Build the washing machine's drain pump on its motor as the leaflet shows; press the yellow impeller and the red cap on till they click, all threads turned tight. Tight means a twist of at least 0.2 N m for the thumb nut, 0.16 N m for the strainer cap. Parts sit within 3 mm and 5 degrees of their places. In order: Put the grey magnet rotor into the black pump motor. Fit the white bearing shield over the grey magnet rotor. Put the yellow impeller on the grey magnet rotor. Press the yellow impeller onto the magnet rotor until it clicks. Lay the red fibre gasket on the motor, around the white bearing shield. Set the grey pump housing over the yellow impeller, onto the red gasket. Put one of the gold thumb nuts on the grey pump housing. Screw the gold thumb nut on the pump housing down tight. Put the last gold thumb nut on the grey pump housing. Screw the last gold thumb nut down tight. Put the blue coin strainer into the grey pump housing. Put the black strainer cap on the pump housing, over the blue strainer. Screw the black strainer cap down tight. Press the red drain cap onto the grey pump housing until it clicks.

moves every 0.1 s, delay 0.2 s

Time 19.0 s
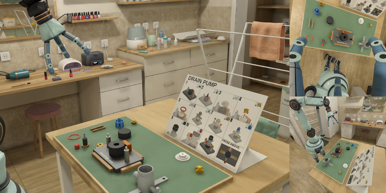C519 R424550526539592511529499404142t500418647i571541647m429541647e380491435

hold
B501501505
B504504519
B507507536
B509510551
B511512561
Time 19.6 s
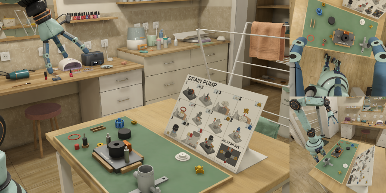C519 R421550530538592513534499406142t500418647i571541647m429541647e382491437

B512513565
B512513563
B510511554
B507508540
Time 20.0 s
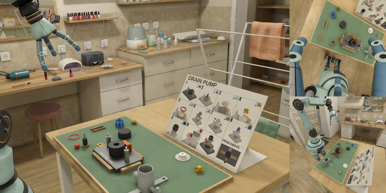C519 R408550544535592520551499414142t500418647i571541647m429541647e387491445

B504505523
hold
hold
hold
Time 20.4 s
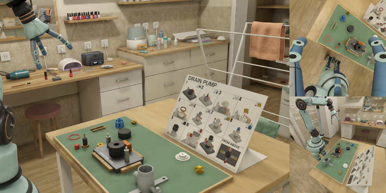C519 R401550549533592522558499418142t500418647i571541647m429541647e388491448

hold
hold
R503508502498499501500t500504500i496498500m504498500
R506517503497499502500t500512500i490494500m510494500
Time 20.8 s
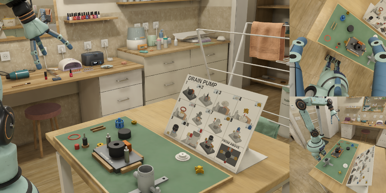C519 R402550549533592522558499418142t500418647i571541647m429541647e388491448

R509526503495499503500i490494500m510494500
R511532503494498504500t500510499i491495499m509495499
R515538503493498506500t500507500i491495500m509495500
R517543501493498507500t500505500i490495500m510495500
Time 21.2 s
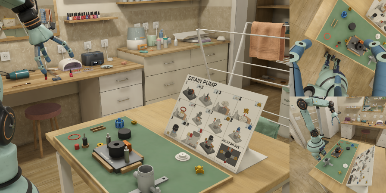C519 R405560550529594516560495420122t500431647i560534647m440534647e387491454

R519545499494499507500t500505500i490494500m510494500
R519545496495499507500t500506500i490494500m510494500
R519544494496500507500t500508500i490494500m510494500
R519543492496501507500t500508500i490494500m510494500
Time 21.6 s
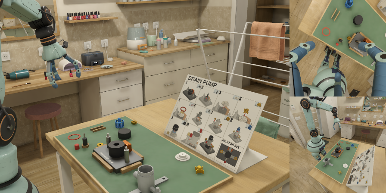C519 R413580550519598507562494422100t500438647i548528647m452528647e387491464

R519542490497501507500t500508500i490494500m510494500
R518543489498502507500t500508500i490494500m510494500
R516544487499502506500t500509500i489494500m511494500
R515542487499502505500t500510500i489494500m511494500
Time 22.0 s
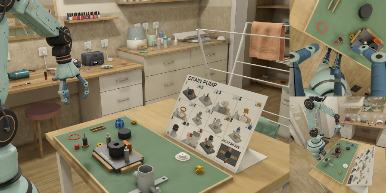C519 R421599546508600502561496421075t500448647i537521647m463521647e391493475

R512537489499502504500t500512500i489494500m511494500
R509531491500502503500t500512500i495497500m505497500
R506523494t500512500i495497500m505497500
R504517495500501501500t500512500
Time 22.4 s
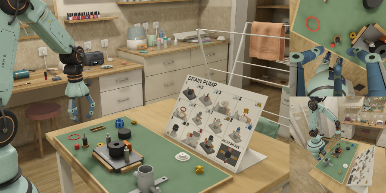C519 R427616542501600500559499419049t500461647i525515647m475515647e397496483

R503511497t500504499i493496498m507496498
R502506498t500513495i481489491m519489491
R500503499t500504499i496498498m504498498
Rt500510497i492495496m508495496
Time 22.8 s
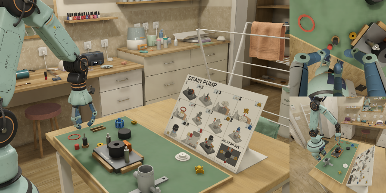C519 R428621540500600500558500418029t500472645i517510645m483510645e400497486

R500500500t500497503i511506505m489506505
Ri509505504m491505504
R500501501
R499508506
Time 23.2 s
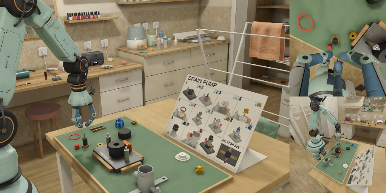C519 R428621540500600500558500418028t500476646i518511646m482511646e400497486

R499515510
R500520510
R500522507
R499523503
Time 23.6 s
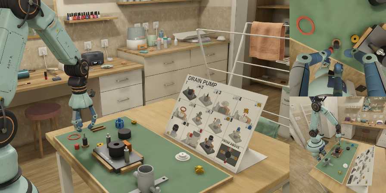C519 R428627543500600500558500418035t500474647i522513647m478513647e402500491

R499523501
R500518500
R500513500
R500506500
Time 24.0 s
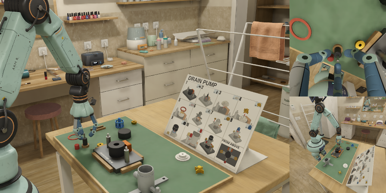C519 R428637544500600500558500418035t500474647i522513647m478513647e406504498

R500502500
hold
Rt500506500i496497500m504497500
hold
Rt500506500i495497500m505497500
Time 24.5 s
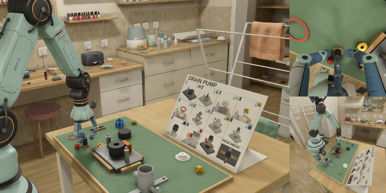C519 R428639544500600500558500418035t500474647i522513647m478513647e406505499

Rt500506500i495498500m505498500
Rt500506500i495498500m505498500
Rt500506500i495497500m505497500
Rt500506500i495497500m505497500
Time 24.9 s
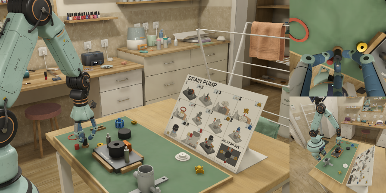C519 R428638544500600500558500418021t500482647i516509647m484509647e406505499

Rt500503499i497498499m503498499
R500500500t500506496i492495495m508495495
Rt500510494i487493492m513492492
Rt500512493i486492491m515491491
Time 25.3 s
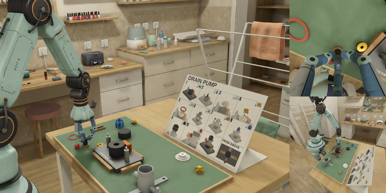C519 R428638544500600500558500418017t500485648i514508648m485509648e406505499

Rt500508496i491495495m510494494
hold
hold
R500492500
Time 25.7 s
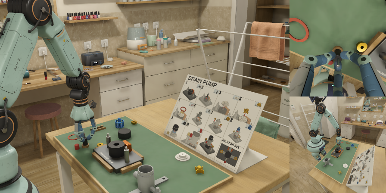C519 R428638544500600500558500418015t500486646i513508646m486509647e406505499

R501483499502499499500
R506475494507496495500
R513471487511494491500
R522471480511492489500t500509496i489494494m512492494
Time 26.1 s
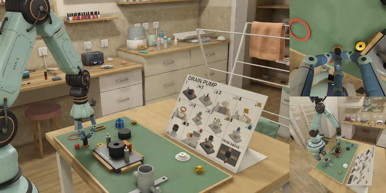C519 R428634544502600503559501419015t500486646i514508646m486509646e403501492

R529472476509490488500t500511495i487493493m513491493
R533476473505489489500
R535480472501490491500m514491492
R537484471496490496500
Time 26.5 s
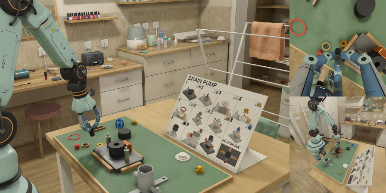C519 R439621536516597520569503428015t500486646i513508646m486508646e397494476

R537489472492490501500
R534496475489490505500
R530503479487490508500
R522509486488491511500
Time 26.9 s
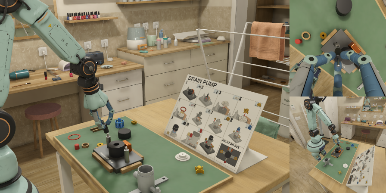C519 R456615524517597516580496440015t500486646i513508646m486508646e399494474

R513512492490494512500
R505511497494497507500
R501507499497499502500
R500503500
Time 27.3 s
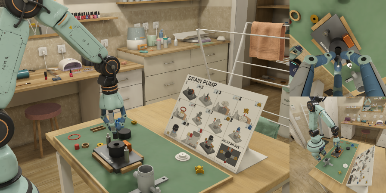C519 R464619518500600501587500450015t500486646i513508646m486509646e411499480

R500501500
hold
hold
R500503499
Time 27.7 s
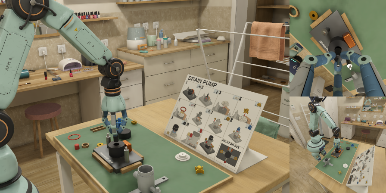C519 R464620518500600500587500451015t500486646i513508646m486509646e411500481

R500507498
R500507498
R500505499
R500504500
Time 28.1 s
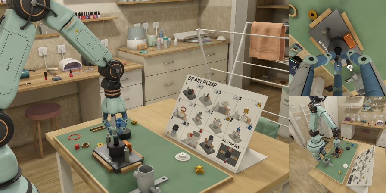C519 R464622518500600500587500451015t500486646i513508646m486509646e412500482

R500505500
hold
R500501500
hold
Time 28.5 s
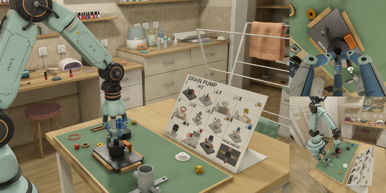C519 R464624518500600500587500451015t500486646i513508646m486509646e413501482

hold
R500504500
R500508500
R500510501
R500510500
R500508500
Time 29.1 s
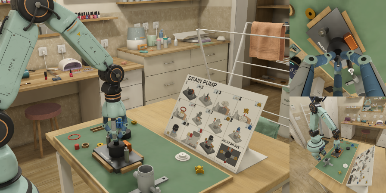C519 R464627518500600500587500451015t500486646i513508646m486509646e415502483

R500506500
hold
R500501500
hold
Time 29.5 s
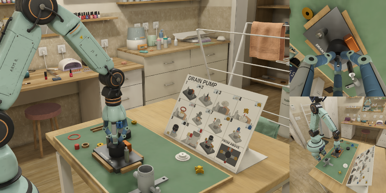C519 R464630518500600500587500451015t500486646i513508646m486509646e416503484

hold
Rt500508496i490494494m510493494
Rt500503499i497498498m504497498
Rt500499500i501501500m499501500
Rt500497500i503502500m497502500
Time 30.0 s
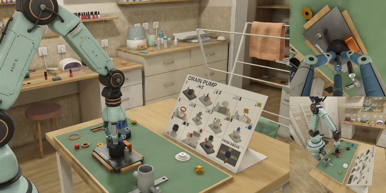C519 R464630518500600500587500451016t500485647i514508646m486509647e417503484

Rt500495500i504502500m496502500
Rt500492500i506503500m494503500
Rt500494500i504502500m496502500
Rm498501500
hold
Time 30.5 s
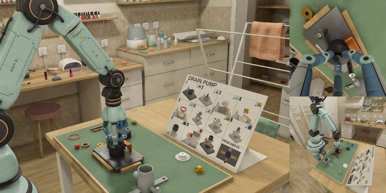C519 R464630518500600500587500451028t500479647i519511646m481512647e417503484

hold
R500491500
R501480500501500499500t500494500i505503500m495502500
R505471499503500496500
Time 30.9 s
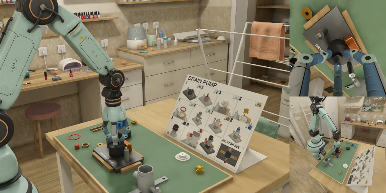C519 R464629518500600500587500451031t500477647i520512646m480512647e416502484

R512469498505500492500m496502500
R526478496507500488500
R539489495507500485500
R545498495506500485500
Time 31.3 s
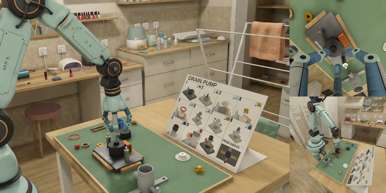C519 R471617517512599508587494450041t500471647i524514646m475514647e408498478

R547504494505500486500
R547509494504500488500
R547512495502500491500
R548514495500501496500
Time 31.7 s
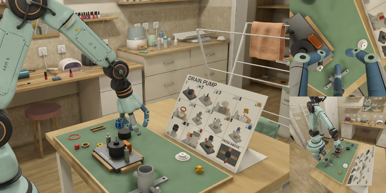C519 R491618516530594516584481449042t500471647i525514646m475514647e415500478

R547516495498501501500
R547518495496500506500
R546519496494500510500
R541519496494500513500
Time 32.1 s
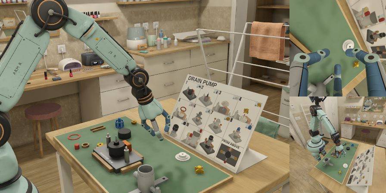C519 R512624515529595513584481449042t500471647i525514646m475514647e431510481

R534519497494500515500
R525516498494500515500
R517513499495501514500
R509509499497501509500
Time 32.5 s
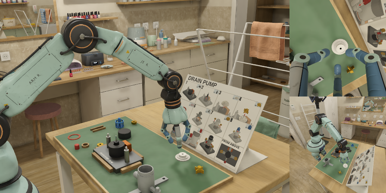C519 R526632514508600503587495451042t500471647i525514646m475514647e449529485

R504506500
hold
hold
R500500500
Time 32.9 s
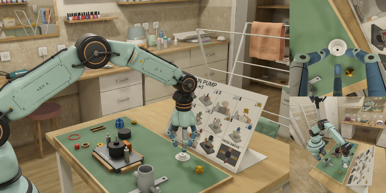C519 R528635513500600500587500450042t500471647i525514646m475514647e454537487

hold
R500501500
R499507501
R499513502
R500515502
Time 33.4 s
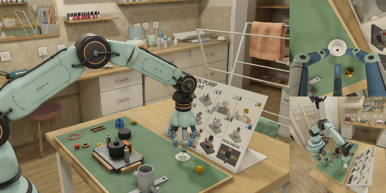C519 R528636513500600500587500450042t500471647i525514646m475514647e454538487

R500515501
R500513500
R500511500
R500506500
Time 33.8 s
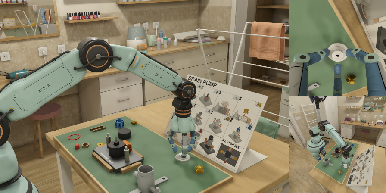C519 R528643514500600500587500450042t500471647i525514646m475514647e456541488

R500502500
R500500500
Rt500505500i496498500m505497500
hold
Rt500505500i496498500
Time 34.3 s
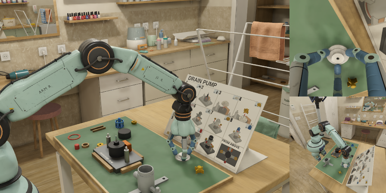C519 R528645514500600500587500450042t500471647i525514646m475514647e456541488

Rt500505500i496498500m505497500
Rt500505500i496498500m505497500
Rt500505500i496497500m505497500
Rt500505500i496497500m506497500
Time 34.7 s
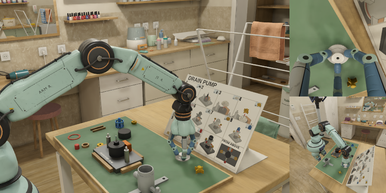C519 R528644514500600500587500450030t500477647i521512647m480511647e456541488

Rt500503499i497498499m504498498
Rt500507497i492495496m509495495
Rt500510495i487492493m514492492
Rt500511494i485491492m516491491
hold
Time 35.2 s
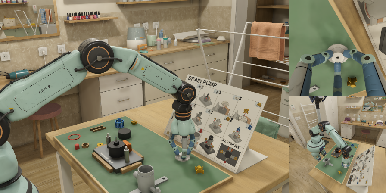C519 R528644514500600500587500450026t500480647i520512647m482510647e456541488

Rt500511495
hold
hold
R497494500501499496500
R494486500503499491500
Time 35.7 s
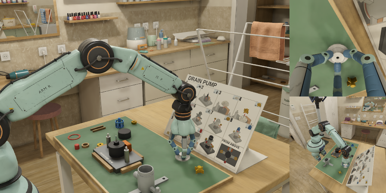C519 R528644514500600500587500450026t500480646i520511647m482510647e456541488

R484479501505500487500
R474475502506500485500
R465475503506500485500
R461477503506500487500
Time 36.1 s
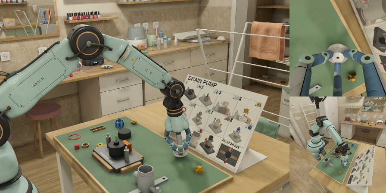C519 R523636514518598507586488450026t500480646i520511647m482510647e445524485

R460480503504500491500
R459481504503500494500
R459483504503500497500
R459483504502499500500
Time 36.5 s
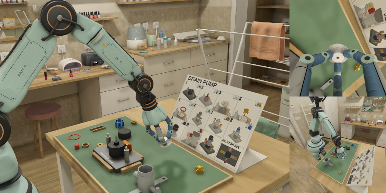C519 R506626515533593514583478449026t500480646i520511647m482510647e427508481

R459485503501499503500
R459486504499500506500
R459487505497500509500
R460489505496500511500
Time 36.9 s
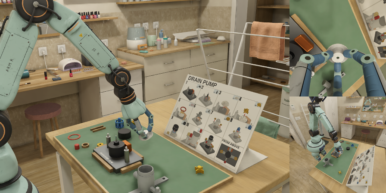C519 R487619516531594516584481449026t500480646i520511647m482510647e413499478

R463492504495500513500
R466494504493500516500
R475498504492500516500
R483502503492500515500
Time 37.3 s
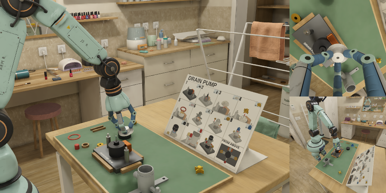C519 R469616517514599508586492450026t500480646i520511647m482510647e406497476

R491504502495500509500
R496505501
R498503500500500501500
hold
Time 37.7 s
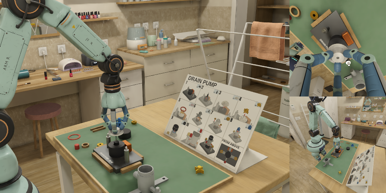C519 R464617518501600500587500451026t500480646i520511647m482510647e409498479

hold
hold
R501503499
R501505499
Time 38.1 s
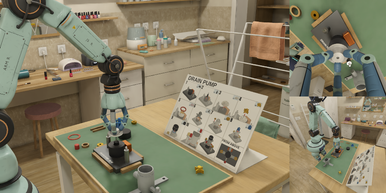C519 R464617518500600500587500451026t500480646i520511647m482510647e410498479

R501505499
R501504500
R500505500
R500505500
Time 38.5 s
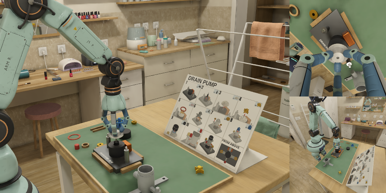C519 R464619517500600500587500451026t500480646i520511647m482510647e411499480

R500504500
hold
hold
hold
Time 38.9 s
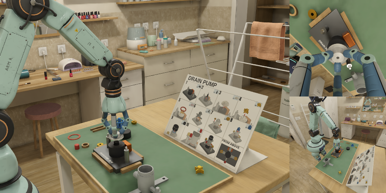C519 R464621517500600500587500451026t500480646i520511647m482510647e412500481

R500506500
R500512500
R500515500
R500514500
R500511500
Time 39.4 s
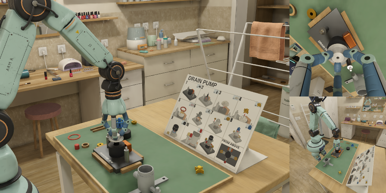C519 R464624517500600500587500451026t500480646i520511647m482510647e414501482

R500507500
hold
hold
Ri486492493m515492492
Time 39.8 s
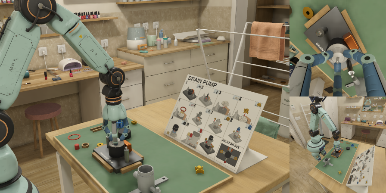C519 R464629517500600500587500451026t500480646i520511647m482510647e416502484

Rt500506497i490494495m510495494
Rt500498499i498499498m501500498
Rt500493500i504502499m495504499
Rt500492501i505503500m493504500
Rt500493501m493504501
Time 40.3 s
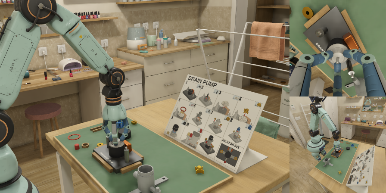C519 R464629517500600500587500451027t500479646i520511646m482510646e416502484

Rt500497501m497502501
hold
hold
Rt500501500
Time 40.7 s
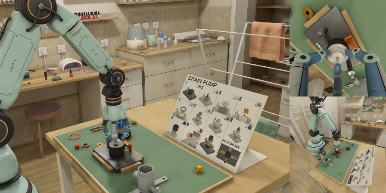C519 R464629517500600500587500451040t500472647i524514647m476514647e416502484

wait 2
R500491500
R500480500500500499500t500505500i496497500m504497500
R503470498503500494500t500505498i495497498m505497498
R508465495506500490500t500504500i496498500m504498500
R519469490507500487500t500504498i496498498m505497498
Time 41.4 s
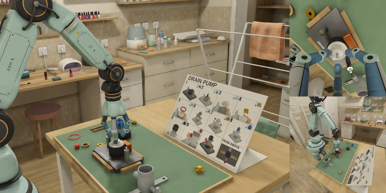C519 R465621517504600502587498451034t500476647i522512646m478513647e410499480

R531476485507500485500t500500501i500500501m500500501
R538487482506500485500
R542496480504500485500
R543503480502500487500
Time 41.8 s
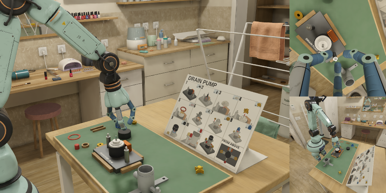C519 R478610512524596513585486450030t500477647i520512646m480511647e403495472

R543507480501501490500
R543510481499501493500
R543513481498501495500
R542515482497501497500
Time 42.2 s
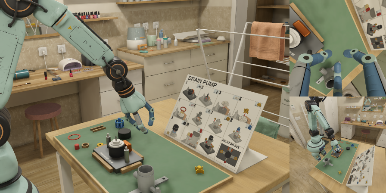C519 R497612504538591515582474449031t500477647i521512647m480512647e412498473

R542517481497501499500
R541518482497500503500
R541519482496500506500
R542521482496501510500
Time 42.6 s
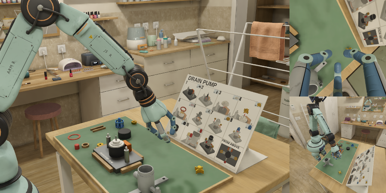C519 R516619497538592511581472449031t500477647i521512647m480512647e427506474

R540522483496501513500
R536521485496500515500
R531519487496500516500
R523516491497500516500
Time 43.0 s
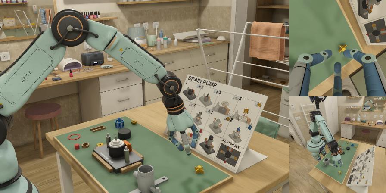C519 R533628490520598505585485450031t500477647i520512647m480512647e447523474

R516514494497500515500
R508509497498500508500
R503506498
R501502499
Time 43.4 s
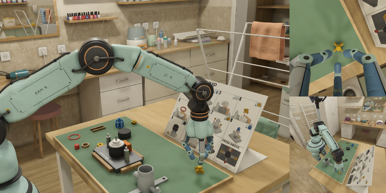C519 R540635487500600500587500451031t500477647i520512647m480512647e460541474

hold
hold
R500507501500502500500
R500513501500504500500
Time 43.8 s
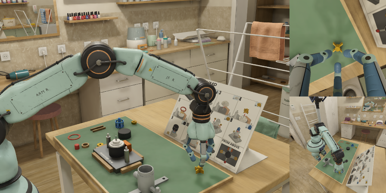C519 R540635487500600500587500451031t500477647i520512647m480512647e460542474

R500516500500503500500
R500515500500502500500
R500513500
R500511500
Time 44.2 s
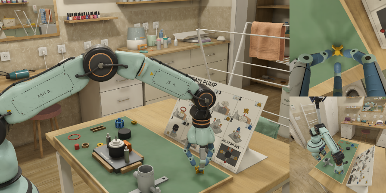C519 R540641487500600500585500447031t500477647i520512647m480512647e461545474

R500507500
hold
hold
Rt500506500i495497500m505497500
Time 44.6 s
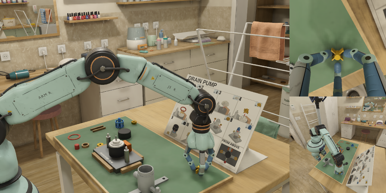C519 R540645487500600500585500447031t500477647i520512647m480512647e462546474

hold
Rt500506500i495497500m505497500
Rt500506500i495497500m505497500
Rt500506500i495497500m505497500
Rt500506500i495497500m505497500
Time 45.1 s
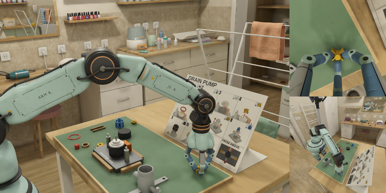C519 R540645487500600500585500447020t500483647i516509647m485509647e462546474

Rt500501499i499499499m506497499
Rm506497499
Rm505497500
Rm504497500
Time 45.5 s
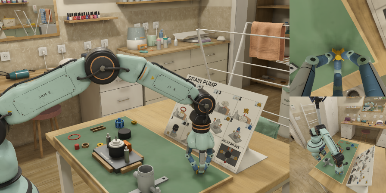C519 R540645487500600500585500447012t500486647i514509648m491506647e462546474

Rt500503499i497498499m501499499
Rt500506498i493496497m504497496
Rt500505498i494496497m503498497
hold
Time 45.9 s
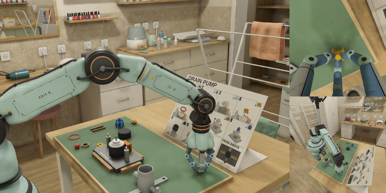C519 R540645487500600500585500447009t500486647i514509647m494504647e462546474

Ri496496498m502499499
hold
hold
R500496500
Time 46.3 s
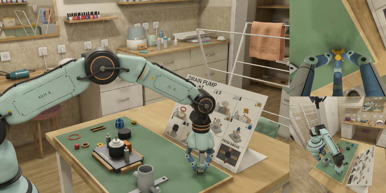C519 R540645487500600500585500447008t500486647i513509647m494503646e462546474

R499492501500498500500
R497490502500494500500
R494489503500490500500
R488486505500488500500
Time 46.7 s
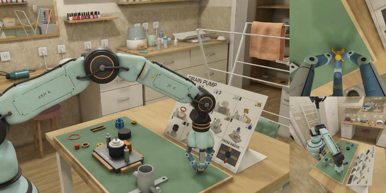C519 R540642487500600500586500449008t500486647i513509647m494503646e461544475

R481483508500486500500
R472481513500485501500
R466480516500486501500
R461480517500486500500
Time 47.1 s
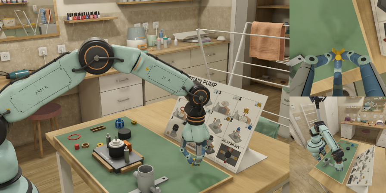C519 R533636490501600500594499466008t500486647i513509647m494503646e455534476

R459481518500486500500i495495497m502499499
R457482519500485501500
R457484520500485501500t500505498m503499499
R458485519500486501500
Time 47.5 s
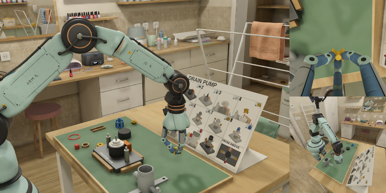C519 R516627497501600500599499488008t500486647i513509647m494504646e441518479

R457485519500486501500m503499498
R456486519500486501500
R456488520500485501500
R457490520500485501500
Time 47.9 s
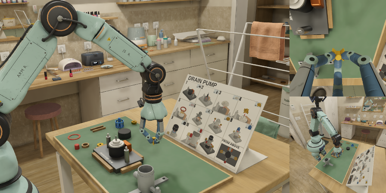C519 R496621504501600500600499510008t500487647i513509647m494504646e427507480

R457491520500485501500
R461493517500486501500
R466496515501487501500
R475500512501488501500
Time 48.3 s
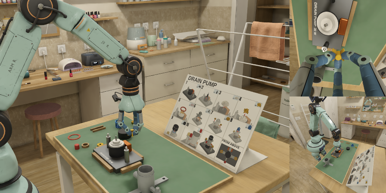C519 R477617512501600500595499532008t500487647i513509647m494504646e414500479

R483503508500491501500
R490504505500495501500
R495504502
R499503500
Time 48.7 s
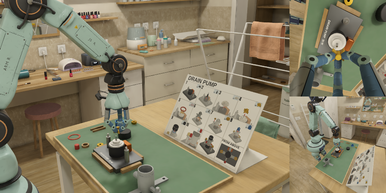C519 R467617516501600500589499546008t500487647i513509647m494504646e410499479

hold
hold
hold
R498503500
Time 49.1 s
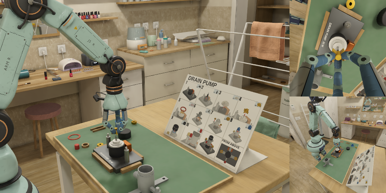C519 R466618516500600500588500547008t500487647i513509647m494504646e411499480

R497506501
R498506501
R499505500
R500505500i494495496m502498499
R500506500
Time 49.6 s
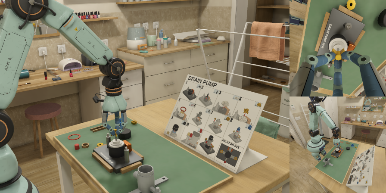C519 R465620517500600500588500547008t500487647i513509647m494504646e411499480

hold
hold
hold
R500505500
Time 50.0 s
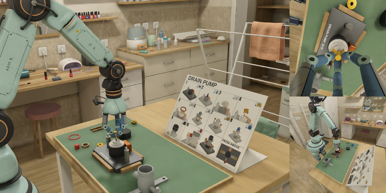C519 R465622517500600500588500547008t500487647i512509646m494503646e412500481

R500509500
R500508500i496494498m503499499
R500506500
hold
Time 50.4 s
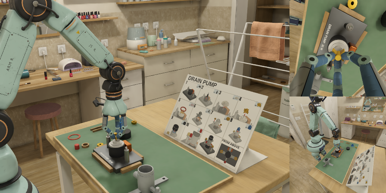C519 R465624517500600500588500547008t500487647i512509646m494503646e414501482

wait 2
Rt500504498i496496498m502499499
Rt500501499i499499499m501500499
Rt500499500i501501500m499501500
Rt500497500i503501500m497502500
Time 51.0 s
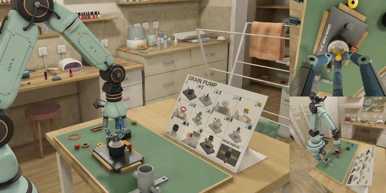C519 R465625517500600500588500547009t500486646i513509646m494504646e414501482

Rt500495500i505502500m495503500
Rt500491500i509504500m488507500
Rt500494500i507503500m489506501
Ri504501500
Ri499499500
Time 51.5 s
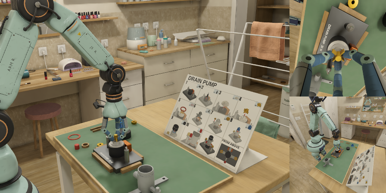C519 R465625517500600500588500547026t500478647i520512646m485509646e414501482

hold
hold
R500494500i499499500
R500488500
R499486501
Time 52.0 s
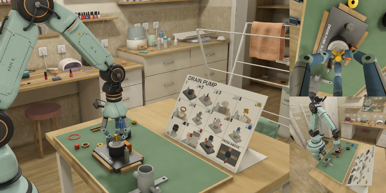C519 R465625517500600500588500547029t500478647i520512646m481511647e414501482

R498488502t500504500i496498500m503498500
R498493502t500507497i491495496m509494496
R499498502t500504500i497498500m503498500
R499500502t500508497i489494495m511493495
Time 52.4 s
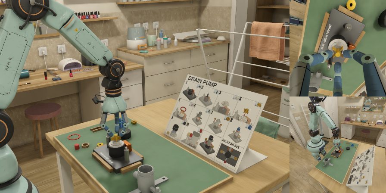C519 R465620517500600500588500547025t500480646i518510646m482510647e411499480

Rt500499502i502501502m498501502
Rt500505498i493496497m508496496
Rt500501502i501500503m500500503
hold
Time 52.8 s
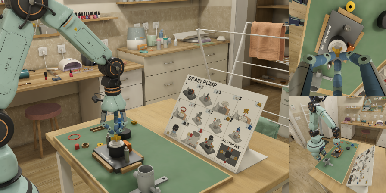C519 R464619518500600500588500547011t500485645i511507644m489506645e411499480

Rt500501502i500500503m500500503
Rt500504501i497499501m503498501
Rt500505500i496498500m505497500
Rt500506500i495497500m505497500
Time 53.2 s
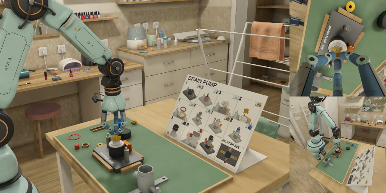C519 R464619518500600500588500547008t500487647i511506647m490505647e411499480

Rt500506500i495497500
Rt500504498i495497497m506497497
Rt500506497i494496496m508496496
Ri493496496
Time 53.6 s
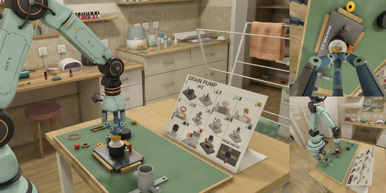C519 R464619518500600500588500547000t500492648i507504648m493504648e411499480

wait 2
R500503500
R500506500
R500508500
R500509500t500508496i491495495m510494494
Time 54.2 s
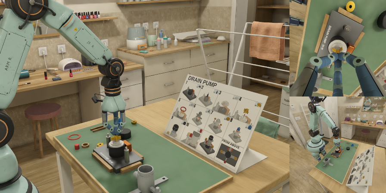C519 R464620518500600500588500547000t500493647i507504647m494504648e411500481

R499513500m511493494
R499515500t500509496i489494494m512493493
R499516500t500510496i488493493m513492493
Rt500511495i487492492m514491492
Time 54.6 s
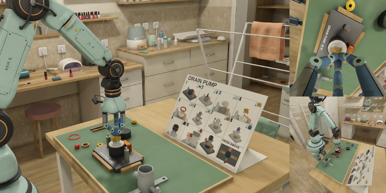C519 R464621518501600501588499547000t500493647i507504647m494504648e412500481

Ri486492492m515490491
Rt500512494i485491491m516490490
R499514500t500513493i484490489m517489489
R499506500t500514493i483490489m518488488
R498497501500500500500t500513493
R491488508503500495500t500502497i494496494m507495494
R482481516507500491500t500480500i515508499m485508499
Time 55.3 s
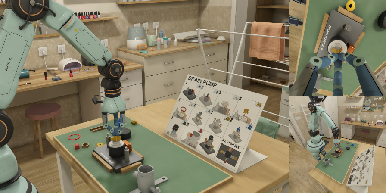C519 R464621518500600500588499547000t500493647i507504647m494504648e411499481

R471487526510500489500t500466500i529517500m470517499
R465498533511500490500i530518501m469518500
R463505536511499493500t500480499m478513500
R462509537510499496500
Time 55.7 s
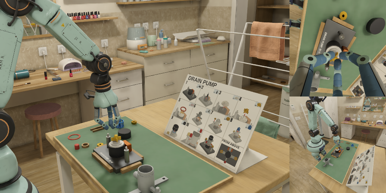C519 R455615526513598511587483546039t500470647i523513647m478513647e399494475

R463511536507499499500
R463512536505499502500t500499500
R464514536503499504500
R465515536501500505500
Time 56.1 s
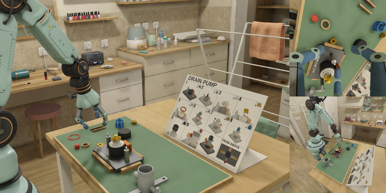C519 R438619542518596524586473544070t500457646i537522647m463522646e397495479

R465517536498500505500
R466519535496499506500
R470519531493499507500
R477517526489500507500
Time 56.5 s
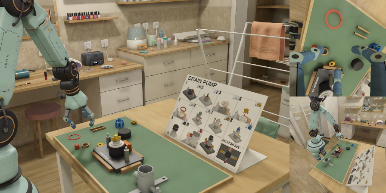C519 R422626557512597522587479544071t500457646i538522647m462522646e398499492

R484515519487500507500
R490512513487500506500
R495509506492500504500
R497507502
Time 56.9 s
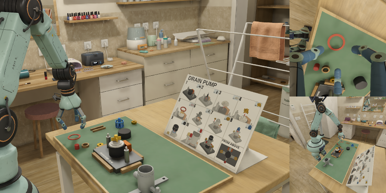C519 R412633566502600505588495547071t500457646i538522647m462522646e399507507

hold
R500501500500500500500
hold
hold
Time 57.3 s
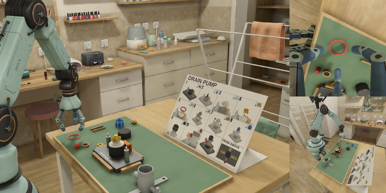C519 R410635567500600500588500547071t500457646i538522647m462522646e399509509

R500508501
R499515501
R499519501
R499519501
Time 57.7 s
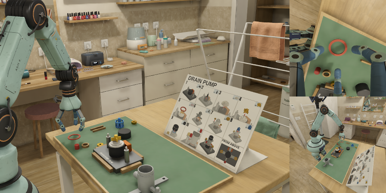C519 R410638567500600500588500547071t500457646i538522647m462522646e400510511

R499516501
R499512501
hold
R500502500
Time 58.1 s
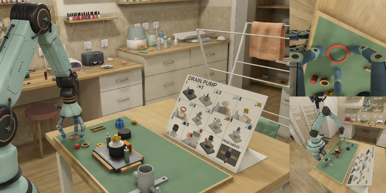C519 R410645568500600500588500547071t500457646i538522647m462522646e401514516

hold
Rt500505500i496498500m504498500
hold
Rt500505500m504498500
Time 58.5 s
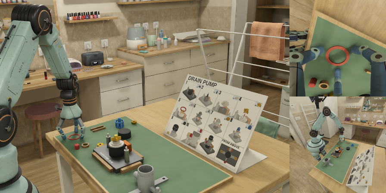C519 R410646568500600500588500547070t500458647i538522646m463521646e401514516

Rt500505500i496498500m504498500
Rt500505500i496498500m504498500
Rt500505500i496498500m504497500
Rt500505500i496498500m504497500
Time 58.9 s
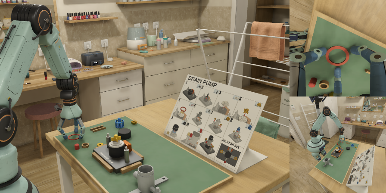C519 R410646568500600500588500547060t500465647i535520646m467519647e401514516

Rt500505500i496498500m504497500
Rt500505500i496498500m504498500
Rt500505500i501500500m504498500
Rt500501499i498499499m502499499
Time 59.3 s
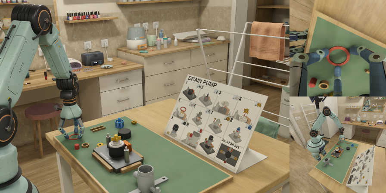C519 R410646568500600500588500547052t500470647i533519646m471516647e401514516

Rt500505498i492496498m507496498
Rt500506498i491495498m508495497
Rt500505499
Rm505497499
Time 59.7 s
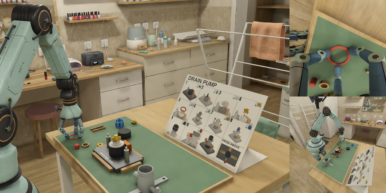C519 R410646568500600500588500547042t500475645i528516645m475515645e401514516

hold
R500501500
R500500500
R500497500
R500493500
R500489500500499500500
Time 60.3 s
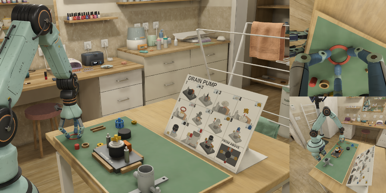C519 R410646568500600500588500547041t500474646i528516645m476514646e401514516

R501487499500498500500
R506483494500495500500
R512481488500491500500
R520479481500488500500
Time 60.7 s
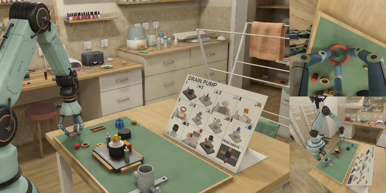C519 R410640567500600500587500549041t500474646i528516645m477514646e400510511

R526478474500487500500
R529480471499487500500
R529482470499487500500
R530483470499486500500
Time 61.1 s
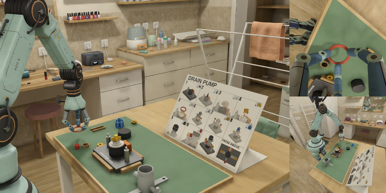C519 R420631558500600501577499564041t500474646i528516645m477514646e402504500

R530484470499486500500
R531485469500487500500
R530487469500487500500
R531487468499486500500
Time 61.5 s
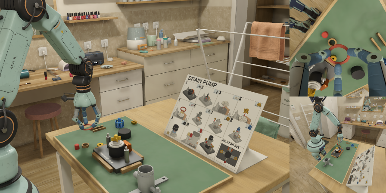C519 R434624545500600501562500578041t500474646i528516645m477514646e404500490

R532488469499486499500
R533490468499487499500
R531492469499487500500
R529493471499486500500
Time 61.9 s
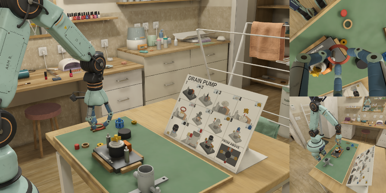C519 R449618532500600501545499589041t500474646i528516645m477514646e406498483

R526496474499487500500
R519501481500489499500
R513504487500492499500
R508504492499496500500
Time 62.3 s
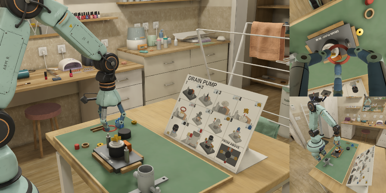C519 R461616520499600500527500596041t500474646i528516645m477514646e408498480

R504504497499499500500
R501503500
hold
hold
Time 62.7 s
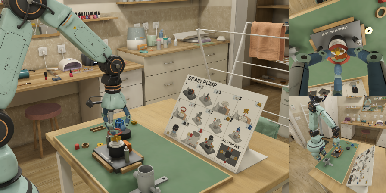C519 R464618518500600500521500598041t500474646i528516645m477514646e410499480

R500506499
R501512497
R501517498
R500520500
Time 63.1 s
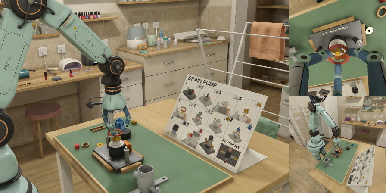C519 R464620517500600500521500598041t500474646i528516645m477514646e412500481

R499516500
R500509500
hold
hold
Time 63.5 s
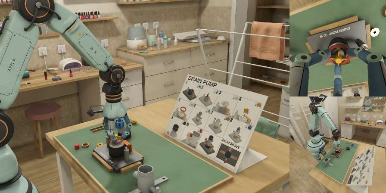C519 R465627517500600500521500598041t500474646i528516645m477514646e415502483

hold
R500499500
R501499500
R501500500
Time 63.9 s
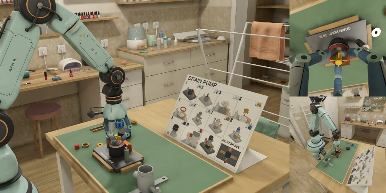C519 R465627517500600500521500598041t500474646i528516645m477514646e415502483

R501502500
R500505500
R500506500
hold
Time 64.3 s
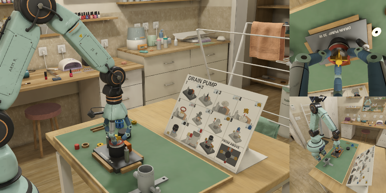C519 R465628517500600500521500598041t500474646i528516645m477514646e416502483

R500501500
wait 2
Rt500501499i498499500m502498499
Rt500495500i502501500m496501500
Rt500488501i506503501m490505501
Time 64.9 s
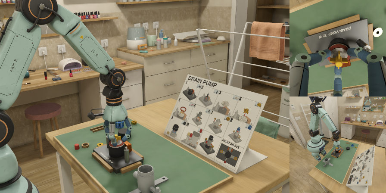C519 R465629517500600500521500598041t500474646i528516645m477514646e416503484

Rt500486501i508504501m488507501
hold
Rt500495500
Ri501501500
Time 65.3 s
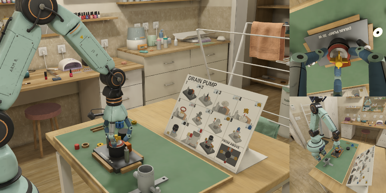C519 R465629517500600500521500598060t500462647i534519646m468519646e416503484

hold
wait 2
R500491500
R501480499501499499500t500497500i503502500m497501500
R503472492504494494500
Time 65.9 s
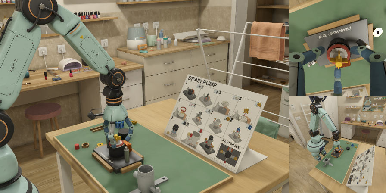C519 R465629517500600500521500598066t500459647i535520646m465521646e416502483

R506471483506488488500
R511476471504482484500m499501500
R516484463501478483500
R519492459498477484500
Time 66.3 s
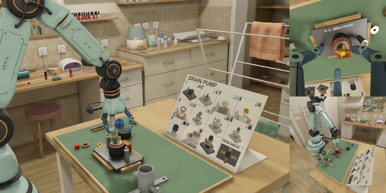C519 R468617512512599507508492599071t500457646i538522646m462521646e404495474

R520498457495477486500
R521501457491478491500
R521504457489478497500
R522508457488478502500
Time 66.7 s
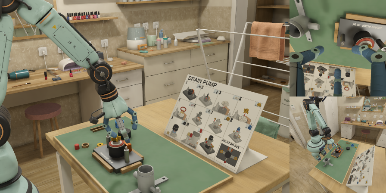C519 R477614494531594512472497596071t500456646i538522646m462522646e400493468

R523511457488477507500
R520512463489477512500
R517513468491477514500
R513513477494480515500
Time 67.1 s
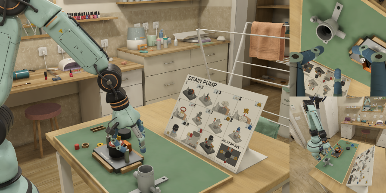C519 R487617476523597505441509580071t500456646i538522646m462522646e412497467

R509512485496485515500
R505509492498492510500
R502506497
R500503500
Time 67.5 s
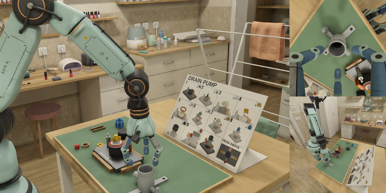C519 R492623467501600500421500561071t500456646i538522646m462522646e426504466

hold
hold
hold
R500508500
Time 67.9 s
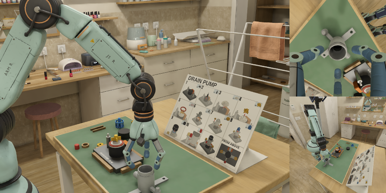C519 R493624467500600500420500560071t500456646i538522646m462522646e427504466

R500516499
R500520500
R500520500
R500516500
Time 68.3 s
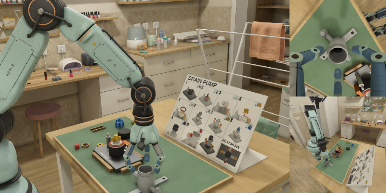C519 R493629467500600500420500560071t500456646i538522646m462522646e430507466

R499512500
R500506500
R500502500
hold
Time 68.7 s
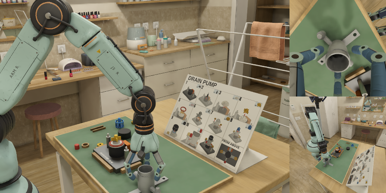C519 R492635467500600500420500560071t500456646i538522646m462522646e433509466

Rt500505500i496498500m504498500
hold
Rt500505500i496498500m504498500
Rt500505500i496498500m504497500
Rt500505500i496497500m504497500
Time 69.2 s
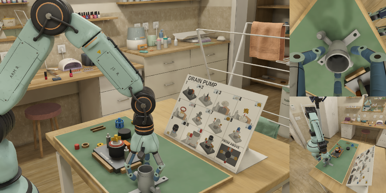C519 R493635467500600500420500560064t500461647i535520646m466520646e433509466

Rt500505500i496497500m504497500
Rt500505500i496497500m504498500
Rt500499500i496498500m504498500
Rt500499500i496498500m500501500
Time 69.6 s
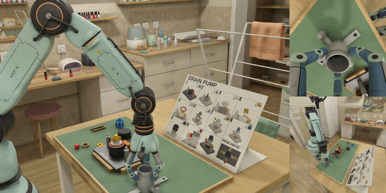C519 R493635467500600500420500560053t500466647i530517647m470518647e433509466

Rt500509497i491495497m510494497
Rt500518494i481489492m520488492
Rt500524491i473485486m528484486
Ri474485487
Rm527484487
hold
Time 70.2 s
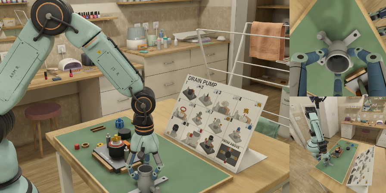C519 R493635467500600500420500560049t500468646i528516646m472517646e433509466

hold
R499493501500503500500
R498484504500507500500
R495478511500513500500
R492475518500519500500
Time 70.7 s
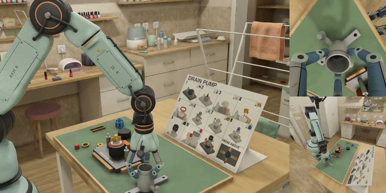C519 R492632467500600500423500564049t500468646i528516646m472517646e431507466

R489475522500523500500
R487477524500524500500
R487479525500523500500
R487480526500523500500
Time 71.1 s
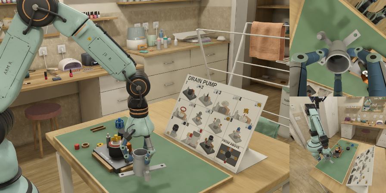C519 R487621476500600500448500585049t500468646i528516646m472517646e422502469

R487482527500523500500
R486483528500524500500
R486483528500524500500
R486484528501524501500
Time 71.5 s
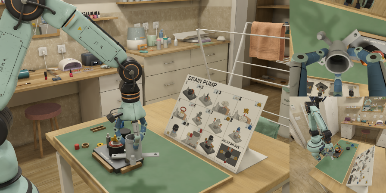C519 R481613488501600500481501598049t500468646i528516646m472517646e413498471

R486486528501523500500
R486487529500523500500i474486488
R485488530500524500500
R485490530501524500500
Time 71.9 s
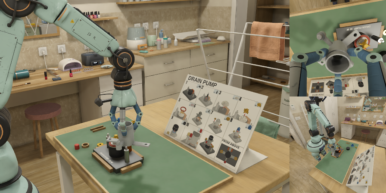C519 R474606501500600500517500599049t500468646i528516646m472517646e407496472

R485494531501524500500
R486498530500522500500
R489504523500519500500
R493509514501515500500
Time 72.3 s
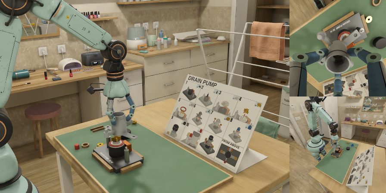C519 R466604514501600499550500587049t500468646i528516646m472517646e404495474

R496509507501509501500
R499506502
R500503500
hold
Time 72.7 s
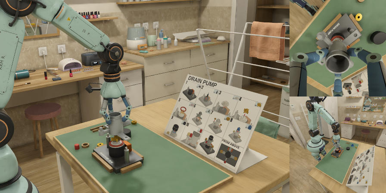C519 R464607518500600500562500579049t500468646i528516646m471517646e405496476

hold
R499505500
R498511500
R498515500
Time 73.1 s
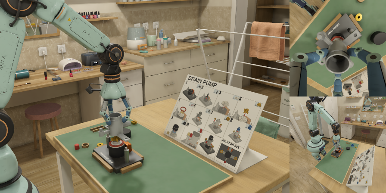C519 R464608517500600500562500579049t500468646i528516646m471517646e405496477

R499515500
R500512500
R500508500
hold
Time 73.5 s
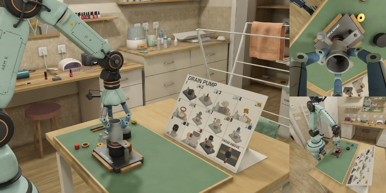C519 R464614517499600500562500579049t500468646i528516646m471517646e408498479

hold
hold
R500502500
R500504500i474487488
R500505500
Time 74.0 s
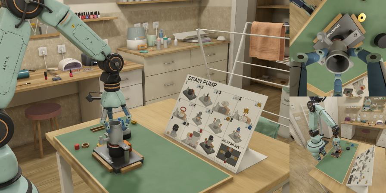C519 R464615517500600500562500579049t500468646i528516646m471517646e409498479

R500504500
R500503500
hold
hold
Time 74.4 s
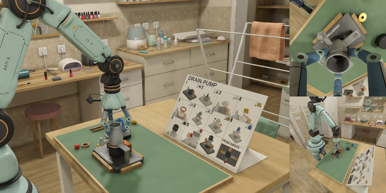C519 R464618517500600500562500579049t500468646i528517646m471517646e410499480

Rt500511496i486493495m514491495
Rt500499500i499500500m501500500
Rt500498500i502501500m498501500
Rt500496500i503502500m497502500
Rt500492500i507504500m494504500
Rt500492500i507504500m493504500
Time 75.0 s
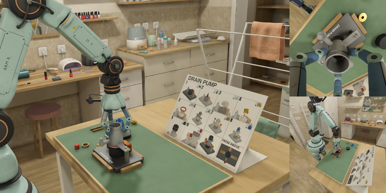C519 R464618517500600500562500579054t500465646i530518646m469519646e410499480

Rt500495500i505502500m496502500
hold
hold
Ri501500501
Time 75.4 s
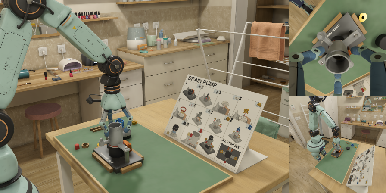C519 R464618517500600500562500579068t500458646i537521647m464522646e410499480

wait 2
R500490500
R500480501500500499500t500505501i495497500m505497501
R496473504502499496500t500511501i489494500m510494501
R491474510505498493500t500511500i489494500m510494500
R483489521508496490500t500503499i495498499m504497499
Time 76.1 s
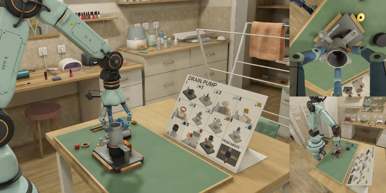C519 R463610518502600501561498579059t500463647i533519647m467519647e405496477

R475508532510494489500t500511497i487493496m513492496
R473521534510493490500t500504499i495497498m505497498
R474527533508493492500t500512497i487492495m513492495
R477531531503493497500t500497502i504502502m496502502
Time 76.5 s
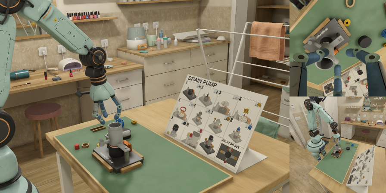C519 R454611530516597516553478582034t500474645i521512645m479512645e397494474

R479534529499492503500t500496502
R484533524494492507500
R488531518490493509500m497502501
R493525512489494510500
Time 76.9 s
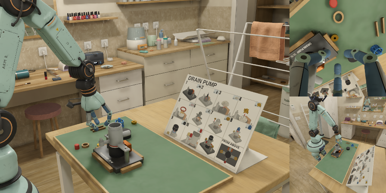C519 R444625542513598515544480588040t500472647i524514646m476514646e403498486

R497519507489496510500
R499512503493498507500
R499508501497499502500
hold
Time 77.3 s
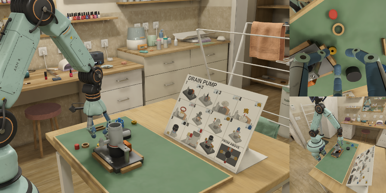C519 R441634545500600501539499592041t500471647i525514646m475514646e411506497

R500501499
hold
hold
R500507500
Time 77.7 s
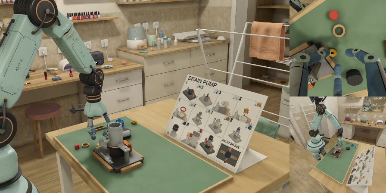C519 R441635545500600500539500592041t500471647i525514646m475514646e411506498

R500515499
R500518499
R500517499
R500515499
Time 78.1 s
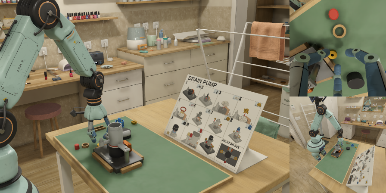C519 R441641545500600500539500592041t500471647i525514646m475514646e413508501

R500512500
R500506500
hold
hold
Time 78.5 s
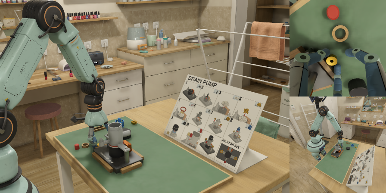C519 R442646545500600500539500592041t500471647i525514646m475514646e415511503

Rt500506500i495497500m505497500
Rt500502500i499499500m501499500
Rt500505498i494497498m506497498
Rt500506500i496498500m504498500
Rt500505500
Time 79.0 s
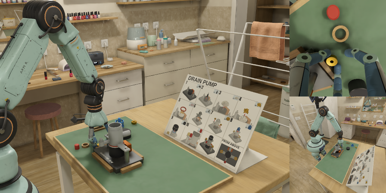C519 R441646545500600500539500592036t500474647i522513646m477513646e415511503

Rt500500501
Rt500497500i497498500m498501500
Rt500504499i498498499m503498499
Rt500508497i494496497m507495497
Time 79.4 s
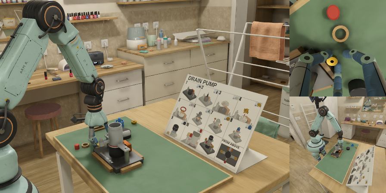C519 R442645545501600500539500592029t500477647i518511646m480512647e415511503

Rt500506498i498499498m505497498
Rt500503499i499500499
R499500502m503496499
R497499505
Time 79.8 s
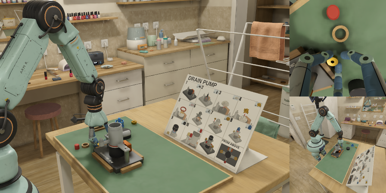C519 R441646545500600500539500592024t500480646i515508644m482513646e415511503

R496499507
R495500507
R496501505
hold
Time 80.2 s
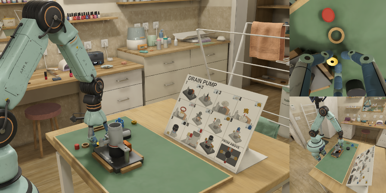C519 R440645547501600500539500592024t500479646i515509644m482512647e414511505

R499500501t500501500m501499500
Rt500499500i501501500m499501500
Rt500497500i503502500m497502500
Rt500496500i504502500m496502500
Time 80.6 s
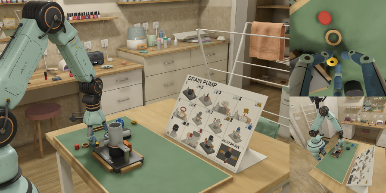C519 R439646548500600500539500592025t500479647i515509644m481512647e414511505

hold
Rt500497500i504502501
Ri504502502m499500500
hold
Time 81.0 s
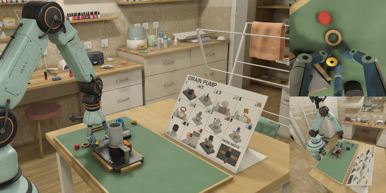C519 R439646548500600500539500592033t500475647i519511645m478514647e414511505

Ri503502501m499499500
hold
hold
R505500494
R508500488t500505500i497498500m505497500
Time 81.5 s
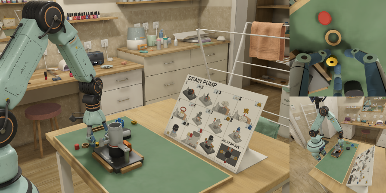C519 R439646548500600500539500592037t500474647i523513646m477513647e414511505

R506500491
R502500497t500505500i496498500m505497500
Rt500505500i496498500m505497500
Rt500505500i496498500m505497500
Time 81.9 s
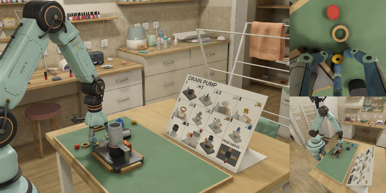C519 R442646545500600500539500592029t500478647i520512646m481511647e415511503

Rt500505500i496498500m505497499
Rt500499500i499499500m500500499
Rt500504498i495497498m506496497
Rt500509496i490494495m512493494
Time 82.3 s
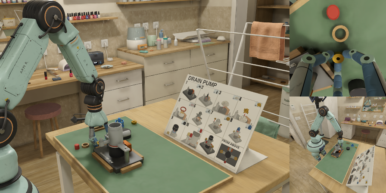C519 R442645545500600500539500592024t500481647i518511647m483510647e415511503

Rt500512494i487492493m515491492
Ri487493493
Rt500509496i489494495m511492494
Rt500507497i491496496m509493495
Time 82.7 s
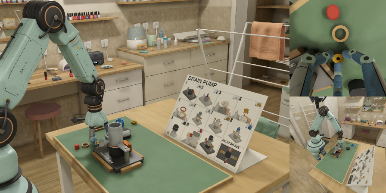C519 R442646545500600500539500592021t500482646i517510646m485510646e415511503

hold
hold
R500492499504504498500
R500484499508509495500
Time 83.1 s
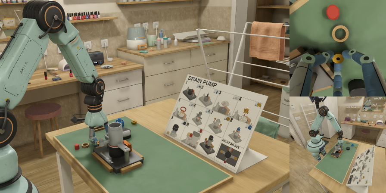C519 R442646545500600500539500592021t500482646i517510646m484509647e415511503

R500476496511519494500
R502471494512528494500
R504470492511532497500
R505471491510532499500t500509496i489494494m512492494
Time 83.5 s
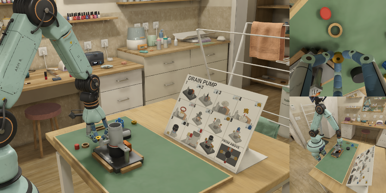C519 R442636544510599514562483577021t500482646i517510646m484509647e409503493

R507472489510532500500t500510496i488493494m513492493
R509472487510533501500i487493494m514491493
R510473486510532502500
R510475485510531503500t500511495
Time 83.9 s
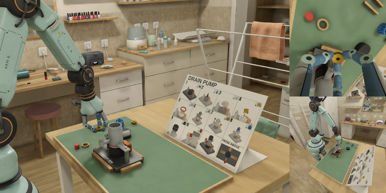C519 R446623539519596522590474535021t500482646i517510646m484509646e401496481

R511476484510532503500
R512476483510532502500
R512477481511532502500
R512479480511531502500
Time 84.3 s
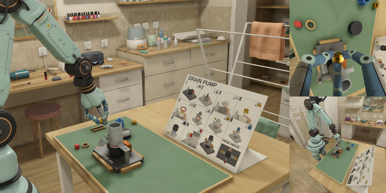C519 R451612532526593526596478485021t500482646i517510646m484509647e393492471

R514480480511531503500
R515482480511531503500
R516484478511530503500
R516485477510530504500
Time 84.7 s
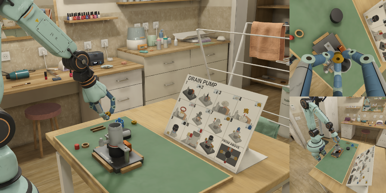C519 R458603524534590528579489440021t500482646i517510646m484509647e386491463

R516488476509531507500
R518492476507531509500t500509496i490494495m511492494
R519497475504531512500t500507497i492495496m509493495
R519503476502531515500t500509496i490494495m511493494
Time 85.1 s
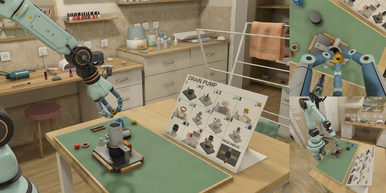C519 R465598514536590524543506410021t500482646i517510646m484509647e383491462

R517512479500532517500t500510496i489494495m512492494
R515520483499532518500t500509496i490495495m511493494
R511526488497531518500i491495496m510493495
R507529492496529517500t500508497m509494495
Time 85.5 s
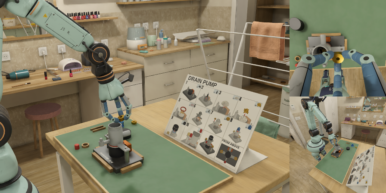C519 R473603504520597510494512401021t500482646i517510646m484509647e395492468

R504531496496520513500
R502530499497511509500
R500525500
R500519500499501501500
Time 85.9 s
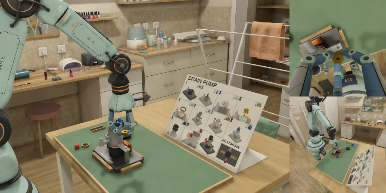C519 R474616502501600501462501407022t500482647i517510646m484509647e412498475

R499513500
R500507500
R500503500
hold
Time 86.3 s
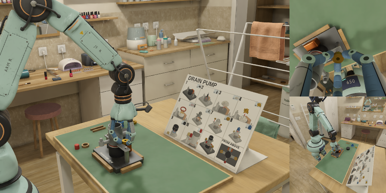C519 R474622502500600500461500408022t500482647i517510646m484509647e416501477

hold
hold
R501502500
R501504500
R501504500
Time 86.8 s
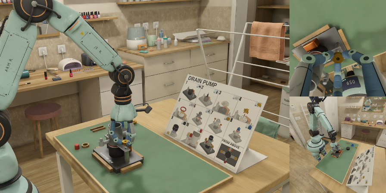C519 R474623502500600500461500408022t500482647i517510646m484509647e417501477

R500504500
R500505500
R500505500
R500503500
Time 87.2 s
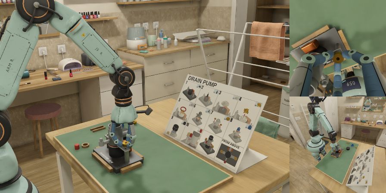C519 R475625502500600500461500408022t500482647i517510646m484509647e418502478

hold
Rt500509496i490494495m510493495
Rt500510495i489493494m511492494
R500501500t500508496i491495495m509494495
Rt500503499i497498499m503498499
Rt500499500i501501500m499501500
Rt500496500i503502500m497502500
Rt500495500i504503500m496502500
Rt500482500i515509500m484509500
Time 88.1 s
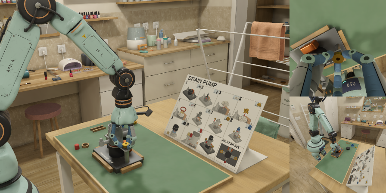C519 R475626502500600500461500408024t500481647i518510646m483510647e418502478

Rt500473500i524513501m476514500
Rt500478500i519511501m480512500
Ri511506500
hold
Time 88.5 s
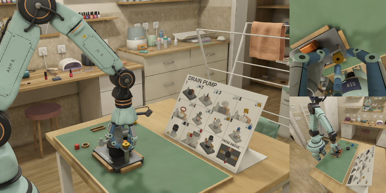C519 R475626502500600500461500408064t500459647i535520647m466519647e418502478

hold
hold
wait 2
R489500491
R481500482
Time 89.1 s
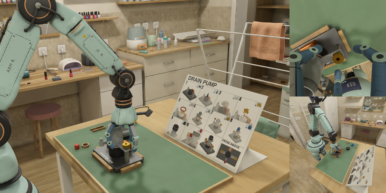C519 R475626502500600500461500408079t500452647i541524647m459524647e418502478

R493499480
R510499483
R513501482
R505501479
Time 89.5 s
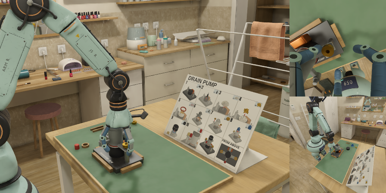C519 R473626494500600500461500408081t500450647i541524647m459524647e416500475

R493500480
R483500485t500505500
R477500496t500506500
R475500508t500505500
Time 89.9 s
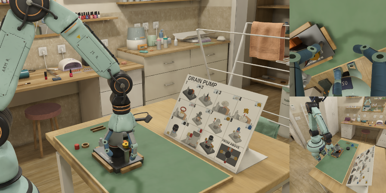C519 R473626486501600500460500408081t500450647i541524647m459524647e415499472

R484500517
R496501521t500498500
R508501519t500497500
R516500514t500496500
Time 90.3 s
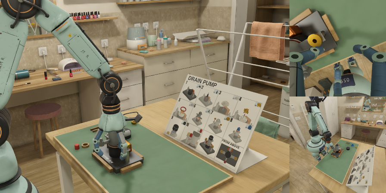C519 R466626492500600499461500408077t500456647i541524647m459524647e411498473

R521500504t500495500
R521500493t500497500
R514501484t500499500
R504500479t500501500
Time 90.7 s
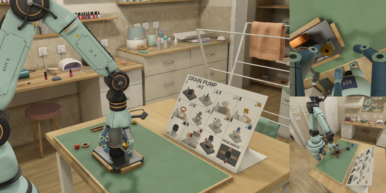C519 R473626494500600500462500408081t500450647i541524647m459524647e416500475

R493500481
R484500486t500505500
R477500495t500507500
R474500507t500507500
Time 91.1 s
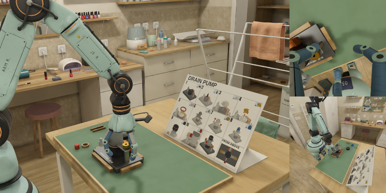C519 R473626486501600500460500408082t500448647i541524647m459524647e415499472

R481500518
R494500522t500498500
R508501519t500497500
R516501514t500496500
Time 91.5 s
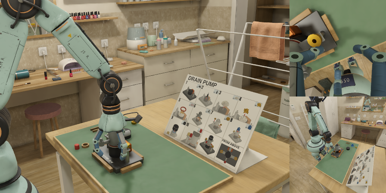C519 R465626492500600499461500408077t500456646i541524647m459524647e411498473

R520500504t500495500
R522500493
R514501484
R504500479
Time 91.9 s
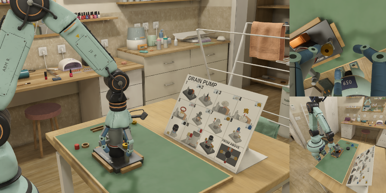C519 R473626494500600500462500408081t500450646i541524647m459524647e417500475

R492500481
R483500486t500505500
R477500495t500507500
R474500506t500507500
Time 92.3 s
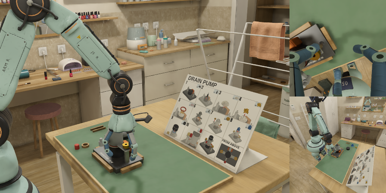C519 R473626487501600500460500408082t500448646i541524647m459524647e415499472

R480500518
R494500522t500498501
R508501519t500497501
R516501513t500496500
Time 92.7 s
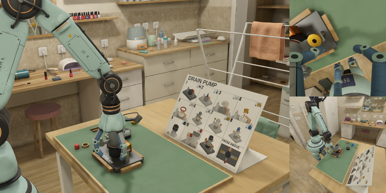C519 R465626492500600499461500408077t500456646i541524647m459524647e412498473

R520500504t500495500
R522500498t500497500
R517501509
R508501523
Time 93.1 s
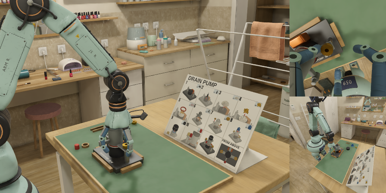C519 R473626495500600500462500408081t500450647i541524647m459524647e417500475

R502500520t500501500
hold
hold
R500500499
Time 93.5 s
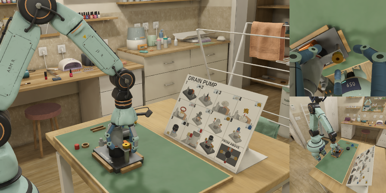C519 R475626502500600499461499408080t500451647i541524647m459524647e419502478

R498500499
R489500492
R482500484
R494499481
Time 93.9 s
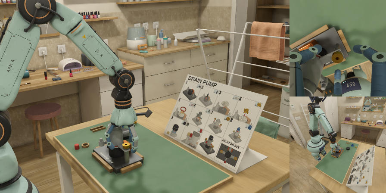C519 R473626500500600500461500408080t500451647i541524647m459524647e417501477

R511500482
R513501481
R505501479t500503500
R492500481
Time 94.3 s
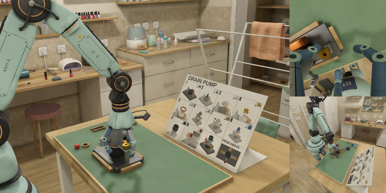C519 R474626492500600500461500408082t500449647i541524647m459524647e417501474

R483499486t500505500
R478500497t500506499
R475500508
R484500517
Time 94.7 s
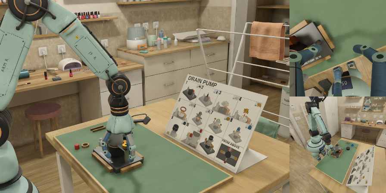C519 R470626486500600500460500408077t500455647i541524647m459524647e414499472

R495500521t500497500
R508500519
R516501514t500496501
R521501504t500495501
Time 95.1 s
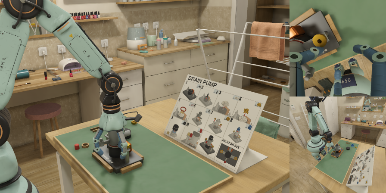C519 R466626494500600499461499408077t500456646i541524647m459524647e413499474

R522500493t500496501
R514500484
R504500479t500501500
R492500481t500503500
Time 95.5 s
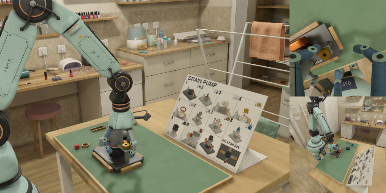C519 R474627492500600500461500408082t500449647i541524647m459524647e417501474

R483500486
R477501496t500507500
R474501507t500506499
R482500518
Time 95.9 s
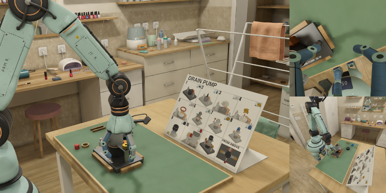C519 R471627486500600500459500409078t500454647i541524647m459524647e414499472

R495500522t500498500
R508500519t500497500
R516501513t500496501
R521501504t500495501
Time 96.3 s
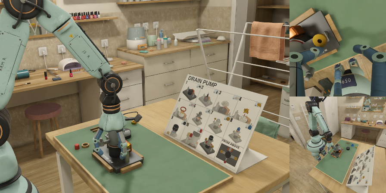C519 R466627494500600499461499408077t500456646i541524647m459524647e413499474

R522500494t500497500
R514500484
R504500479
R492500481t500503500
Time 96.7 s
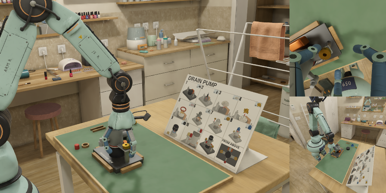C519 R474627492500600500461500408082t500449647i541524647m459524647e417501474

R484500486t500505500
R477501495t500507500
R474501507t500506500
R481500518
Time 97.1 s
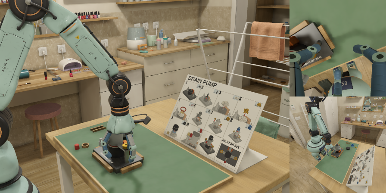C519 R471627486500600500459500409078t500454646i541524647m459524647e414499472

R494500522t500498500
R508500519t500497500
R516501513t500496500
R520501504
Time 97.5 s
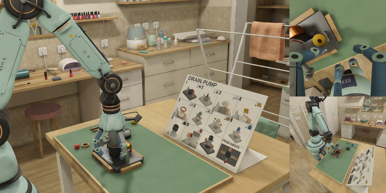C519 R466627494500600499461499408077t500456646i541524647m459524647e413499474

R522500497t500497500
R516500509
R508500524t500501500
R502500520
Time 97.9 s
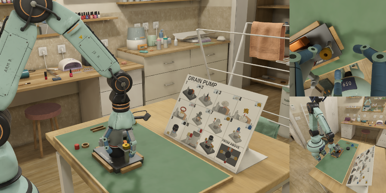C519 R474627497500600500461500408080t500451646i541524647m459524647e418501476

R500500508t500501500
R500500500t500501500
hold
hold
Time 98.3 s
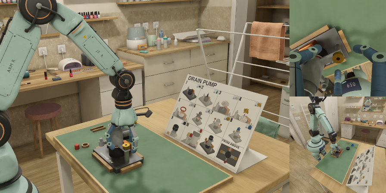C519 R475627502500600500461500408080t500451646i541524647m459524647e419502478

hold
R489500491
R481500483
R493499481
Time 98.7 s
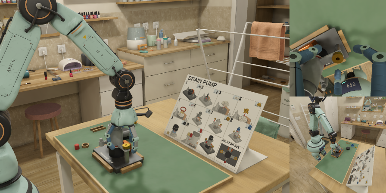C519 R473627500500600500461500408080t500452647i541524647m459524647e418501477

R511500483
R513501482
R505501479
R492500480t500504500
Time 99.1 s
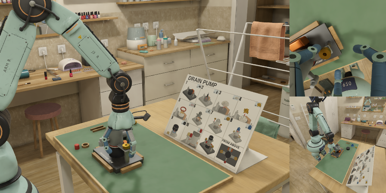C519 R474627493500600500461500408081t500449647i541524647m459524647e418501474

R483500486t500505500
R477500496t500506500
R475500507t500504500
R484500517
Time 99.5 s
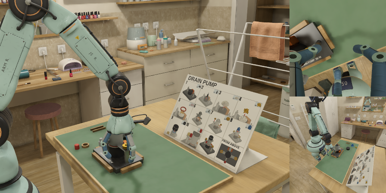C519 R470627486500600500460500408078t500455646i541524647m459524647e414499472

R495501521t500498500
R508500519t500497500
R516500514t500496500
R521500504t500495500
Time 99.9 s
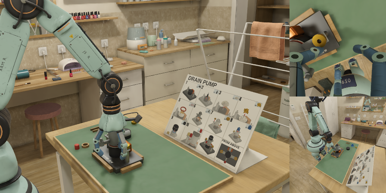C519 R466627493500600499461499408077t500456646i541524647m459524647e413499474

R522500494t500497500
R514501484
R507501479
R504500485t500503500
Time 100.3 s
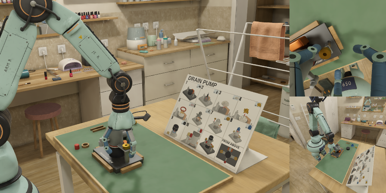C519 R474627492500600500461500408082t500448647i541524647m459524647e418501474

R506500494t500504500
R507500511
R505500526t500506500i495497500m505497500
R498500531t500512500i490494500m510494500
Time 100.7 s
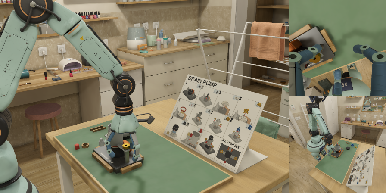C519 R477627491500600500461500408080t500452647i541524647m459524647e419502474

R493499528t500512500i490494500m510494500
R494499517t500512500i489494500m511494500
R498499506501499500500t500512500i489494500m511494500
R500500501501498500500t500506500i495497500m505497500
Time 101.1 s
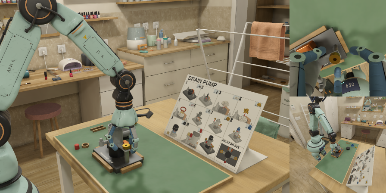C519 R475627502500600499461499408056t500464647i531518647m469518647e419502478

R500500500500497500500t500505499i493496498m507496498
R500500500500497500500t500504500i496498500m504497500
R500500500500495500500t500505499i493496498m507496498
R500500499500492500500t500503501i498499501m502499501
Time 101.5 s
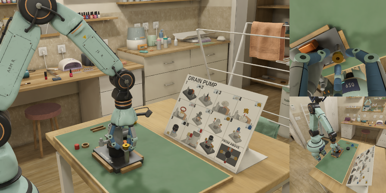C519 R475627502500600500465500406038t500473646i523513646m477513646e419502478

R500500500500489500500t500505499i494497498m506497498
R500500500500486500500t500500501i501500500m500500501
R500500500500483500500t500499500i502501501m498501501
R500500500500482500500
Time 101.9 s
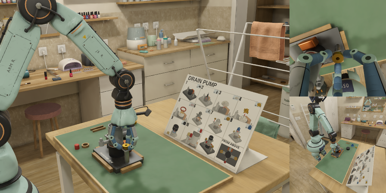C519 R475627502500600500481500402027t500477646i518511645m482511646e419502478

R500500500500482500500
R500500500500488500500m499500500
hold
hold
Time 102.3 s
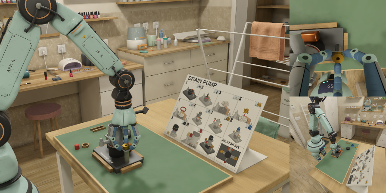C519 R475627502501600500504500400033t500475647i521512647m479512647e419502478

Rt500506500i495497500m505497500
Rt500510500
Rt500505500i495497500
Rt500501500i495497500m505497500
Rt500503499i497499499m502499499
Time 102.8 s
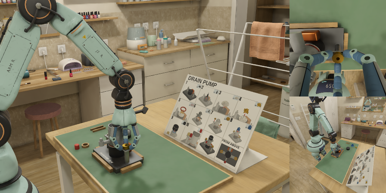C519 R475627502501600500505500400025t500481647i518510647m482510647e419502478

Rt500509496i491495495m509495495
Rt500515494i484491491m515491491
Rt500518492i480488488m519489489
hold
Rt500516492
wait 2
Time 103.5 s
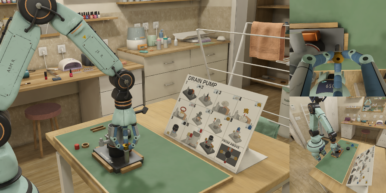C519 R475627502501600500505500400021t500482647i517509647m485509646e419502478

R500500499500514500500
R500500499500528500500
R500500499500534500500
R500500499500534500500
R500500499500535500500
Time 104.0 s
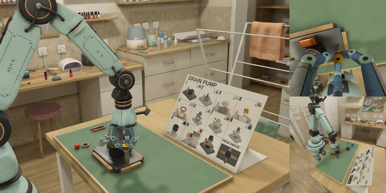C519 R475627502500600500472500404021t500482647i517509647m485509646e419502478

R500500499500535500500
R500500499500535500500
R500500499500533500500i480490489m516488490
R500500499500521500500
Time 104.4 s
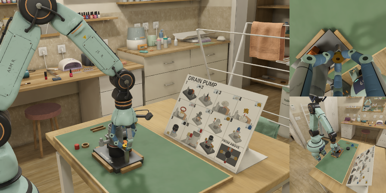C519 R475627502500600500428500430021t500482647i517508647m485510646e419502478

hold
hold
Rt500512495i484493492m512489493
Rt500504498i494498498m504496498
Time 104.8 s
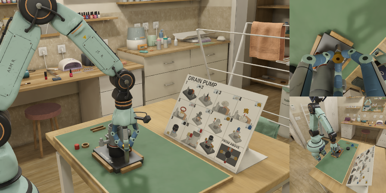C519 R475627502500600500417500444021t500482647i517508647m485510646e419502478

R499499499500499500500t500499500i501500500m499501500
R500500499500496500500t500497500i503502500m497502500
R500500499500481500500t500496500i504503500m496503500
R500500500500465501500t500495500i504504500m495502500
R500500500500457501500t500496499i502502500
R500500500500456500500t500506499i494498499m503496500
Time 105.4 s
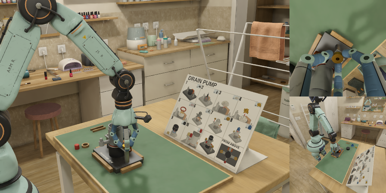C519 R475627502500600500430500428029t500478647i521510647m482512646e419502478

R500500500500457500500t500506500i494498500m504497500
R500500500500459500500t500505500i495498500m504497500
R500500500500474500500t500499500i496498500m504497500
R500500500500491500500t500502499i498498499m502499499
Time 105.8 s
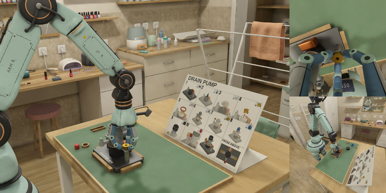C519 R475627502500600500489500401025t500480647i518510647m482510647e419502478

Rt500513494i486491492m514493492
R500500500500502500500t500524488i474483482m526486483
R500500500500505500500t500530482i467479473m533482474
R500499500500508500500t500528483m532483476
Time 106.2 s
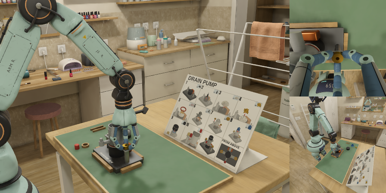C519 R475627502500600500504500400022t500481646i516510647m484509646e419502478

R500499500500511500500
R501499500500512500500
R501499500500512500500t500527484
R500499500500511500500
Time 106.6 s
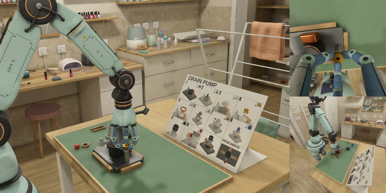C519 R475627502500600500491500400020t500482646i516509646m486509645e419502478

R500499500500509500500
R501499500500507500500i465482474m528480477
R501499500500507500500
R501499500500507500500
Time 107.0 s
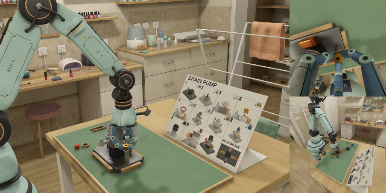C519 R474627502500600500476500403020t500482646i518507646m487511645e419502478

R501499499500506500500i464484473m527478477
R501499499500506500500
R500499500500506500500
R500499500500507500500i464486473m526477477
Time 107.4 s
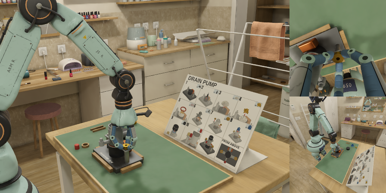C519 R475627502500600500468500405020t500482646i518506646m488511645e419502478

R501499499500507500500
R501499499500506500500
R500499500500507500500t501527484i463488474m525475477
R500499500500507500500
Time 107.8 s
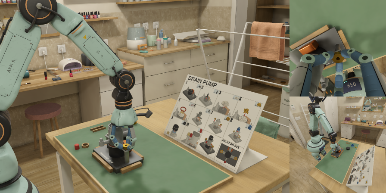C519 R475627502500600500459500409020t500482646i518506646m488511645e419502478

R500499499500506500500
R500499499500507500500
R500499499500507500500t501527484i462489473m524474476
R500499499499507500500
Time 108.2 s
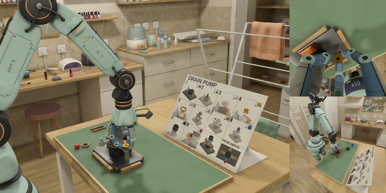C519 R475627502500600500451500413019t500482646i518506646m488511645e419502478

R500499500499507500500
R500499500500507500500t501527484i462489473m524473476
R500499499500507500500
R500499499500506500500
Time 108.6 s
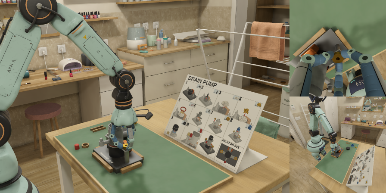C519 R475627502500600500443500418019t500482646i517507646m487511645e419502478

R500499499500504500500t501527484i461490473m523472476
Rt501527484i461491473
Rt501527484
Rt501527484m523472476
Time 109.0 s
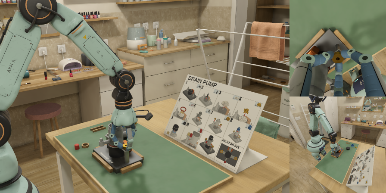C519 R475627502500600500438500422019t500482646i517507646m487511645e419502478

Rt501521489i469489480m522479482
Rt500507497i489497495m507492496
Rt500499500i501501500m499500500
Rt500497500i502502500m497501500
Rt500496500i503503500m496502500
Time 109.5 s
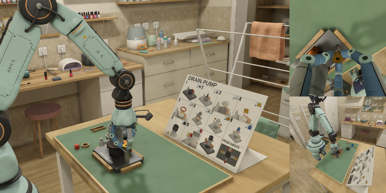C519 R475627502500600500438500422021t500481646i518506646m487511646e419502478

Rt500494500i504505500m493502500
Rm493501500
Rt500498500
Ri501502500m498500501
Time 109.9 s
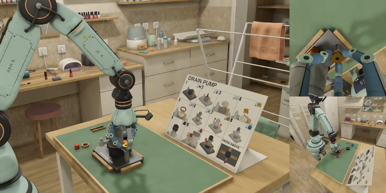C519 R475627502500600500437500422032t500475646i521510646m481513646e419502478

hold
hold
R500500500500480500500t500502499i497499499m502498499
R500500500500460500500t500506498i492496497m507496497
R500500501500452500500t500502500i497499500m503498499
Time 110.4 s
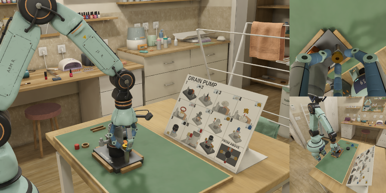C519 R475627502500600500440500420036t500474646i523513646m478513647e419502478

R500500500500456500500t500506498i493496497m508495497
R500500500500473500500t500507502i504502502m505497502
Rt500505499i494496498m506496498
Rt500513494i481489490m517490490
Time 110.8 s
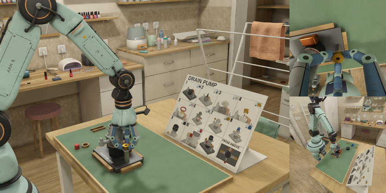C519 R475627502500600500501500400024t500479645i517510645m483509645e419502478

Rt500522485i470482479m529484477
Rt500519488i475485483m525486481
Ri476486484m525487482
R500499500500504500500m524487483
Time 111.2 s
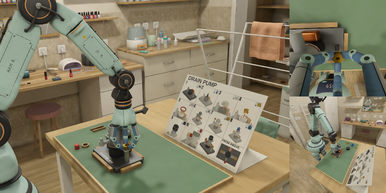C519 R475627502500600500504500400020t500482645i516509645m485508645e419502478

R500499500500508500500
R500500500500511500500
R500500500500511500500
R501499500500511500500t500520489i473488483m524484482
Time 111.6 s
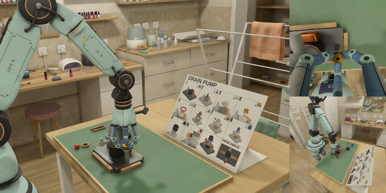C519 R475627502500600500496500400020t500482644i517508645m486509644e419502478

R501499500500511500500t500522487i470487479m526482478
R501499500500510500500m526481478
R501499500500508500500i469489480m525480479
R501499500500507500500m524479479
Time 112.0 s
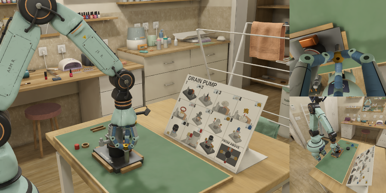C519 R474627502500600500480500402020t500482644i518507645m487511644e419502478

R501499500500507500500
R501499499500507500500i467491479m523478479
R501499499500507500500
R501499499500507500500i466493479m522477479
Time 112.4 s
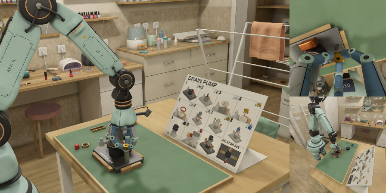C519 R474627502500600500470500405020t500482644i519506645m488511644e419502478

R501499499500507500500
R501499499500507500500i466494480m522475479
R500499499500507500500i467495480m522474478
R499499500500507500500i468496481m523472477
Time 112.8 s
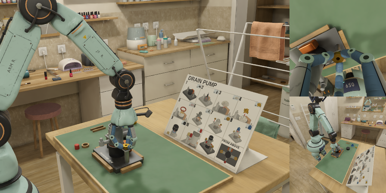C519 R475627502500600500461500408020t500482644i517505644m488512644e419502478

R499499500500507500500
R499499500500507500500i468498481m521471477
R499500500500507500500
R499499500500507500500i468500482m521470477
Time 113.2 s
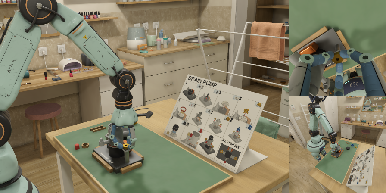C519 R475627502500600500453500412020t500482644i517504644m487513644e419502478

R499499500500508500500
R499500501500508500500i468502483m520469477
R499499501500507500500
R499499501500507500500i468503483m519467476
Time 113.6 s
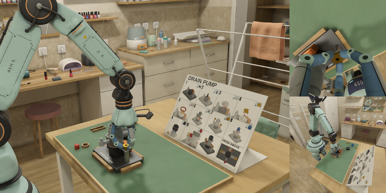C519 R475627502500600500445500417020t500482644i517504644m487513644e419502478

R499500501500507500500t501524486i474493484m521467474
Rt500526484i493479490m522477479
Rt500522488i501484499m522503491
R498499496500501500500i501488500
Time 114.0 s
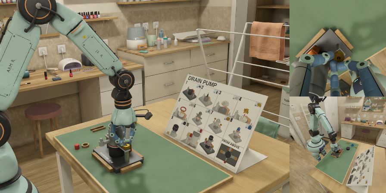C519 R475627503500600500437500422013t500485643i488508630m491489635e419502478

Rt500523487i497490496m523502489
Rt500524487i494489494m524501489
Rt500523489i495491497m521500492
Rt500516492i502495502m514504497
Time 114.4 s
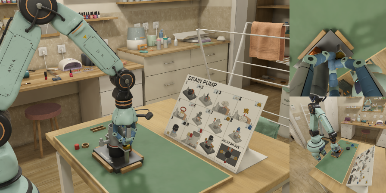C519 R475627503500600500437500423007t500486645i493503634m492490637e419502478

Rt500500498i517504508m499513503
Rt500491499i528510510m487520507
Rt500489499i527512510m483523508
Rt500489500i528512510m482525509
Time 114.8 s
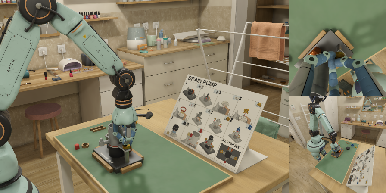C519 R475626503500600500436501423006t500484646i497503637m491490639e418502478

Rt500494501i528513509m486521505
Rt500499501i530515510m497507501
Ri531516510m503500499
Ri531516510m505496499
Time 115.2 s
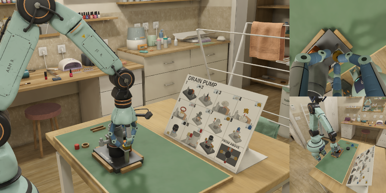C519 R474626502500600500436500423031t500473646i510506639m473516648e418502478

Ri531516509
Ri531516509
Ri499500501
R500500500500496500500t500501500i488495498m502499500
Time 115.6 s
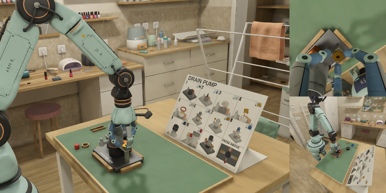C519 R475627502500600500436500423047t500474647i537520649m477513647e419502478

R500500500500479500500i494498497
R500500500500462500500i490495497
R500499500500454500500i492496499
R500499500500454501500t500506500i488493499m505497500
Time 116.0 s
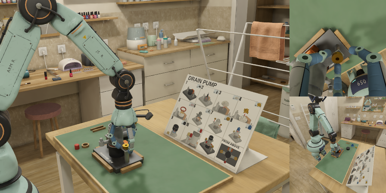C519 R475627502500600500454500411042t500475647i532518648m478512647e419502478

R500500500500472501500t500511500i489494500m509495500
Rt500506500i489494500m505497500
R500500500500500500500t500500499i491495500m505497500
Rt500499499i495497500m501500499
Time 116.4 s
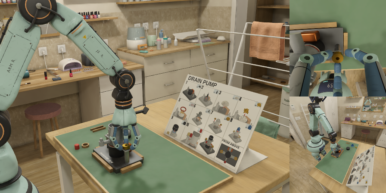C519 R475627502500600500504500400026t500480648i520512647m483510647e419502478

Rt500509497i493496496m509495496
Rt500520492i481489488m521488488
R500501501500504500500t500529485i470483478m531482477
R500500500500508500500t500529483i468482475m533481474
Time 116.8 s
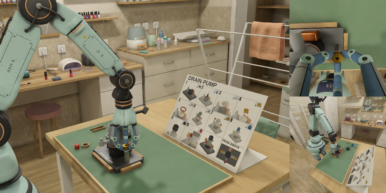C519 R475627502500600500504500400021t500481647i516509647m484509647e419502478

R500500499500511500500t500527485i470482477m531481476
R500500499500512500500t500525486i471483479m529481478
R500500500500511499500t500524486i471485480m527481479
R500500500500511499500i471486480m526481480
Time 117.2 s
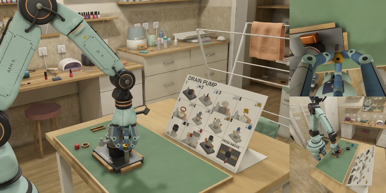C519 R475627502500600500489500401020t500483647i517508647m486510646e419502478

R500500499500510500500t500523487i471488481m525480481
R501500499500508500500
R501500499500507500500i469489480m523478481
R501500499500506500500
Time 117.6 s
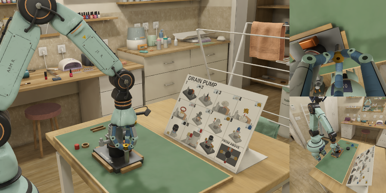C519 R474627502500600500475500403020t500483647i518506647m488512646e419502478

R501500499500506500500i468491480m521477481
R501500499500507500500
R501500499500507500500
R501499499500507500500i467493480m520475481
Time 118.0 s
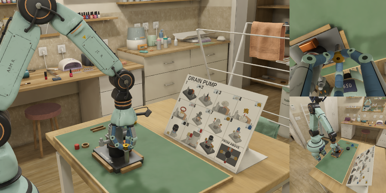C519 R474627502500600500467500406020t500483647i518506646m488512646e419502478

R501499499500508500500
R501500499500508500500i466494480m519473481
R500500499499507500500
R499499499499507500500t501524486i467496480m520471479
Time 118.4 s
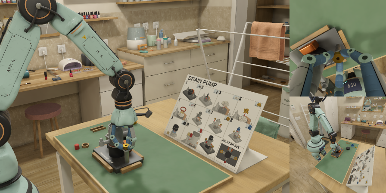C519 R475627502500600500458501409020t500482647i517505646m488513646e419502478

R499499500500507500500
R499499500500507500500t501524486i467498481m521469479
R499499500500507500500
R498499500500507500500t501525486m521467478
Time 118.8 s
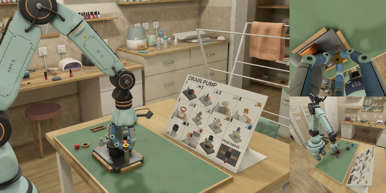C519 R475627502500600500450500414019t500483647i516504645m487514646e419502478

R498499500500507500500t501525486i467500481m520466477
R498499500500507500500
R498499500500508500500t501525486i467502482m519465477
R498499501500508501500t501525486
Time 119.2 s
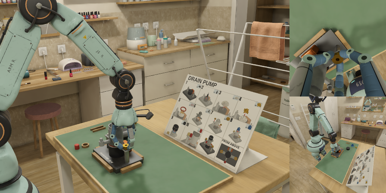C519 R475627502500600500443500418019t500483647i516504645m487514646e419502478

Rt501525486i467503482
Rt501524486
Rt501524486i466504482
Rt501524486
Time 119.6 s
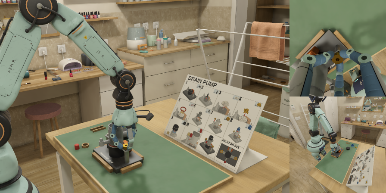C519 R475627502500600500438500422019t500483647i516504645m487514646e419502478

Rt501519490i473501487m517472483
Rt500507497i492499497m507492496
R500500501t500500499i508491501m498502501
Rt500499500i512491502m495503501
Rt500497499i511493500m493503500
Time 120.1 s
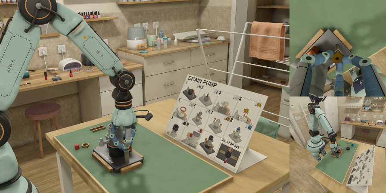C519 R474627502500600500437500422021t500479647i510514645m489514646e419502478

Rt500494499i509500500m490501500
Ri508503500m493499500
Rt500497500i503504501m495498500
hold
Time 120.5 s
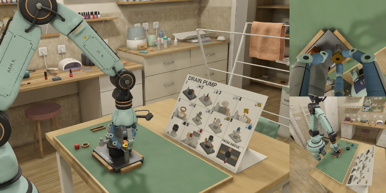C519 R475627502500600500437500422035t500474646i523510646m480515646e419502478

Rm499499500
Ri499501500
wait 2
R500490500
R500479500500500499500
R499469500500500498500
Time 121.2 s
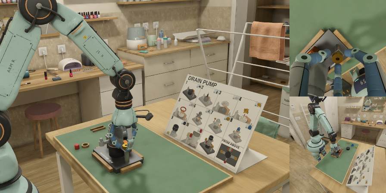C519 R475626502499600500437500422037t500474646i523513646m478514646e418502477

R500464503501498497500m499500500
R501464518503492492500
R502470534506486487500
R502482545506481485500
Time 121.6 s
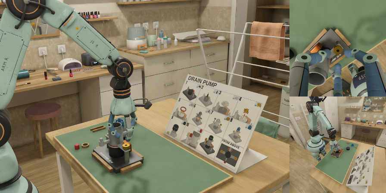C519 R475612503504600502439504421037t500474646i523513646m477513646e407497474

R502493551506478483500
R503501552506477484500
R503505552505477486500
R504509552503478488500
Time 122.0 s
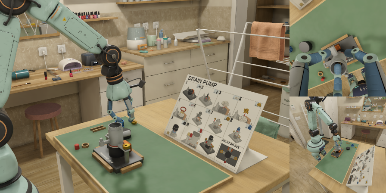C519 R475606524525596516468523408037t500474647i523513646m477514647e402495475

R504512553502478489500
R504514553500478491500
R504515552498478493500
R504516551496478495500
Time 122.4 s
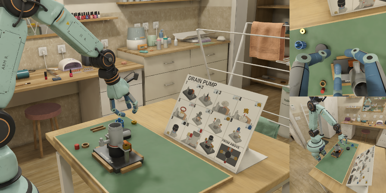C519 R476609547533590529505529404037t500474647i523513646m477514647e408499484

R504518551494478496500
R505520551491478499500
R505521551489478501500
R505523551487478504500
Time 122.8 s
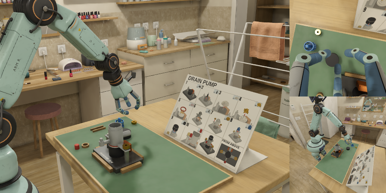C519 R477616570530590532538520410037t500474647i523513646m477514647e416509498

R505524548485478506500
R505524541484478507500
R505522532485479507500
R504518523486481509500
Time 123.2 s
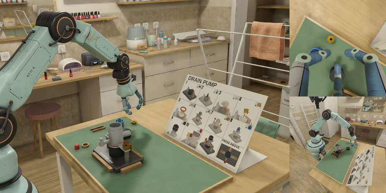C519 R478626591515597519565505425037t500474647i523513646m477514647e425529518

R503515515488485509500
R502510507493493505500
R501506502498498501500
hold
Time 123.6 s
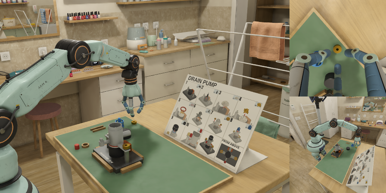C519 R478634599500600500582500443037t500474647i523513646m477514647e430553529

hold
hold
hold
R500508499
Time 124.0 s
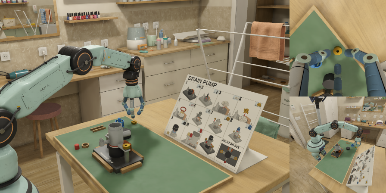C519 R478635599500600500583500444037t500474647i523513646m477514647e430553529

R499516498
R499519498
R500518499
R500515499
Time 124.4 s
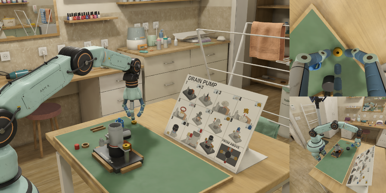C519 R478640599500600500583500444037t500474647i523513646m477514647e431554530

R500512500
R500507500
hold
Rt500499500
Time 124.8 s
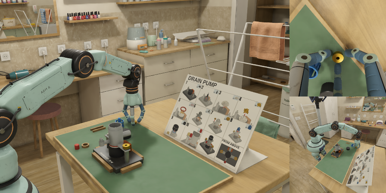C519 R478646599500600500583500444037t500474646i523513646m477514646e431556530

Rt500504500i496498500m504498500
hold
Ri496498500m504498500
Rt500505500i496498500m504497500
Rt500505500i496498500m504497500
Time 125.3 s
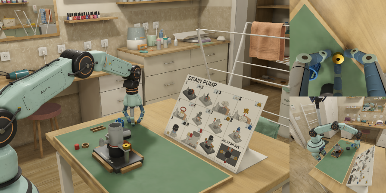C519 R478646599500600500583500444031t500476647i520512647m480512647e431556530

Rt500505500i496497500m504497500
Rt500506500i499500500m501500500
Rt500506500m500501500
Rt500502499i498499499m502499499
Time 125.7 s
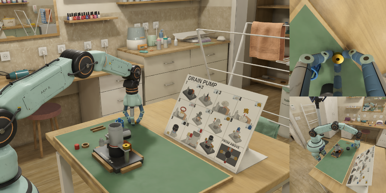C519 R478645599500600500583500444025t500479647i517510647m482509647e431556530

Rt500505497i492495496m508495496
Rt500509495i487492493m514492493
Rt500512494i484491492m516491492
Ri485493493m514492493
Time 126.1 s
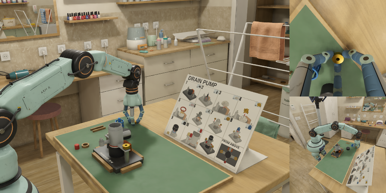C519 R478645599500600500583500444023t500480647i517509646m483509646e431556530

Rt500511495
hold
hold
R500493498503496497500
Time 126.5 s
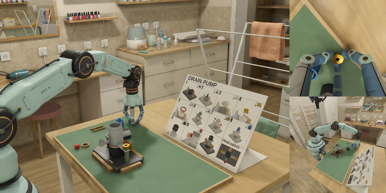C519 R478646599500600500583500444021t500481646i516509646m484509646e431556530

R498485495507491494500
R493477486510483490500
R489474475511476487500
R486473466509473486500
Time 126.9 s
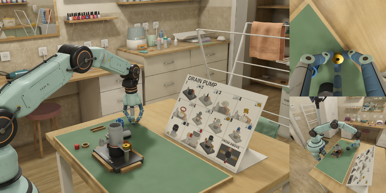C519 R478642597506600508588498452021t500481646i516509646m484509646e428541524

R483475461506472485500
R482477458503472485500
R483479458500473486500
R483481458496473488500
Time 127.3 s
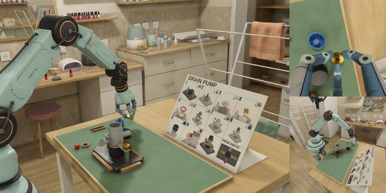C519 R472630583521594527598481489021t500481646i516509646m484509646e419516507

R483481457491473491500
R484482458487473495500
R484483458485473498500
R484485458484473502500
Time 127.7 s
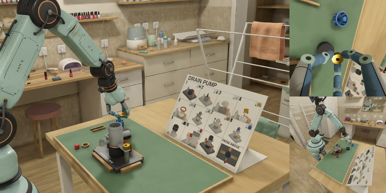C519 R466621563525592530589465531021t500481646i516509646m484509646e411503492

R485486458482473505500
R484488456482472508500
R485492458483474509500
R488505468487482509500
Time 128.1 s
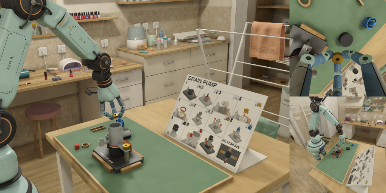C519 R460614544514598516567479571021t500481646i516509646m484509646e405498483

R493517481491490508500
R497522491494495506500m515493493
R500519498
R500513500
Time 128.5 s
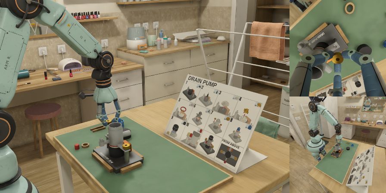C519 R455618531501600501549498587021t500481646i516509646m484509646e408500485

R499507500
R500503500
hold
hold
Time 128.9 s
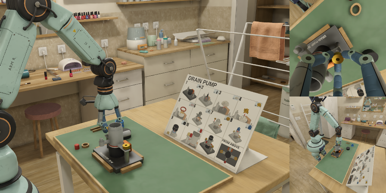C519 R455623531500600500549500587021t500481646i516509646m484509646e411501487

hold
R498502500
R498504499
R499504499
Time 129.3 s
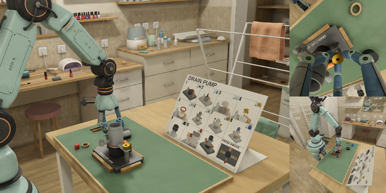C519 R455623531500600500549500587021t500481646i516509646m484509646e411501487

R499504500
R499505500
R500505500
R500503500
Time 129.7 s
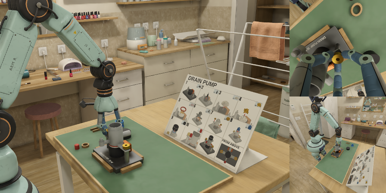C519 R455625531500600500549500587021t500481646i516509646m484509646e411502487

R500501500
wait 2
Rt500505498i492497497m507496497
Rt500501500i499500500m501500500
Rt500498500i502501500m498501500
Rt500496500i504502500m497502500
Rt500489500i509506500m491505500
Rt500477500i520512500m479512500
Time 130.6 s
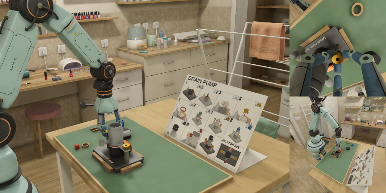C519 R455626531500600500549500587026t500479646i518510647m482510647e412502488

Rt500476500i522513500m478513500
R500500500
Ri508505500
Ri503502500
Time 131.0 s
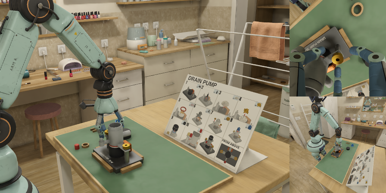C519 R455626531500600500549500587074t500455647i539522647m462522647e412502488

hold
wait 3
R512499507
R520498515
R509499519
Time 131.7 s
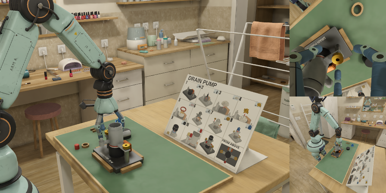C519 R455626531500600500549500587080t500452647i542524647m459524647e413503489

R492500519
R489500519
R497500521
R510500519t500503500
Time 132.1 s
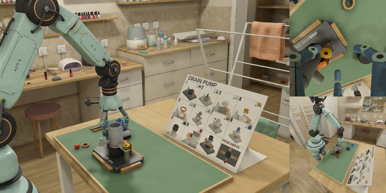C519 R457626539500600500549500587081t500450647i542524647m459524647e414505493

R518500512t500504500
R522500501t500505500
R523500489
R514501481
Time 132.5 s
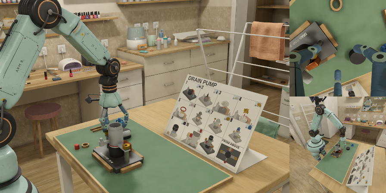C519 R459626547500600500550500587079t500453647i542524647m459524647e417508496

R502500478
R490500482t500496500
R483500488t500494500
R479500498t500494500
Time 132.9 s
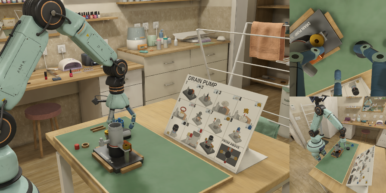C519 R465626539500600500549500587076t500457646i542524647m459524647e417506492

R479500509t500496500
R488500517
R498501521t500501500
R509501518
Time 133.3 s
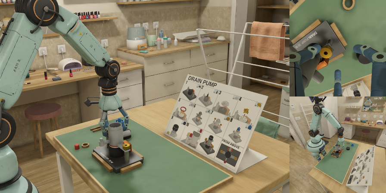C519 R456626539500600500548500588082t500449646i542524647m459524647e414505493

R518500512t500505500
R522500501t500506500
R523500489t500506500
R516500480
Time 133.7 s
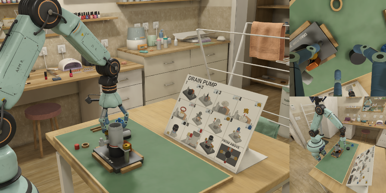C519 R459626547500600500550500587081t500450646i542524647m459524647e417508496

R503500477t500497501
R490500482t500496501
R482500488t500495501
R479500498t500495500
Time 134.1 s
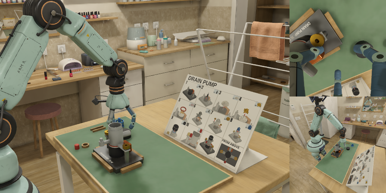C519 R465626539500600500549500587077t500456647i542524647m459524647e417506492

R479500509t500497500
R488500518
R498501521t500501500
R510501517
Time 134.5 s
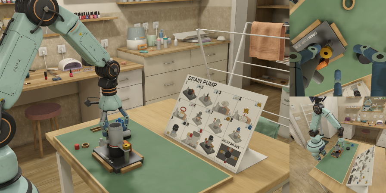C519 R456626539500600500548500588082t500450647i542524647m459524647e414505493

R518500511t500503499
R522500501t500505499
R524500490t500505499
R516500480
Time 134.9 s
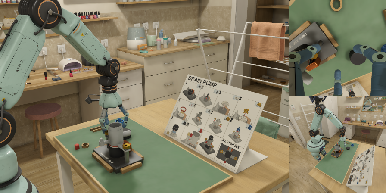C519 R459626547500600500550500587081t500451647i542524647m459524647e417508496

R503500477t500497501
R490500481
R482500487t500495501
R479500499
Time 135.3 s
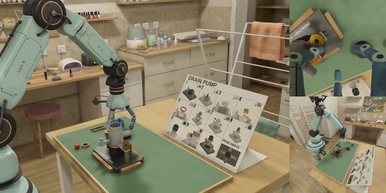C519 R465626539500600500549500587078t500456646i542524647m459524647e417506492

R479500506t500497500
R484500493
R490500476t500501500
R495499479
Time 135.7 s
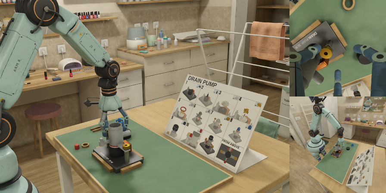C519 R456626538500600500548500588081t500450647i542524647m459524647e413503490

R498500492
Rt500501500
hold
R502500501
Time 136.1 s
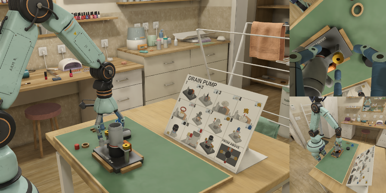C519 R454626531500600500549500587081t500451647i542524647m459524647e411502488

R512500507
R520500514
R509500518
R492500519
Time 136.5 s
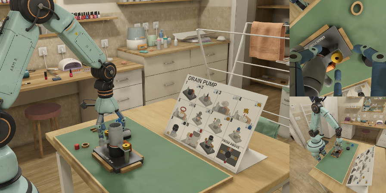C519 R458626533500600500549500587080t500452647i542524647m459524647e414504490

R489500520
R497500522
R509500518t500503500
R518501512t500504500
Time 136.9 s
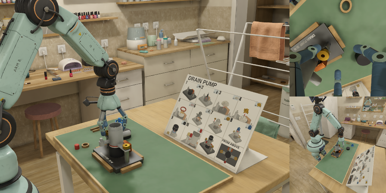C519 R456626541500600500549500587082t500449647i542524647m459524647e414506494

R522500501t500505499
R523500489t500504499
R514501481
R503501478t500497500
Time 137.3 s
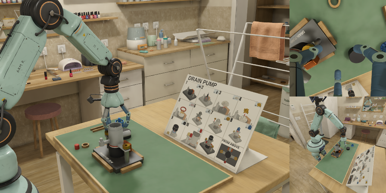C519 R462626546500600500549500587077t500456646i542524647m459524647e418508496

R491500482t500496501
R482500487t500494501
R478500498t500493501
R479500509
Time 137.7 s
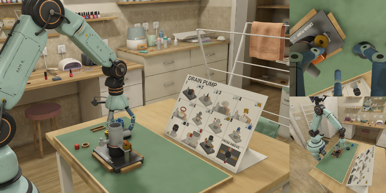C519 R463626538500600500548500588078t500456646i542524647m459524647e416505492

R488500518t500499500
R498500520
R509500517t500502500
R517500512t500504500
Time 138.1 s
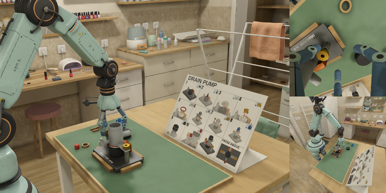C519 R456626542500600500549500587083t500448647i542524647m459524647e414506494

R522500502t500507500
R524501490t500506500
R516501479t500501500
R503500477
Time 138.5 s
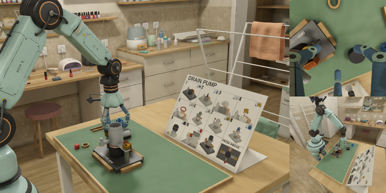C519 R462626546500600500550500587078t500454646i542524647m459524647e418508496

R490500481t500496500
R482501487
R478500498t500494501
R479500509t500496501
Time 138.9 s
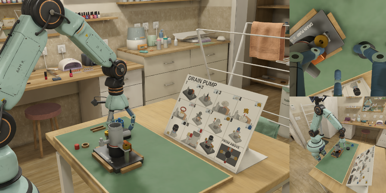C519 R463626538500600500548500588077t500456646i542524647m459524647e416505492

R488500517t500499500
R498501521t500501500
R509501518t500502500
R517500511t500504500
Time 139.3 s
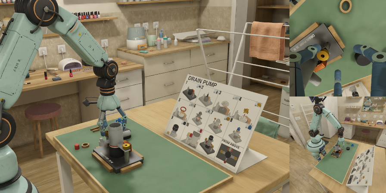C519 R456626542500600500549500587083t500448647i542524647m459524647e414506494

R522500501t500506500
R523500489t500505499
R515500480
R503500477t500497500
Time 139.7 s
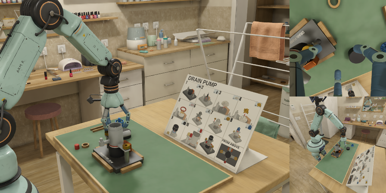C519 R462627546500600500550500587078t500455647i542524647m459524647e418508496

R490500481t500496500
R482501488t500494500
R478501498
R478500505t500496501
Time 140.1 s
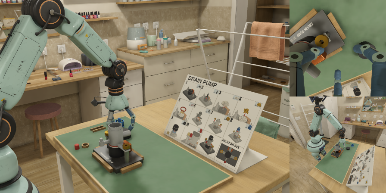C519 R463627538500600500548500588078t500455646i542524647m459524647e416505492

R484499493
R490500476t500501501
R495500478t500502500
hold
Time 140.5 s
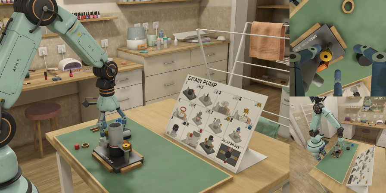C519 R455627535500600500548500587082t500449647i542524647m459524647e412502489

hold
Rt500501500
R502500501
R512500507
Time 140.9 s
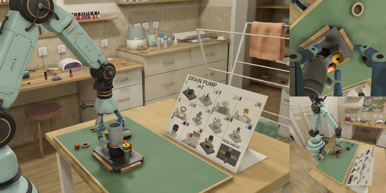C519 R455627531500600500549500587080t500451647i542524647m459524647e412502488

R519500514
R508501518
R492501519
R489500520
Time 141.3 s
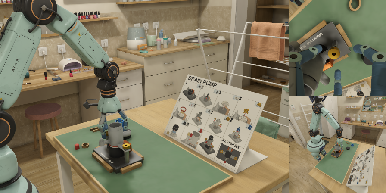C519 R460627535500600500549500587080t500452647i542524647m459524647e415505491

R497499522
R510500518
R518501512t500504499
R522501501
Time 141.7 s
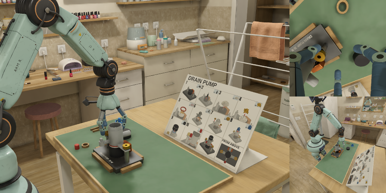C519 R456627544500600500549500587082t500449647i542524647m459524647e415507495

R522500489t500504499
R513500481
R503500478t500498501
R491500481t500496501
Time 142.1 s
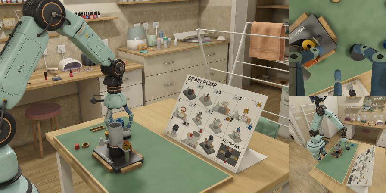C519 R465627544500600500549500587078t500456646i542524647m459524647e418508495

R482501487t500494501
R478500498t500493501
R478500509
R488500517t500499500
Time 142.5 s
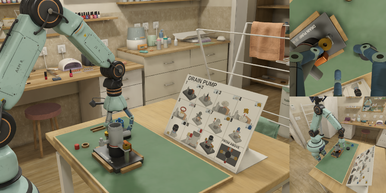C519 R461627537500600500548500588080t500452647i542524647m459524647e415505492

R499501520
R510501518t500502500
R515500514t500505500
R511499511t500508500
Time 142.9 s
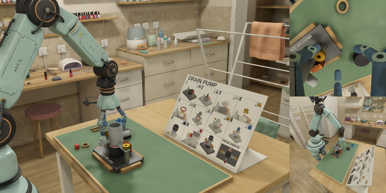C519 R456627544500600500549500587084t500446647i542524647m459524647e415507496

R502500506t500507499
R489500496
R480500486t500500499
R483500477t500498500
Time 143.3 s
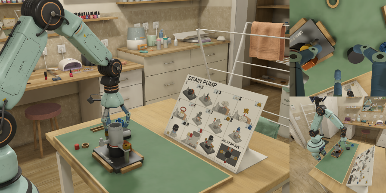C519 R459627548500600500549500587079t500453646i542524647m459524647e415507496

R491500471t500506501i495497500m505497500
R500499470t500512501i490494500m510494500
R504499472t500512500i490494500m510494500
R503499483t500512500i489494500m510494500
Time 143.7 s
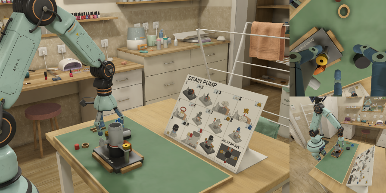C519 R453627537500600500549500587075t500456647i540523647m461523647e412503490

R501500494499499500500t500513500i489494500m510494500
R501500500499498500500t500507500i490494500m510494500
R501500501500498500500t500504498i494496498m506496498
R500500500500497500500t500502500i496498500m503498500
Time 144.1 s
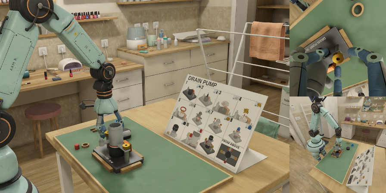C519 R455627531500600500548500588044t500472647i527515647m473516647e412502488

R499500500500494500500t500505499i495497498m505497498
R500500500500491500500t500510497i488493495m511494496
R500500500500489500500t500502499i497498499m503499499
R500500500500486500500t500497501i503502502m498501502
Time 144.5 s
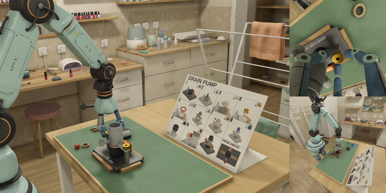C519 R455627531500600500541500591031t500476646i520512646m479512645e412502488

R500500500500483500500i505503503m496503503
R500500500500480500500t500497502m497502502
R500500500500480500500t500499501
R500500500500488500500
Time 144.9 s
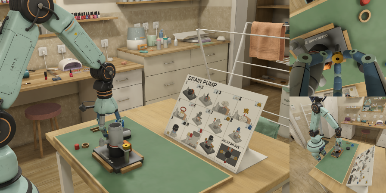C519 R455627531500600500519500598032t500476646i521512647m479512647e412502488

R500500500500496500500
hold
Rt500506500i494497500m505497500
hold
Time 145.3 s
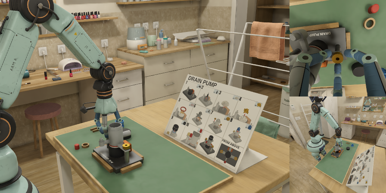C519 R455627531500600500504500600034t500475647i522513647m478513647e412502488

Rt500506500i494496500m505497500
Ri494496499m505497500
Rt500502499i497498499m502499499
Rt500508497i491494495m509495496
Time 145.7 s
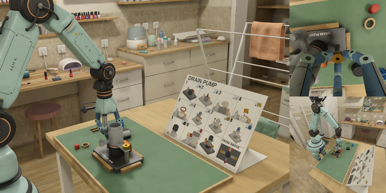C519 R455627531500600500504500600024t500480647i517510648m483510647e412502488

Rt500513494i484491491m516491491
Rt500517492i480488487m520488488
Rt500516492
Ri481489488
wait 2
R500499500500512500500
R500499500500524500500
R500500500500528500500
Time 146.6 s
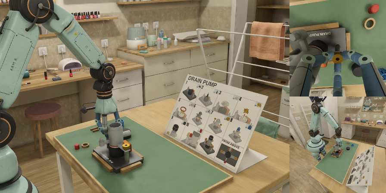C519 R455627531500600500511500599020t500482647i515509647m484510647e412502488

R500500500500529500500
R500499500500529500500m516487489
R500499500500529500500i479492488
R499499500500530500500i478493489m514485490
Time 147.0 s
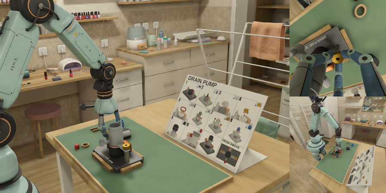C519 R455627531500600500551500586021t500482647i517507647m486511646e412502488

R499499500500527500500
R500499501500516500500i476495488m513482490
R500499500500506500500
Ri477499489m512479489
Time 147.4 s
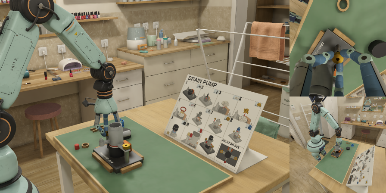C519 R455627531500600500578500562020t500482646i517504646m487514646e412502488

hold
Rt500511495i484496492m512486492
Rt500504498i494500498m503494498
R501500499500499500500t500499500i501501500m499500500
Rt500497500i502502500m497501500
R500500500500497500500t500495500i503503500m495502500
R500500500500484500500t500494500i504506500m493500500
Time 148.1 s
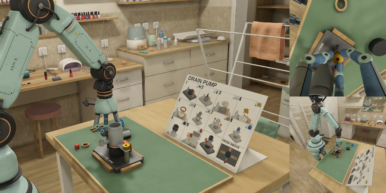C519 R455627531500600500578500562024t500480647i519504647m486515646e412502488

R500500500500470500500t500497500i503507500m494498500
R500500500500464500500i501505500
R500500500500463500500t500506500i494500500m504494500
R500500500500463500500t500508500i492497500m506495500
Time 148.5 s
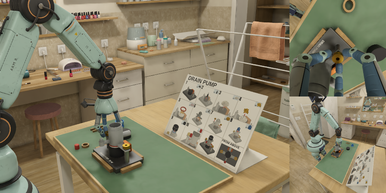C519 R455627531500600500556500583034t500475647i522511647m480514646e412502488

R500500500500466500500t500507497i490495496m509494496
R500500500500478500500t500516492i479488488m520488488
R500500500500491500500t500525485i470482477m531483477
Rt500526485i469481476m532483476
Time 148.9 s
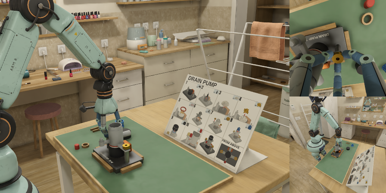C519 R455627531500600500508500600023t500480646i516510646m483509646e412502488

R500499500500502500500i470481476
R500499500500506500500
R500498500500509500500
R500498500500510500500m530483477
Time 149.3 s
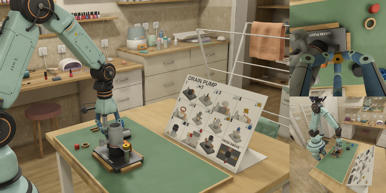C519 R455627531500600500506500600020t500482645i516509645m485509645e412502488

R499499500500511500500
R499499500500512500500
R499499500500512500500
R499499500500510500500i467485476m528479477
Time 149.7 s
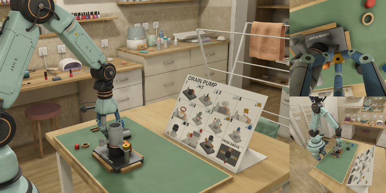C519 R455627531500600500521500598020t500482645i517507645m486511645e412502488

R500498500500507500500t500523487i469488479m525479480
R500498500500506500500t500519490i474492484m519481485
R500499500500507500500t500521488i470490481m522479482
R499499500500506500500t500524486i468487478m525478479
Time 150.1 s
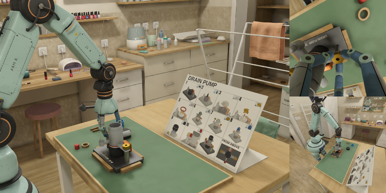C519 R455627531500600500534500594020t500482645i517506645m487512645e412502488

R499499500500506500500t500525485i467486476m527478477
R500499500500506500500
R500499500500507500500i467487476
R499499500501507500500i466488476m526477477
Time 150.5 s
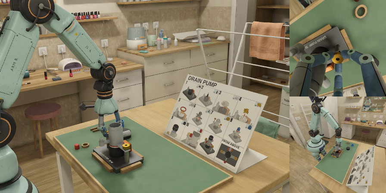C519 R455627531500600500543500590020t500482645i517507645m486511645e412502488

R499499500501506500500
R500498500500507500500
R500498500500507500500m525475477
R500499500500506500500i465490476
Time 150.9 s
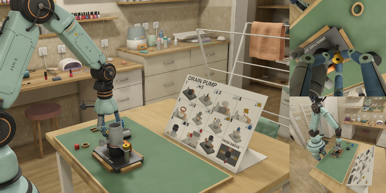C519 R455627531500600500551500586020t500482645i517506645m487512645e412502488

R500499500500507500500
R500499501500507500500i464491476m524473477
R500499500500507500500
R500498500500507499500
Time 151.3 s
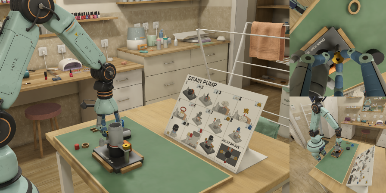C519 R455627531500600500559500581020t500482645i517506645m487512645e412502488

R500499500500507499500
R500499500500507500500i464492476m523472477
R500499500500507500500
hold
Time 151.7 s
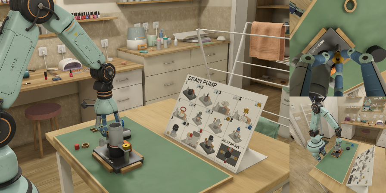C519 R455627531500600500566500575020t500482645i517506645m487512645e412502488

Rt501525485i463493476m523471476
hold
hold
Rt501524486i463494476
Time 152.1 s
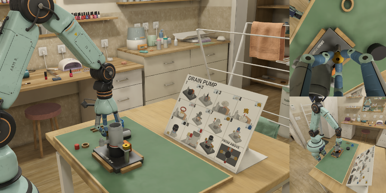C519 R455627531500600500569500572019t500482645i517506645m486510645e412502488

hold
R500498500
hold
hold
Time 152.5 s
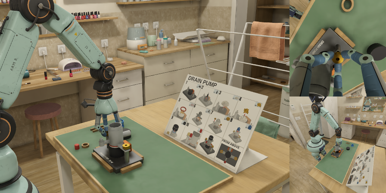C519 R455627531500600500569500572019t500482645i516508645m485509645e412502488

Rt501519490i473489483m523481483
Rt500507497i490497496m507492496
Rt500499500i501500500m499501500
Rt500497500i502502500m497501500
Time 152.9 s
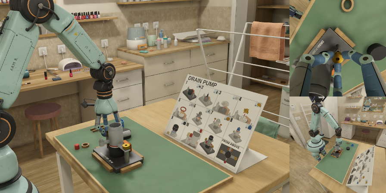C519 R455627531500600500569500572020t500482645i516509646m485509646e412502488

Rt500496500i503503500m496501500
hold
Rt500499500
Rt500499500i502501500m498502500
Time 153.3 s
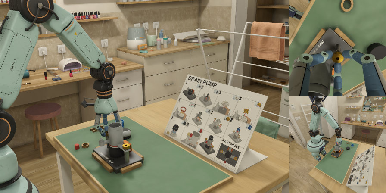C519 R455626531500600500570500572029t500477646i519511646m481511646e412502488

Rt500498500i502501500m498502500
Rt500497501m498502501
Ri502501501m498501501
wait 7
R500491500
R500480500t500505500i496498500m504498500
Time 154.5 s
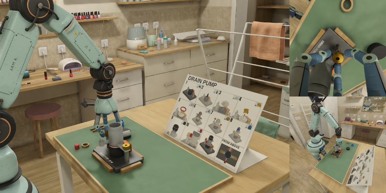C519 R455627531500600500570500572035t500474647i522513647m478513647e412502488

R500470501501500499500t500507497i490495496m509495496
R500465505502500498500t500504500i496498500m503498500
R502473520506500494500t500508497i489494495m510494495
R505487537511500490500t500499502i502501502m498501502
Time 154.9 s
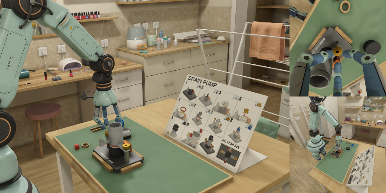C519 R455615532502600502570497572022t500480645i516510645m484510645e406498482

R505499545513500489500t500498501
R506506547513500489500
R506511547513500491500i503501501
R506513547511499493500
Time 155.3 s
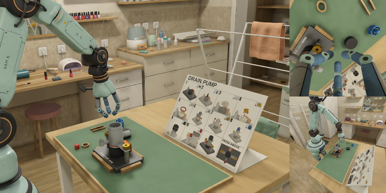C519 R457612550517597519568475569024t500479646i517510647m483510646e404498485

R506514546507499497500
R506516547502500501500
R507518547496500505500
R508519545492500507500
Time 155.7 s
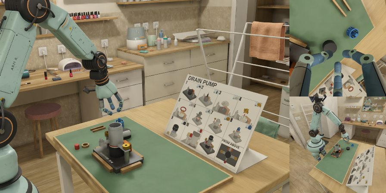C519 R458618571521594528566465566026t500479646i518510647m482510647e409505496

R507519541489500509500
R506518533488500510500
R505516525487500510500
R504513516488500509500
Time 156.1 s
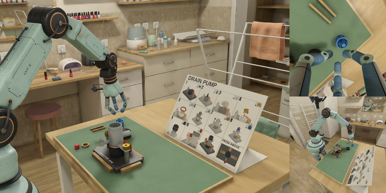C519 R460626588508599512569486570026t500479646i518510647m482510647e417521515

R502510508493500505500
R501507503
hold
R500500500
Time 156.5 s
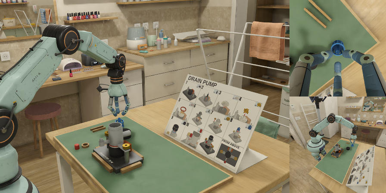C519 R461631593500600500570500571026t500479646i518510647m482510647e421533524

R500500501500500500500
hold
R500500500
R500501500
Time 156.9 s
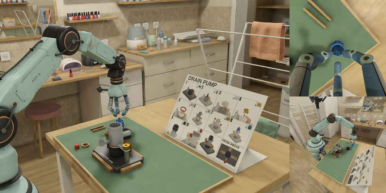C519 R461631593500600500570500571026t500479646i518510647m482510647e421533524

R500507500
R500514500
R500515500
R500512500
R499506499
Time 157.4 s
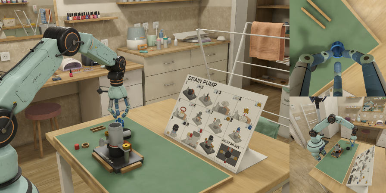C519 R461635593500600500570500571026t500479646i518510647m482510647e422535525

hold
R500500500
Rt500505500i495497500m505497500
hold
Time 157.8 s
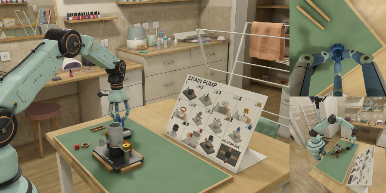C519 R460637593500600500570500571026t500479646i518510647m482510647e422536525

Rt500505500i495497500
Rt500505500i495497500m505497500
Rt500505500i495497500m505497500
Rt500505500i495497500m505497500
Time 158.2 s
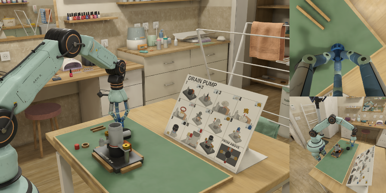C519 R460637593500600500570500571014t500485647i513507647m487508647e422536525

Rt500503500i498499499m501499499
Rt500503498i494497497m505497497
Rt500506496i490495494m509495494
Rt500508495i487493492m513493492
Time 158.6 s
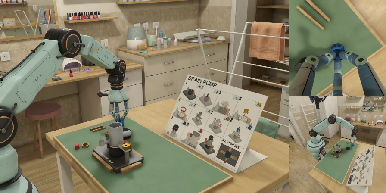C519 R460637593500600500570500571009t500488647i511506647m489506647e422536525

Ri488493493m512493493
hold
hold
R500492498504499497500
R499484495508498494500
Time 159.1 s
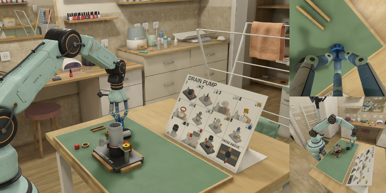C519 R460637593500600500570500571007t500488646i510505647m490506646e422536525

R499477485511497492500
R499474475513496490500
R498471467513495489500
R498471462511495489500
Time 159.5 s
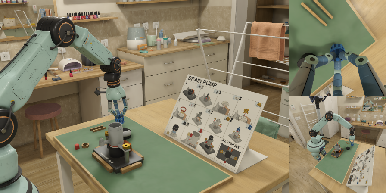C519 R461628587511598517566480573007t500488646i510505647m490506646e417520514

R498473459509495490500
R499474458506495490500
R499475458503496491500
R499476458501496493500
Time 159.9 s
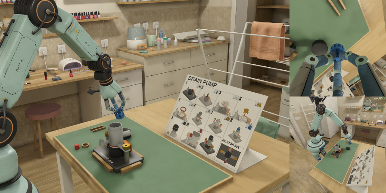C519 R462616570525591533555459573007t500488646i510505647m490506646e409503494

R500477456498496495500
R501478457495496497500
R501479456492496500500
R501480456490497504500
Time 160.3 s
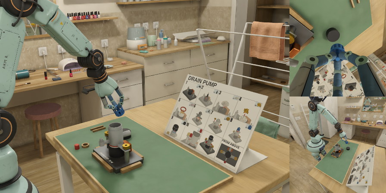C519 R462605551530589534547455576007t500488646i510505647m490506646e399495478

R501482456488496507500
R502484456486496510500
R502489460485496512500
R502493465486496513500
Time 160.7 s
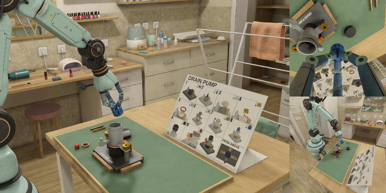C519 R463598531521596520544472585007t500488646i510505647m490506646e394492470

R502501475488496513500
R502506483489497513500
R502508491493498509500
R501506497
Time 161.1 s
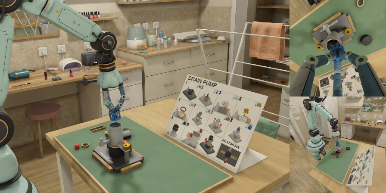C519 R464597518502600502541497591007t500488646i510505647m490506646e399494473

R499503499499500500500m511495494
R499501500
hold
hold
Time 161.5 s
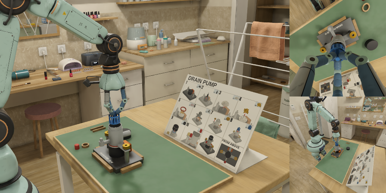C519 R464599517500600500541500591007t500488646i510505647m490506646e401495474

R501503501
R501506501
R501506501
R501504501
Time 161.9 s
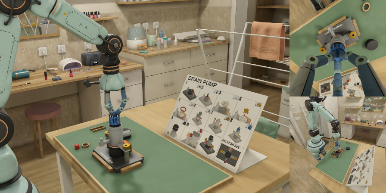C519 R464600518500600500541500591007t500488646i510505647m490506646e402495475

R500505500
R499506500
R500504500
hold
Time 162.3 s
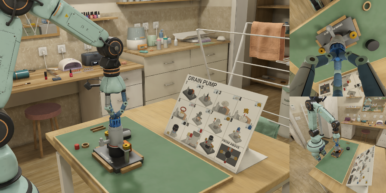C519 R464603518500600500541500591007t500488646i510505647m490506646e403495475

hold
hold
R500506500
R500512500
R500514500
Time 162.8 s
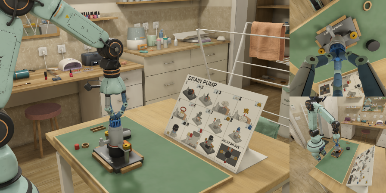C519 R464603518500600500541500591007t500488646i510505647m490506646e404496476

R500513500
R499510500
R500507500
R500504500
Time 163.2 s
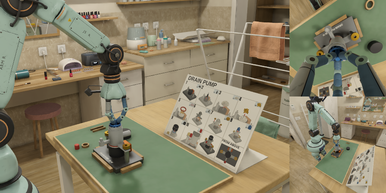C519 R464609518500600500541500591007t500488646i510505647m490506646e406497477

hold
hold
Rt500506497i491496495m508496496
Rt500502499i497498499m503499499
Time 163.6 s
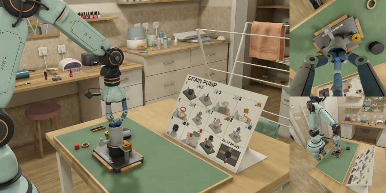C519 R464610518500600500541500591007t500488646i510505647m490506646e406497478

Rt500499500i501500500m499501500
Rt500497500i503501500m497502500
Rt500495500i504503500m496502500
Rt500494500i506504500m495503500
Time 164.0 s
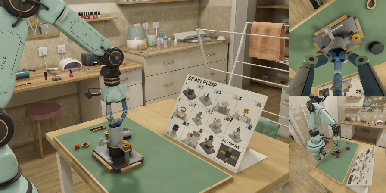C519 R464610518500600500541500591011t500486646i512506647m488507647e406497478

Rt500496500i504503500
hold
hold
Ri501501500
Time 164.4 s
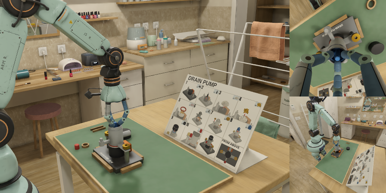C519 R464610518500600500541500591022t500481646i516509646m484509647e406497478

hold
Ri502502500
hold
R500498500
R500490500501499498500
R500482503503497496500t500493500i506504500m494504500
R500479513506490491500t500481500i516509500m484510500
R502482525508483487500t500476500i521512500m479512500
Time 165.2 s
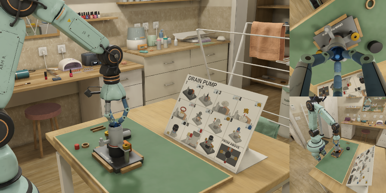C519 R464606519503600502539497592025t500479646i518511646m482510647e403495475

R504494536508479485500
R505507543507477484500
R505517544506476485500t500497500
R505522544504475487500i501500500m498501500
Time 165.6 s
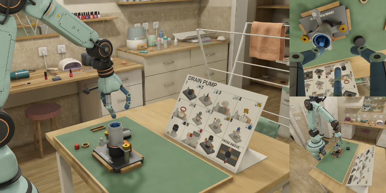C519 R466603533521596517508481598071t500456646i538522646m463521647e399494474

R505526541499476492500
R505529539495477496500
R506533537491477501500
R506535533487476505500
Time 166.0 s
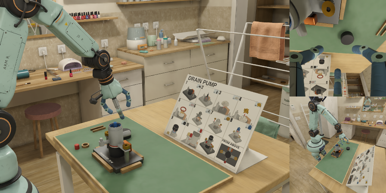C519 R467614552525593526470482594073t500455646i539522646m461522647e407500486

R505536527485476507500
R504532519486477508500
R503525511487480510500
R502519506488485510500
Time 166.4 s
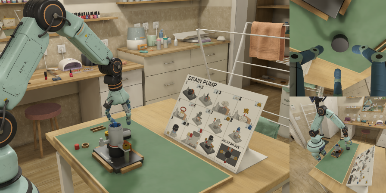C519 R468629564510599511439497579073t500455646i539522646m461522647e420513503

R501513503493492506500
R500507501
R499503499
R500501499500500500500
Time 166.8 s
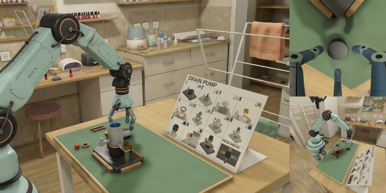C519 R469635565500600500428500570073t500455646i539522646m461522647e425522510

hold
hold
R500510499
R499519499
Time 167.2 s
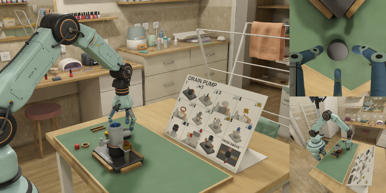C519 R469635565500600500428500570073t500455646i539522646m461522647e425522510

R499518499
R500513500
R500506500
R500502500
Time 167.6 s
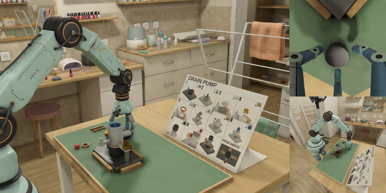C519 R468642565500600500428500570073t500455646i539522646m461522647e427525512

hold
Rt500505500i496498500m504498500
hold
Rt500505500i496498500m504498500
Rt500505500i496498500m505497500
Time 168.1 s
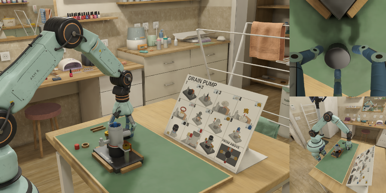C519 R468643565500600500428500570070t500458646i537521646m463522647e427525512

Rt500505500i496498500
Rt500504500i496498500m505497500
Rt500504500i496498500m505497500
Rt500499500i500499500m505497500
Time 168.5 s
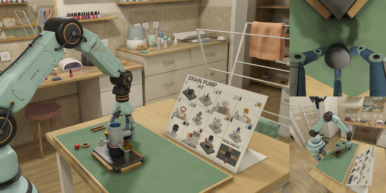C519 R468643565500600500428500570059t500464646i533519646m468519647e427525512

Rt500504499i494496499m506497498
Rt500510497i488493496m512493495
Rt500515496i482491494m516491494
hold
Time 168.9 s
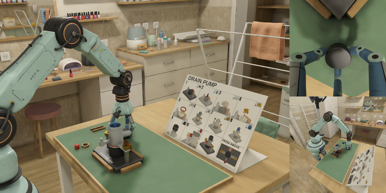C519 R468643565500600500428500570055t500465646i532518647m470517646e427525512

hold
Ri483490494
hold
R500499500500500499500
R500492499503497496500
R499484497507494493500
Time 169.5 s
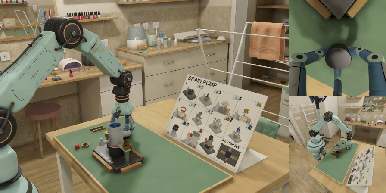C519 R468643565500600500428500570053t500466646i531518646m471517646e427525512

R497474491509489490500
R496467485510484488500
R495463478509481486500
R495461471506480486500
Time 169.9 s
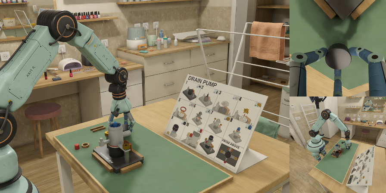C519 R468634562511599512420502560053t500466646i531518646m471517646e419513502

R494461467502481487500
R494463464499481489500
R495466463495481492500
R496468463492482496500
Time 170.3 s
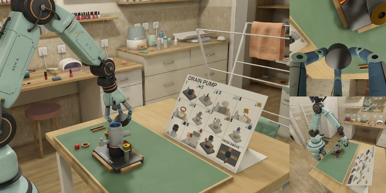C519 R467617550525593525408515535053t500466646i531518646m471517646e407499484

R496470461489482501500
R495472459486482505500
R496480463485481508500
R497487467484481511500
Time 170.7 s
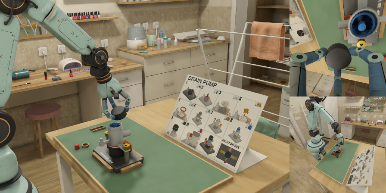C519 R465603532523595521403522506053t500466646i531518646m471517646e397493472

R499498476486484513500
R500507485488488513500i484489494
R500509493493493509500
R500506498
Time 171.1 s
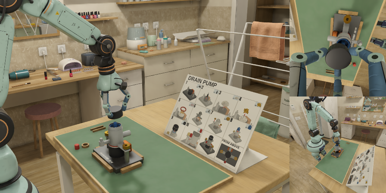C519 R464600519505600504403506477053t500466646i531518646m471517646e401495474

R500503499
hold
hold
hold
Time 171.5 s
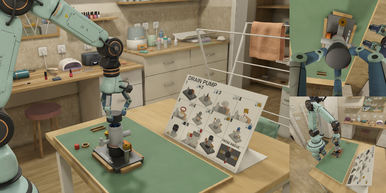C519 R464602518500600500404500473053t500466646i531518646m471517646e403495475

R501506500
R501511500
R501511500
R500508500
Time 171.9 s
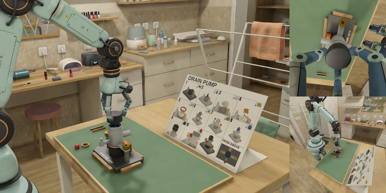C519 R464604518500600500404500473053t500466646i531518646m471517646e404496476

R500508500
R500507500
hold
R500502500
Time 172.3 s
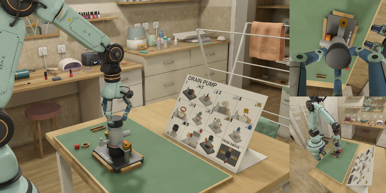C519 R464608518499600500404499473053t500466646i531518646m471517646e406497477

hold
hold
R500502500500523500500
R500502499500546500500
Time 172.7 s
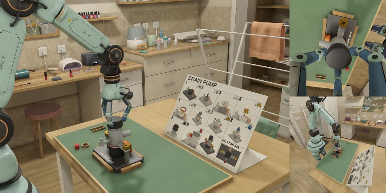C519 R464608518500600500404500473053t500467646i531518646m471518646e406496477

R500502499500553500500
R500502499500554500500
R500502499500555500500
R499502500500555500500
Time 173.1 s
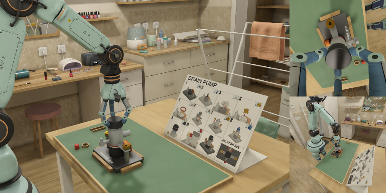C519 R464608518500600500411500545053t500466646i531518646m471517646e405496477

R499502500500554500500
R499502500500555500500
R499502500500554500500
R499502500500554500500
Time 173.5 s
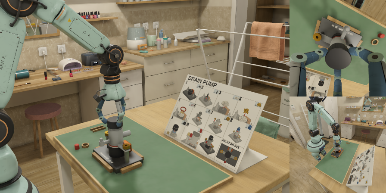C519 R464608517500600500472500596053t500466646i531518646m471517646e405496477

R499502501500555500500
R498502501500555500500
R498502501500555499500
R499502501500554499500
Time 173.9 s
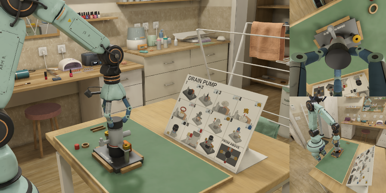C519 R464608517500600500551500586053t500466646i531518646m470517646e405496477

R499502502500555500500
R499502502501555500500
R499502502500556499500
R500502502500555499500
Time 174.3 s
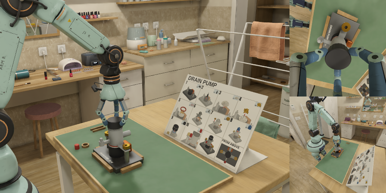C519 R464609517500600500597500522053t500466646i530518646m470517646e405496477

R500502502500555499500
R500502502500555499500
R501502502500555499500
R501502502500555500500
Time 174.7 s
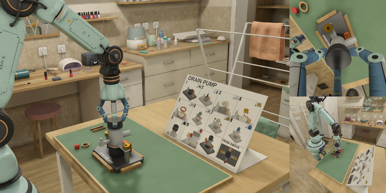C519 R464609518500600500583500444053t500466646i530518646m470517646e405496477

R501502502500555500500
R501502502500555499500i486488495m516490494
R501502501500554499500
R501502501500554499500
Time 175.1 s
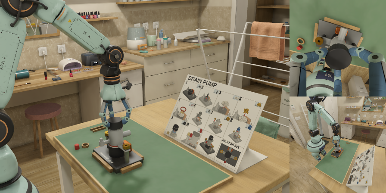C519 R464609518500600500514500401053t500467646i531519646m470517646e406497477

R502502501499555500500
R502502501499551500500t500509497i488491496m512493496
R501502501500533500500t500503499i496497499m504497499
R501502500500512500500t500499500i501500500m499500500
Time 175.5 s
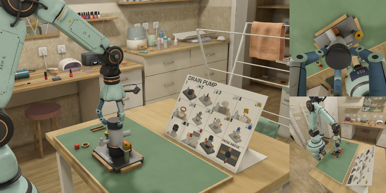C519 R464609518500600500440500420053t500467646i531518646m471518646e406497477

Rt500497500i502501500m497501500
Rt500495500i504502500m495502500
Rt500491500i506504500m493503500
Rt500493500i505503500
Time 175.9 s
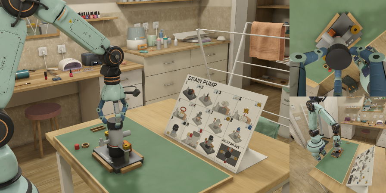C519 R464609518500600500432500427060t500463646i534520646m468519646e406497477

Ri502501500m497502500
hold
Rt500500501
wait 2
R500499500500478500500
R500499500500457500500i500500501
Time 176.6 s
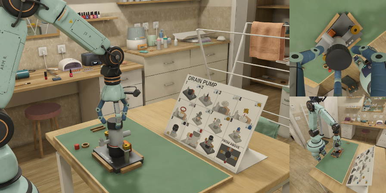C519 R464609518500600500432500427071t500457647i538522646m463522646e406497477

R500500500500450500500
R500501500500449500500
R500500500500449501500
R500500500500449501500
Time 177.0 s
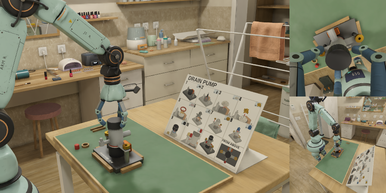C519 R464609518500600500486500401071t500457647i538522647m463522646e406497477

R500500500500450500500
R500500500500449500500
R500500500500449501500
R500500500500449501500
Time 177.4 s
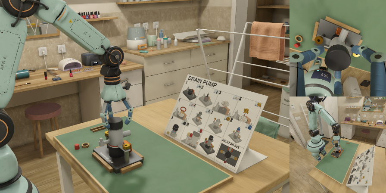C519 R464609518501600500560499420071t500457647i538522647m463522646e406497477

R500500500500449501500
R500500500500448500500
R500500500500449500500
R499500500500449501500
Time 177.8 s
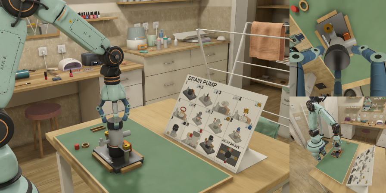C519 R464609518500600500599500485071t500457647i538522647m463522646e406497477

R500500500500448501500
R500500499500449501500
R500500499500450500500
R500500500500450500500
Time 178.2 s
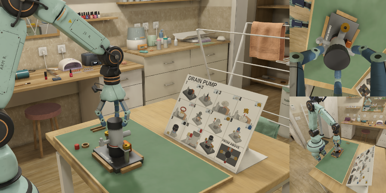C519 R464609518500600500581500559071t500457647i538522647m463522646e406497477

R500500501500449501500
R500500500500448501500
R500500500500449500500
R500500500500449500500
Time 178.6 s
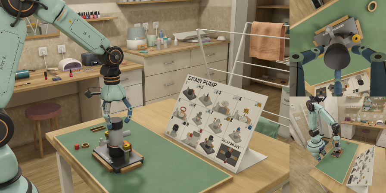C519 R464609518500600500517500599071t500457647i538522647m463522646e406497477

R500500500500449500500
R500500500500449500500
R500500500500449501500
R500500500500449501500
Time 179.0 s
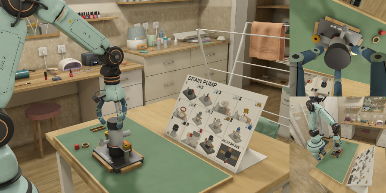C519 R464609518500600500443500582071t500457647i538522647m463522646e406497477

R500500500500449500500
R499500500500448500500
R499500500500449500500
R500500500500452500500
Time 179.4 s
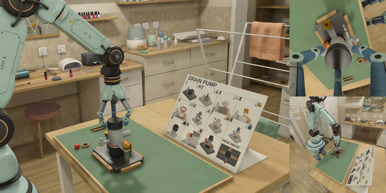C519 R464609518500600500402500519071t500457647i538522647m463522646e406497477

R500499500500471500500
R500500500500489500500
hold
Rt500505500i495497500m504497500
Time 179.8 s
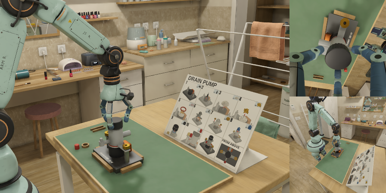C519 R464609518500600500407500464071t500457647i538522647m463522646e406497477

hold
Rt500505500
Rt500505500i495497500m504498500
Rt500505500i495497500m504498500
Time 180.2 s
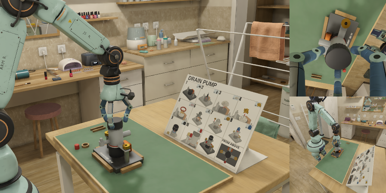C519 R464609518500600500407500464063t500461647i534520647m466520646e406497477

Rt500506500i498499500m504498500
Rt500500499i500500499m504498500
R500500500t500503499i496497499m502498500
Rt500508497i488493496m508495497
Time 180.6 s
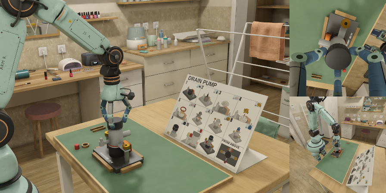C519 R464609518500600500407500464055t500465647i532518647m470518647e406497477

Rt500514496i482489494m514491495
Rt500515496i481489493m517490494
hold
R500499500
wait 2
R500499500500522500500
R500499500500543500500
R500500500500550500500
R500500500500551500500
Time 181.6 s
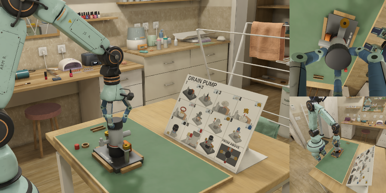C519 R464609518500600500401500485054t500466646i531518647m471517646e406497477

R499499500500552500500
R499499500500551500500
R499500501500552499500
R499500501500552499500
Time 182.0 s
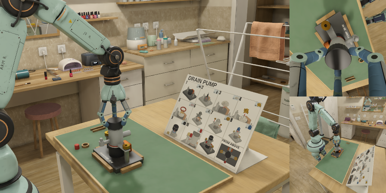C519 R464609518500600500419500558054t500465647i531518647m471517646e406497477

R500499501500551500500
R500500501500552500500
R499500501500551500500
R499499501500552500500
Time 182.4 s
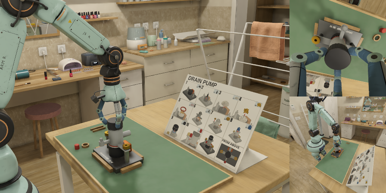C519 R464610518500600500483500599053t500465647i531517646m470517646e406497477

R500500501500551500500i484490494
R500500501500552499500
R500499501500551499500
R500500501500552499500
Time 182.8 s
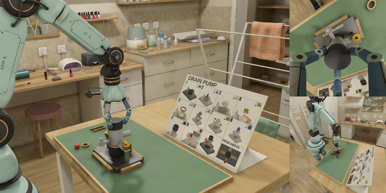C519 R464610517500600500557500582053t500465647i530517646m470516646e406497477

R500500501500552499500
R500499501501551499500
R500500501501552499500
R500500501500550500500
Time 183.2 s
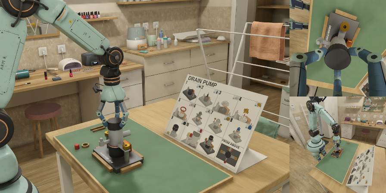C519 R464610517500600500598500518053t500465647i530517646m470517647e406497477

R500500501500550500500
R500500501500551499500
R500499501500552499500
R500500501500552499500
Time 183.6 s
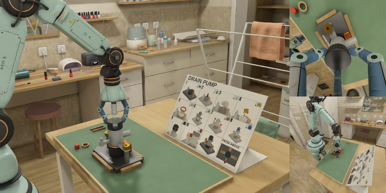C519 R464610517500600500583500445053t500465647i530517646m470517647e406497477

R501500501500552499500
R501499501500551500500
R501500501500551500500
R501500501500551499500
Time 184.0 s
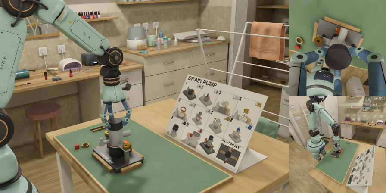C519 R464610518500600500519500402053t500466647i530518646m470517647e406497477

R500500501499552499500
R500500500499548500500t500511497i488492496m513492495
R501499500500529500500t500504499i495497499m504497499
R500499500500511500500t500499500i500501500m499500500
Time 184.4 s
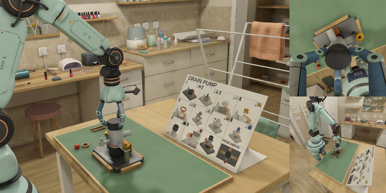C519 R464610518500600500446500416054t500466647i531518646m471518646e406497477

Rt500497500i502501500m497501500
R500500500t500495500i504502500m496502500
Rt500492500i506504500m493504500
Rt500494500i505503500m495503500
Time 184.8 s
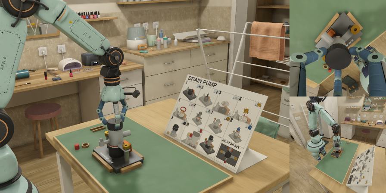C519 R464610518500600500432500427059t500463647i533519647m468519647e406497477

Ri503501500
Rm499500500
hold
hold
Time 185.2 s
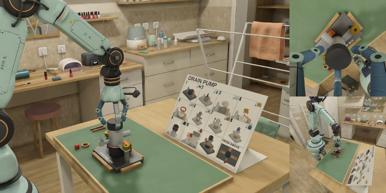C519 R464610518500600500432500427070t500457647i538521647m463522647e406497477

R500500500500478500500
R500500500500455500500
R500500500500447500500
R500500500500448500500
R500500500500446500500
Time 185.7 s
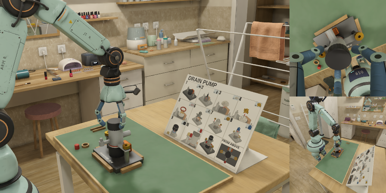C519 R464610518500600500478500403070t500457647i538521647m463521647e406497477

R500500500500446501500
R500500500500448501500
R500500500500448501500
R500500500500448500500
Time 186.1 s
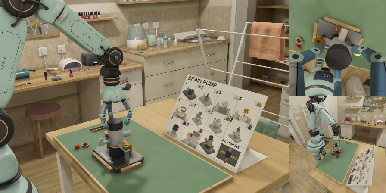C519 R464610518500600500556500417070t500457647i538521647m463521647e406497477

R500500500500448500500
R500500500500447501500
R500500500500447501500
R501500500500448501500
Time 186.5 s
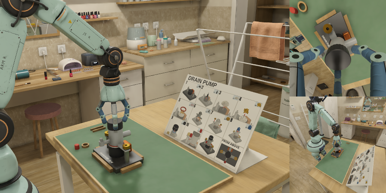C519 R464610518500600500598500482070t500457647i538521647m463521647e406497477

R500500500500447501500
R500500500500447500500
R500500500500446500500
R500500500500447501500
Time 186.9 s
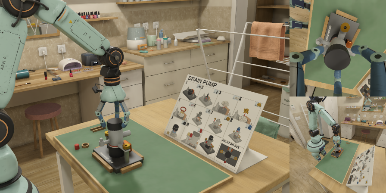C519 R464610518500600500581500558070t500457647i538521647m463521647e406497477

R500500500500448501500
R500500500500447500500
R500500500500450500500
R500500500500469500500
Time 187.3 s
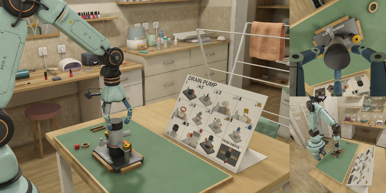C519 R464610518500600500515500599070t500457647i538521647m463521647e406497477

hold
R500500500500499500500
Rt500505500i495498500m504497500
hold
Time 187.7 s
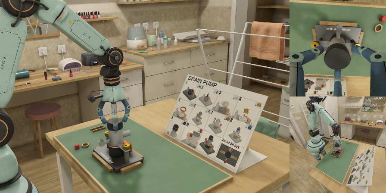C519 R464610518500600500487500599070t500457647i538521647m463521647e406497477

Rt500505500i495498500m504497500
Rt500505500i495497500m505498500
Rt500505500i495497500m505498500
Rt500501500i495497500m505498500
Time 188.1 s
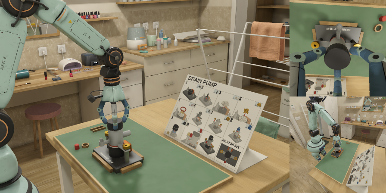C519 R464610518500600500488500599060t500462647i533519647m467518647e406497477

Ri500499500m501499500
Rt500506498i493496498m506496498
Rt500512497i487492496m512493496
Rt500516495i482490493m517490493
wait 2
R500499500500516500500m516491494
R500499500500533500500
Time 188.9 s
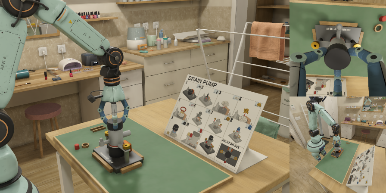C519 R464610518500600500488500599053t500464646i529517647m471517646e406497477

R500500500500539500500
R500500500500539500500
R500499500500539500500
R499500500500539499500
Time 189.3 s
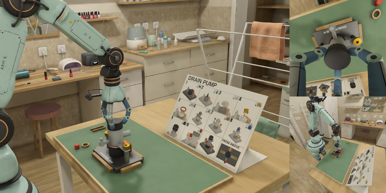C519 R464610518500600500533500594053t500464646i529517647m471517646e406497477

R499500501500533499500
R499499501500527500500t500514496m515488494
R500499501500524500500
R500499501500522500500i481493494m513485494
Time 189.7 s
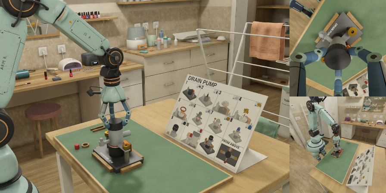C519 R464610518500600500576500565053t500465646i531515646m472519646e406497477

R499499501500513500500
R499499500500505500500i480497494m512483494
hold
Ri480499494m511481494
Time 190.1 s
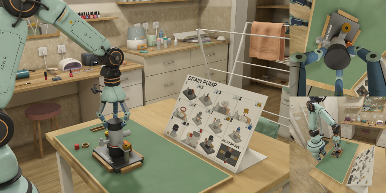C519 R464610518500600500589500545053t500465646i531513646m473521646e406497477

Rt500511497i486496496m511489496
Rt500503499i495500499m503495499
Rt500499500i501500500m499500500
Rt500497500i503502500m497501500
R500500500t500495500i504502500m496501500
Rt500492500i507507500m492501500
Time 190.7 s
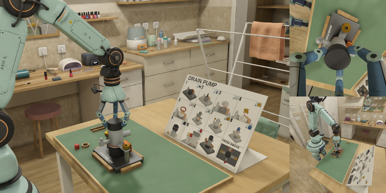C519 R464610518500600500590500544057t500463646i533514647m471523647e406497477

Rt500495500i504506500m492500500
Ri502505500m495499500
Ri500503500
Rm499499500
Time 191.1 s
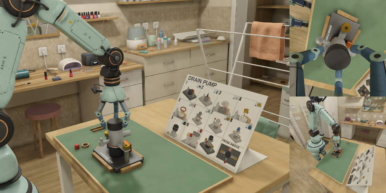C519 R464610518500600500590500544070t500457646i538520647m464523647e406497477

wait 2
R500490500501500499500t500511500i490494500m510494500
R498480501502500498500
R488477505505500493500t500512500i489494500m510494500
R478479511509500488500t500508500i493497500m507496500
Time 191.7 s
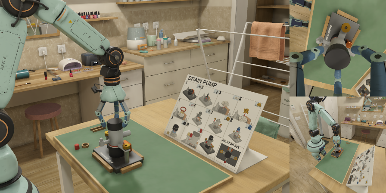C519 R464607518501600501590499544061t500462646i533519647m467520647e404496475

R466491517511500487500t500504499i495497498m505497498
R457505522512500489500t500503500i496498500m503498500
R456516523512499492500i497498499m503498499
R458522522510499495500t500507498i492495497m508495497
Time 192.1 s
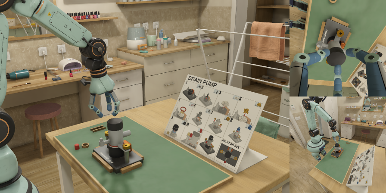C519 R453601523517597515588478542040t500472646i524514646m476514646e388491465

R460527522506499500500t500501500i499499500m501499500
R462531522501499505500t500505498i493496498m506496498
R465535521497500508500t500499501i501501501m499501501
R469538519493500509500t500505499i494497498m506497498
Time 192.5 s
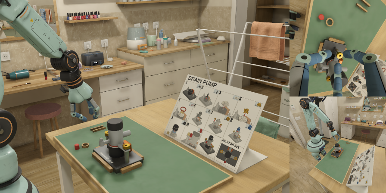C519 R434611533521594526587470540031t500476645i520511645m480512645e389491466

R476536514491499510500t500499501i500500501m500500501
R483533510490499510500t500504499i495497499m505497499
R491526506488500509500t500497502i505503503m495503503
R496519504487500508500
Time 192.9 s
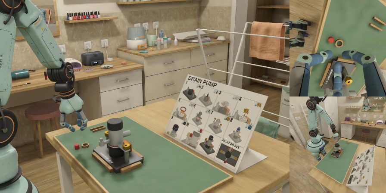C519 R422627539509599515589486542025t500478645i517509644m483510644e397496484

R498512502492500505500
R499508501
Rt500499500m499500500
hold
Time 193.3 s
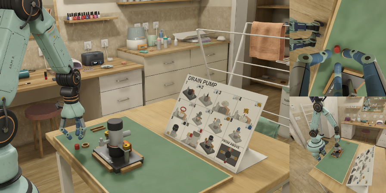C519 R419635540500600500590500543033t500475647i521512647m479512647e401501494

hold
hold
R501507499
R501514499
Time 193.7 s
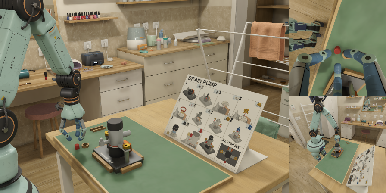C519 R419635540500600500590500543034t500475647i521512647m478512647e402501494

R500517499
R500517499
R500514500
R500511500
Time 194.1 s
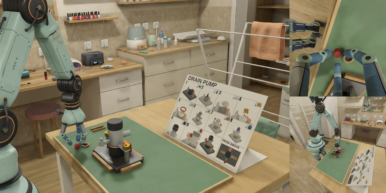C519 R420642540500600500590500543034t500475647i521512647m478512647e404504499

R500506500
hold
hold
Rt500506500i495497500m505497500
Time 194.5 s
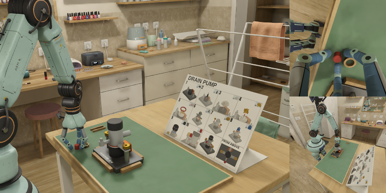C519 R420645540500600500590500543034t500475647i521512647m478512647e405506501

hold
Rt500506500i495497500
Rt500506500i494497500m505497500
Rt500506500i495497500m505497500
Rt500506500i494497500m505497500
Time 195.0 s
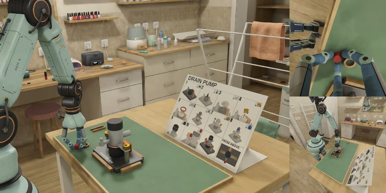C519 R420645540500600500590500543021t500482647i516509647m484509647e405506501

R500501500t500502499i497498499m502499499
Rt500509495i488493492m511494493
Rt500517490i478487485m521488486
Rt500522487i473484479m527485481
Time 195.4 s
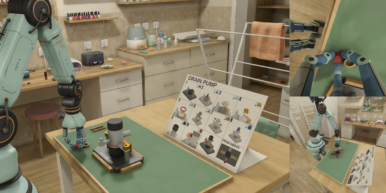C519 R420645540500600500590500543016t500484647i513508648m486508647e405506501

Ri474484481m525485482
Rm525485482
Rt500520489
Ri474485482
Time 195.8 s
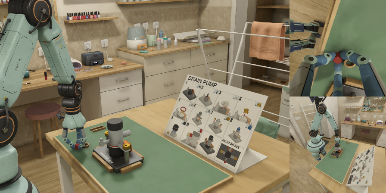C519 R420645540500600500590500543013t500486646i512507646m487508646e405506502

hold
R500498500
R500492499504500498500
R501485497508500496500
R506476491508500495500
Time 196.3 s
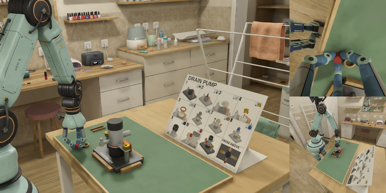C519 R420645540500600501590499543013t500486646i512507646m487508646e405505500

R512470486507500494500
R518466480506500494500
R522465475505500494500
R525465473504500494500
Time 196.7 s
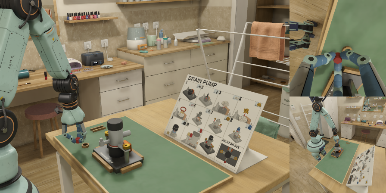C519 R424633536508599513589487543013t500486646i512507646m487508646e399496484

R526467472502500495500
R528468471498501498500
R529470471494501502500
R531472469491501506500
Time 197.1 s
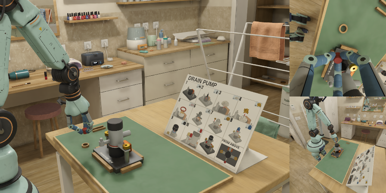C519 R435618524515597519588478542013t500486646i512507646m487508646e390491467

R530478470489500509500
R525495477489500510500i474486482m524484483
R516513486492500508500
R508520493495500505500
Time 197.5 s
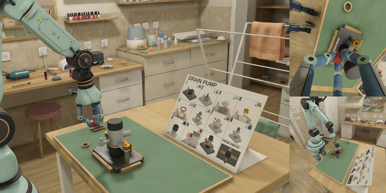C519 R448607512506600507590492543013t500486646i512507646m487508646e392492467

R502518498
R500513500
R500508500
hold
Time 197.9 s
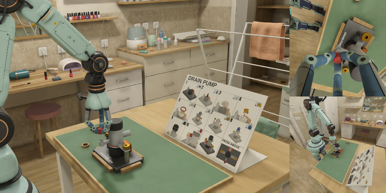C519 R451615509500600500590500544013t500486646i512508646m487508646e399494472

hold
hold
R499503500
R500506501
R500506501
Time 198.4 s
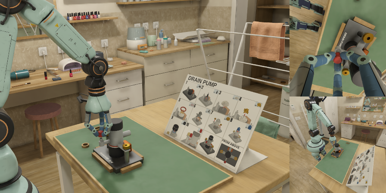C519 R451617509500600500590500544013t500486646i512508646m487508646e400494473

R500505500
R500505500
R500505500
R500504500
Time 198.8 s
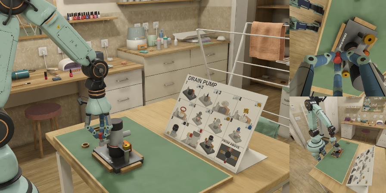C519 R451619509500600500590500544013t500486646i512508646m487508646e401495474

hold
hold
hold
R500502500t500528481i466479470m534480471
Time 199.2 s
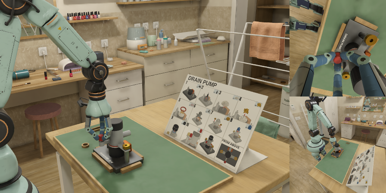C519 R451620509500600500590500544013t500486646i512508646m487507646e402495475

R500504500t500531478i464478465m537478466
R500507500i463478465
R500509500
R500511500i464478466
R500515500i463478465m537479466
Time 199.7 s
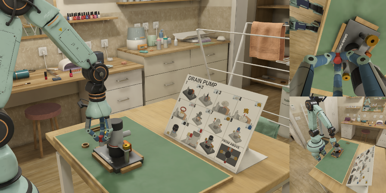C519 R451622509500600500590500544012t500486645i511507646m487507645e403495475

R500519500
R499521500
R499520500
Ri465478468m538480468
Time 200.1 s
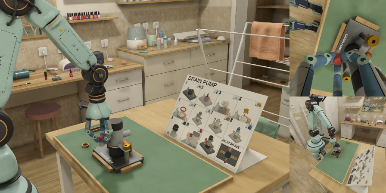C519 R451624509501600500590499544012t500486645i511508645m486506644e404496476

hold
hold
R500508500t500526484i470481476m533483476
R500500499t500521489i476484483m528486483
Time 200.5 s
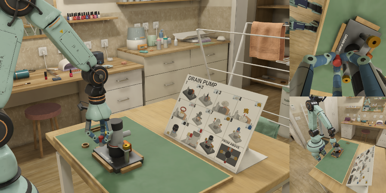C519 R451624509501600500590499544012t500486645i510508644m486506644e404496476

R500499500t500515493i482487489m521490489
R500500500t500510495i488491493m515494493
Rt500508497i491493495m512495495
R499500500t500507497i492495496m510496496
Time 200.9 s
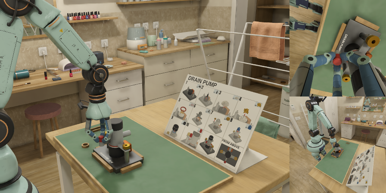C519 R451623509500600500590500544013t500485646i511508645m485506646e403496476

Rt500506498i494496497m508497497
R499500499t500505498i495496498m507497498
R500499500i495497498m506498498
R500498500t500504498i496497498
R500498500m505498498
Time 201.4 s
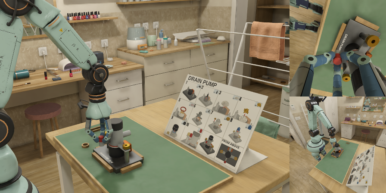C519 R451622509500600500590500544015t500485647i512508646m485507647e403496475

Rt500503499
Ri496497498m504498498
hold
Rt500502499i497498499m503498499
Rt500501500i499499500m501499500
Rt500499500i501501500m499501500
Rt500497500i503502500m498502500
Rt500495499i504503499m496503499
Rt500494499i506503499m495504499
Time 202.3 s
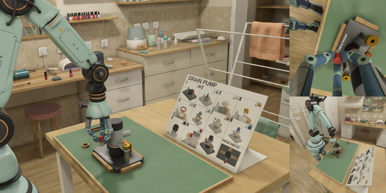C519 R451622509500600500590500544019t500483647i514509647m483508647e403495475

Ri505502500m497502500
Rt500498500
Ri502500500
Rm501500500
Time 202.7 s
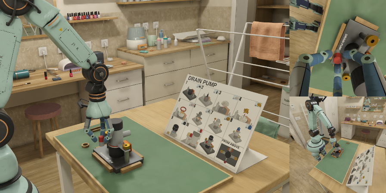C519 R451622509500600500590500544030t500477646i519512646m479511647e403495475

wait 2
R500491500
R500480500
R499473499500500499500
R498471499501500498500t500494500i505503500m495503499
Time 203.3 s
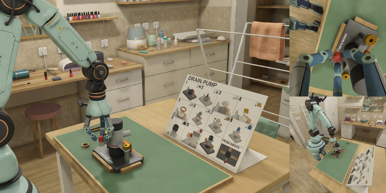C519 R451617509500600500590500544030t500477647i520512646m480511647e400494473

R495470497505500493500t500485500i513507500m487508499
R490471494508500488500m488507500
R486472491509500486500
R485473491509500486500
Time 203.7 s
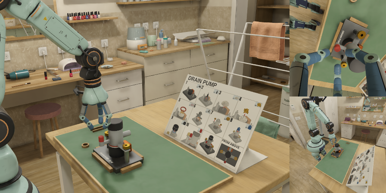C519 R449604508510599507589487543052t500465647i529517646m471517646e385491463

R485473491509500486500
R486476491508500488500m499501500
R488482491505500493500
R490489493
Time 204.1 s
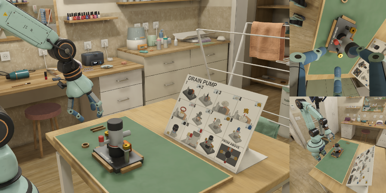C519 R443593504530593521584464540059t500462647i533519646m468518647e362492447

R495496497
hold
hold
hold
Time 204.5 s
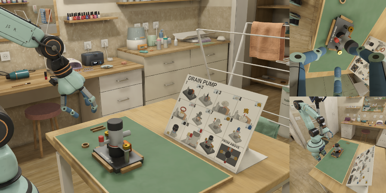C519 R441590502532592523584462539060t500462647i533519646m467519647e357494443

hold
hold
hold
hold
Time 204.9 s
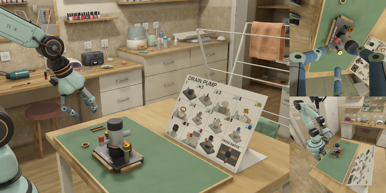C519 R441590502531592523584462539060t500462647i533519646m467519647e357494444

hold
hold
hold
hold
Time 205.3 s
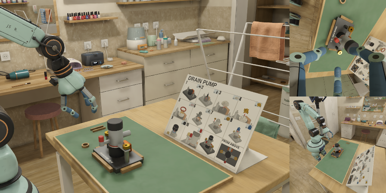C519 R441590502531592523584462539060t500462647i533519646m467519647e357494444

done
